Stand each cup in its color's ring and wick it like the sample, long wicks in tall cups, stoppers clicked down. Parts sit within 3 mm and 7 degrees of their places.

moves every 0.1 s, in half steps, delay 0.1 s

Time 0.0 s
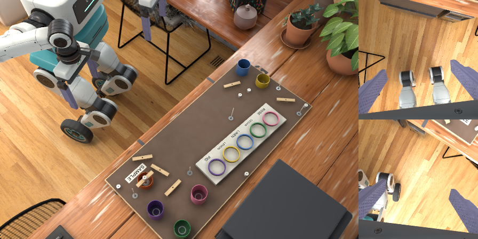C560 R420731409500600500463500407128e348683404 L477730484500600500464500407128e467676558

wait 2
R499498499
R497498497500502497500
R499496496503502494500
R497494494503502494500e486508500
R495492491504504493500e482508501
R495492491504504490500e477512499
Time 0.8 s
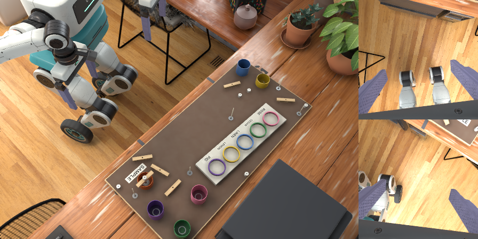C560 R419730408504600502462503408128e345686403 L477730484500600500464500407128e467676558

R495492489506504489500e476518498
R495492489505504487500e476522498
R495490489506504486500e475526497
R495490491507504485500e476528495
R496490490507504485500e478532494
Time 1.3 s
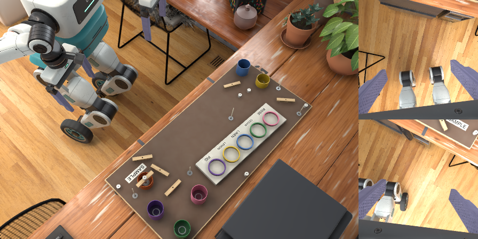C560 R418728405516598507459513410128e338692402 L477730484500600500464500407128e467676558

R499490490509502483500e482536493
R502490493510500482500e482540493
R504488496512500480500e485540493
R507488499510498479500e489544491
R511488500510496479500e495548489
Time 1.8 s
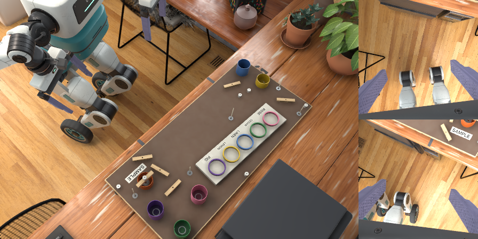C560 R418725403533593516462529412128e333704400 L477730484500600500464500407128e467676558

R515486505510494479500e502546487
R520484509510492479500e507544487
R522482512508490479500e514542486
R528478515508488479500e523540484
R531474520508486479500e530534482
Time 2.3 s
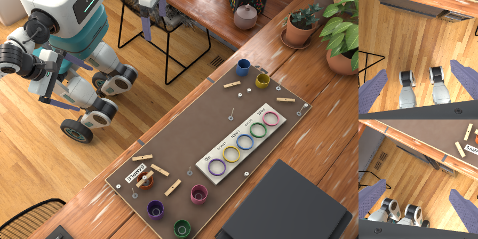C560 R423720405550582527476543413128e336716396 L477730484500600500464500407128e467676558

R533476523507484482500e537532484
R535478528505484485500e544528483
R539482529506484489500e548518484 Le501498501
R542492532504486496500e555510486 Le500502500
R546502536504488504500e563502487 Le500504500
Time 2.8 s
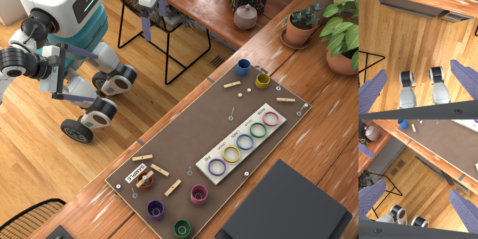C560 R433715412556573540495551414128e348722392 L477730484500600500464500407128e467676558

R547516538504490513500e564496492
R543526534501492518500e562488493 Le501500501
R540534531499494523500e558482497
R535534528495496524500e555478500
R529534525491498525500e549470503
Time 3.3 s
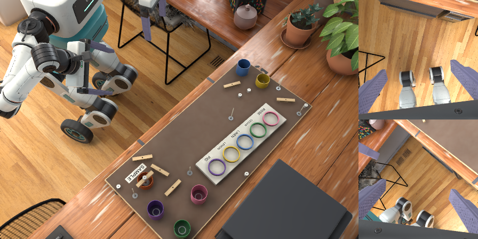C560 R445721422540580545494551414128e366719390 L477730484500600500464500407128e467676558

R525532520488502525500e547466505
R521528516487504524500e544460508
R517526512484504521500e539462509
R514522506481504521500e537458512
R510518502481506521500e532458513
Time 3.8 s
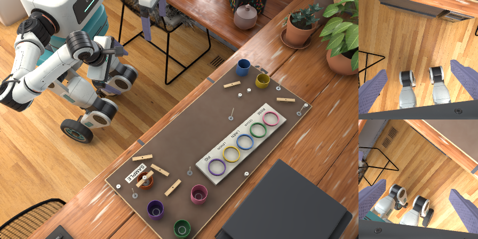C560 R451729426521592533482537409128e377708392 L477730484500600500463500407128e467676558

R509514497481508518500e525460515
R506510492481508515500e519464515
R503508489481508512500e517464515
R500506489483508511500e514466514
R499502487483508511500e510470513
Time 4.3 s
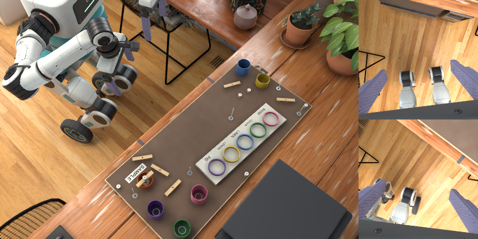C560 R452732425508599515472517406128e383698396 L477730484500600500463500407128e467676558

R499500487484508510500e510472513
R500500489487506507500e505476511
R497498489489506505500e504482510
R499498490491506503500e504486507
R499498493494504503500e501490504
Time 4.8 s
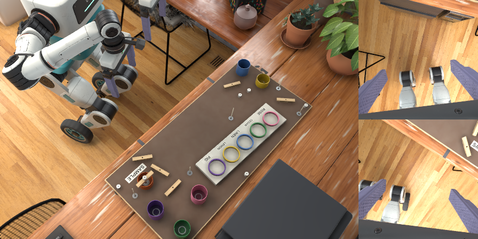C560 R452732421501600502464502407128e385692399 L477730484500600500464500407128e467676558

hold
R499500499499500501500
hold
hold
hold
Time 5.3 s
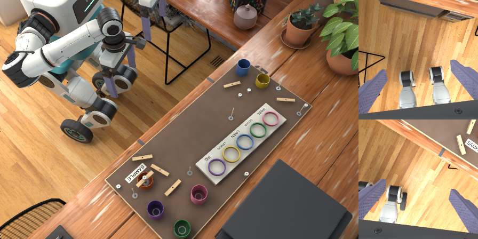C560 R452732420500600500463500407128e385691400 L477730484500600500464500407128e467676558

B505500498
B514500493
B526500487
B538499481
B548499476
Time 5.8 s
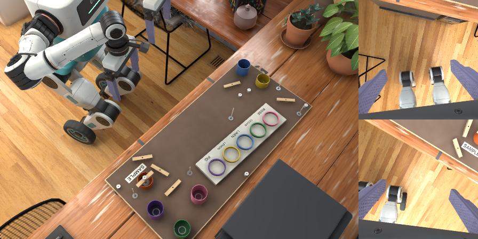C560 R457731414500600500460500408128e390691395 L485730477500600499460500408128e477676550

B555499472
B561498470
B564498468
L500502497 B565498468
B563498468
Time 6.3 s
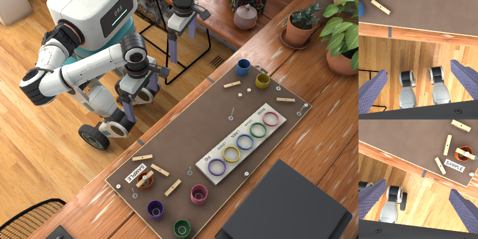C560 R474732392500600500450500414128e405691381 L508730451500600500450500413128e509676525

B560498470
B554499473
B546499477
L499498502 B537499481
L499498502 B526499486
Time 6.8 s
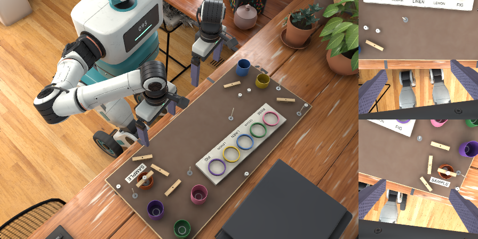C560 R486732371500600500442500419128e416691367 L526730427500600500442500419128e533676500

B514500493
hold
hold
hold
hold
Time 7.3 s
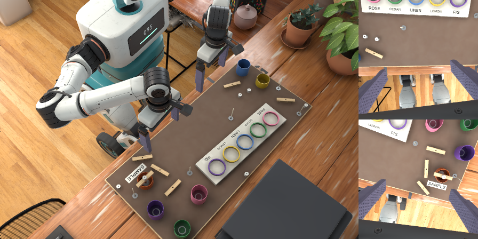C560 R487732369500600500441500419128e417691366 L527730424500600500441500419128e536676497

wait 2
E501501
E506517
E517545
E529576
E536595
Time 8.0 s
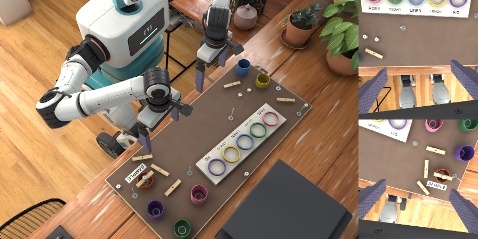C560 R487732369500600500441500419128e417691366 L528730424500600500441500419128e536676497

E536593
E526569
hold
hold
hold
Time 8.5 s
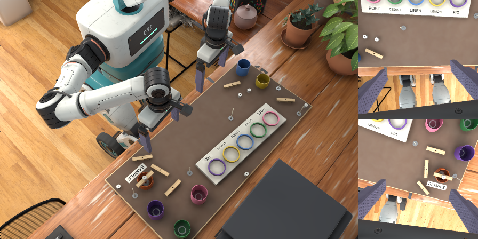C560 R487732369500600500441500419128e417691366 L528730424500600500441500419128e536676497

hold
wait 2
R501502499500500500460
R504508487497502497460
R508518470497502494460
R513532447492504490500
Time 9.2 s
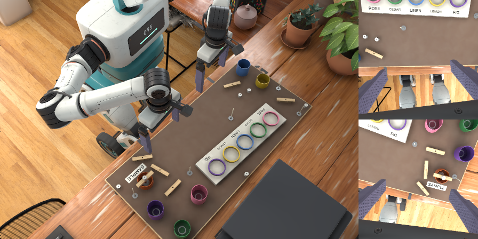C560 R487733367501600499440500420128e416693365 L528730424500600500441500419128e536676497

R521544427490506488460
R523550415488508484474
R524552414488508484500
R523552413485506484500
R524552411485506484500
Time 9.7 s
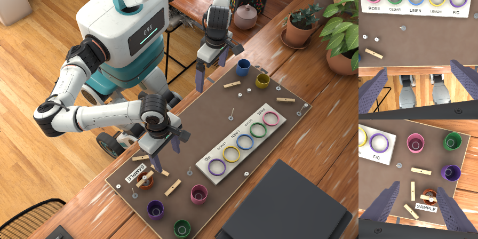C560 R493745346513599489435500424074e412701362 L528730424500600500441500419128e536676497

R524550411485508484500e488522495
R524550411485508484500e491520495
R526548412485508484500
R523552413485508484500
R522556417487508485500
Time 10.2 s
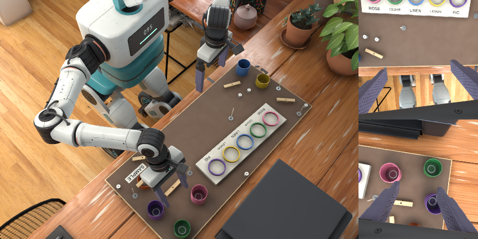C560 R500761320527593474430500429074e411707360 L528730424500600500441500419128e537676497

R519558425485506487500
R516556447487504488500
R510552466490504491500
R506538484493504493500
R504526496
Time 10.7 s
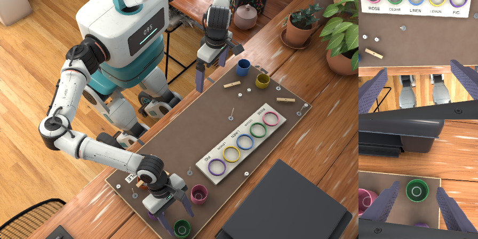C560 R503774307533587464427500432074e411714359 L528730424500600500441500419128e537676497

R500512500
R500504500
hold
hold
R501514501
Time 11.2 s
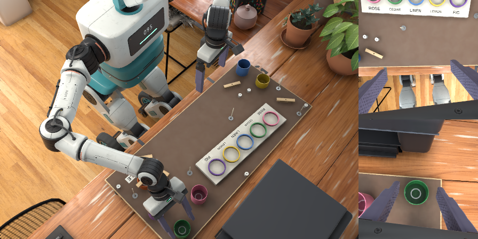C560 R503777307534587463426500432074e411715359 L528730424500600500441500419128e537676497

R501528501
R500542503
R501548501
R500538500
R500524500
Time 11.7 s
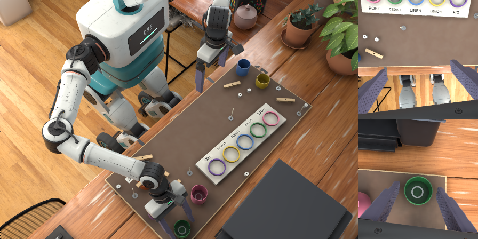C560 R504787307533587463426500432074e412718359 L528730424500600500441500419128e537676497

R500510500
hold
R500500500
R500500500500500500476
hold
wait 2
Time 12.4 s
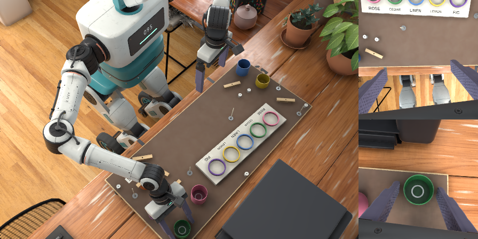C560 R504788307534587463426500432054e412718359 L528730424500600500441500419128e537676497

hold
hold
R500496500500500500494 L501502501500500500460
R501482501e499488501 L510508512499502499460
R505462507e501480501 L521518527497502494460
R517440523 L535532548495504493500
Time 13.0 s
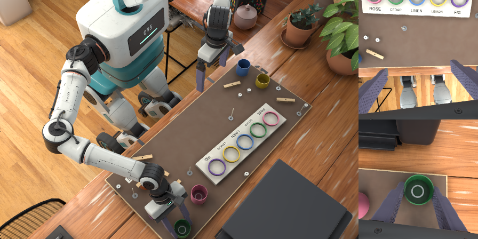C560 R504784308534587463426500432054e412716359 L530732426502600499440500420120e539676501

R532426540 L548544563492506490460
R548436560500500500500 L556552572491506489476
R557458574 L557552574491508489500e541516594
R563478582 L556552572492508490500e533520595
R566490585 L554550574492506490500
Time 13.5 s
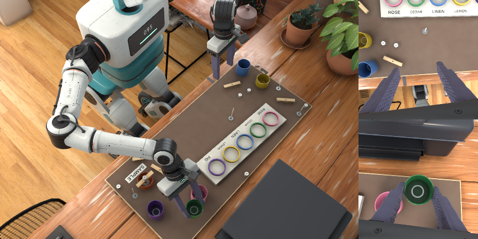C560 R517770324534587463426500432054e420710360 L544745445511599490435500424074e551680526

R568498586 L556550575491506489500
R568504586e564486513 L556552572491508489500
R568508586e570484518 L556552572492508490500
R568508586 L556552572492506490500
R566506585 L556552572491506489500
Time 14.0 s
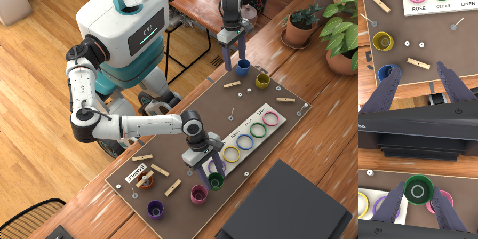C560 R535771348533587463426500432054e438706364 L559760465520596480430500429074e555693553

R566506585 L553548570491508489500
R566506585 L545544560492506490500e481552583
R568506586 L536538549494504495500e480544563
R566506585 L523530529497502497500e488528537
R566506585 L509524514
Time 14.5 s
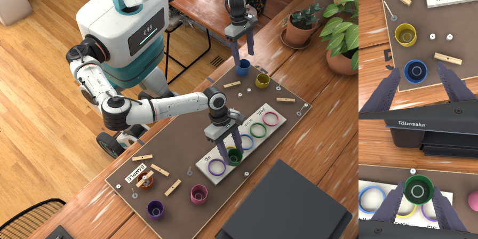C560 R554773371533587463426499432054e459706375 L570771479525593472426499432074e551706573

R566508585 L503512506500500497500
R566508585
R566508585 L500500500500500500500
R565510583
R556512572
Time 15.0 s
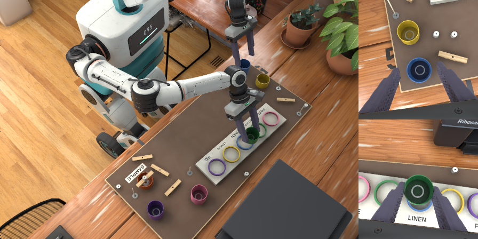C560 R572775394533587463426499432054e479709394 L571773480525593472426500432074e551707574

R545514557500498497500
R529516537
R515514519
R507508507
hold
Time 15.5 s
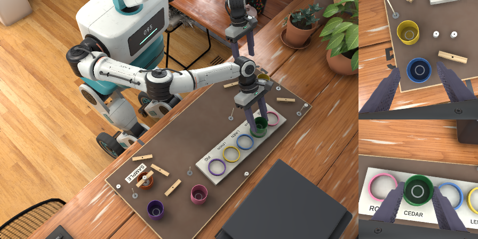C560 R579779403534587463427500432054e485713403 L571773480525593472426500432074e551707574

hold
hold
R500508500 L500510500
R500516500 L501524499
R500520500 L501540499
R501520499 L500548500
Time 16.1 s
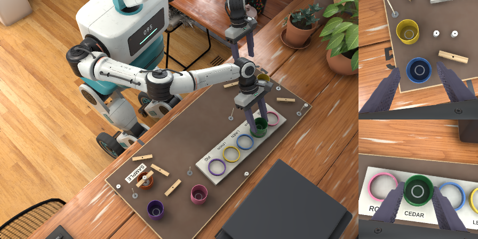C560 R579781403534587464427500432054e485714403 L571776480525593472426500432074e552708573

R500518500 L499542501
R500514500 L500528500
hold
L500504500
hold
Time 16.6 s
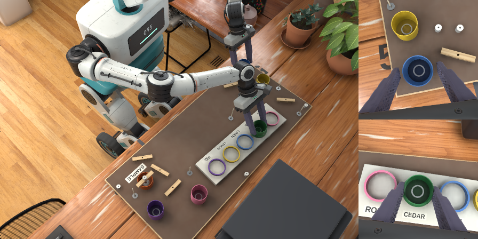C560 R579785403534586463427500432054e485716403 L571784480525593472426500432074e553710573

R500500500500502500511 L499500501500500500476
hold
hold
hold
hold
hold
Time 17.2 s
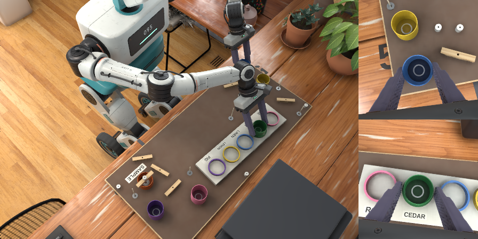C560 R579785403534587463426500432065e486716404 L571784480525593472426500432054e552710573

R500490500 L501490499500500500494
R500474500 L500476497
R497456497500500500509 L499456483
R491442492 L498440460e511460461
R478448474 L496444436e518448435
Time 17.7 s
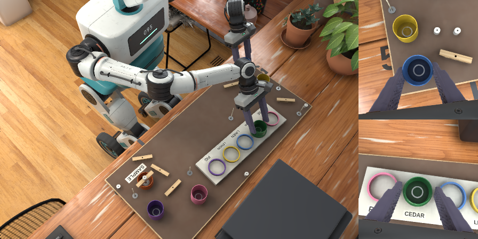C560 R578778403534586463426500432065e484711403 L571777477525593472426500432054e553706569

R457470453 L495464414e524452414
R440490432 L494482400e525462398
R433496423 L492492396e519470393
R428498421 L494494397
R428498421 L494494397
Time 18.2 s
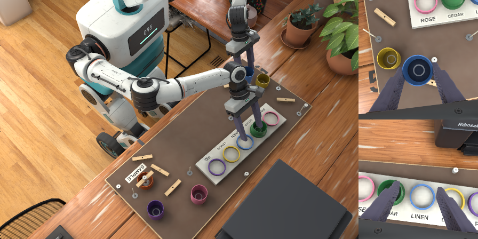C560 R565772387535586463426501432074e469706383 L569770453525593473426500432054e559696542

R431498421 L494492397
R431500421 L492494396
R428500421 L494494397
R428498421 L494492397e478498402
R428498421e420500463 L494492397
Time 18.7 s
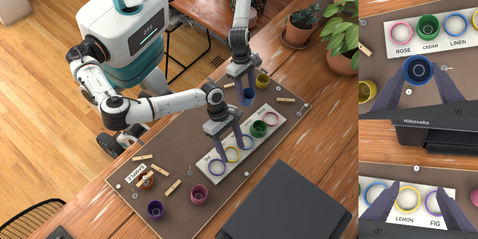C560 R545771366535586463426501432074e448706368 L567768424525593473426500432054e556695514

R428498421e421500468 L494492397
R430498423e421504474 L495496398
R430498423e423510478 L497500400
R437500429e433508485 L494512414
R446502440 L498528436
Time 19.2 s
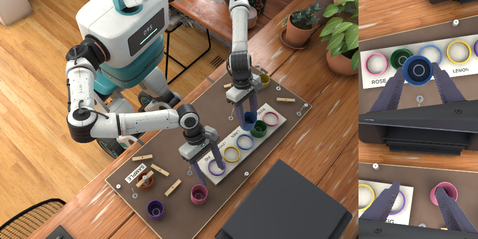C560 R526770344534586463426501432074e427707361 L565767397525593473426500432054e545700488

R461506457 L501536463
R479512476 L503530484
R491512489 L503518497
R497508497 L501508501
hold
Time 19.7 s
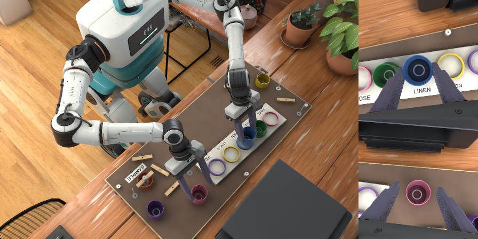C560 R519773336534586463426500432074e421709360 L565774390525593472426500432054e543705483

L500500500
hold
R500506500 L500504500
R499516501 L499514501
R497532500 L499520501
R499546499 L500520500
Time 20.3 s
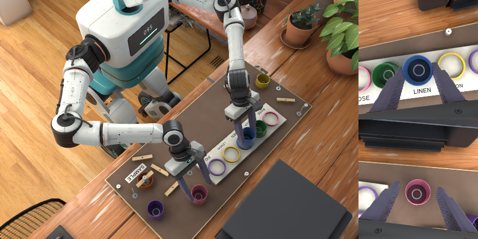C560 R518775337534587463426500432074e421710360 L565777390525593472426500432054e544706483

R500546500 L500518500
R501534501 L500514500
R499518501 L500510500
R500506500
R500502500
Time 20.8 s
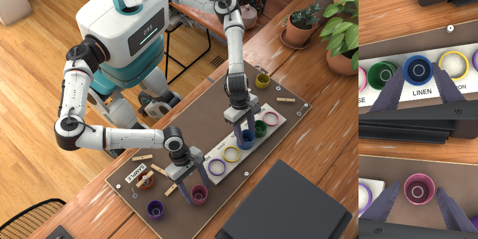C560 R518784337534587463426500432074e421713360 L565780390525593472426500432054e544708483

hold
R500500500500500500476 L500500500500500500511
hold
hold
hold
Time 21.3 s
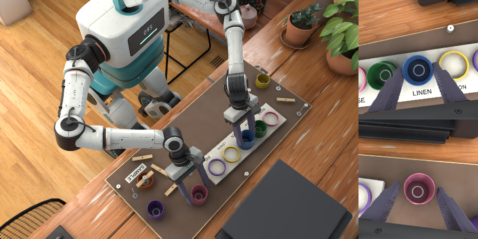C560 R518784336534587463426500432055e421713360 L565780390525593472426500432065e544708483

hold
hold
R500490500500498500493 L500490500
R500474500500498500504 L500474500
R506450505500496500500 L502456504499500499509
R516428518500490500500 L505442510
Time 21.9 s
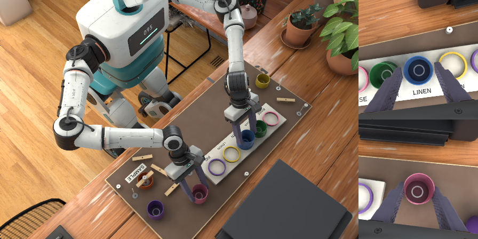C560 R519779337535587464428500431055e421712360 L565775390526592472426500432065e544705484

R534424537500484500500 L513450531499500499500
R552438556499482501500 L523476561497500497500
R566458568499480501500e554470514 L531500585497500497500
R573472574500482500500 L534508596497500497500
R573480577501482499500 L534510599497500497500
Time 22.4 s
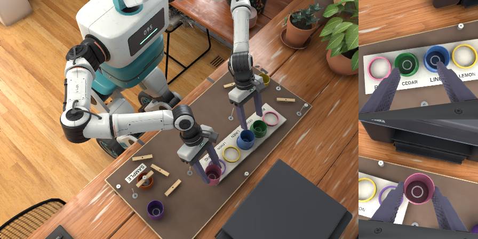C560 R533764352540587470440499420055e432704363 L571769407528591469426500432074e553698502

R573488577501484499500 L534512599497500497500e532486602
R573494577500484500500 L536512600497500497500
R573494577500484500500 L536510600497500497500
R573494577500484497500 L536510600
R573494577500484497500 L534510599499500499500
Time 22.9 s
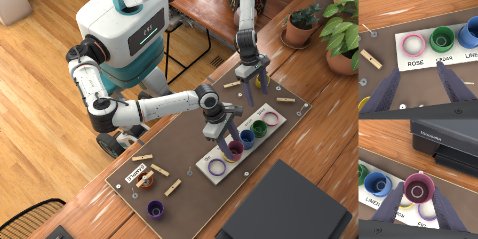C560 R553762373544587476453500412055e451703370 L581772435531589466426500432074e560698531

R573494577500484500500 L534510599497500497500
R572494579500484500500 L536510600498498496500
R572496579500484497500 L533510592498500496500e486518593
R573496577500484497500 L526510575
R573500577500484500500 L519514553499500499500
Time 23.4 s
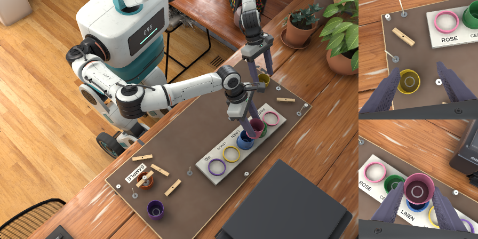C560 R573761394547587483466500406055e469704384 L589775459533587463426500433074e558704558

R573504577500484500500 L511518532
R570516575500482497500 L503514514
R566530571500482497500 L502506504
R555542558499484499500
R537552539499486499500
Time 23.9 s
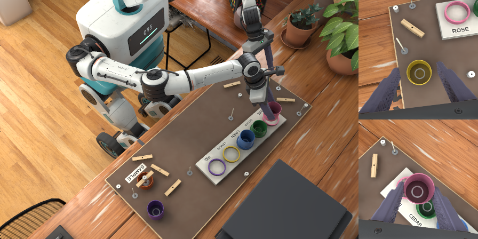C560 R591767414548587491482500402055e485711404 L591778464534587463426500433074e557706562

R521550519500490497500
R507536504501494499500
R501520501
R500508500
hold
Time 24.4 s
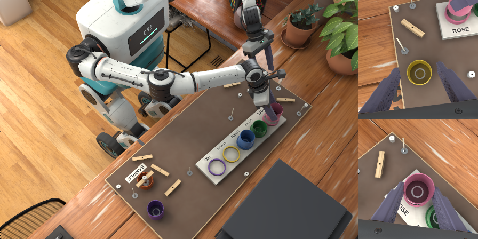C560 R594775417550587494487500401055e486716406 L591777464534587463426500432074e557706562

hold
R496508499 L499510499
R496516499 L499522499
R499520499 L500536500
R499520499 L500542500
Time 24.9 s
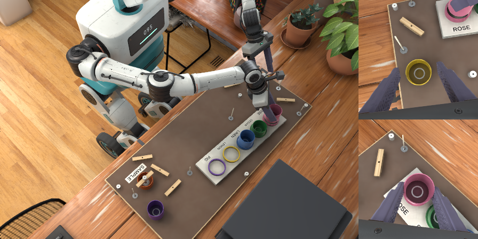C560 R593778416550587494487500401055e486717405 L591782464534587463426500432074e558707561

R500518500 L500536500
R500514500 L500524500
L500512500
hold
hold
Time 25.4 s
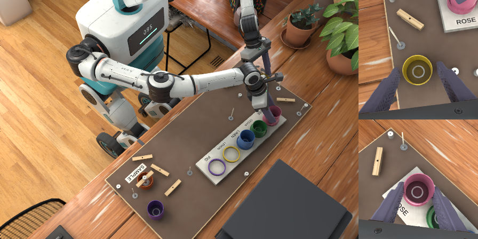C560 R593779416550586493487500401055e486718404 L591787464534586463426500433074e558709560

R499512499501500501510 L500500500500500500476
hold
hold
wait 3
R500496500 L500500500500500500494
R500480500
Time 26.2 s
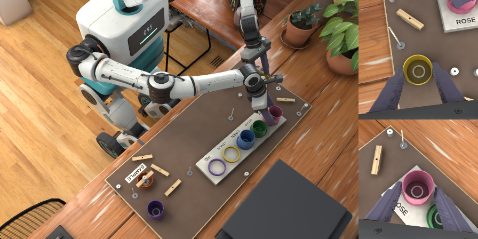C560 R593781416550587494487500401065e486719404 L591787464534587463426500433054e558709560

R499462499499502501509 L500500500
R493446493500506503500
R481444485502508504500 L500498500
R456460462502512504500 L500484497
R432484444500514506500 L498464493
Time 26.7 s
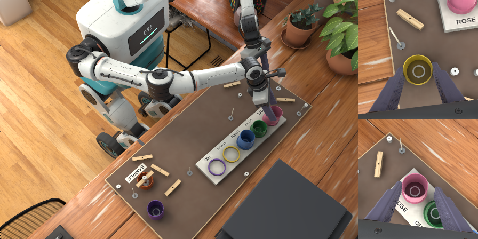C560 R590769414548588492482500402070e483711400 L591787464534587463426500432054e558709560

R419498429500514506500 L489444474e499468483
R413502426500514506500e434474421 L478434453
R411502425503514506500 L468448431
R413502426503514506500 L459468414
R413502426502514507500 L456482406
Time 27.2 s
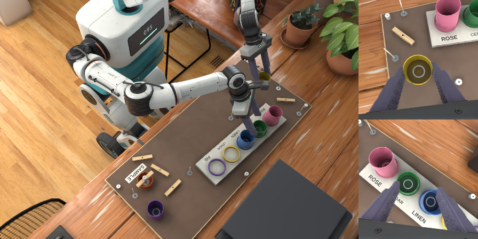C560 R568768395543589486469500405074e465706379 L585773452534587463426500432054e560700547

R413502426502514507500 L454486404
R414502428503516508500 L456486406e495478404
R414502428503516508500 L456486406e488480403
R412500428502514507500 L457484404e484486404
R412500428503514506500 L456486406e478492405
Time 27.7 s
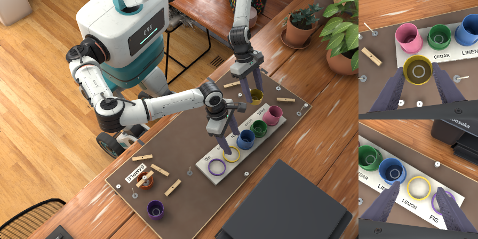C560 R544769375535592483456500410074e445705367 L573769426534587464426500432054e558695521

R414500428503514506500 L456486406
R414502428503514506500 L456486406
R414502428503516506500 L456486406
R413502429503516506500e430504488 L456486406
R413500429503514506500e432502492 L457486404
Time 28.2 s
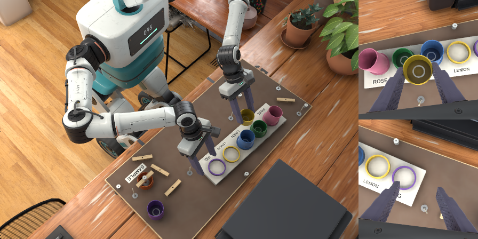C560 R520769355529594481444501417074e424707361 L561766400534587464426500432054e548696495

R414498428503514506500 L457490407
R414502428503514506500 L461510416
R414502428503516506500 L468534431
R414500428503516506500 L482554457
R416500432503514506500 L493560480
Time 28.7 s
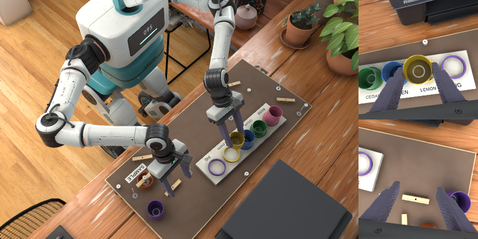C560 R494769333522596481432501426074e406710360 L551771377534587464426500432054e535704476

R428500440503512506500 L498548493
R440504450502510504500 L500530500
R462510468500508503500 L501514501
R479516484 L501504501
R494510495
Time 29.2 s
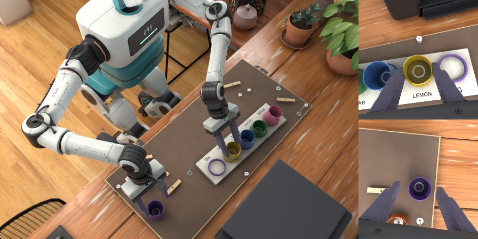C560 R481770322518597481427500432074e399713361 L550778376534586463426500433054e536708475

R499504499
hold
hold
R501516501 L500508500
R503532503e500500500 L500516500
R503548503 L500522500
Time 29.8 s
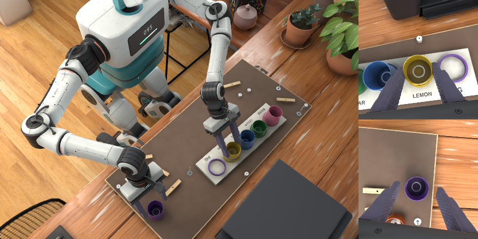C560 R481774322517597481427500432074e399714361 L550779377534587463426500432054e536709475

R501552501 L500520500
R500546500 L500516500
R500530500 L500512500
hold
hold
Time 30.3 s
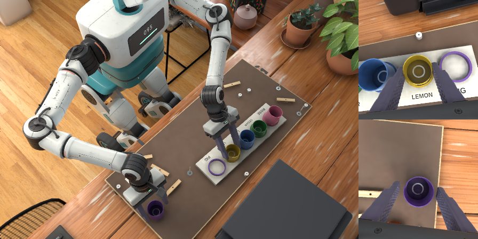C560 R481784323517597481427500432074e399716361 L551784377534587463426500433054e536710475

R500500500
R500500500500500500477 L500500500500500500511
hold
hold
hold
hold
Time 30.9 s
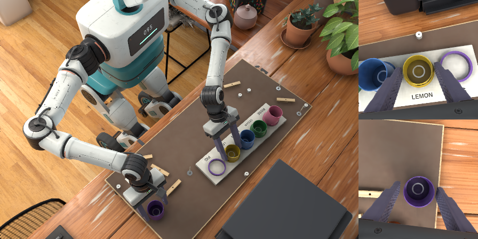C560 R481784323517597481426500432055e399716361 L551784377534587463426500433065e536710475

R500500500500500500493
R503492503 L500492500
R509476505 L499476501501500501500
R528466520 L499450504503500503460
R554466541 L502424510503500503460
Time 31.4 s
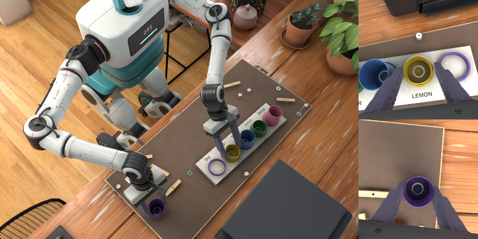C560 R484780324517597481426500432054e400715361 L550778377533587464426500433065e536708475

R576472559 L503422530504498504460
R585482564e571474497 L506438559506500505500
R587488565 L507464582506500505463
R588488564 L509486597506500505500
R588490564 L508500604507500507500e548470581
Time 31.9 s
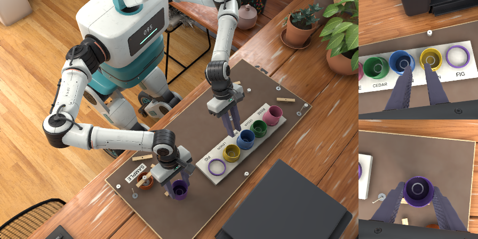C560 R506775341517597481426499432054e420709360 L552765394530590468426500432022e545697489

R585490564 L508506604507500507500
R585490564 L509508594506500505500
R585490564 L508512580506500505500
R579494559 L504514558
R568500551 L502516534
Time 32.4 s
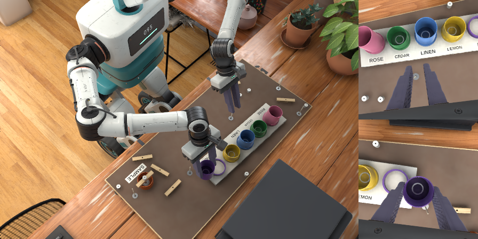C560 R531773360517597481426499432054e443706366 L554767417526592471426499433022e554693508

R548508536e543496521 L502512515
R528514520 L500508506
R512512508 L499502501
hold
hold
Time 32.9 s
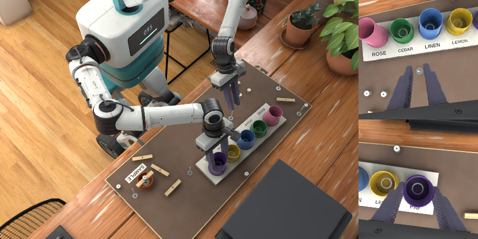C560 R536775364517597481426500432054e450706369 L554768419525593472426500433022e554694509

hold
hold
R500508497 L501510501
R500518497 L501522501
R500522497 L501534501
R501522499 L501538501
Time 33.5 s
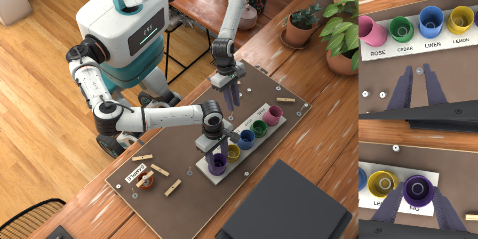C560 R536778363517597481426500432054e450708368 L554772419525593472426500432022e555696509

R500518500 L500530500
R500516500500500500504 L500520500
L500512500
hold
hold
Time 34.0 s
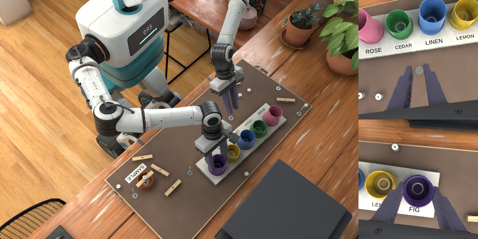C560 R536779363518596480426499432054e450708368 L554777419526592472426500432022e556698508

R501516499503500500510 L501500499501500501478
hold
hold
hold
R500498500
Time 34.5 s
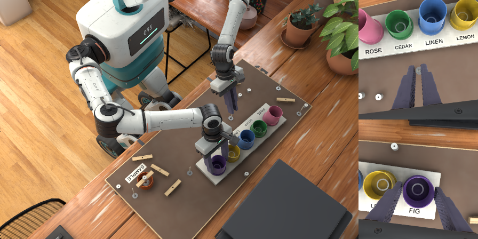C560 R536781363518596481426500433064e450709368 L554777419525593472426500432002e556698508

hold
R500490500 L501492499
R500476500500498500500 L501476499
R497458500499496499460 L504454487
R493444499499496499460 L511434470
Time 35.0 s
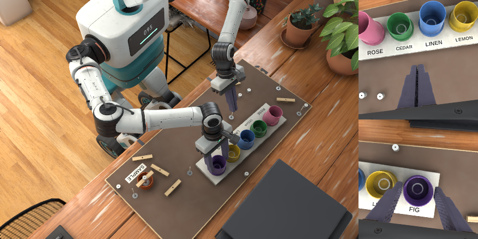C560 R536776363519596481427500431064e449707368 L554772418525593472426500432002e555696508

R474452498499496499460 L519428450e474476463
R448476498497496497470 L525434431
R423496495497496497500 L529448418
R408508494497494497500 L530462414
R402512495497492497500 L530480422
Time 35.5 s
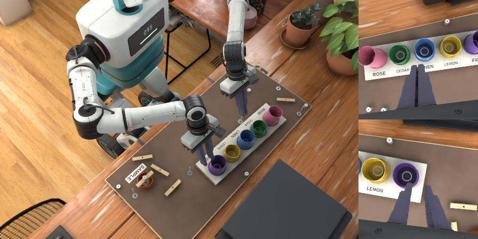C560 R520771362522595479430500428022e431705363 L561756399524593473426500433002e546694492

R399512495497494497500e393510484 L525502436
R399512495497494497500e393514492 L518520460
R401512496497494497500 L509524481
R404514496497494497500 L504518496
R412516496499494499500 L503508500
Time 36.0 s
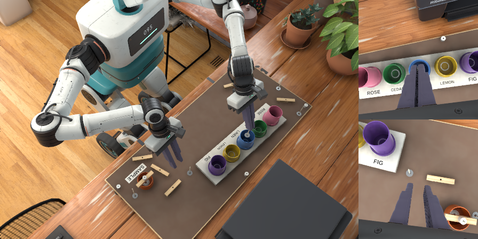C560 R493774361528593477435501424022e401711361 L565759390525593473426500433002e541700483

R432526498499494499500
R460540499
R482544499499498501500
R494534500
R499520499
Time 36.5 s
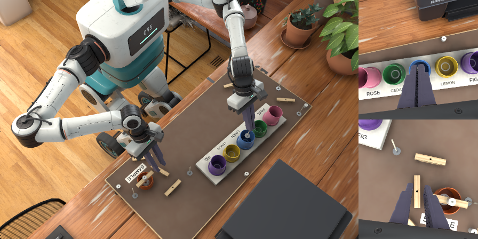C560 R483783361529593477438500422022e389717363 L565760390525593472426500432002e541700483

R500508500500500500500
hold
hold
hold
R503504500 L499514499
R503512500 L500528497
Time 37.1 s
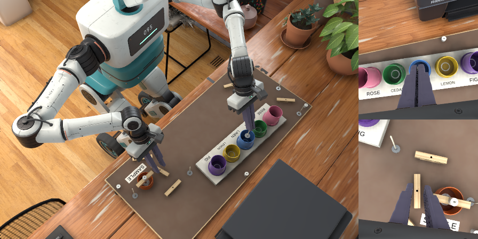C560 R483784361529593477438500422022e390717363 L565761390525593472426500432002e541700483

R501524501 L501542499
R500530500 L500548500
R500528500 L501542501
R500518500 L500532500
R500508500 L500520500
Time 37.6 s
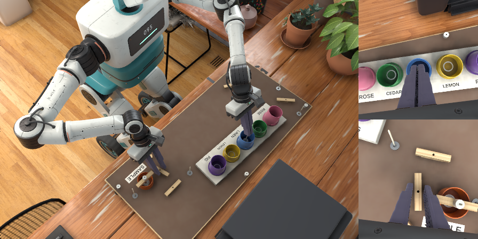C560 R483790361529593477438500422022e390719363 L565771390525593472426500432002e543705483

L500514500
hold
L500502500
R500500500
hold
R500500500500500500488 L500502500500500500513
hold
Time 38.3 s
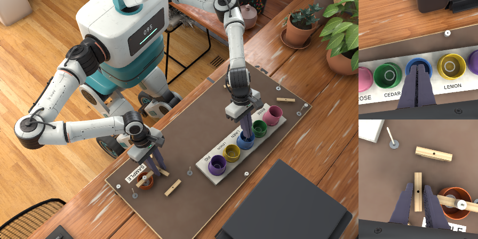C560 R483791361529593477438500422022e390719363 L565773390525593472426500432002e543706483

hold
hold
R500500500500500500495
hold
R500496500 L500496500
R501482501 L500482500
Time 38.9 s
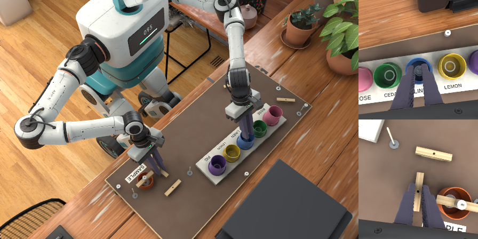C560 R483791361529593477438500422013e390719363 L565773390525593472426500432015e543706483

R506462503500502500500 L500462500500500500507
R524438509500504500500e525474493 L505446507
R546420515500504500500e550458489 L511444518
R568426524500504500500e580448489 L528464544
R584442530500506500500 L544488567
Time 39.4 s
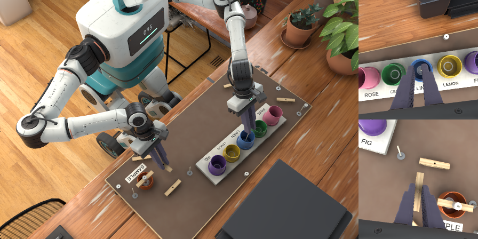C560 R490776363529593476436500423013e401711361 L567762392525593472426500432022e545700488

R595460535500506500500 L556502584
R602470536500504500500 L557506589
R604480535499504499500 L558508591e540496587
R602486536500504497500 L560508592e532498586
R602488536500504497500 L558508591e527502584
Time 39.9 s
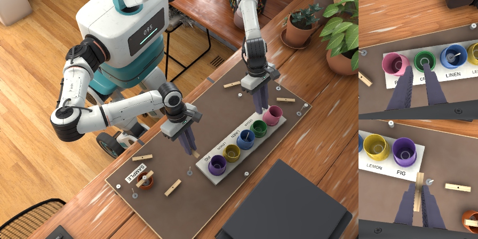C560 R517767373527593474432499427013e432701364 L582763416525593472426500432022e557698512

R605488536500504497500 L558508591
R605488536499504499500 L558508591
R604490535499504499500 L558508591
R604490535500504497500 L558506591
R601492535500504497500 L555506588
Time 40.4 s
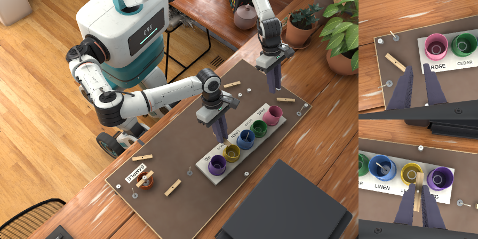C560 R545763383526593473429500430013e460700377 L598765440525593472426500433022e561702534

R589496530499504499500 L549508577
R573500523499504499500 L538510562e498506544
R550508513 L524514538
R527510506 L511514518
R511508499 L505512507
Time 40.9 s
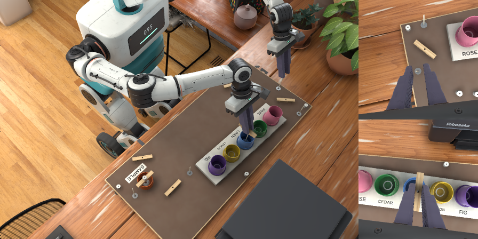C560 R564764390525593473427500432013e475703391 L608767457525593472426500433022e561704545

hold
R499500499
hold
R499502499 L500502500
R499508499 L500510500
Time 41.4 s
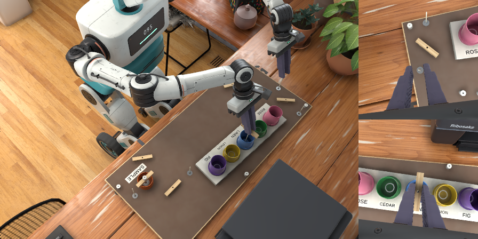C560 R565764390526593472427500432013e475703391 L608768457525593472426500432022e561705545

R497518497 L499522499
R497526497 L500532497
R499532499 L501536499
R500530500 L501530501
R500524500 L500520500
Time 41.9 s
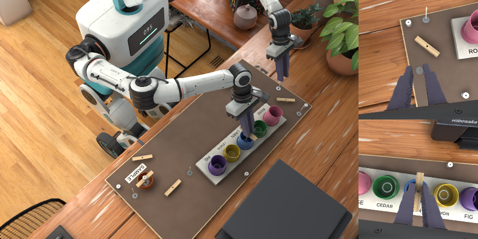C560 R565771389525593472427500432013e475706389 L608775457525593473426500432022e562708545

R501518501
R500514500 L500502500
R500508500
hold
hold
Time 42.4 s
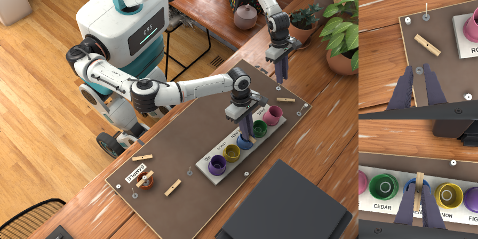C560 R565774389526593473427500432013e475708389 L608777457525593472426500432022e562708545

R500500500500500500510 L500500500500500500478
R500500500500500500507
hold
hold
hold
hold
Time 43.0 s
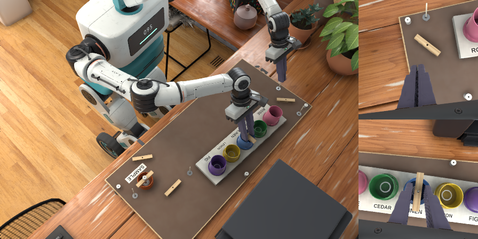C560 R565774389525593473427500432020e475708389 L608777457525593472426500432001e562708545

R500492500 L500492497
R500476500 L498480493
R499458499501500501500 L492466476
R493444496 L482454454
R475452488501500501500 L476448435
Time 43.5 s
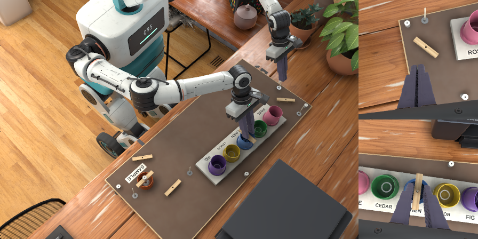C560 R565768389525593473427500432020e474704389 L607772454525593472426500432002e562705540

R451478474503500503500 L472448423
R430500461504500504500 L471454419e490470428
R418512453504500504500e429492438 L469458418
R413514450504500504500 L469462418
R410516450504500504500 L469470415499500499500
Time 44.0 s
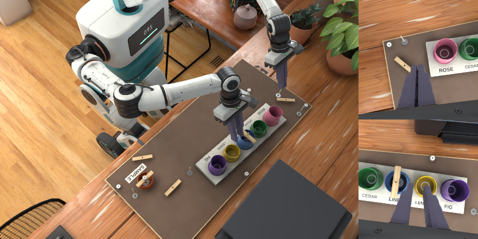C560 R548764380523594476427500432020e458701375 L599759432525593473426500432002e559698520

R410518450504500504500 L472486423
R410516450503502506500 L479504440
R411516452503502506500 L487516461
R413516453503500506500 L495520482
R421516456504500504500 L498516496
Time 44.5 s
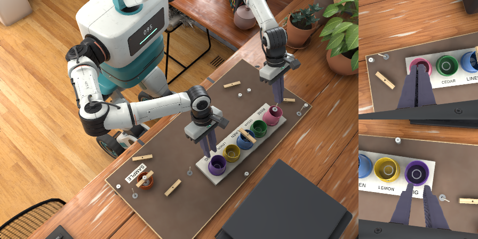C560 R521769365520596479426500432020e435704363 L593759416526593472426500432002e556699507

R434514462504500504500
R453516474
R474518487e479502497
R488514495
R497506497
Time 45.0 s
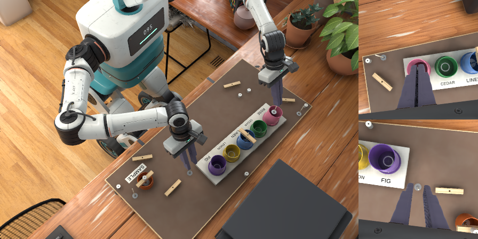C560 R510773359518596481427500432020e424707361 L593760416526593472426500432002e556700508

hold
hold
hold
R509486505500498500540 L503482503
R522474515499494499540 L509468511
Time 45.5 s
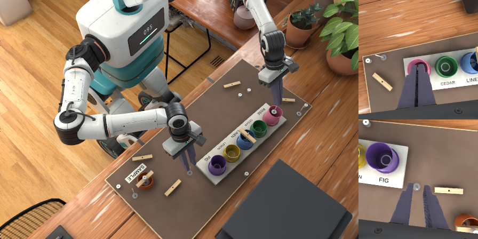C560 R511773359518596481427500432020e424706361 L594758417526593472426500432002e556699508

R547470532494486497540 L524470538
R570474548493482496540 L541482562
R583478557494480495540 L553492581
R586484560494478495530 L556498587
R588488558493478493500 L552500580501500501500
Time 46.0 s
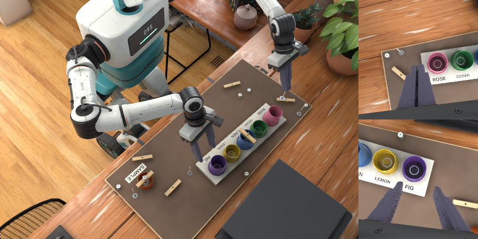C560 R529766372525595480439499421074e440703366 L605754433526592472426500432002e560699522

R589492559494478492500e568490532 L544500564
R589494559494478492500 L530502544e500498533
R589492559494478492500 L518500527e499496518
R589492559495478490500 L509500514
R589494559497478492500
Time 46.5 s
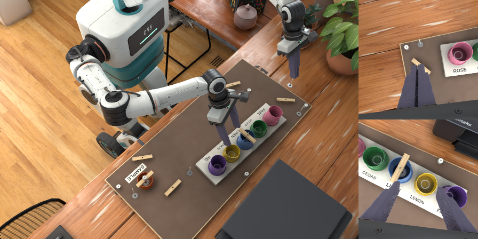C560 R553764388535592480456497410074e459702376 L612754445525593472426500432002e561699529

R588492561497478492500 L500500500
R589492562495478490500
R589494562495478490500
R588498561497478489500
R586502560497478489500
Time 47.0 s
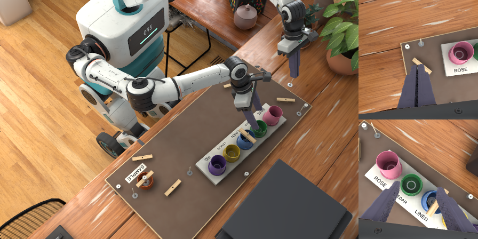C560 R578763405545588486476497403074e476705391 L612754445525593473426500432002e561699529

R583508557497478489500
R572518549498480490500
R554526536500484492500
R531526520498490493500
R513522506498494496500
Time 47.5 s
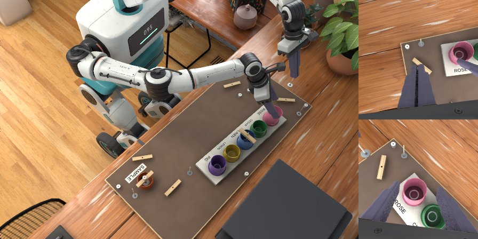C560 R594768417553584492491496400074e485713404 L612754445525593473426500432002e561699529

R501514501
hold
hold
hold
R503512500
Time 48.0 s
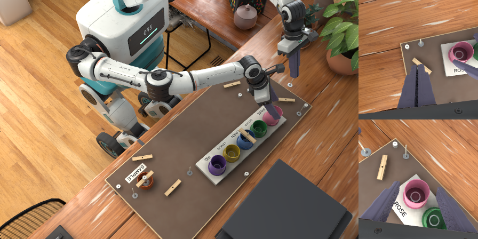C560 R594770417554584493493496400074e485714403 L612754445525593473426500432002e561699529

R503526500
R500542500
R499546499
R499536499
R499524499
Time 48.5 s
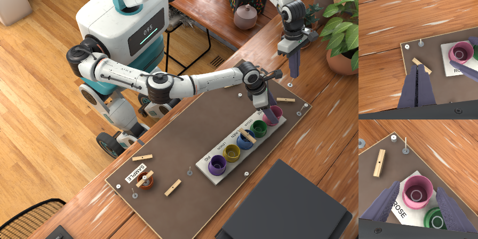C560 R594779417554584493493496400074e485718403 L612754445525593473426500432002e561699529

hold
R500504500
hold
R500500500500500500477
hold
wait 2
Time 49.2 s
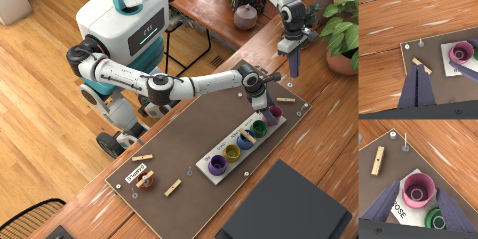C560 R594780416554584493493496400068e485719403 L612754445525593473426500432002e561699529

hold
R500500500500500500493
hold
R501498501501500499500
R501498501501500496500
R500498500502500491500
R499500499502500489500
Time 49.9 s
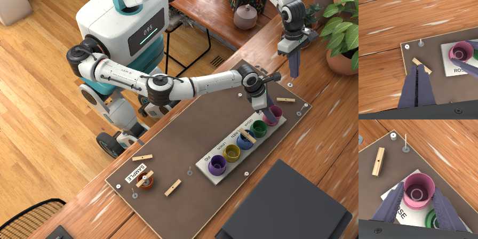C560 R595780417556583493493497400054e484719400 L612754445525593473426500432002e561699529

R499502499502500489500
R497504500502500491500
R497504500502500491500
R497506500
R499506499500500497500
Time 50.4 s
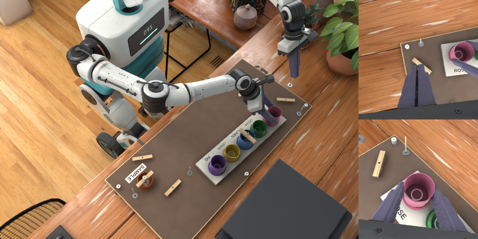C560 R594781416563577495492500400054e481719395 L612754445525593473426500432002e561699529

hold
R500504500500500500500
hold
hold
R500504500500500500511
hold
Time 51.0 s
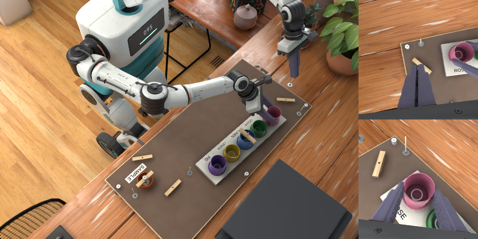C560 R594781416564576495492500400054e481719394 L612754445525593473426500432002e561699529

R500504500501500501500
hold
hold
hold
R500490500
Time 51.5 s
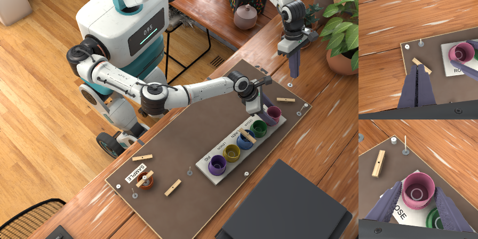C560 R594782416564577495492500400065e481720394 L612754445525593473426500432002e561699529

R500474500
R496450496500506503500
R487426491500514508500
R472418480501520511500 L495500493
R450426466503524514500 L486502479
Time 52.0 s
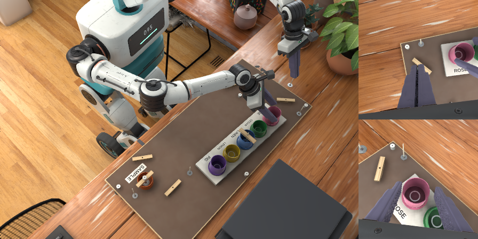C560 R592769415561579491485500401065e480711395 L612754444525593473426500432002e561699529

R431446451505526515460 L472504456
R419470443505524515460 L457506434
R414490438503522514460 L448506420
R412506436503522514467e445478450 L444508416
R411514438505520513500 L448510423499500499500
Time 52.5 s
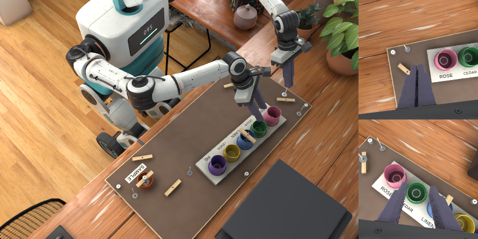C560 R572759401547586482464500407026e469702384 L602755429525593473426500432002e558699515

R411518438505520513500 L459512435
R411518438505520510500 L471516455
R412520439505518510500 L485520478
R414520440506518511500 L495516493
R414518440506518511500
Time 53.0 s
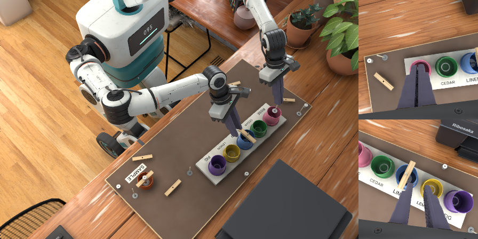C560 R548764384536591479448500415022e452701371 L593759416526593472426500432002e556700507

R412518442506518511500
R412518442506520511500
R415518442508520510500e435504476
R417520443508518510500
R423520448506516508500
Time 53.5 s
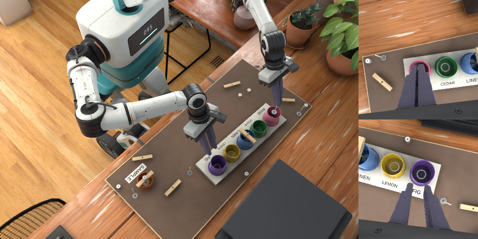C560 R524768368524595479433501425022e433704363 L593760416525593472426500432002e556700507

R434520456505514507500 L500500500
R452518470503510506500
R471516482502506504500
R487512491
hold
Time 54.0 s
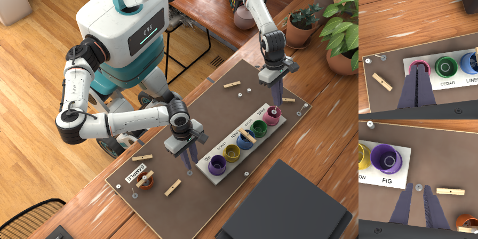C560 R511773360518596481427500432022e424707361 L593760416526593472426500432002e556700507

hold
hold
R500510500 L500514500
R499522499 L501528501
R499534499 L501542501
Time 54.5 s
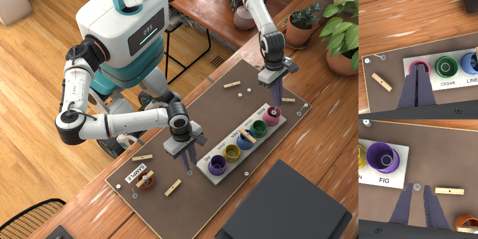C560 R510776359517597480427499432022e425708361 L594763416526593472426500432002e557701508

R500536500 L500548500
R500530500 L500542500e503510500
R500518500 L500530500
R499510501 L499518501
L500514503
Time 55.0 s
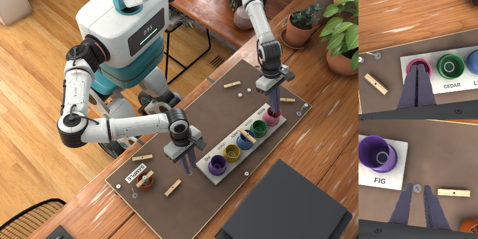C560 R510782359518596480427500432022e425710360 L593772416526593472426500432002e558705508

hold
L500502500
hold
hold
R500500500500500500478 L501500499500500500513
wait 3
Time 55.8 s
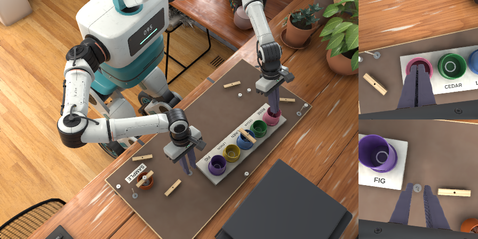C560 R510783359518596480427500432021e425710360 L594773416526593472426500432010e558705508

hold
hold
R500492500 L497492503
R500476500 L492480509
R504452501e502478504 L478480524500500500514
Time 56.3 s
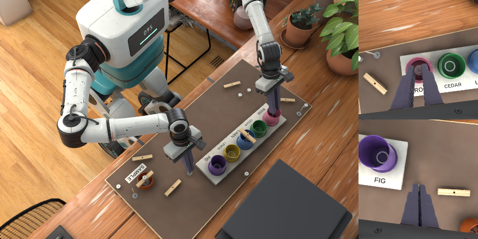C560 R510779359518597481427500432001e425710361 L592770418526593472426500432014e558704509

R510428504e509466508 L457494545
R523416510e523460513 L443512562
R540418518 L435526571
R559434524 L434532573
R577458532 L434534570
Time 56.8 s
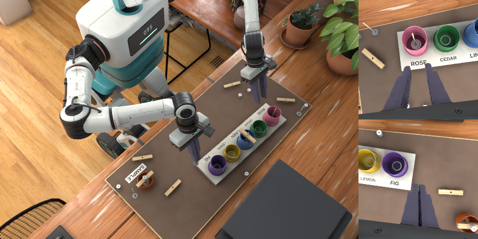C560 R519760363517597481427500432001e433700364 L578774433526592472426500432028e561700526

R585484537500500500500 L439534564
R590504541 L450532555
R588516540 L465526538
R584526536 L478522521
R574534529 L489516509
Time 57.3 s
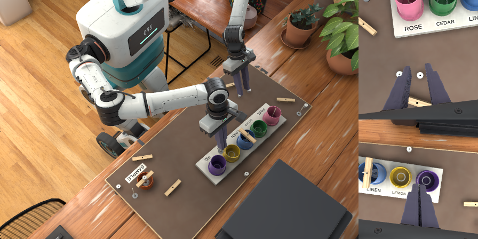C560 R542761373516597481426499432001e457700375 L566782446526592472426500432028e561702536

R553540522 L496508504
R532538513
R514530505
R503518500
R500506500
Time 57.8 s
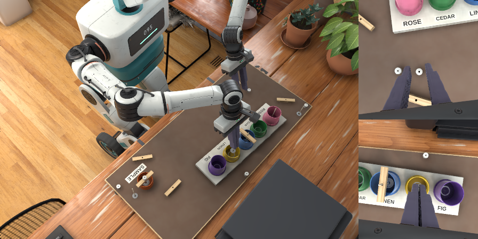C560 R550770377517597481427500432001e464705379 L566783446525593472426500432028e562702537

hold
hold
R499514501 L501506499
R497528503 L501514499
R497534500 L501526499e501504490
R499530499 L500534500
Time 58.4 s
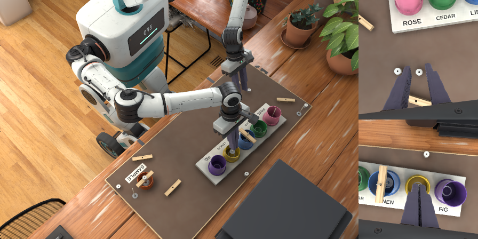C560 R550774377517597481427500432001e464707378 L566785446525593472426500432028e562703536

R500524500 L500528500
R500516500 L500518500
L500508500
L500504500
hold
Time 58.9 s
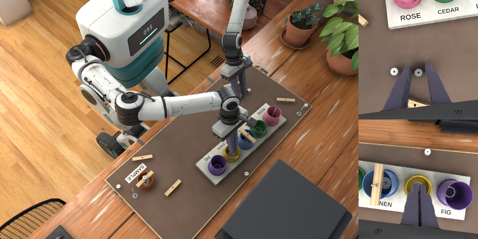C560 R550778377518597481427500432001e464709378 L566790446525593472426500432028e562705535

hold
hold
R501502499
hold
hold
R500500500
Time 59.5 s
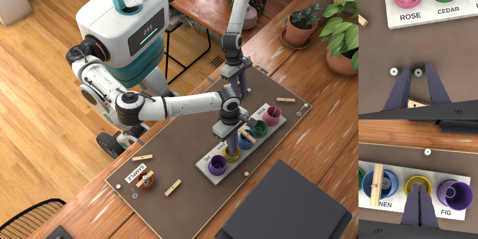C560 R550778377517597481427500432001e464709378 L566791446525593472426500432028e562705535

R500498503
hold
R499500501
R497500500
hold
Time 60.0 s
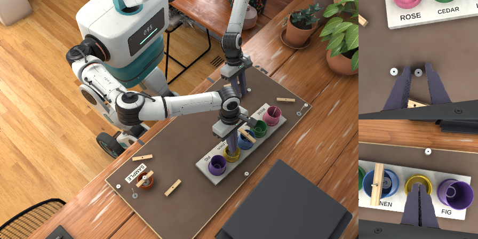C560 R550778377517597481427500432001e464709378 L566791446525593472426500432028e562705535

R499500499
R499500499
R500500497
hold
hold
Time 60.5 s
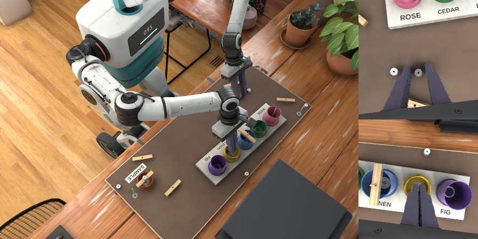C560 R550778377517597481427500432001e464709378 L566791446525593472426500432028e562705535

hold
R503500500
hold
R500502500
R499502501
hold
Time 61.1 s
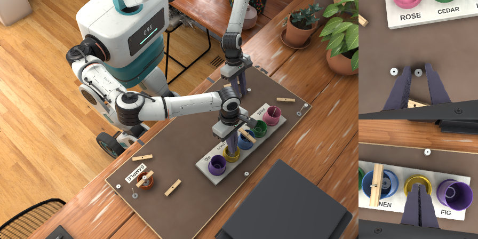C560 R550778377517597481427500432001e464709378 L566791446525593472426500432028e562705535

hold
hold
R500500500500500500513 L500500500500500500471
hold
hold
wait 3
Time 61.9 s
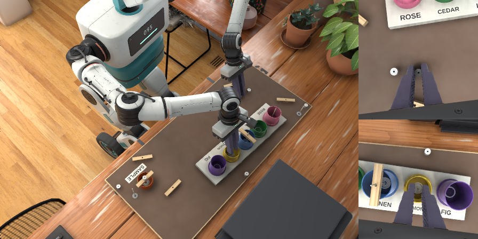C560 R550778377517597481427500432014e464709378 L566791446525593472426500432013e562705535

R500492500 L500492497
R500476500500502500500 L500480492
R493458496500514500514e495470506 L499464472
R481450488500532500500e492464506 L499452448
R459458474500548500500 L498446428
R433480458500558500500 L500448416
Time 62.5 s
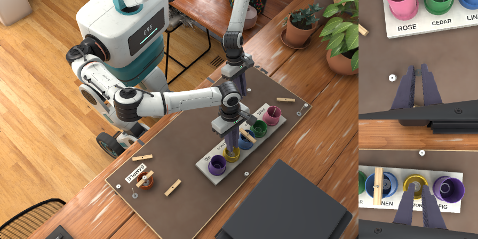C560 R547769375514597478417500445028e462702378 L566782438525593472426500432013e561700526

R418500447500560500500 L499452412
R411510443500560500500 L499456409
R408514446501560501500 L499458409
R408516446501558501500 L497458408
R408516446500558500500 L499460409
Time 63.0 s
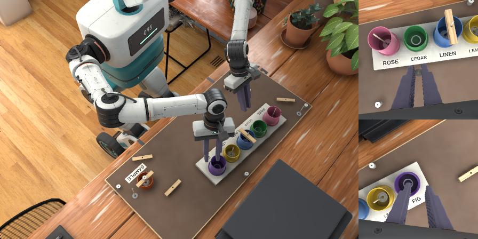C560 R524770361501597474400500498028e448701369 L565769414525593473426500432013e554698504

R408516446500558500500 L501462409
R410518448501558501500 L502468418
R414522449501558501500 L501476431
R427532458499554501500e461510486 L502488448
R448542471499544501500e478512491 L501500469
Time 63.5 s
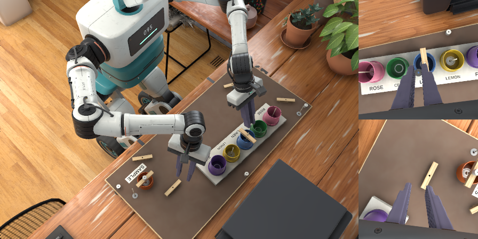C560 R500776347487597478414500550028e433704363 L565761392525593473426500432013e543701484

R471542484500532500500 L502504486
R487534494500520500500 L503502494
R496520499
R501508501500502500500
hold
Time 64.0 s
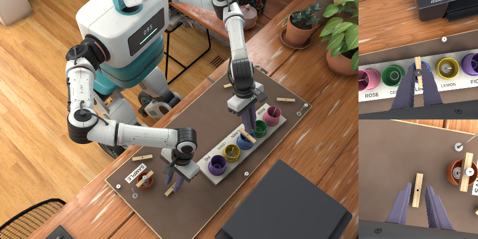C560 R494784344483597481426500568028e432707362 L565762389525593472426500432013e541702482

hold
hold
R500502500 L500502500
R500506500 L500508500
R500510500 L501512499
R500510500 L503512500
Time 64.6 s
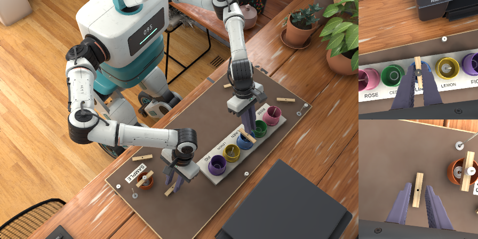C560 R494785344483597481427500568028e432708362 L565763389525593472426500432013e542702482

R501510499 L500512500
R500510500 L500512500
R500510500 L500510500
R500512500 L500510500
R500512500 L500510500
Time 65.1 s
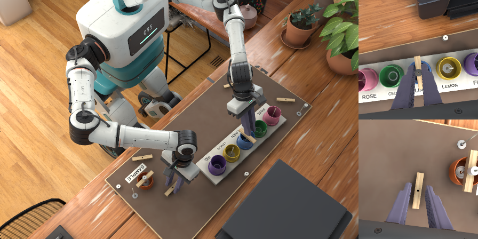C560 R494788344483597481427500568028e432709362 L565766389525593472426500432013e542704482

R500510500 L500512500
R500510500 L500512500
R500510500 L500512500
R500508500 L500510500
L500510500
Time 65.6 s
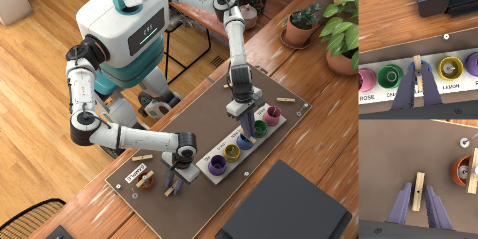C560 R494791344483597481426500568028e433710362 L565769389525593472426500432013e543705482

L500512500
L500512500
L501512501
L500512503
L499516501
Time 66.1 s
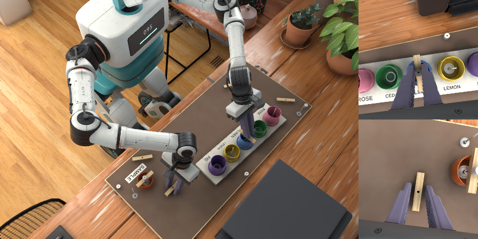C560 R494791344483597481426500568028e433710362 L566771389526592472426500432013e543706483

L499522501
L497526503
L499530504
L501502499500500500500
L500502500503500503500
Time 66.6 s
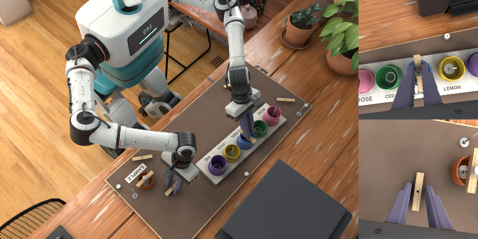C560 R494791344483597481426500568028e433710362 L565771389527592471426500432013e544706484

hold
hold
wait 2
R500500500500500500481 L500502500500500500510
L499502501501500501500
hold
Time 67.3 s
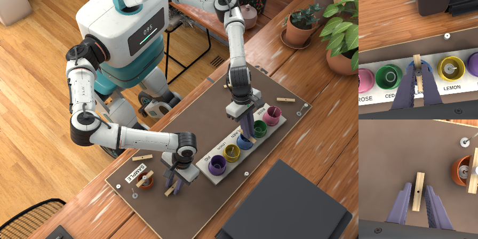C560 R494791344483597481426500568028e433710362 L566771389526592472427500432013e543706483

hold
hold
hold
hold
R500490500500500500496 L500488500501500499500
R500474500500498500504 L500470503503500500504
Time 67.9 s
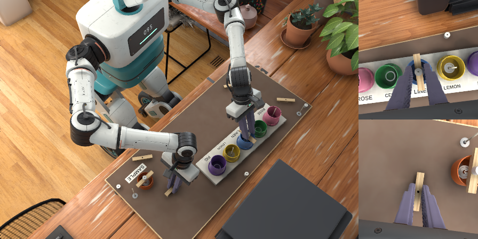C560 R494790344483597481427500568014e433710362 L565771389526593473427500432023e543706483

R507450504500482500500 L506454511501492501500
R520430508501460501500 L518448525501482501500
R538430518500446503500 L539460543500476500500
R555444529499440501500 L558484564500474500500
R571458538500438500500 L572502576500474500500
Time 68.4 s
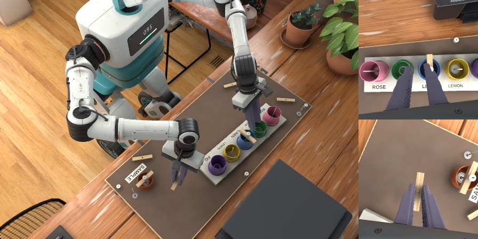C560 R502774347490597476407500536013e434704363 L573760398529593478438500421026e545700488

R580468546500438500500 L575510579500474500500
R586478548500438500500 L573514577500474500500
R590486552500440500500e554488524 L574514576500476500500
R592490554501442499500 L573514574501476501500
R592492554500444497500 L572514576501474501500
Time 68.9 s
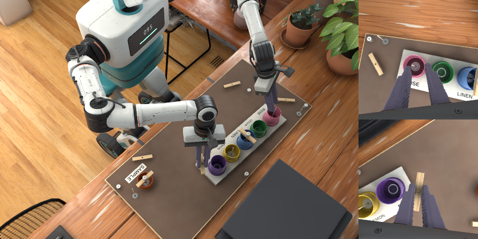C560 R526768361504597475402499480013e448701369 L593764419533593485458500409027e554700503

R589496554501446499500 L572514576501474499500
R587498552500446500500 L572516576501474499500
R577500546499452499500 L566532571500474500500
R563504538499460499500 L555552558500474500500
R544508526500472497500 L537564539500476500500e507520504
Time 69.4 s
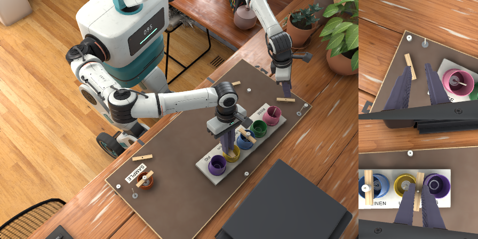C560 R547768374515597479421499438013e462703378 L611772439536593494482500402027e559704512

R525512514501484499500 L518564519500482500500e504522493
R510508507 L506550505501488499500
R504504501500498500500 L501536501501492499500
L500518500
hold
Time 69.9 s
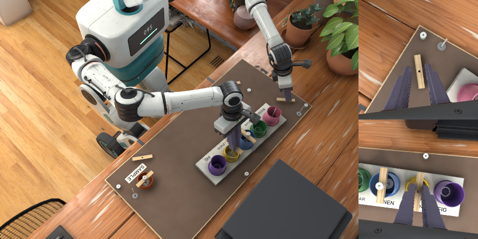C560 R551770376517597481427500432013e465705379 L614784441537593498493501400027e560709511

hold
R497508500 L499516499
R496516502 L499530499
R499528501 L499532499
R500532500 L500524500
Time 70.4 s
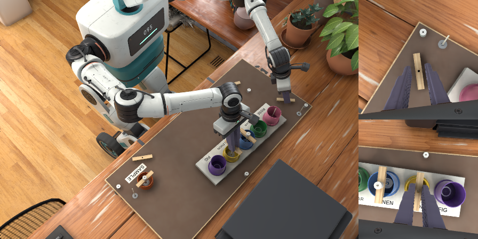C560 R550773376517597481426500432013e464706378 L614788441537593498493501400027e560711510

R500528500 L499514501
R500522500
R499518499
R499512499
R500506500
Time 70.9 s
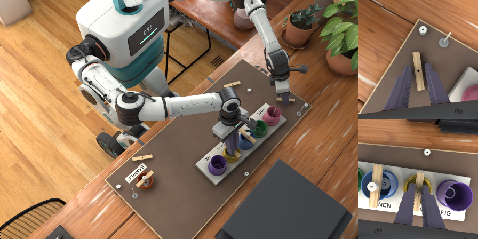C560 R550778376517597481426500432013e465709378 L613790441537593498493501400027e560712510

hold
hold
R500500500
R500494500
hold
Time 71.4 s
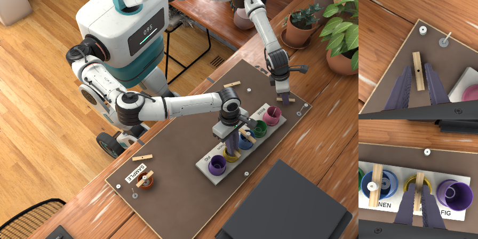C560 R550778376517597481426500432013e464709378 L613790441537593498493501400027e560712510

L500500500
hold
R501498499
hold
hold
hold
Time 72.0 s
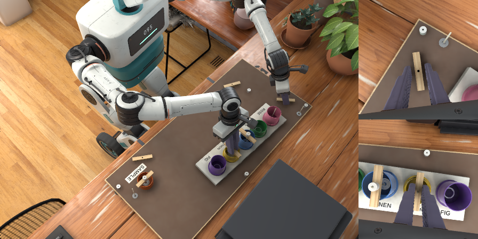C560 R550778376517597481426500432013e465708378 L613790441537593498493501400027e560712510

R500502500
R500504500
R500506500
R500506500
R500506500
R500504500
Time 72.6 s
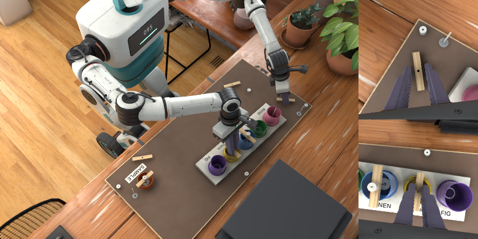C560 R550779376517597481426500432013e465709378 L613790441537593498493501400027e560712510

hold
hold
R500500500500500500510 L500500500499500499482
R500500500500500500507
hold
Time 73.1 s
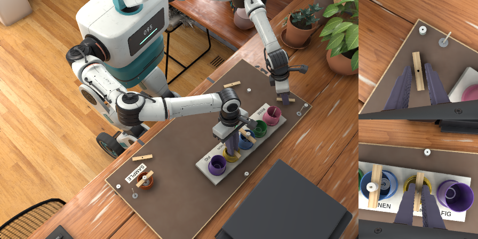C560 R550779376517597481426500432013e465709378 L613790441537593497493500400027e560712511

hold
hold
hold
R503494497 L500494500500500500496
R507478493499498499500 L500480500500502500504
R516462479497494497508 L500466497500506500500
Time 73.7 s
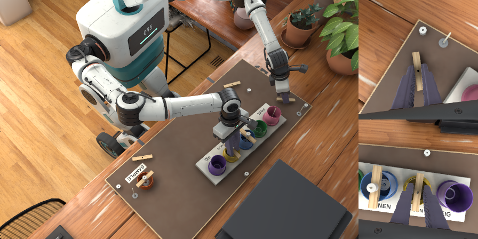C560 R551777375518597481427500432020e465708378 L613788441537593497492500400013e560711511

R533456452496490496500 L497458494501514501500
R549468431494488495500 L491454486501522501500
R552496428494486492500 L483452477499530501500
R543526441492486490500 L476452467500534500500
R529550462492486490500 L470456459500536500500
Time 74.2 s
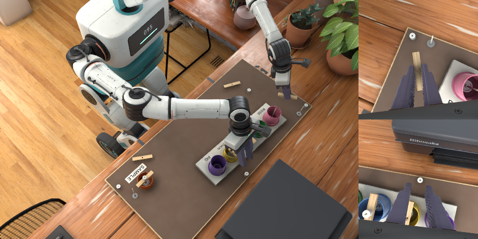C560 R562773360525594479435500424028e470711383 L610776436535593489470500405013e560706514

R516560479494490495500 L467460453500536500500
R507548493496494496500 L464462451500536500500
R503528500 L459464450500536500500
L461468451500536500500
L464472454499534501500
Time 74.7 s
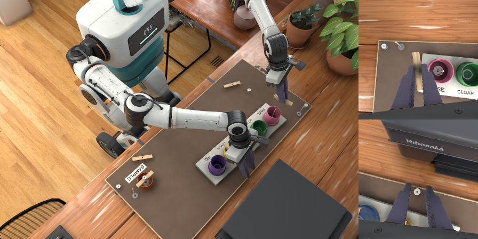C560 R564783358530593477439500421028e470716381 L600766423530593478440501420013e558703510

L468480460499528501500
L474490469500522500500
L485502481500514500500
L492508490
L497506497499502499500
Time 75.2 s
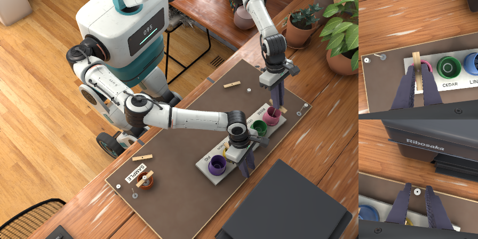C560 R564783358530593477439500421028e470716381 L594764416525593473427500432013e557703506

L499502499
L500500500500500500500
hold
R500504500 L499504501
R500510500 L497510503
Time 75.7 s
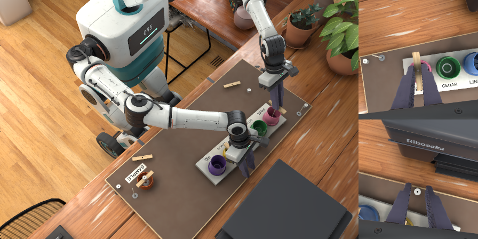C560 R564783358530593477439500421028e470717381 L594764416525593473426500432013e557703507

R500520500 L499520504
R500530500 L500528503
R500534500 L500532500
R500526500 L500528500
R499514499 L500522500e501504499
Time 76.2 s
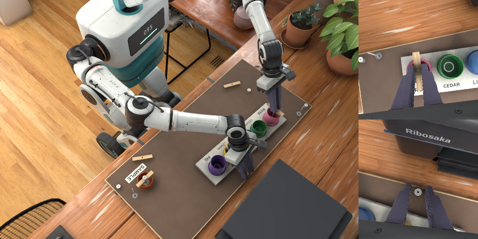C560 R564790358530593477439500421028e470720381 L594771416525593473426500432013e558706507

R500506500 L500516500e500500497
R500502500 L500510500
L500506500
hold
hold
hold
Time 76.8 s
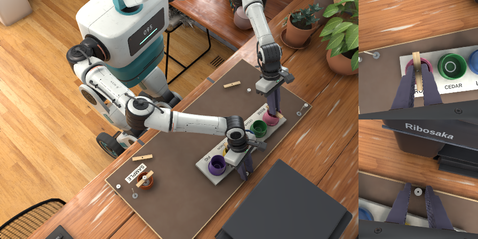C560 R564791358530593477439500421028e470720381 L594774416525593473426500432013e558707507

R500500500500500500471 L500500500500500500510
L500500500501500501507
hold
L500500500500500500500
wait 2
R500492500 L501494499
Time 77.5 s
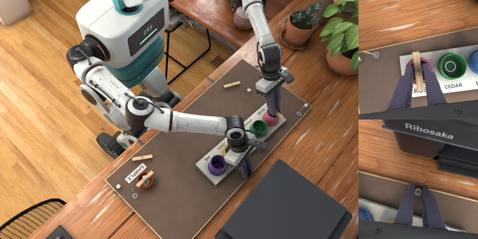C560 R564791358530593477439500421013e470720381 L594774416525593473426500432020e558707507

R499476501500502500500 L501476499499498499500
R493454507500504500500 L503456500497496497500
R484430521500508500500 L510446504497494497500
R472418537500512500500e475438488 L526456507496492496500
R460422553501514501500 L554484514494490495500
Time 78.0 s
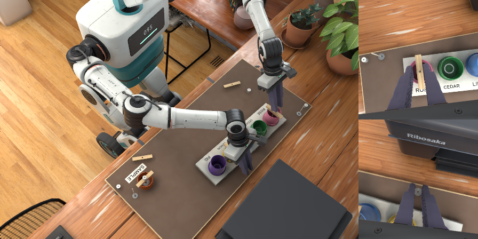C560 R562779361529592476436500424013e466711379 L596764417528592472429500430020e557702508

R455438562501514501500 L582512523494490495500
R459456560501514501500 L595528527493488493500
R465474547501512501500 L596532528494488492500
R477494531 L586528524494490492500
R488506516501502501500 L565526518495492493500
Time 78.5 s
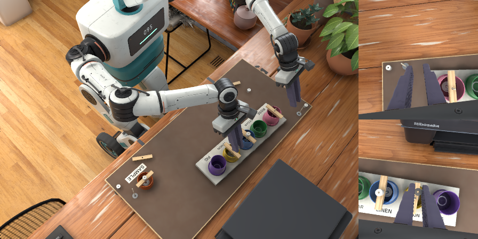C560 R552766375526592472427500432013e460701377 L618769423536588470436500423020e560709510

L537524510498494496500
L516518503
hold
L501502501499500499500
hold
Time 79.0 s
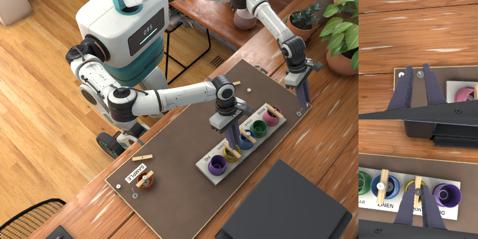C560 R551767376525593473427500432013e460702377 L625773425539587470439500421020e560712510

hold
R499502501
R500504503 L499504499
R501506501 L499510499
R501506501 L500512500
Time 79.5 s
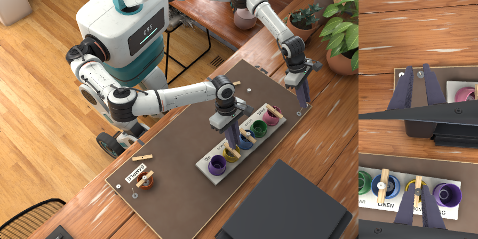C560 R551767376526593473427500432013e460702377 L625774425539587470439500421020e560712510

R501506501 L500510500
R499508501 L499510501
R500510500 L499512501
R500512500 L500512500
R500512500 L499510499
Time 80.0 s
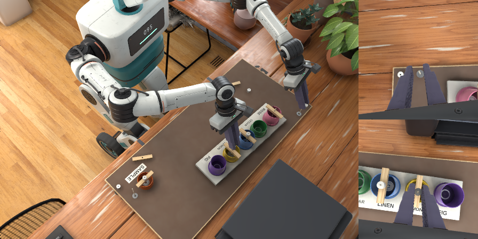C560 R551770377525593473427500432013e461703377 L625777425539587470439500421020e560714510

R500512500 L499510499
R500510500 L500510500
R500510500 L500510500
R499514499 L500510500
R499518499 L500512500
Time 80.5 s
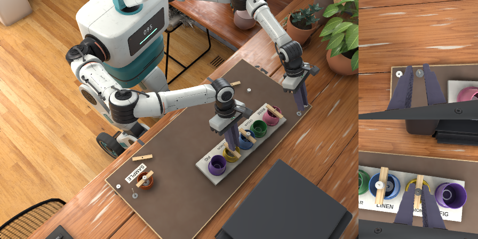C560 R551772377526593472427500432013e461704376 L625779425539587470439500421020e561715510

R497522500 L501512499
R497528500 L501512499
R497532500 L501510499
R501502499501500501500 L501502499
R499502499
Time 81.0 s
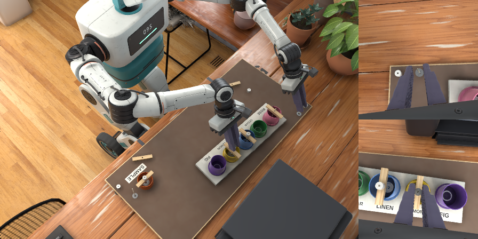C560 R551772377527592472427501432013e461704376 L625782425539587470439500421020e561716510

hold
hold
hold
hold
R499494501500500503500
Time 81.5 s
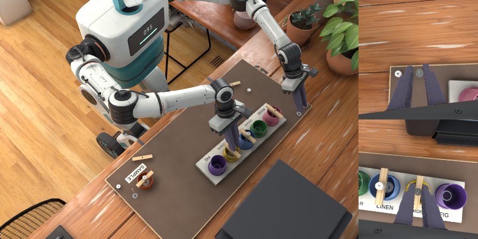C560 R551772376527592472427501432013e460704376 L625781425539587470439500421020e561716510

R499484501
R499478501
R500482500
R500490500
R500496500
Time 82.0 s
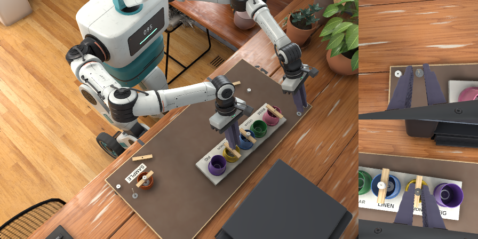C560 R551768377526593472427500432013e461702377 L625782425539587470439500421020e561716510

hold
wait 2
R500504500
R499510499
R499512499
R501512499
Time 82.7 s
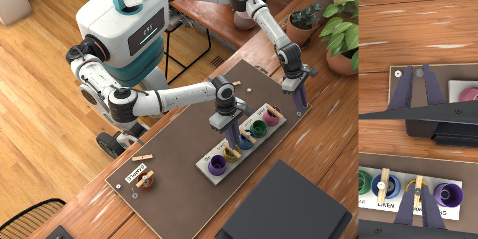C560 R550769376526593472427500432013e460703376 L625782425539587470439500421020e561716510

R500512500
R500512500
R500512500
R500512500
R500512500
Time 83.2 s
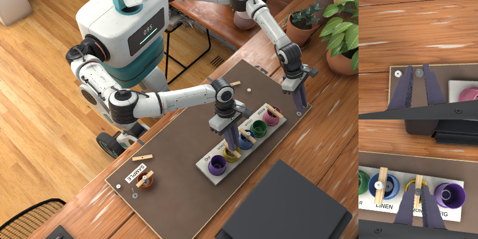C560 R551772376526593472427500432013e461704376 L625782425539587470439500421020e561716510

R500512500
R500510500
R500510500
R500510500
R500512500
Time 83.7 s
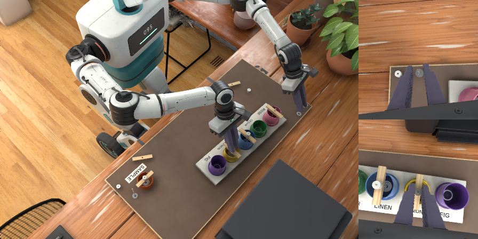C560 R551775376526593472427500432013e461705376 L625782425539587470439500421020e561716510

R500512500
R499512501
R499514501
R497520500
R497524500
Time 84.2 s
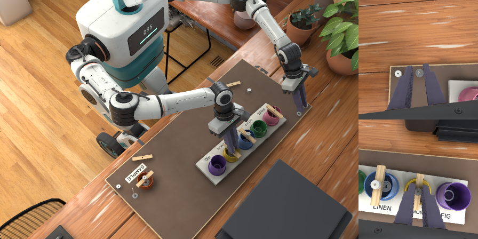C560 R551776376527592472427500432013e461706376 L625781425539587470439500421020e561716510

R496528502
R501502499500500500500
R500502500503500503500
hold
hold
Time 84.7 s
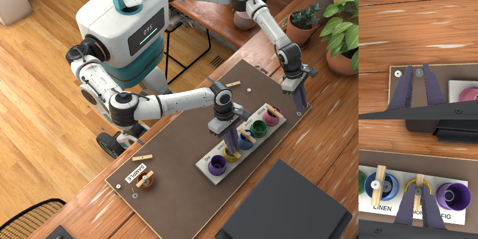C560 R551776376526592472427501432013e461706376 L625782425539587470439500421020e561716510

R500504500
hold
R500504500499500501510
R497504500500500503507
hold
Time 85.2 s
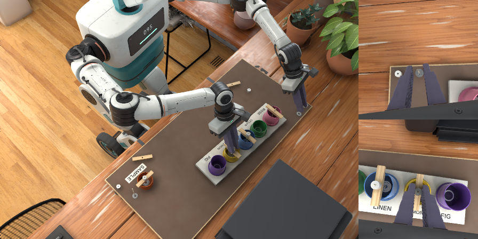C560 R551776376526593472427500432022e461706376 L625781425539587470439500421020e561716510

hold
hold
R501496501
R501494501
R500490500
R501490499
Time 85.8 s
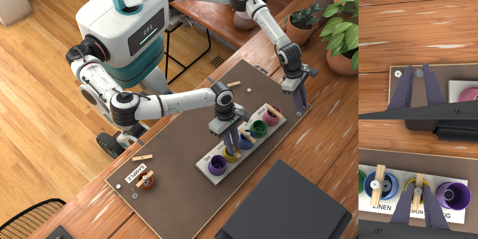C560 R551776377525593472427500432020e461706376 L625782425539587470439500421020e561716510

R501492499
R503494497
R504494496
R505494494
hold
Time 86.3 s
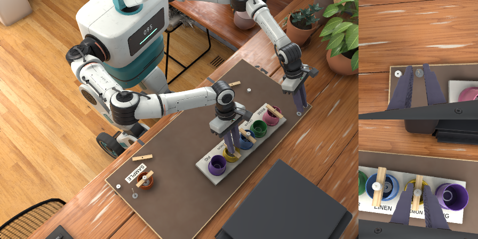C560 R551774376525593473427500432020e462705376 L625782425539587470439500421020e561716510

hold
R501500499500500500488
hold
hold
hold
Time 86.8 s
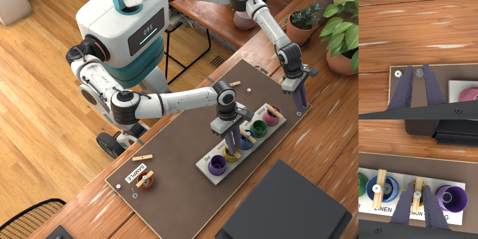C560 R552773375525593473427500432017e462705377 L625782425539587470439500421020e561716510

hold
hold
hold
R499506499
R499510499
R499514501
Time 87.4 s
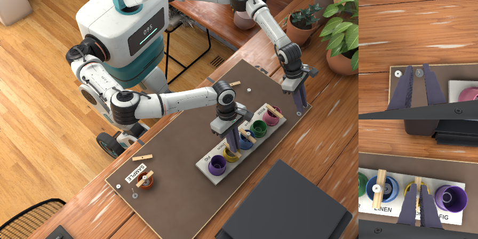C560 R552773375526593472427500432008e461705376 L625781425539587470439500421020e561716510

R499520501
R499524501
R497528500
R496532502
R496538502
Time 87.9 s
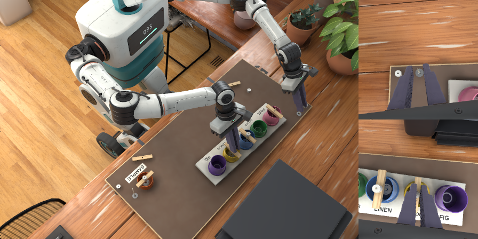C560 R552774375527592472427501432008e461706376 L625781425539587470439500421020e561716510

R497542503
R497546503
R494550503
R501504499501500501500
R501504499502500504500
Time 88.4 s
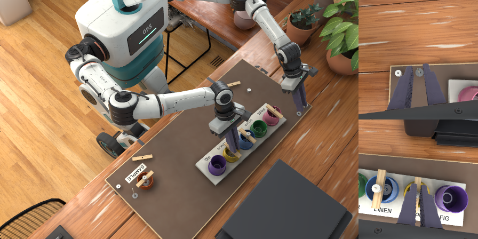C560 R551774375527592472427501432008e461706376 L625781425539587470439500421020e561716510

hold
hold
hold
hold
R499498504501500501500 L501506501
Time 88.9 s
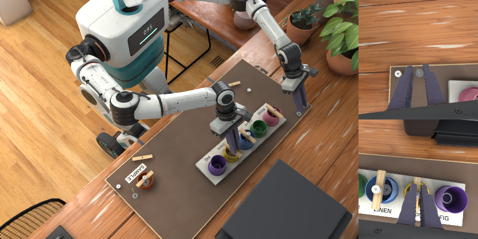C560 R552774375526592472426500432008e461706376 L625781425539587470439500421020e561716510

R499490504502500504516 L501508501
R501478501 L501506501
R500470500500500500500 L500502500499498499500
R500470500
R500474500 L500500500500500500500
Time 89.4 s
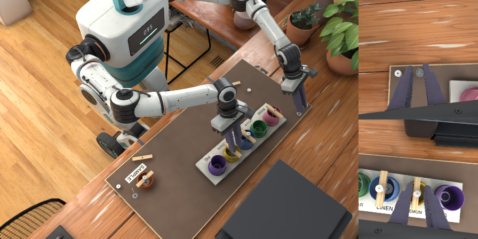C560 R552768375525593472426500432024e462703377 L625783425540586470440500420020e561716510

R500484500
hold
hold
L500500500500500500479
hold
hold
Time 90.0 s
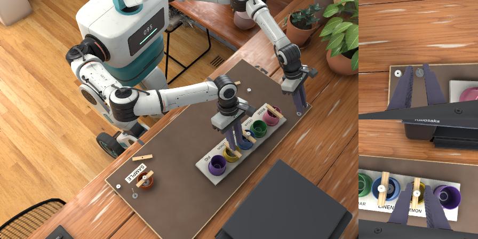C560 R552766375525593472426500432024e461702377 L625783425540587470439500420014e561716510

hold
R500498500 L500496500
R496492502 L499482499
R489484501501500501497 L497464497500502500500
R466478493502500504497 L490436496500504500500
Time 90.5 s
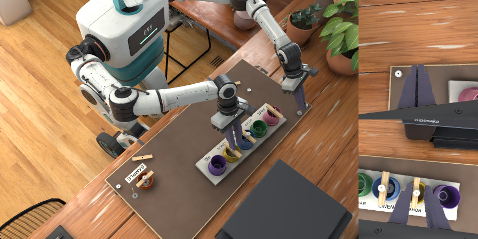C560 R550764375525593473426500432024e461701377 L625779425540587469439500421001e561714510

R444480484503500503500 L478416491500506500500
R419498473503500503500 L458412481500508500500
R403514464503500503500 L439426469501510501500
R399516459503500503500 L422454461501508501500
R402508459504500504500 L410478456500508500500
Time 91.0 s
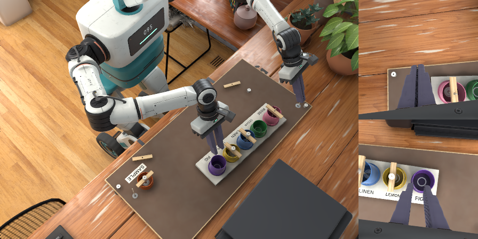C560 R529764368523594475426500432021e440701366 L612759419537587467434500425001e559704511

R403504458 L404496454500508500500
R404504456503500506500e407506480 L406510455500508500500
R403504455 L407522456500508500500
R403502458502502504500 L412530457500508500500
R402504457504502504500 L429536465e489500474
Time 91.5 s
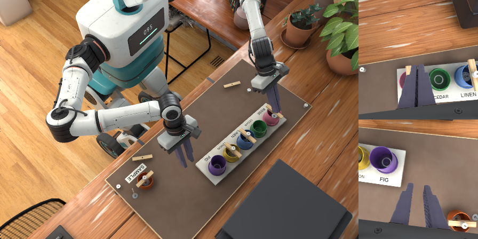C560 R502765356520595477426499432021e414705361 L587762407535586464428501430001e556701505

R403504455504500504500 L449540476500504500500e492504479
R404504456 L472534486499504501500
R403502458502500504500 L488528495
R404502456502500504500 L499514499
R407504459502500504500
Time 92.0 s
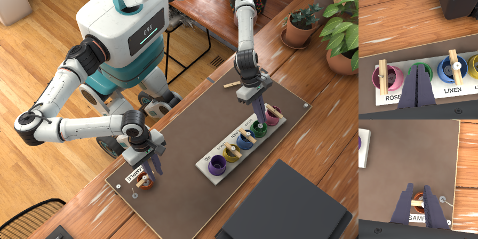C560 R476766344518596480427500432021e390714364 L579770403534586463427500432001e555703502

R419506464502502504500
R436508472503502503500
R458512481
R477514490
R491508495
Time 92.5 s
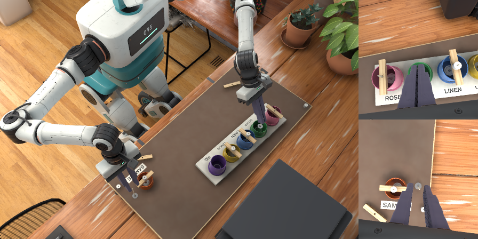C560 R461768338517597481426500433021e378720368 L579770403534586463427500432001e555703502

R499502499
hold
hold
R501512501 L497508503
R503524500 L495518506
R503534500 L497530506
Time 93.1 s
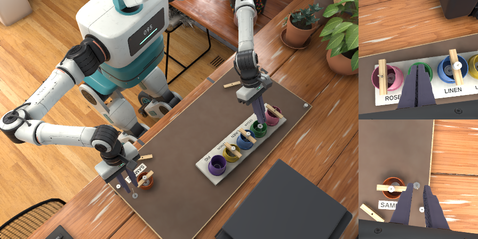C560 R461770338517597481426499433021e378720368 L579771403534586463427500432001e556704503

R501536499 L500536503
R500530500 L500530500
R500520500 L500518500
R500510500
L500502500
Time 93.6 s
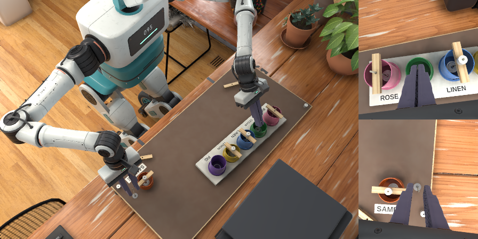C560 R461778337516597481426499433021e378721369 L579778404534586463427500432001e556707503

hold
hold
R500500500500498500479 L500502500501500501513
hold
hold
hold
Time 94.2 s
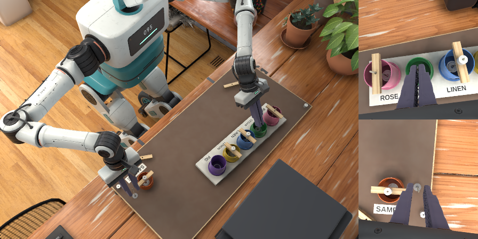C560 R461778337517597481427499432010e377721369 L579778404534587464427500432014e556707502

hold
hold
R500488500 L501490499
R500470500499500499500 L500474500
R506444503 L498462511500488500514
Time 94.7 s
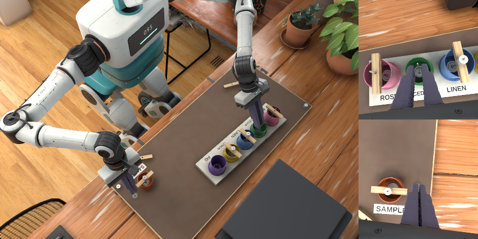C560 R461776337517597481427499432002e377721369 L579777404534587463427500432014e556706503

R512418505 L493462529503470503500
R535416513e539460484 L484472553504456504500
R563434522e561450477 L474490582504446504500
R588456531 L469508599503442506500
R599480536 L465518604503442508500
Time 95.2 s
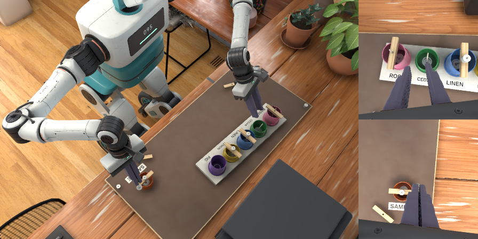C560 R471757341517597481427499432002e390711364 L574770418542588479455500411028e555697506

R605490536 L462524604503444508500
R605492536 L462528604505446507500e506488529
R605490536 L464530602502448507500e506490529
R605492536 L462530598502450507500
R605492536 L465530589502454507500
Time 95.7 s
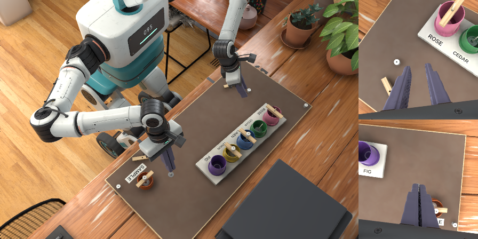C560 R499754351516597481427499432002e417701362 L565777445541591501504499400028e557695515

R605492536e597476518 L471528576500460506500
R604492538e598476527 L479524556500472506500
R602494536 L486518533500484503500
R591508531 L492512515501492501500
R570526524 L497506503
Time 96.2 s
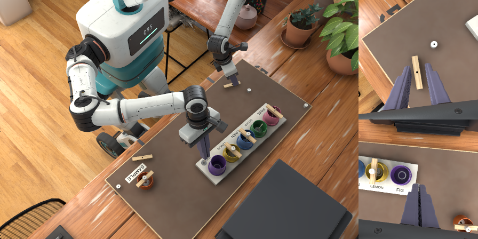C560 R528753361516597481427499432002e444697369 L558783461536593511531499405028e558696520

R545536513
R520532505
R504522501
hold
hold
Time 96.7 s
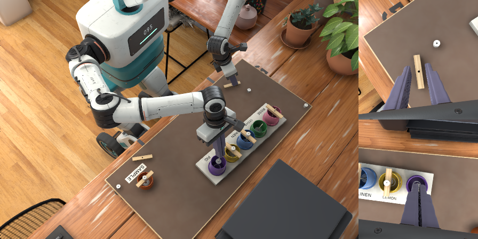C560 R536760364517597481427499432002e449700370 L558783461536593512531500405028e558697519

hold
R500514500 L499508501
R500528500 L499516501500498500500
R500542500 L500526500
R500548500 L500530500
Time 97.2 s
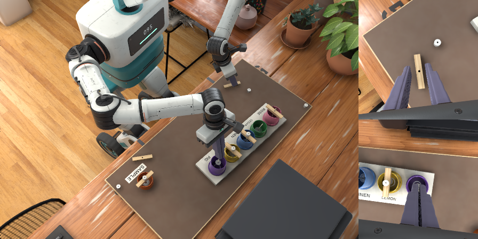C560 R536764364517597481427499432002e449702370 L558785461536593512532500405028e559698518

R499542501 L501526501
R500530500 L501516501
R500520500 L500508500
R500514500
R500506500
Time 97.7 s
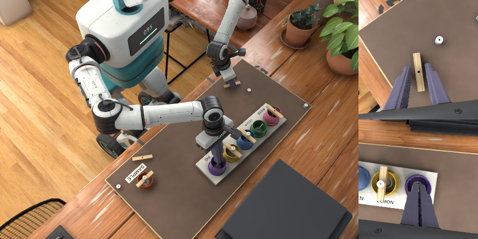C560 R536773364517597481427499432002e450706369 L558791461536593512532500405028e559700518

hold
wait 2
R501502499
hold
hold
R501500501
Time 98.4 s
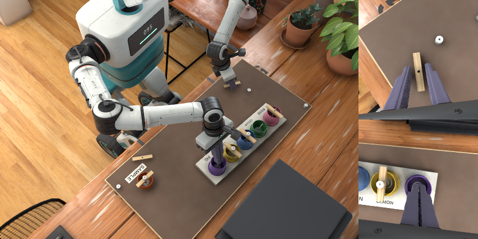C560 R536773364517597481427499432002e450706369 L558791461536593512532500405028e559700518

R500498503
hold
R497498500
hold
hold
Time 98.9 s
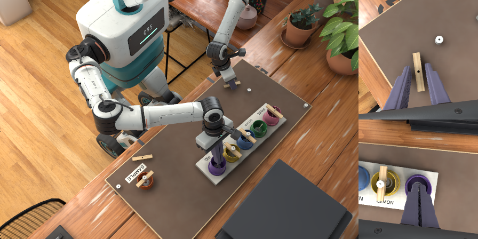C560 R536773364517597481427499432002e449706369 L558790461536593512532500405028e559700518

R499500499
hold
hold
R501500499
hold
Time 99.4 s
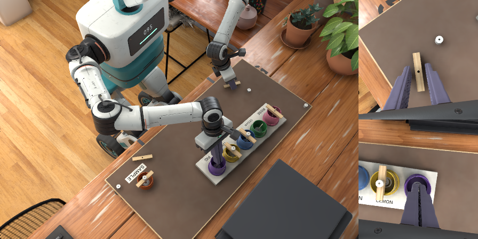C560 R535773364517597481427499432002e449706369 L558790461536593512532500405028e559700518

R501500499
R503500500
hold
R501502501
R499504501
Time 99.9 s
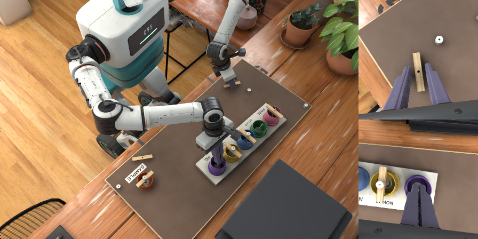C560 R536773364517597481427499432002e450706369 L558790461536593512532500405028e559700518

hold
hold
hold
R500500500500500500513 L500500500500500500481
hold
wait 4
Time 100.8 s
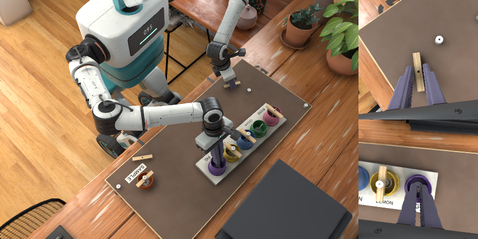C560 R536774364517597481427499432015e449706369 L558790461536593512532500405013e559700518

R500490500 L501490499500502500500
R500472500 L501474496500506500495
R492456503501492501513 L508462480500516500500
R476452505503482503500 L519458452500530500500
R451468507503476503500 L529460426500542500500
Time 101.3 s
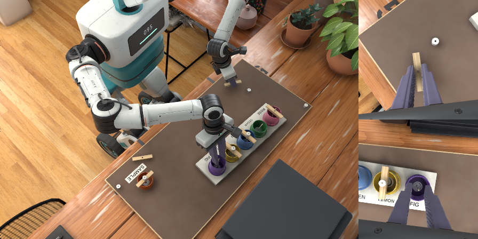C560 R534767364517597482430499429028e447703368 L560785458536593509524500403013e559698518

R420496511503472503500e421496471 L534462409500550500500
R402518513504470504500e404504469 L536466403499554499500
R395528515503470506500 L536468401499554499500
R396532516503470506500 L536470401499556499500
R396532516503470506500 L536470401499556499500
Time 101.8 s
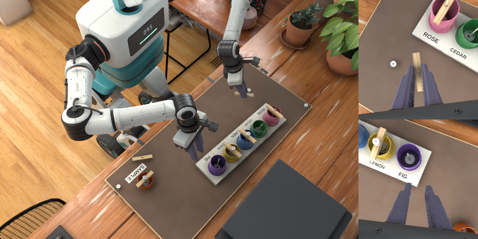C560 R511768367519598489451499413028e422706361 L569775433536593492477501403013e557698510

R395532515503470506500 L535470402499554499500
R395532515502472507500 L532470405499554499500
R396534513502472507500 L530474414497550500500
R396534513502472507500 L525484428497540500500
R404532513502474507500 L517496451499528499500
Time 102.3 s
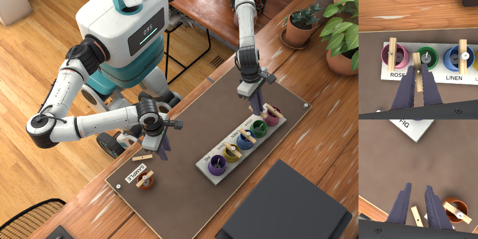C560 R483777371517598495477499403028e395715362 L578767408528593476434500425013e553703498

R418530512503478506500 L509510473500516497500
R441526508502484504500 L504514490
R466522504502490504500 L501510499500502500500
R485516502 L500502500
hold
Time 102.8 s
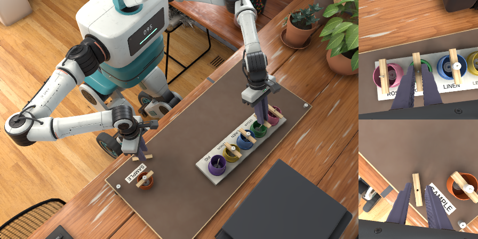C560 R467784374514599499492500400028e382720366 L580769403526593473426500432013e552706496

hold
hold
R501506499 L500508500
R500512500 L500518500
R500524500 L500530500
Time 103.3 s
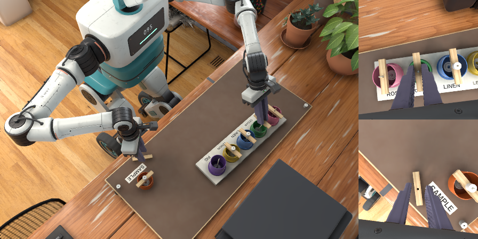C560 R466786374514599499492500400028e382720366 L580771403526593473426500432013e553706496

R500532500 L499534501
R501528499 L497542503e500508497
R501518499 L499552504e500514494
R501510499 L499546504
L500524500
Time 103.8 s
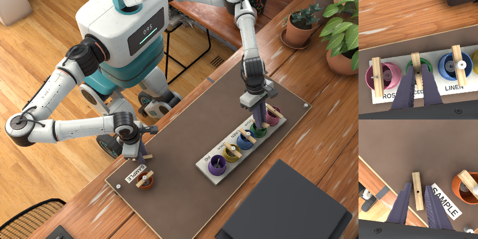C560 R466792374513599499492500400028e382721366 L579778403526593473426500432014e553709495

hold
L500506500
hold
hold
L501502501
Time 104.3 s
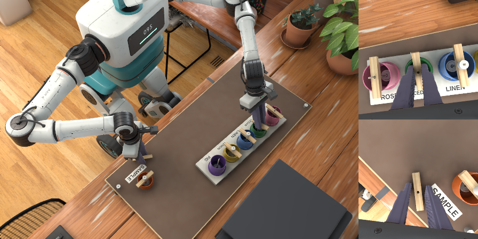C560 R466791374514599499492500400028e382721366 L579778403526593473426500432013e553709495

L501498501
L501496499
L503496497
L501500499
L500504500
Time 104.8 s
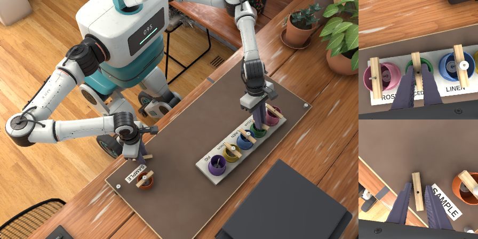C560 R466791374514599499492500400028e382721366 L580778403526593473426500432013e553709495

L500506500
hold
R500500500 L500506500
hold
hold
L500500500
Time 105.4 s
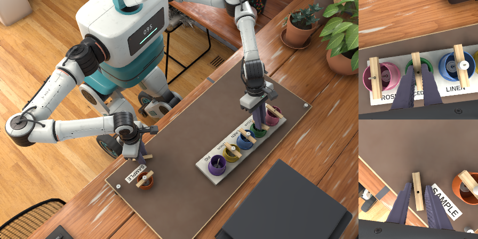C560 R466791374514599499492500400028e382721366 L580778403526593473426500432013e553709495

L500494500
hold
hold
hold
L503500500
L504502498
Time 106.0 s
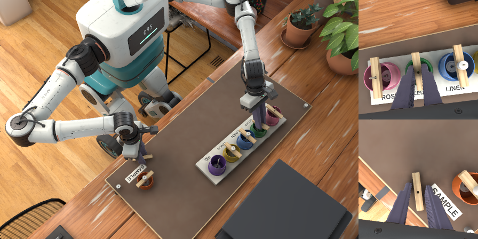C560 R466791374514599499492500400028e382721366 L580778403526593473426500432013e553709495

L503504500
L500506500
L500506500
L500506500
hold
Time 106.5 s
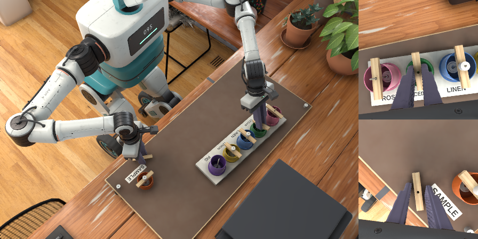C560 R466791374514599499492500400028e382721366 L580778403526593473426500432013e553709495

hold
L500500500
L500494500
hold
hold
hold
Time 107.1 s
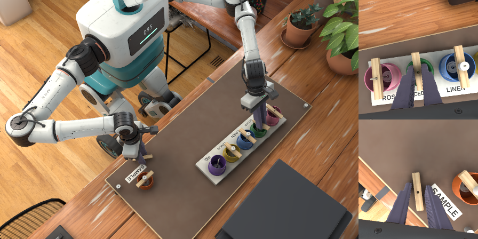C560 R466791374514599499492500400028e382721366 L580778403526593473426500432013e553709495

hold
L499502501
L499504501
L500506500
L500506500
L500506500
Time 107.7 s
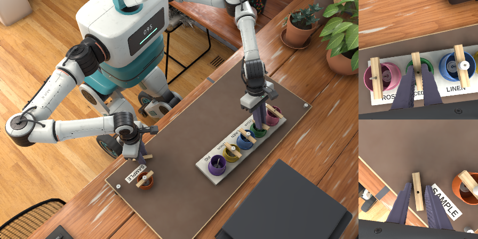C560 R466791374514599499492500400028e382721366 L580778403526593473426500432013e553709495

hold
hold
L500498500
L500494500
hold
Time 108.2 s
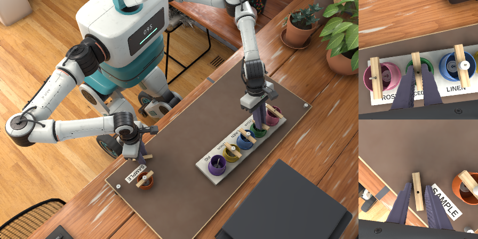C560 R466791374514599499492500400028e382721366 L580778403526593473426500432013e553709495

L500496500
hold
hold
L501502499
L503504497
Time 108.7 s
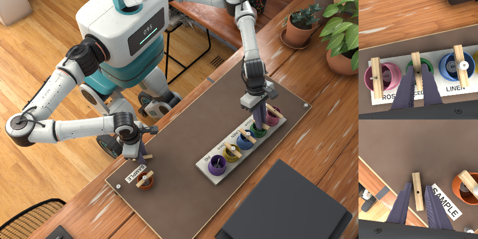C560 R466791374514599499492500400028e382721366 L580778403526593473426500432013e553709495

L501506499
L500506500
L500506500
L500506500
hold
hold
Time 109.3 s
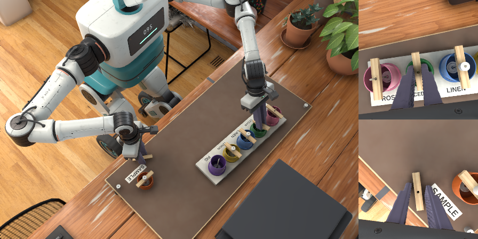C560 R466791374514599499492500400028e382721366 L580778402525593473426500432013e553709495

L500500500
L500494500
hold
hold
hold
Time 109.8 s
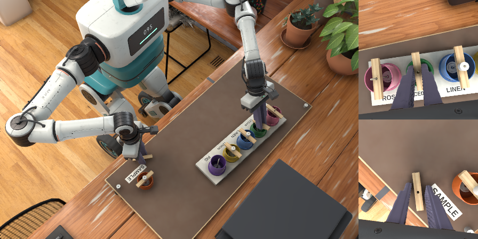C560 R466791374514599499492500400028e382721366 L580778402526593473426500432013e553709495

hold
L499502501
L499504501
L500506500
L500506500
L500506500
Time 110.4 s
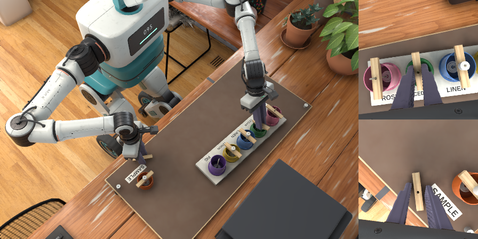C560 R466791374514599499492500400028e382721366 L580778403526593473426500432013e553709495

hold
hold
L500500500
L500494500
hold
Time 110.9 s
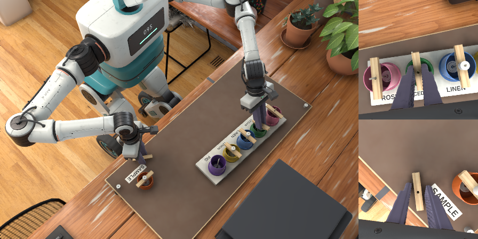C560 R466791374514599499492500400028e382721366 L580778403526593473426500432013e553709495

hold
hold
L501500501
L501502501
L501504501
L500506500
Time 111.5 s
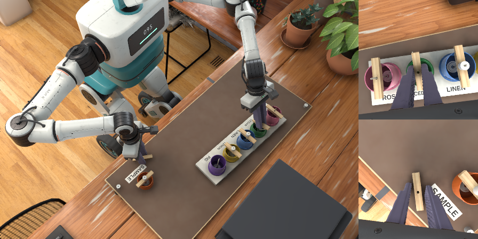C560 R466791374514599499492500400028e382721366 L580778403526593473426500432013e553709495

L500506500
hold
L500504500
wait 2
L500500500
L500494500
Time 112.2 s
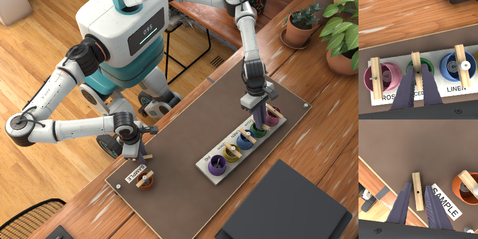C560 R466791374514599499492500400028e382721366 L580778403526593473426500432013e553709495

hold
hold
L500498500
hold
hold
hold
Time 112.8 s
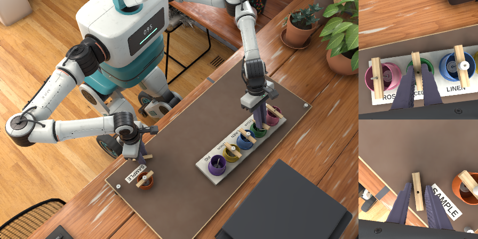C560 R466791374514599499492500400028e382721366 L580777403526593473426500432013e553709496

L499502501
L496504502
L497506503
L499506501
L500506500
L499506499
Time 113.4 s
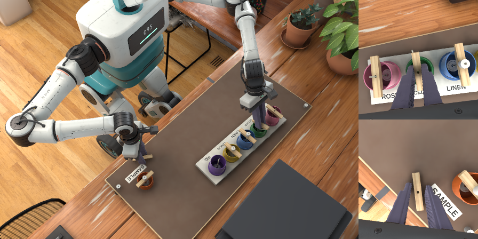C560 R466791374514599499492500400028e382721366 L579779403526593473426500432013e554709496

hold
hold
R500500500500500500482 L500504500500500500510
L500504500500500500507
hold
hold
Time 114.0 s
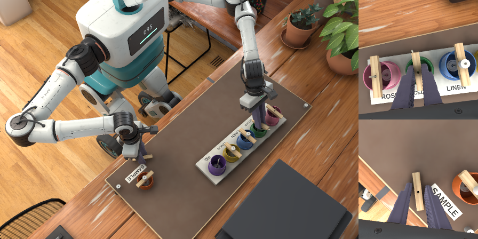C560 R466791374514599499492500400013e382721366 L579779403526593473427500432023e554709496

R503494500 L500494500
R507480498500504500500 L499476501
R522466496500508500495 L499454510500500500508
R548456492500516500500e552470482 L497438533
R573454491500524500500e577462475 L497444560
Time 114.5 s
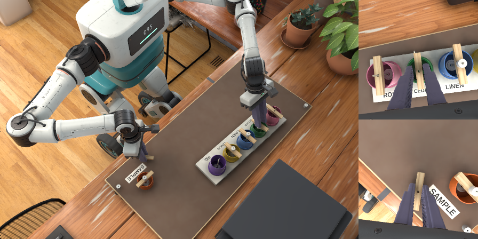C560 R470786373514599499488500401014e388718364 L579772405526593473426501432020e554705500

R589458486499528499500e591464477 L497474587
R594468486500528500500e597466483 L495506601
R597468486500528500500 L492528607
R597468485499528499500 L494540605
R596468487499528499500 L494546602
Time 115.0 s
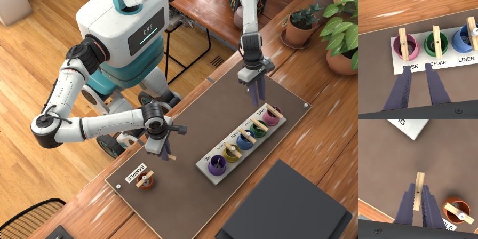C560 R494776369512599495463500407014e415709360 L578770430526592472426500432028e561703526

R597468485499528499500 L493546594e506514589
R596468484499530499500 L493542582e501512574
R596468484499528499500 L494534563
R594468486499528499500 L498528538
R587474487499526499500 L498520520
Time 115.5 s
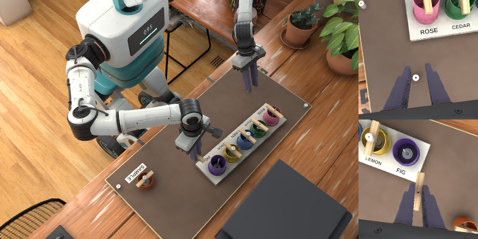C560 R520767366510599492439500421014e442703366 L576781451526593472426500432028e562707544

R576482488497522497500 L499508507
R556492489497516497500 L499502501
R535506491499510499500
R517512494500506497500
hold
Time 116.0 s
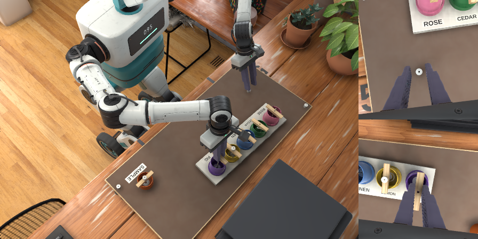C560 R536765363509599490427499432014e455703373 L576783453526593473426500432028e562707545

R499502499500500500500
hold
hold
R499508501 L501506501
R496518502 L501514501
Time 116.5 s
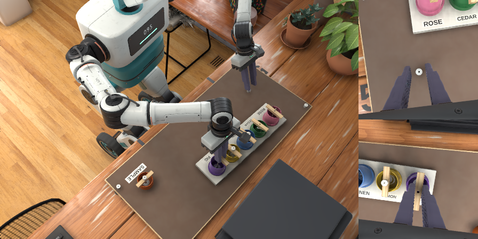C560 R536766363509599490427500432014e455704372 L576783453526593473426500432028e562707545

R497528500 L501526501
R500532500 L500532500
R500528500e499504499 L500528500
R500522500 L500520500
R500516500
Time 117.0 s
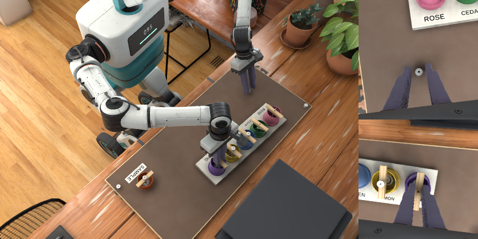C560 R536773363509599490427500432014e455706371 L576790453526593473426500432028e563710544

R500514500 L500502500
R500508500
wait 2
R500500500500500500510 L500500500500500500471
R500500500500500500507
hold
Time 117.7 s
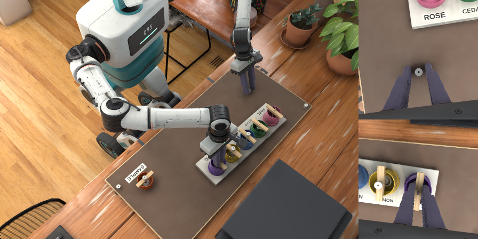C560 R536775363509599490427500432014e455707371 L576790453526593473426500432028e563710544

hold
hold
hold
R500490500 L501492496
R500472500 L499478489
R490450499499504499508 L501462469
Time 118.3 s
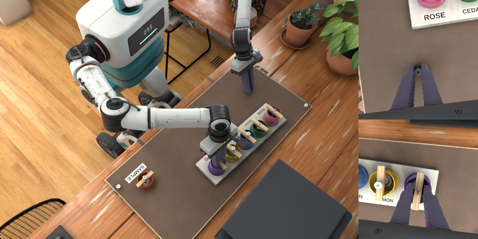C560 R536773363509599490427500432021e454706372 L576789452526593473426500432013e563710543

R474434496499512499500 L504452442
R448438488497516497500 L505448423
R418460480497518497500 L504450412e493472418
R400484476497518497500 L506454408
R393502478499518499500 L507456403
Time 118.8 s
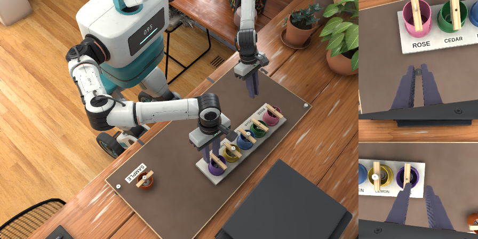C560 R522760360510598486419500442029e437699366 L577776434525593473426500432013e561703524

R393516478497516500500 L508462405
R394522477497516500500 L507464406
R396524478497514500500 L506468413
R394524480499514501500 L506476425
R394524480499514501500 L504488445
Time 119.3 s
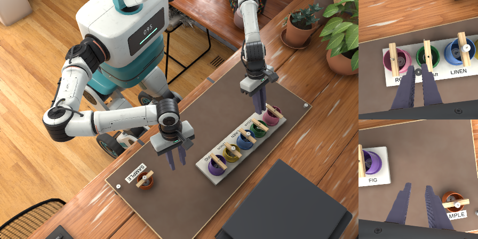C560 R491765354510598481411500455029e409705361 L579766407525593473426500432013e554703500

R396524478497514500500 L503500467
R396524478499516499500 L503504484
R396526478497516500500 L503504494
R397530479497514500500
R400534479497514500500
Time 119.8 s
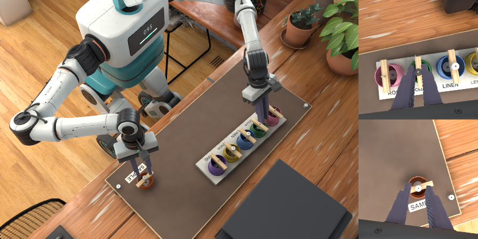C560 R465771348508597477406500467029e382717366 L579767402526593473426500432013e552704495

R411540482499514501500
R430544485499512501500
R454540491499508501500
R477532495499506501500
R493522499
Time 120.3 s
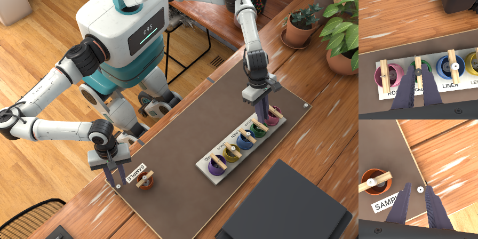C560 R446782345506597475403500477029e368725375 L579767403526593473426500432013e552704495

hold
hold
hold
hold
L512494511
L525486523
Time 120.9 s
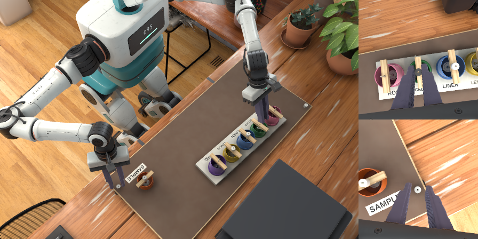C560 R446784344505597475403500478029e368725375 L580767403526593473426500432013e552704496

L541474538
L553468546
L553474546
L543486539
L527500524
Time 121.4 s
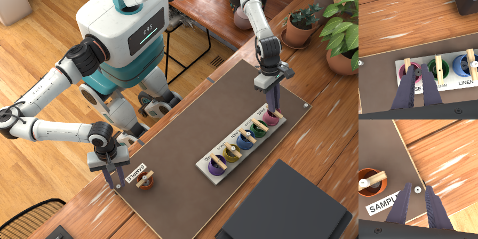C560 R446784344505597475403500478029e368725375 L592760413525593472426500432013e556702505

L512510511
L504512504
hold
hold
hold
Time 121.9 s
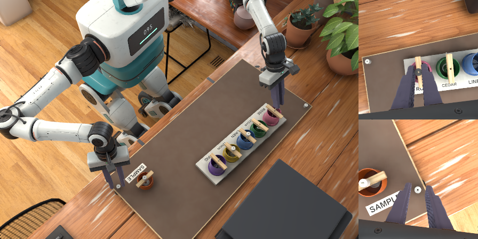C560 R446784344505597475403500478029e368725375 L594762416526593473427500432013e557703507

R500502500 L499502499
R500506500 L500508500
R500510497 L500512500
R500510497 L500512500
R500510500 L500510500
R500510500 L500510500
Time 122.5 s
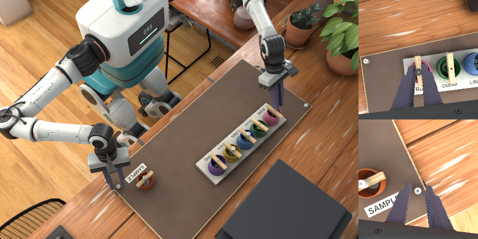C560 R446786344505597475403500478029e368725375 L594764416526593473426501432013e557704507

R500510500 L500512500
R500510500 L500512500
R499510501 L500512500
R500510500 L500510500
R500510500 L500510500
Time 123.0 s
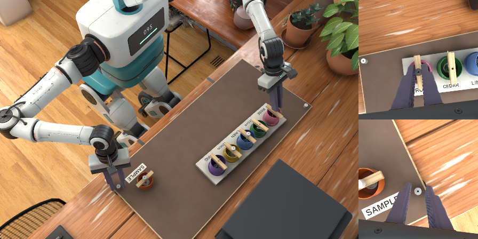C560 R446789344505597475403500478029e368726375 L594767416526593473426500432013e558706507

R500510500 L500510500
R500510500 L500512500
R500510500 L500512500
R500506500 L500512500
R500502500e500506503 L500510500
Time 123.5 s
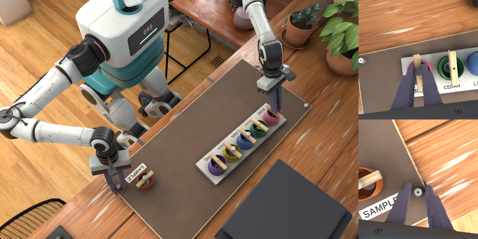C560 R446791344505597475403500478029e368726375 L594770416526593473427500432013e558707507

Re499508501 L500510503e500498503
L499514501
L499518501
L500522503
L499526504
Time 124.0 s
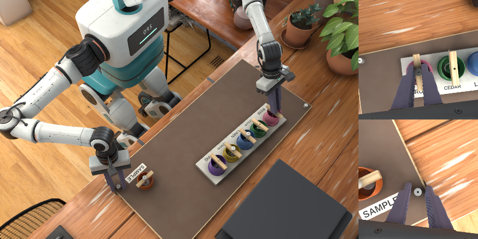C560 R446791344506597475403500478029e368727375 L594771416526592472427500432013e558707507

L499530504
L499534504
L501502499501500501500
L501502501
L500504500
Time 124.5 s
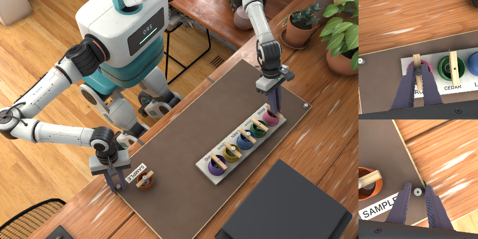C560 R446791344505597475403500478029e368727375 L594771416526592471426500432013e558707508

hold
L500504500501500501500
hold
R500502500500500500471 L499504501501500501510
hold
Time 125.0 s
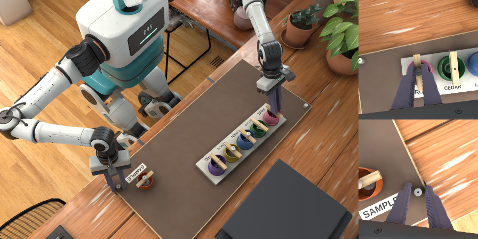C560 R446791344506597475403500478029e368727375 L594771416526592472427500432013e558707508

R500500500 L499504501501500501500
hold
hold
hold
R500498500 L500498500
R500486500 L499486499
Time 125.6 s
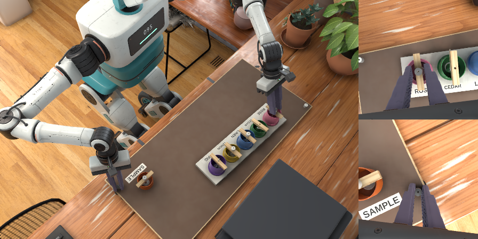C560 R446791344505597475403500478013e368727375 L594772416525593472427500432023e558707507

R501466501 L497470497500500500504
R514442502500494500500 L488458489497500497500
R533422506500486500500 L475458480493500493500
R557426511500484500500 L459484465490500491500
R577440516500482500500 L450512454490500491500
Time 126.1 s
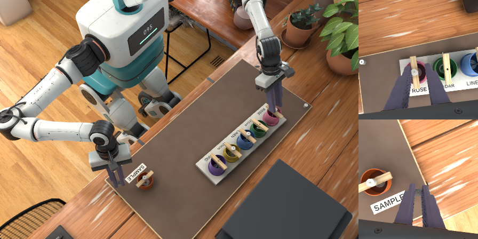C560 R451777345507597475404500471013e374722371 L590763413529591469427500432027e557703507

R591456518500482500500 L450532454491500492500
R600468521500484500500 L457534464493500493500
R603476521500484500500e589444473 L473528479496500496500
R604480522500484497500 L487520488
R603484521500486497500 L496510496499500499500
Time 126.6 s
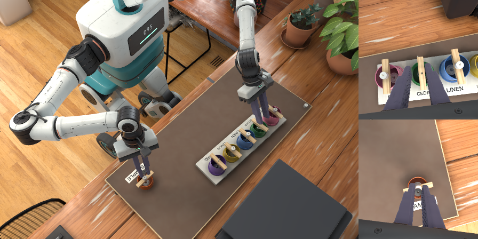C560 R477767350510597477410499457013e397708362 L580770403534587464427500432027e556705502

R603486521499486499500
R604486522499484499500
R604484522500484497500
R603486521501484499500
R603486521500486500500
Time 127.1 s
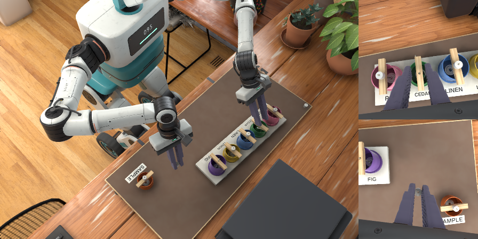C560 R505763356514597479417500444013e424701362 L579771403535586463427500432027e556705503

R602488522499486499500
R600490521500486497500e586488527
R589494518500486497500
R573498515499488499500
R549506509
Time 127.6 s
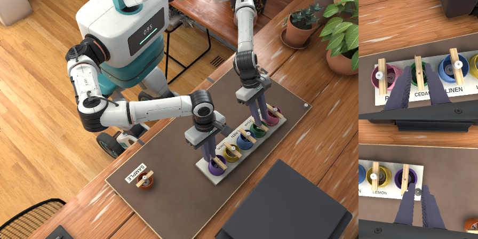C560 R531760362516597481425500434013e447699369 L579771403535586463427500432027e556705503

R526510504499496499500
R510508501
hold
R500500500
hold
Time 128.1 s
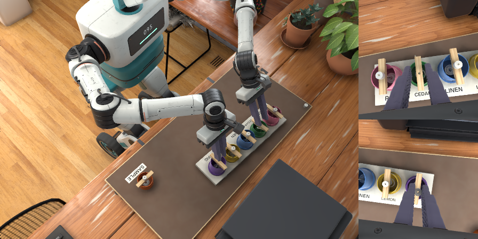C560 R536762363517597481427500432013e450700370 L579771403535586463427500432027e556705503

R500500500
R500504500 L500504500
R501510501 L500508500
R501512501 L501512499
R500512500 L501512499
R500510500 L500510500501502501500
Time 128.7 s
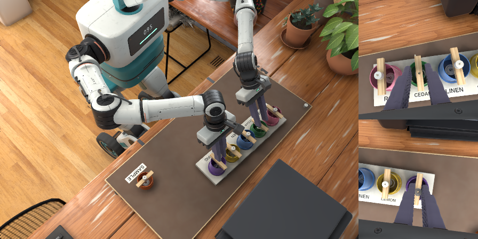C560 R536764363517597481427499432013e450701370 L579773403535586463427500432027e556706502

R500510500 L500510500
R500510500 L500510500
R500512500 L500510500
R500512500 L500510500
R500512500 L500510500
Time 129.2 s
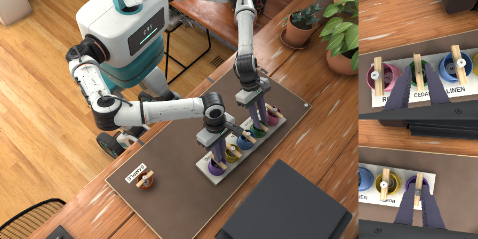C560 R536767363517597481427500432013e450702370 L579776403534587463426500433027e556707502

R500512500 L500510500
R500512500 L500510500
R500510500 L500508500
R500510500
R499512499
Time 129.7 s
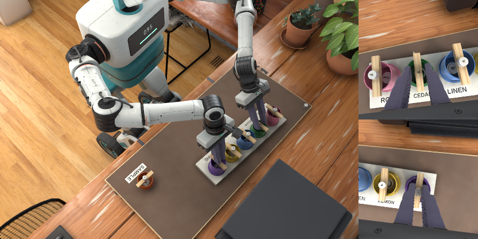C560 R536770363517597481427499432013e450704370 L579778403534587463426500433027e556708502

R499512499
R500510500
R499512501
R497516500
R497520500
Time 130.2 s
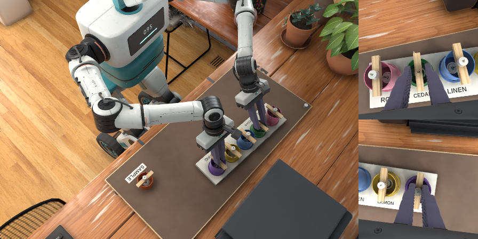C560 R536772363518596480427500432013e449704369 L579778403534587463426500433027e556708502

R496526502
R496530502
R494534500
R494538500
R499502499503500503500
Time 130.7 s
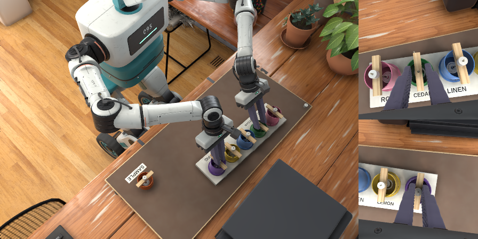C560 R536772363519596479427500432013e449705369 L579777403534587463426500433027e556708502

hold
hold
hold
hold
hold
hold
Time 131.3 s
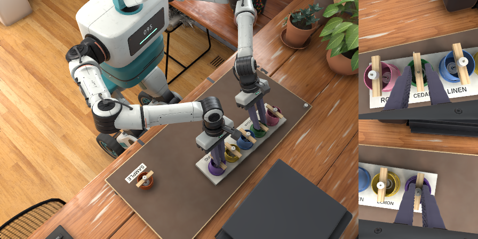C560 R536772363518596481427500432013e449705369 L579778403534587463426500433027e556708502

R499500501
hold
hold
R500500500501500501500
R500500500501500501511 L500500500500500500482
R500500500
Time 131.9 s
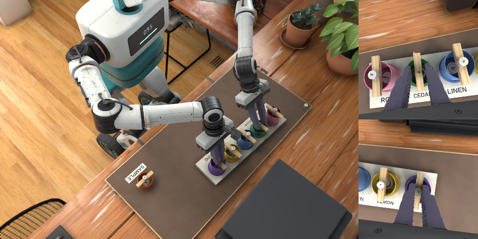C560 R536772363518597481427500432013e449705369 L579778403534587463426500433027e556708502

hold
hold
hold
hold
R500492500 L500498500501500501495
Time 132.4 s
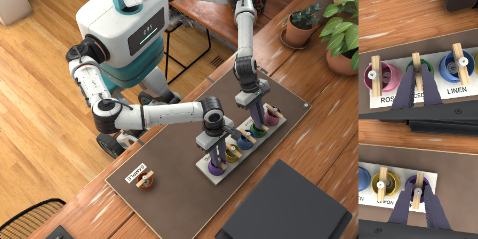C560 R536772363517597481427500432024e449705369 L579778403534587463426500433013e556708502

R501480501499502499500 L500492500503500503500
R507468507497502497500 L501488499506498505500
R516458515494500495500 L501486499507498507500
R527460524493498493497 L501478499507500507500
R538468535491498492500 L501462499509500508500
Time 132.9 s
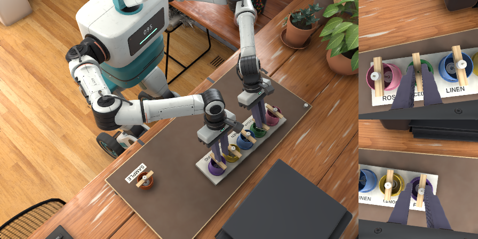C560 R539764366521595478427500432024e451701371 L580774403530590468427500432013e555707499

R547480543491498492500 L503450503510500509500
R555492550490498491500 L506444511509500508500
R561502552490498491500 L518454530506500505500
R562506554490498491500 L537476558504500504500
R563508552491498489500 L553494578
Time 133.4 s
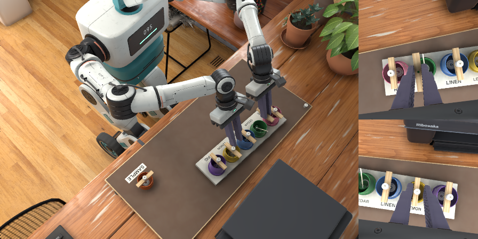C560 R554761380529591469428499431021e463699380 L584763410524594475427500432013e554703500

R563508552491498489500 L558502588
R563508552491498492500 L558504591
R561508552491498492500 L558506591
R558508550492498490500 L554506584
R554508544492498490500 L544504570
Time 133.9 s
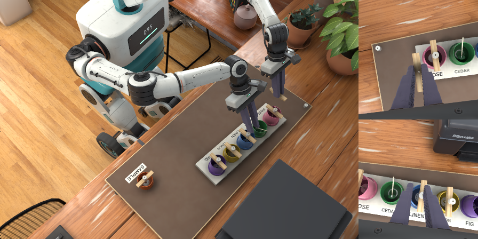C560 R571764394536585463429500430021e476702393 L599763433523594475427500432013e561705522

R546510539494498492500 L534502552e503498544
R537510531495498493500 L522502536
R527510521496498496500 L512500519
R516512512496498496500 L505500507
R507510507
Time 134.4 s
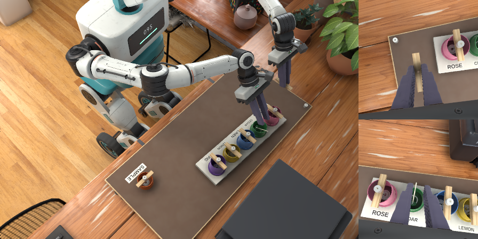C560 R580767401541581459430500429021e483705402 L605764442523594475427500432013e562705529

hold
hold
hold
R504506496507498501500
R507512493514494502500
R509520487523490505500
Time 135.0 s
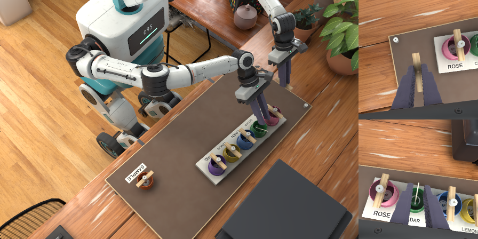C560 R581768401542583462431502428021e482706400 L605764442523594475427500432013e562705529

R510522483529486504500
R512524484530488503500
R512522484526490502500
R514526491517494502500
R515530492510496501500
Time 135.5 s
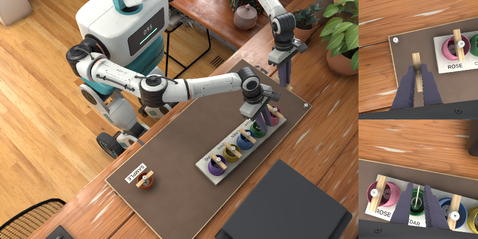C560 R584774397541590487438518424021e482714397 L605764442523594475427500432013e562705529

R514528497
R510520495
R506510500
hold
R500500500
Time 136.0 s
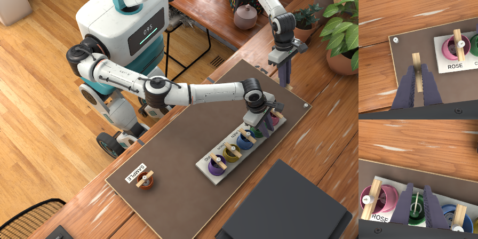C560 R587779396541591491439520423021e484718400 L605764442523594475427500432013e562705529

R500500500500500500479
hold
hold
hold
hold
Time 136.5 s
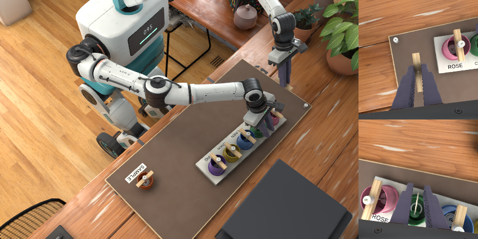C560 R587779396541591491439520423006e484718400 L605764442523594475427500432013e562705529

hold
hold
R500496500497500497500
R500492500494500495500
R497488500488500489500
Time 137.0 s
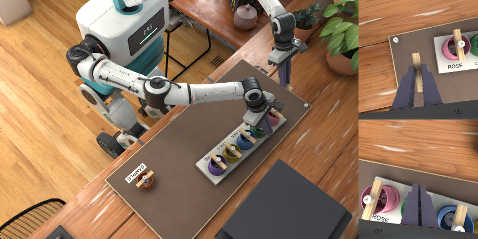C560 R587779396543590489439519423002e483717398 L605764442523594475427500432013e562705529

R496486502484500485500
R496484504479500481500
R495484506476500478500
R493488507475500477500e481468483
R493490507475500474500
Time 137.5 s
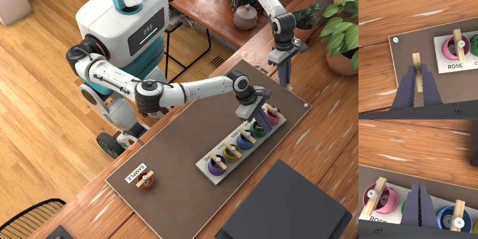C560 R585775397558576472442514419002e477710390 L605764442523594475427500432013e562705529

R492490509475500474500
R492492509475500477500
R493492507475502477500
R493496510473502476500
R492498509475500477500
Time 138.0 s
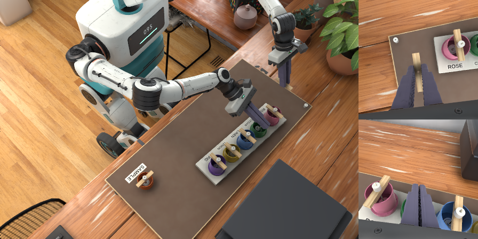C560 R583773400573552456445507417002e477708390 L605764442523594475427500432013e562704529

R493498507478500477500
R495500506482500481500
R497502506487500488500
hold
R499500501499500499500
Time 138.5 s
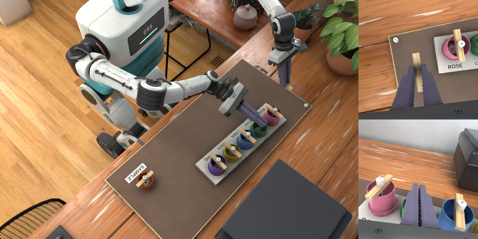C560 R582773401579534450446503416002e479712393 L605764442523594475427500432013e562704529

hold
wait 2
R500502497
R500504497
hold
R500504500
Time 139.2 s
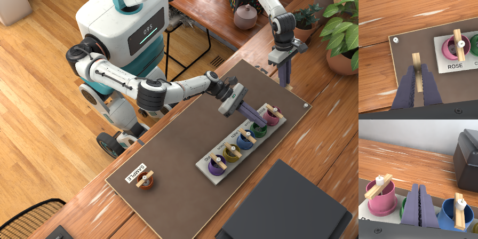C560 R582773401579534450446503416002e479713392 L605764442523594475427500432013e562704529

R501504499
hold
R500504500500500500513
hold
hold
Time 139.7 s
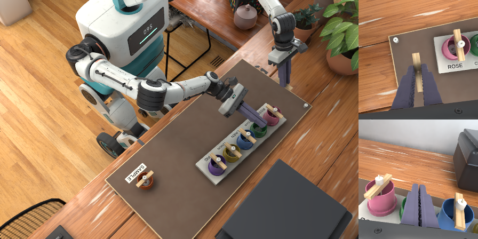C560 R582773401579534450446503416002e479713392 L605764442523594475427500432013e562704529

hold
hold
hold
R489490506
R477482514500498500500 L500498497
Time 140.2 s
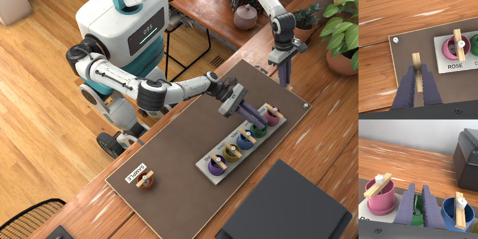C560 R581774401579534450446503416015e479712392 L605764442523594475427500432013e562704529

R465478514500494503500 L494486489
R461482510503488506500 L486478477
R459488503505480510500 L468482449
R459496501505474513500 L450494425
R457498496505472513500 L442506412
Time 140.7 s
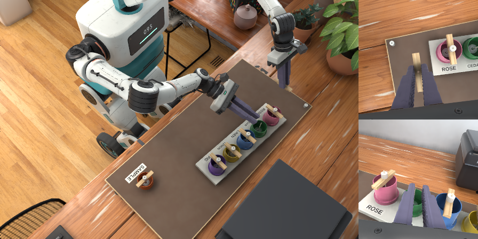C560 R572769404583539460456502410015e468704383 L600760434523594475427500432013e561702520

R456498498505470513540 L442512409
R456498498503470514540 L442518409
R455498499502472515540 L445522412
R455498499501472514540e429486465 L453522424
R456498498501472514540e429496465 L462522438
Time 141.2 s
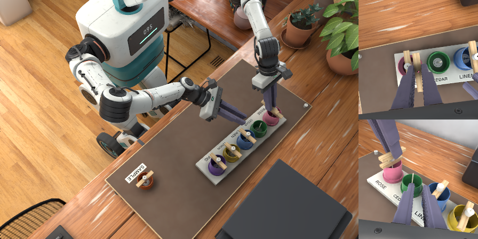C560 R559768403585551485481501402038e449697371 L584765410523594476427500432013e554704498

R462498498501476511531e439496475 L474522460
R470498497499480510500e453492484 L488518481
R479500500499486507500e468498490 L497510494
R487498499499492504500e481498494
R494500500500496503500
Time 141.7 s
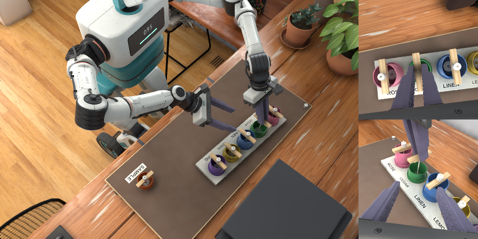C560 R551768403581558500500500400080e438697367 L580769402523594475427500432013e551707493

hold
L500502500
R500500500
hold
hold
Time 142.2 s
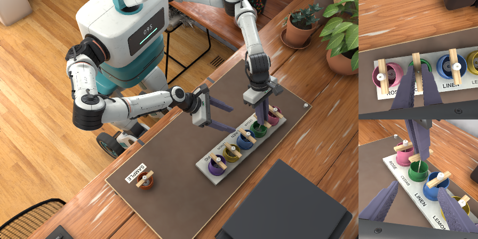C560 R550768403581559501501500400080e438696367 L580769402523594475427500432013e551707493

hold
L500504500
L500508500
L500514503
L501516501
L500522500
L499526499
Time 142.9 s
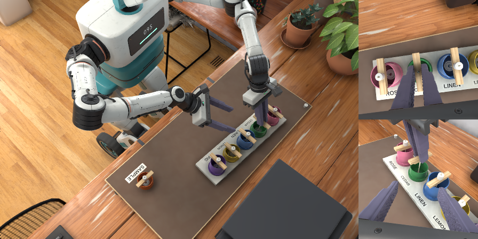C560 R550768403581559501501500400080e438696367 L580772403523594475427500432013e552708493

L500526500
L500524500
L500520500
L500514500
hold
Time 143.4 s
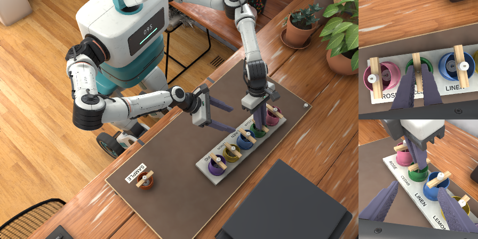C560 R550768403581559501501500400080e438696367 L580779403523594475427500432013e552711493

hold
hold
L500500500500500500510
L500500500500500500507
hold
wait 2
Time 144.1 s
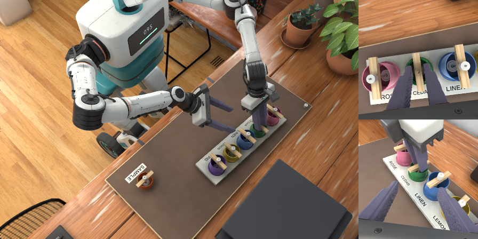C560 R550768403581559501501500400080e438696367 L580779403523594475427500432020e553711494

hold
L500490500
L500474500499500499500
L504448501497498497508
L512422505497496497500
L529426516497494497500
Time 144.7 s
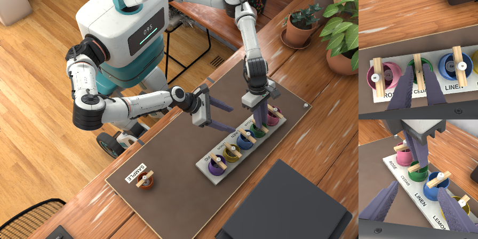C560 R550768403581559501501500400080e438696367 L580771403525593474427500431020e552706495

L554452530496492496500e508474529
L577484543494492495500
L589508551494494495500
L592524554496494496500
L592528554497494494500
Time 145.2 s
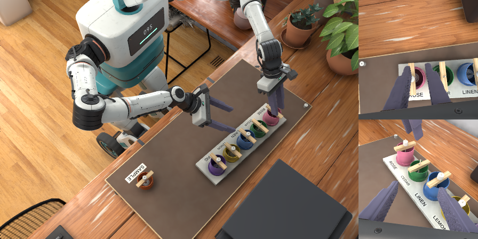C560 R550768403581559501501500400080e438696367 L598764413530591472432500427028e557705505

L592526554497494494500
L592524554497492494500
L592528554496492496500
L590530552494494495500
L579538544495494493500
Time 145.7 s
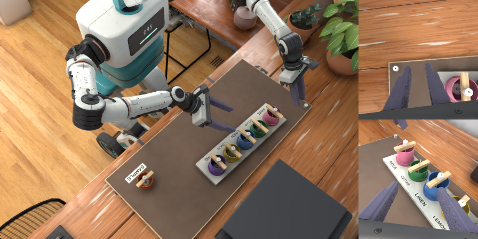C560 R550768403581559501501500400080e438696367 L623771428536589470437500423028e561712513

L555546531497494494500
L532546518498496496500
L515536508
L504522501
hold
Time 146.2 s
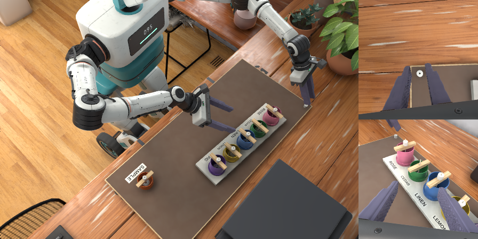C560 R550768403581559501501500400080e438696367 L634782434539587470439500421028e562719514

hold
hold
L497506500
L496514499
L497526500
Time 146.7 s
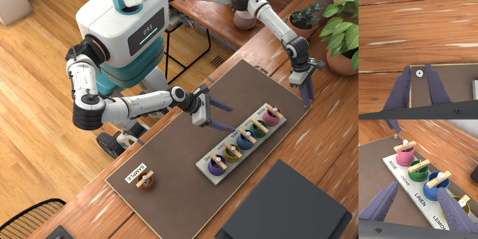C560 R550768403581559501501500400080e438696367 L634784434540587470439500421028e562719514

L500534500
L500530500
L500518500
hold
L500502500
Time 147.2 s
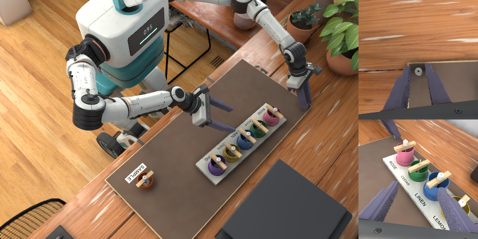C560 R550768403581559501501500400080e438696367 L634790434540587470439500421028e562722514

L500500500500500500471
hold
hold
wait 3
L500498500
L499484499
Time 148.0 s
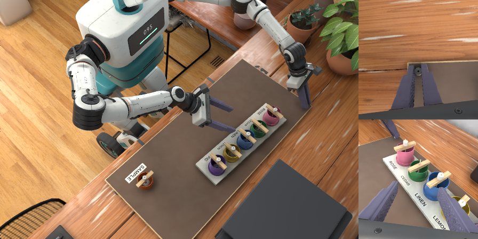C560 R550768403581559501501500400080e438696367 L634790434540587470439500421013e562722514

L496466496
L484442491500504500500
L469424483500506500500
L452424473500506500500
L436436463500506500500e494454500
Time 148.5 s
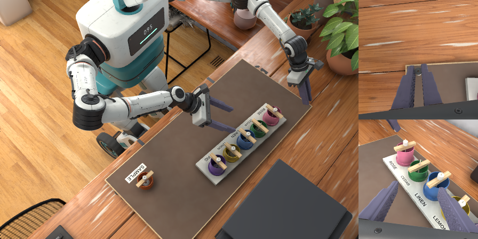C560 R550768403581559501501500400080e438696367 L627774430539586468437500423013e562714516

L426450457500508500500
L420460454501508501500
L417470452500506503500
L414476449499506501500
L414480449500506500500
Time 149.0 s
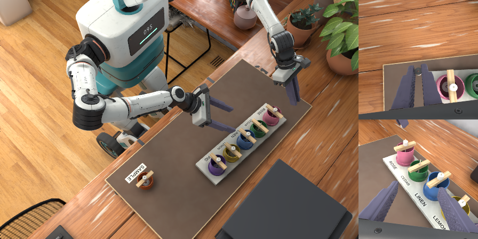C560 R550768403581559501501500400080e438696367 L605764418537586466432500427013e560705513

L413486450500506500500
L413490450500506500500
L417498452499508501500
L432510459500508503500
L449522470
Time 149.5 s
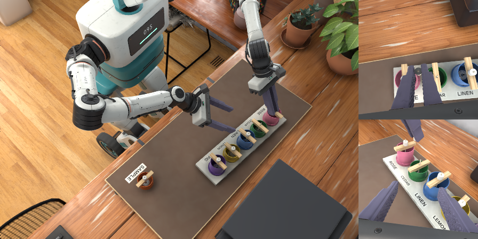C560 R550768403581559501501500400080e438696367 L585762406535586464428500431013e556702504

L471526484500504500500
L488522495
L499512499
hold
hold
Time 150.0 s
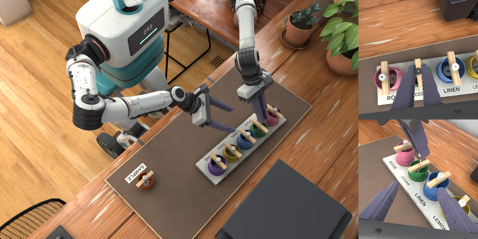C560 R550768403581559501501500400080e438696367 L579767403534587463426500432013e555704502

hold
L500502500
L501508501
L501512501
L501512501
L500512500
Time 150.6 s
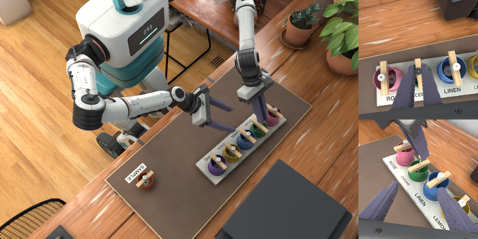C560 R550768403581559501501500400080e438696367 L580769403534587463426500432013e556705502

L500512500
L500510500
L500510500
L500512500
L500512500
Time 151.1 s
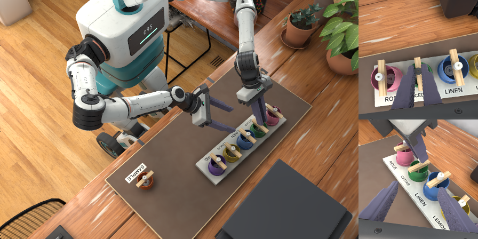C560 R550768403581559501501500400080e438696367 L580772403534587463426500432013e556706502

L500510500
L500510500
L500512500
L500512500
L500512500
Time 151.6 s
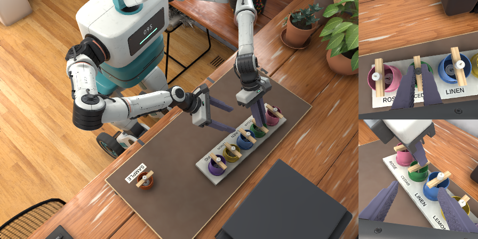C560 R550768403581559501501500400080e438696367 L580775403534587463426500432013e556708502

L500512500
L499512501
L499518501
L500522503
L499526504
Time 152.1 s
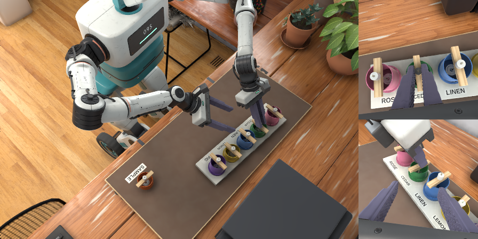C560 R550768403581559501501500400080e438696367 L579776402535586462426500432013e556708502

L499530504e500506497
L499534504e498506493
L499538504
L501504499501500501500
L501504501503500503500
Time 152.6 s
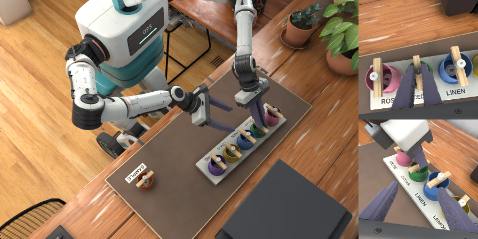C560 R550768403581559501501500400080e438696367 L579776402535585461426500433013e556707503

hold
L500504500
hold
hold
L499504501501500501511
L499504501503498503500
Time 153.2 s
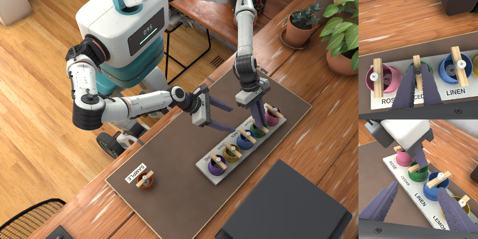C560 R550768403581559501501500400080e438696367 L580776402535586462426500433013e556707502

hold
L499504501
hold
hold
R500498500500500500510 L500498500
R497486497500504503500e497488503 L500486503501500501500
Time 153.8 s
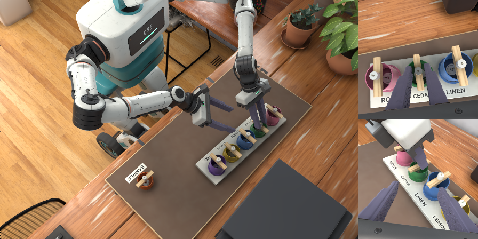C560 R550768403581559501501500400080e438696367 L579776403534587463427500432024e556707502

R493472493500510506500e495480506 L497468506504500504540
R484466485501520511500e495464514 L494444522506500505540
R473470476502526518500e497448524 L490428537507500507540
R465476471502530521500e498450526 L490430561509500508540
R460486466504532522500e498458523 L488442576509500508540
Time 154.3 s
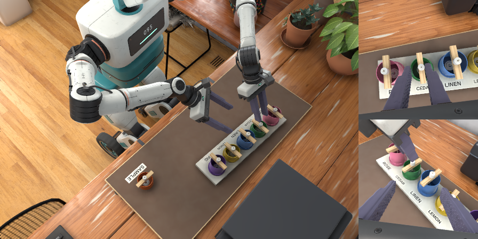C560 R546761399574567489485501401090e436686371 L578763409530590468427500432049e556700507

R459490468505532521500 L489460574509500508529
R460488469505532521500 L492474563507500507500
R460488469508532521500 L494490543507500504500
R460490469509532519500 L497504527
R465494473508528518500
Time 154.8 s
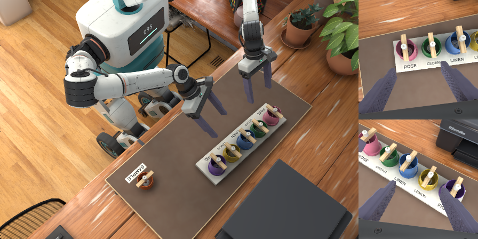C560 R535757390553581474456501410090e435679375 L576755425525593473427500432089e558696518

R472496480506522514500 L500502503
R480504487505516510500
R487510491503510506500 L500500500
R494510495
hold
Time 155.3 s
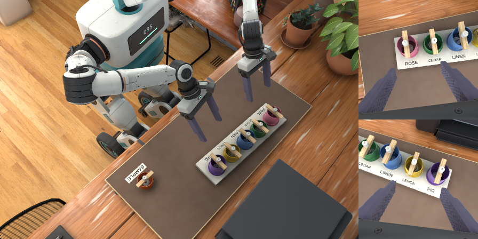C560 R529758386541587471442500418090e435679376 L576756426525593474427501432089e558696518

R500500500500500500500
hold
R503500500500500500460
R510504495503502503460
R522508490506506508460
R539514481512512516500
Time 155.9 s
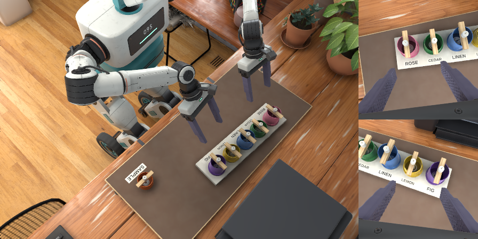C560 R531759385538588472440500420090e438680376 L576756426525593474427501432089e558696518

R555520475518516522500
R562522473520516523460
R562522473520516523479
R557520476518516519500
R549518479515514513500
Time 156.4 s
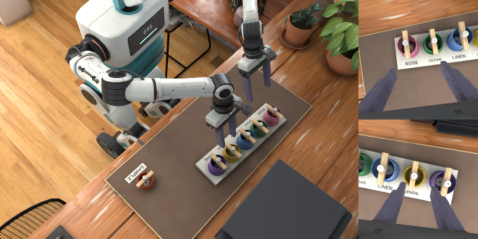C560 R546765378514598486429499429046e462691383 L576756426525593474427501432089e558696518

R532518486510508507500
R517518491503504503500
R507510493500502500500
hold
R501500499
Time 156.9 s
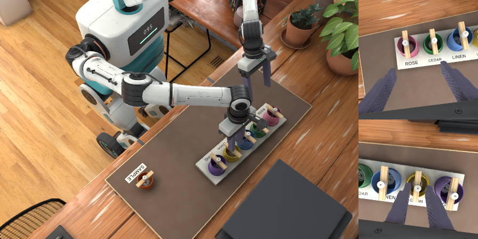C560 R551768376509599490427500432029e470698387 L576756426525593474427501432089e558696518

hold
hold
R500508500
R500520500
R501530499
R501532499e503508500
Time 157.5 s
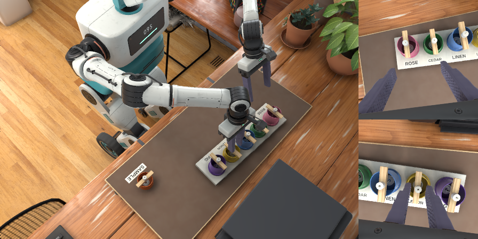C560 R551772376509599490426500432029e470699386 L576756426525593474427501432089e558696518

R500526500
R500516500
R500508500
hold
hold
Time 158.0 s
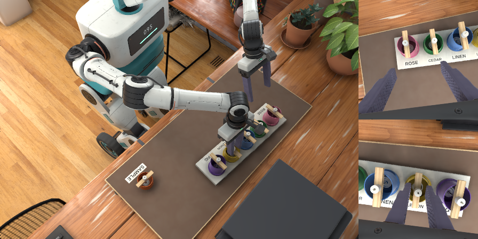C560 R551776376509599490426500432029e470700386 L576756426525593474427501432089e558696518

R500500500500500500471
hold
hold
hold
hold
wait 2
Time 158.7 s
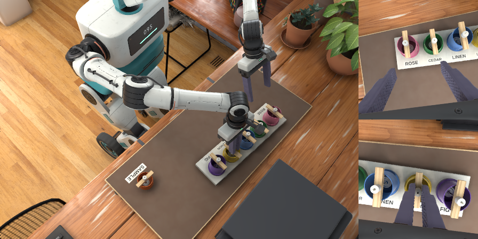C560 R551776376509599490426500432013e470700386 L576756426525593474427501432089e558696518

hold
R500502500
R500504500
R500506500
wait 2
R499502501
R499500501
R499498501
hold
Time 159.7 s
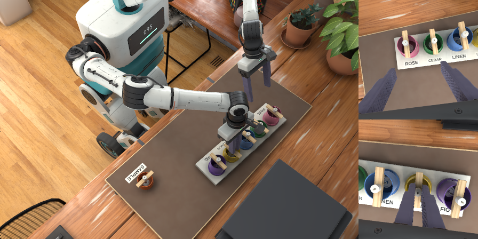C560 R551776376509599490426500432013e470700386 L576756426525593474427501432089e558696518

R501502501
hold
R499502501
R499502501
hold
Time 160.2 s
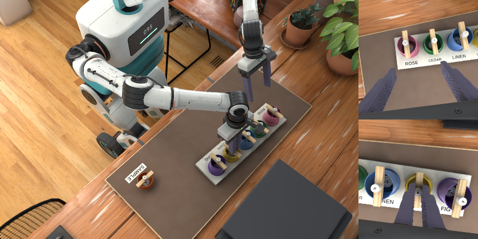C560 R551777377509599490426500432013e470700386 L576756426525593474427501432089e558696518

R501500499
R501500499
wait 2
R499500499
R499502499
R500502500
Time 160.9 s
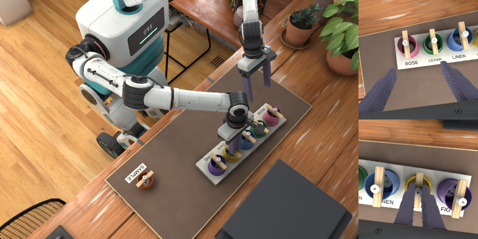C560 R551777377509599490426500432013e470700386 L576756426525593474427501432089e558696518

hold
hold
hold
hold
R501500499500500500517
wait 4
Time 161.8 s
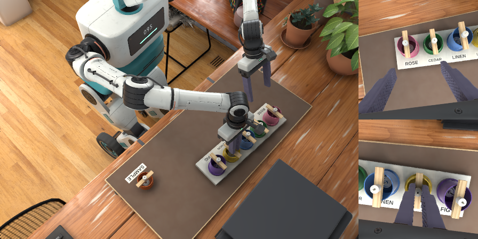C560 R551777376509599490426500432021e470701386 L576756426525593474427501432089e558696518

hold
R500496500
R499480504
R496460510499500499540
R487438529496500496540
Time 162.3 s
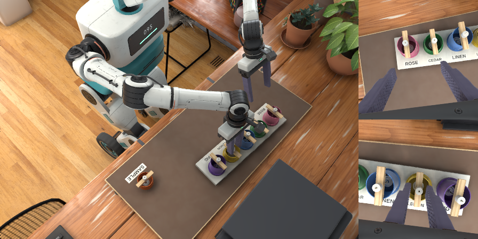C560 R551773377510599489426500432051e469698386 L576756426525593474427501432089e558696518

R478424551493500493539
R472424566493500493500
R468434577494500495500e467434516
R469448572496500496500
R475460563496500496500
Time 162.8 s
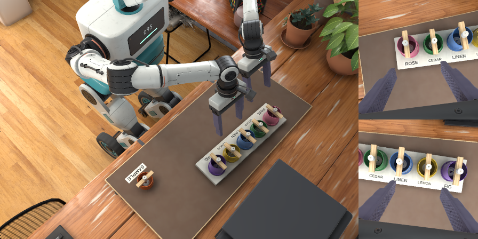C560 R543754395516597483426500432090e460681388 L576756426525593474427501432089e558696518

R482474546497500497500
R487486529499500499500
R494494513
hold
hold
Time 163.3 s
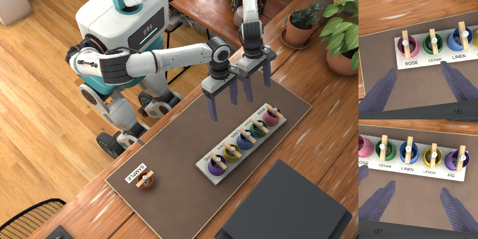C560 R540750402518597481426500432090e458677390 L576756426525593474427501432089e558696518

hold
hold
hold
hold
hold
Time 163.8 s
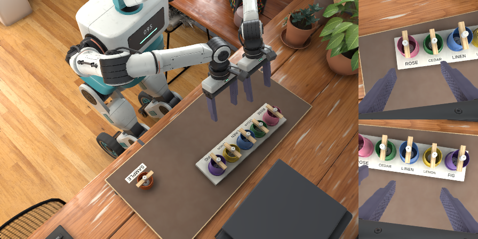C560 R540750402517597481426500432090e458677390 L576756426525593474427501432089e558696518

hold
hold
hold
hold
hold
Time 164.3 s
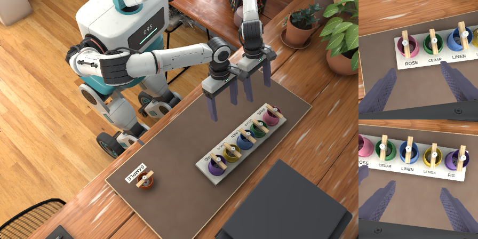C560 R540750402517597481426500432090e458677390 L576756426525593474427501432089e558696518

done
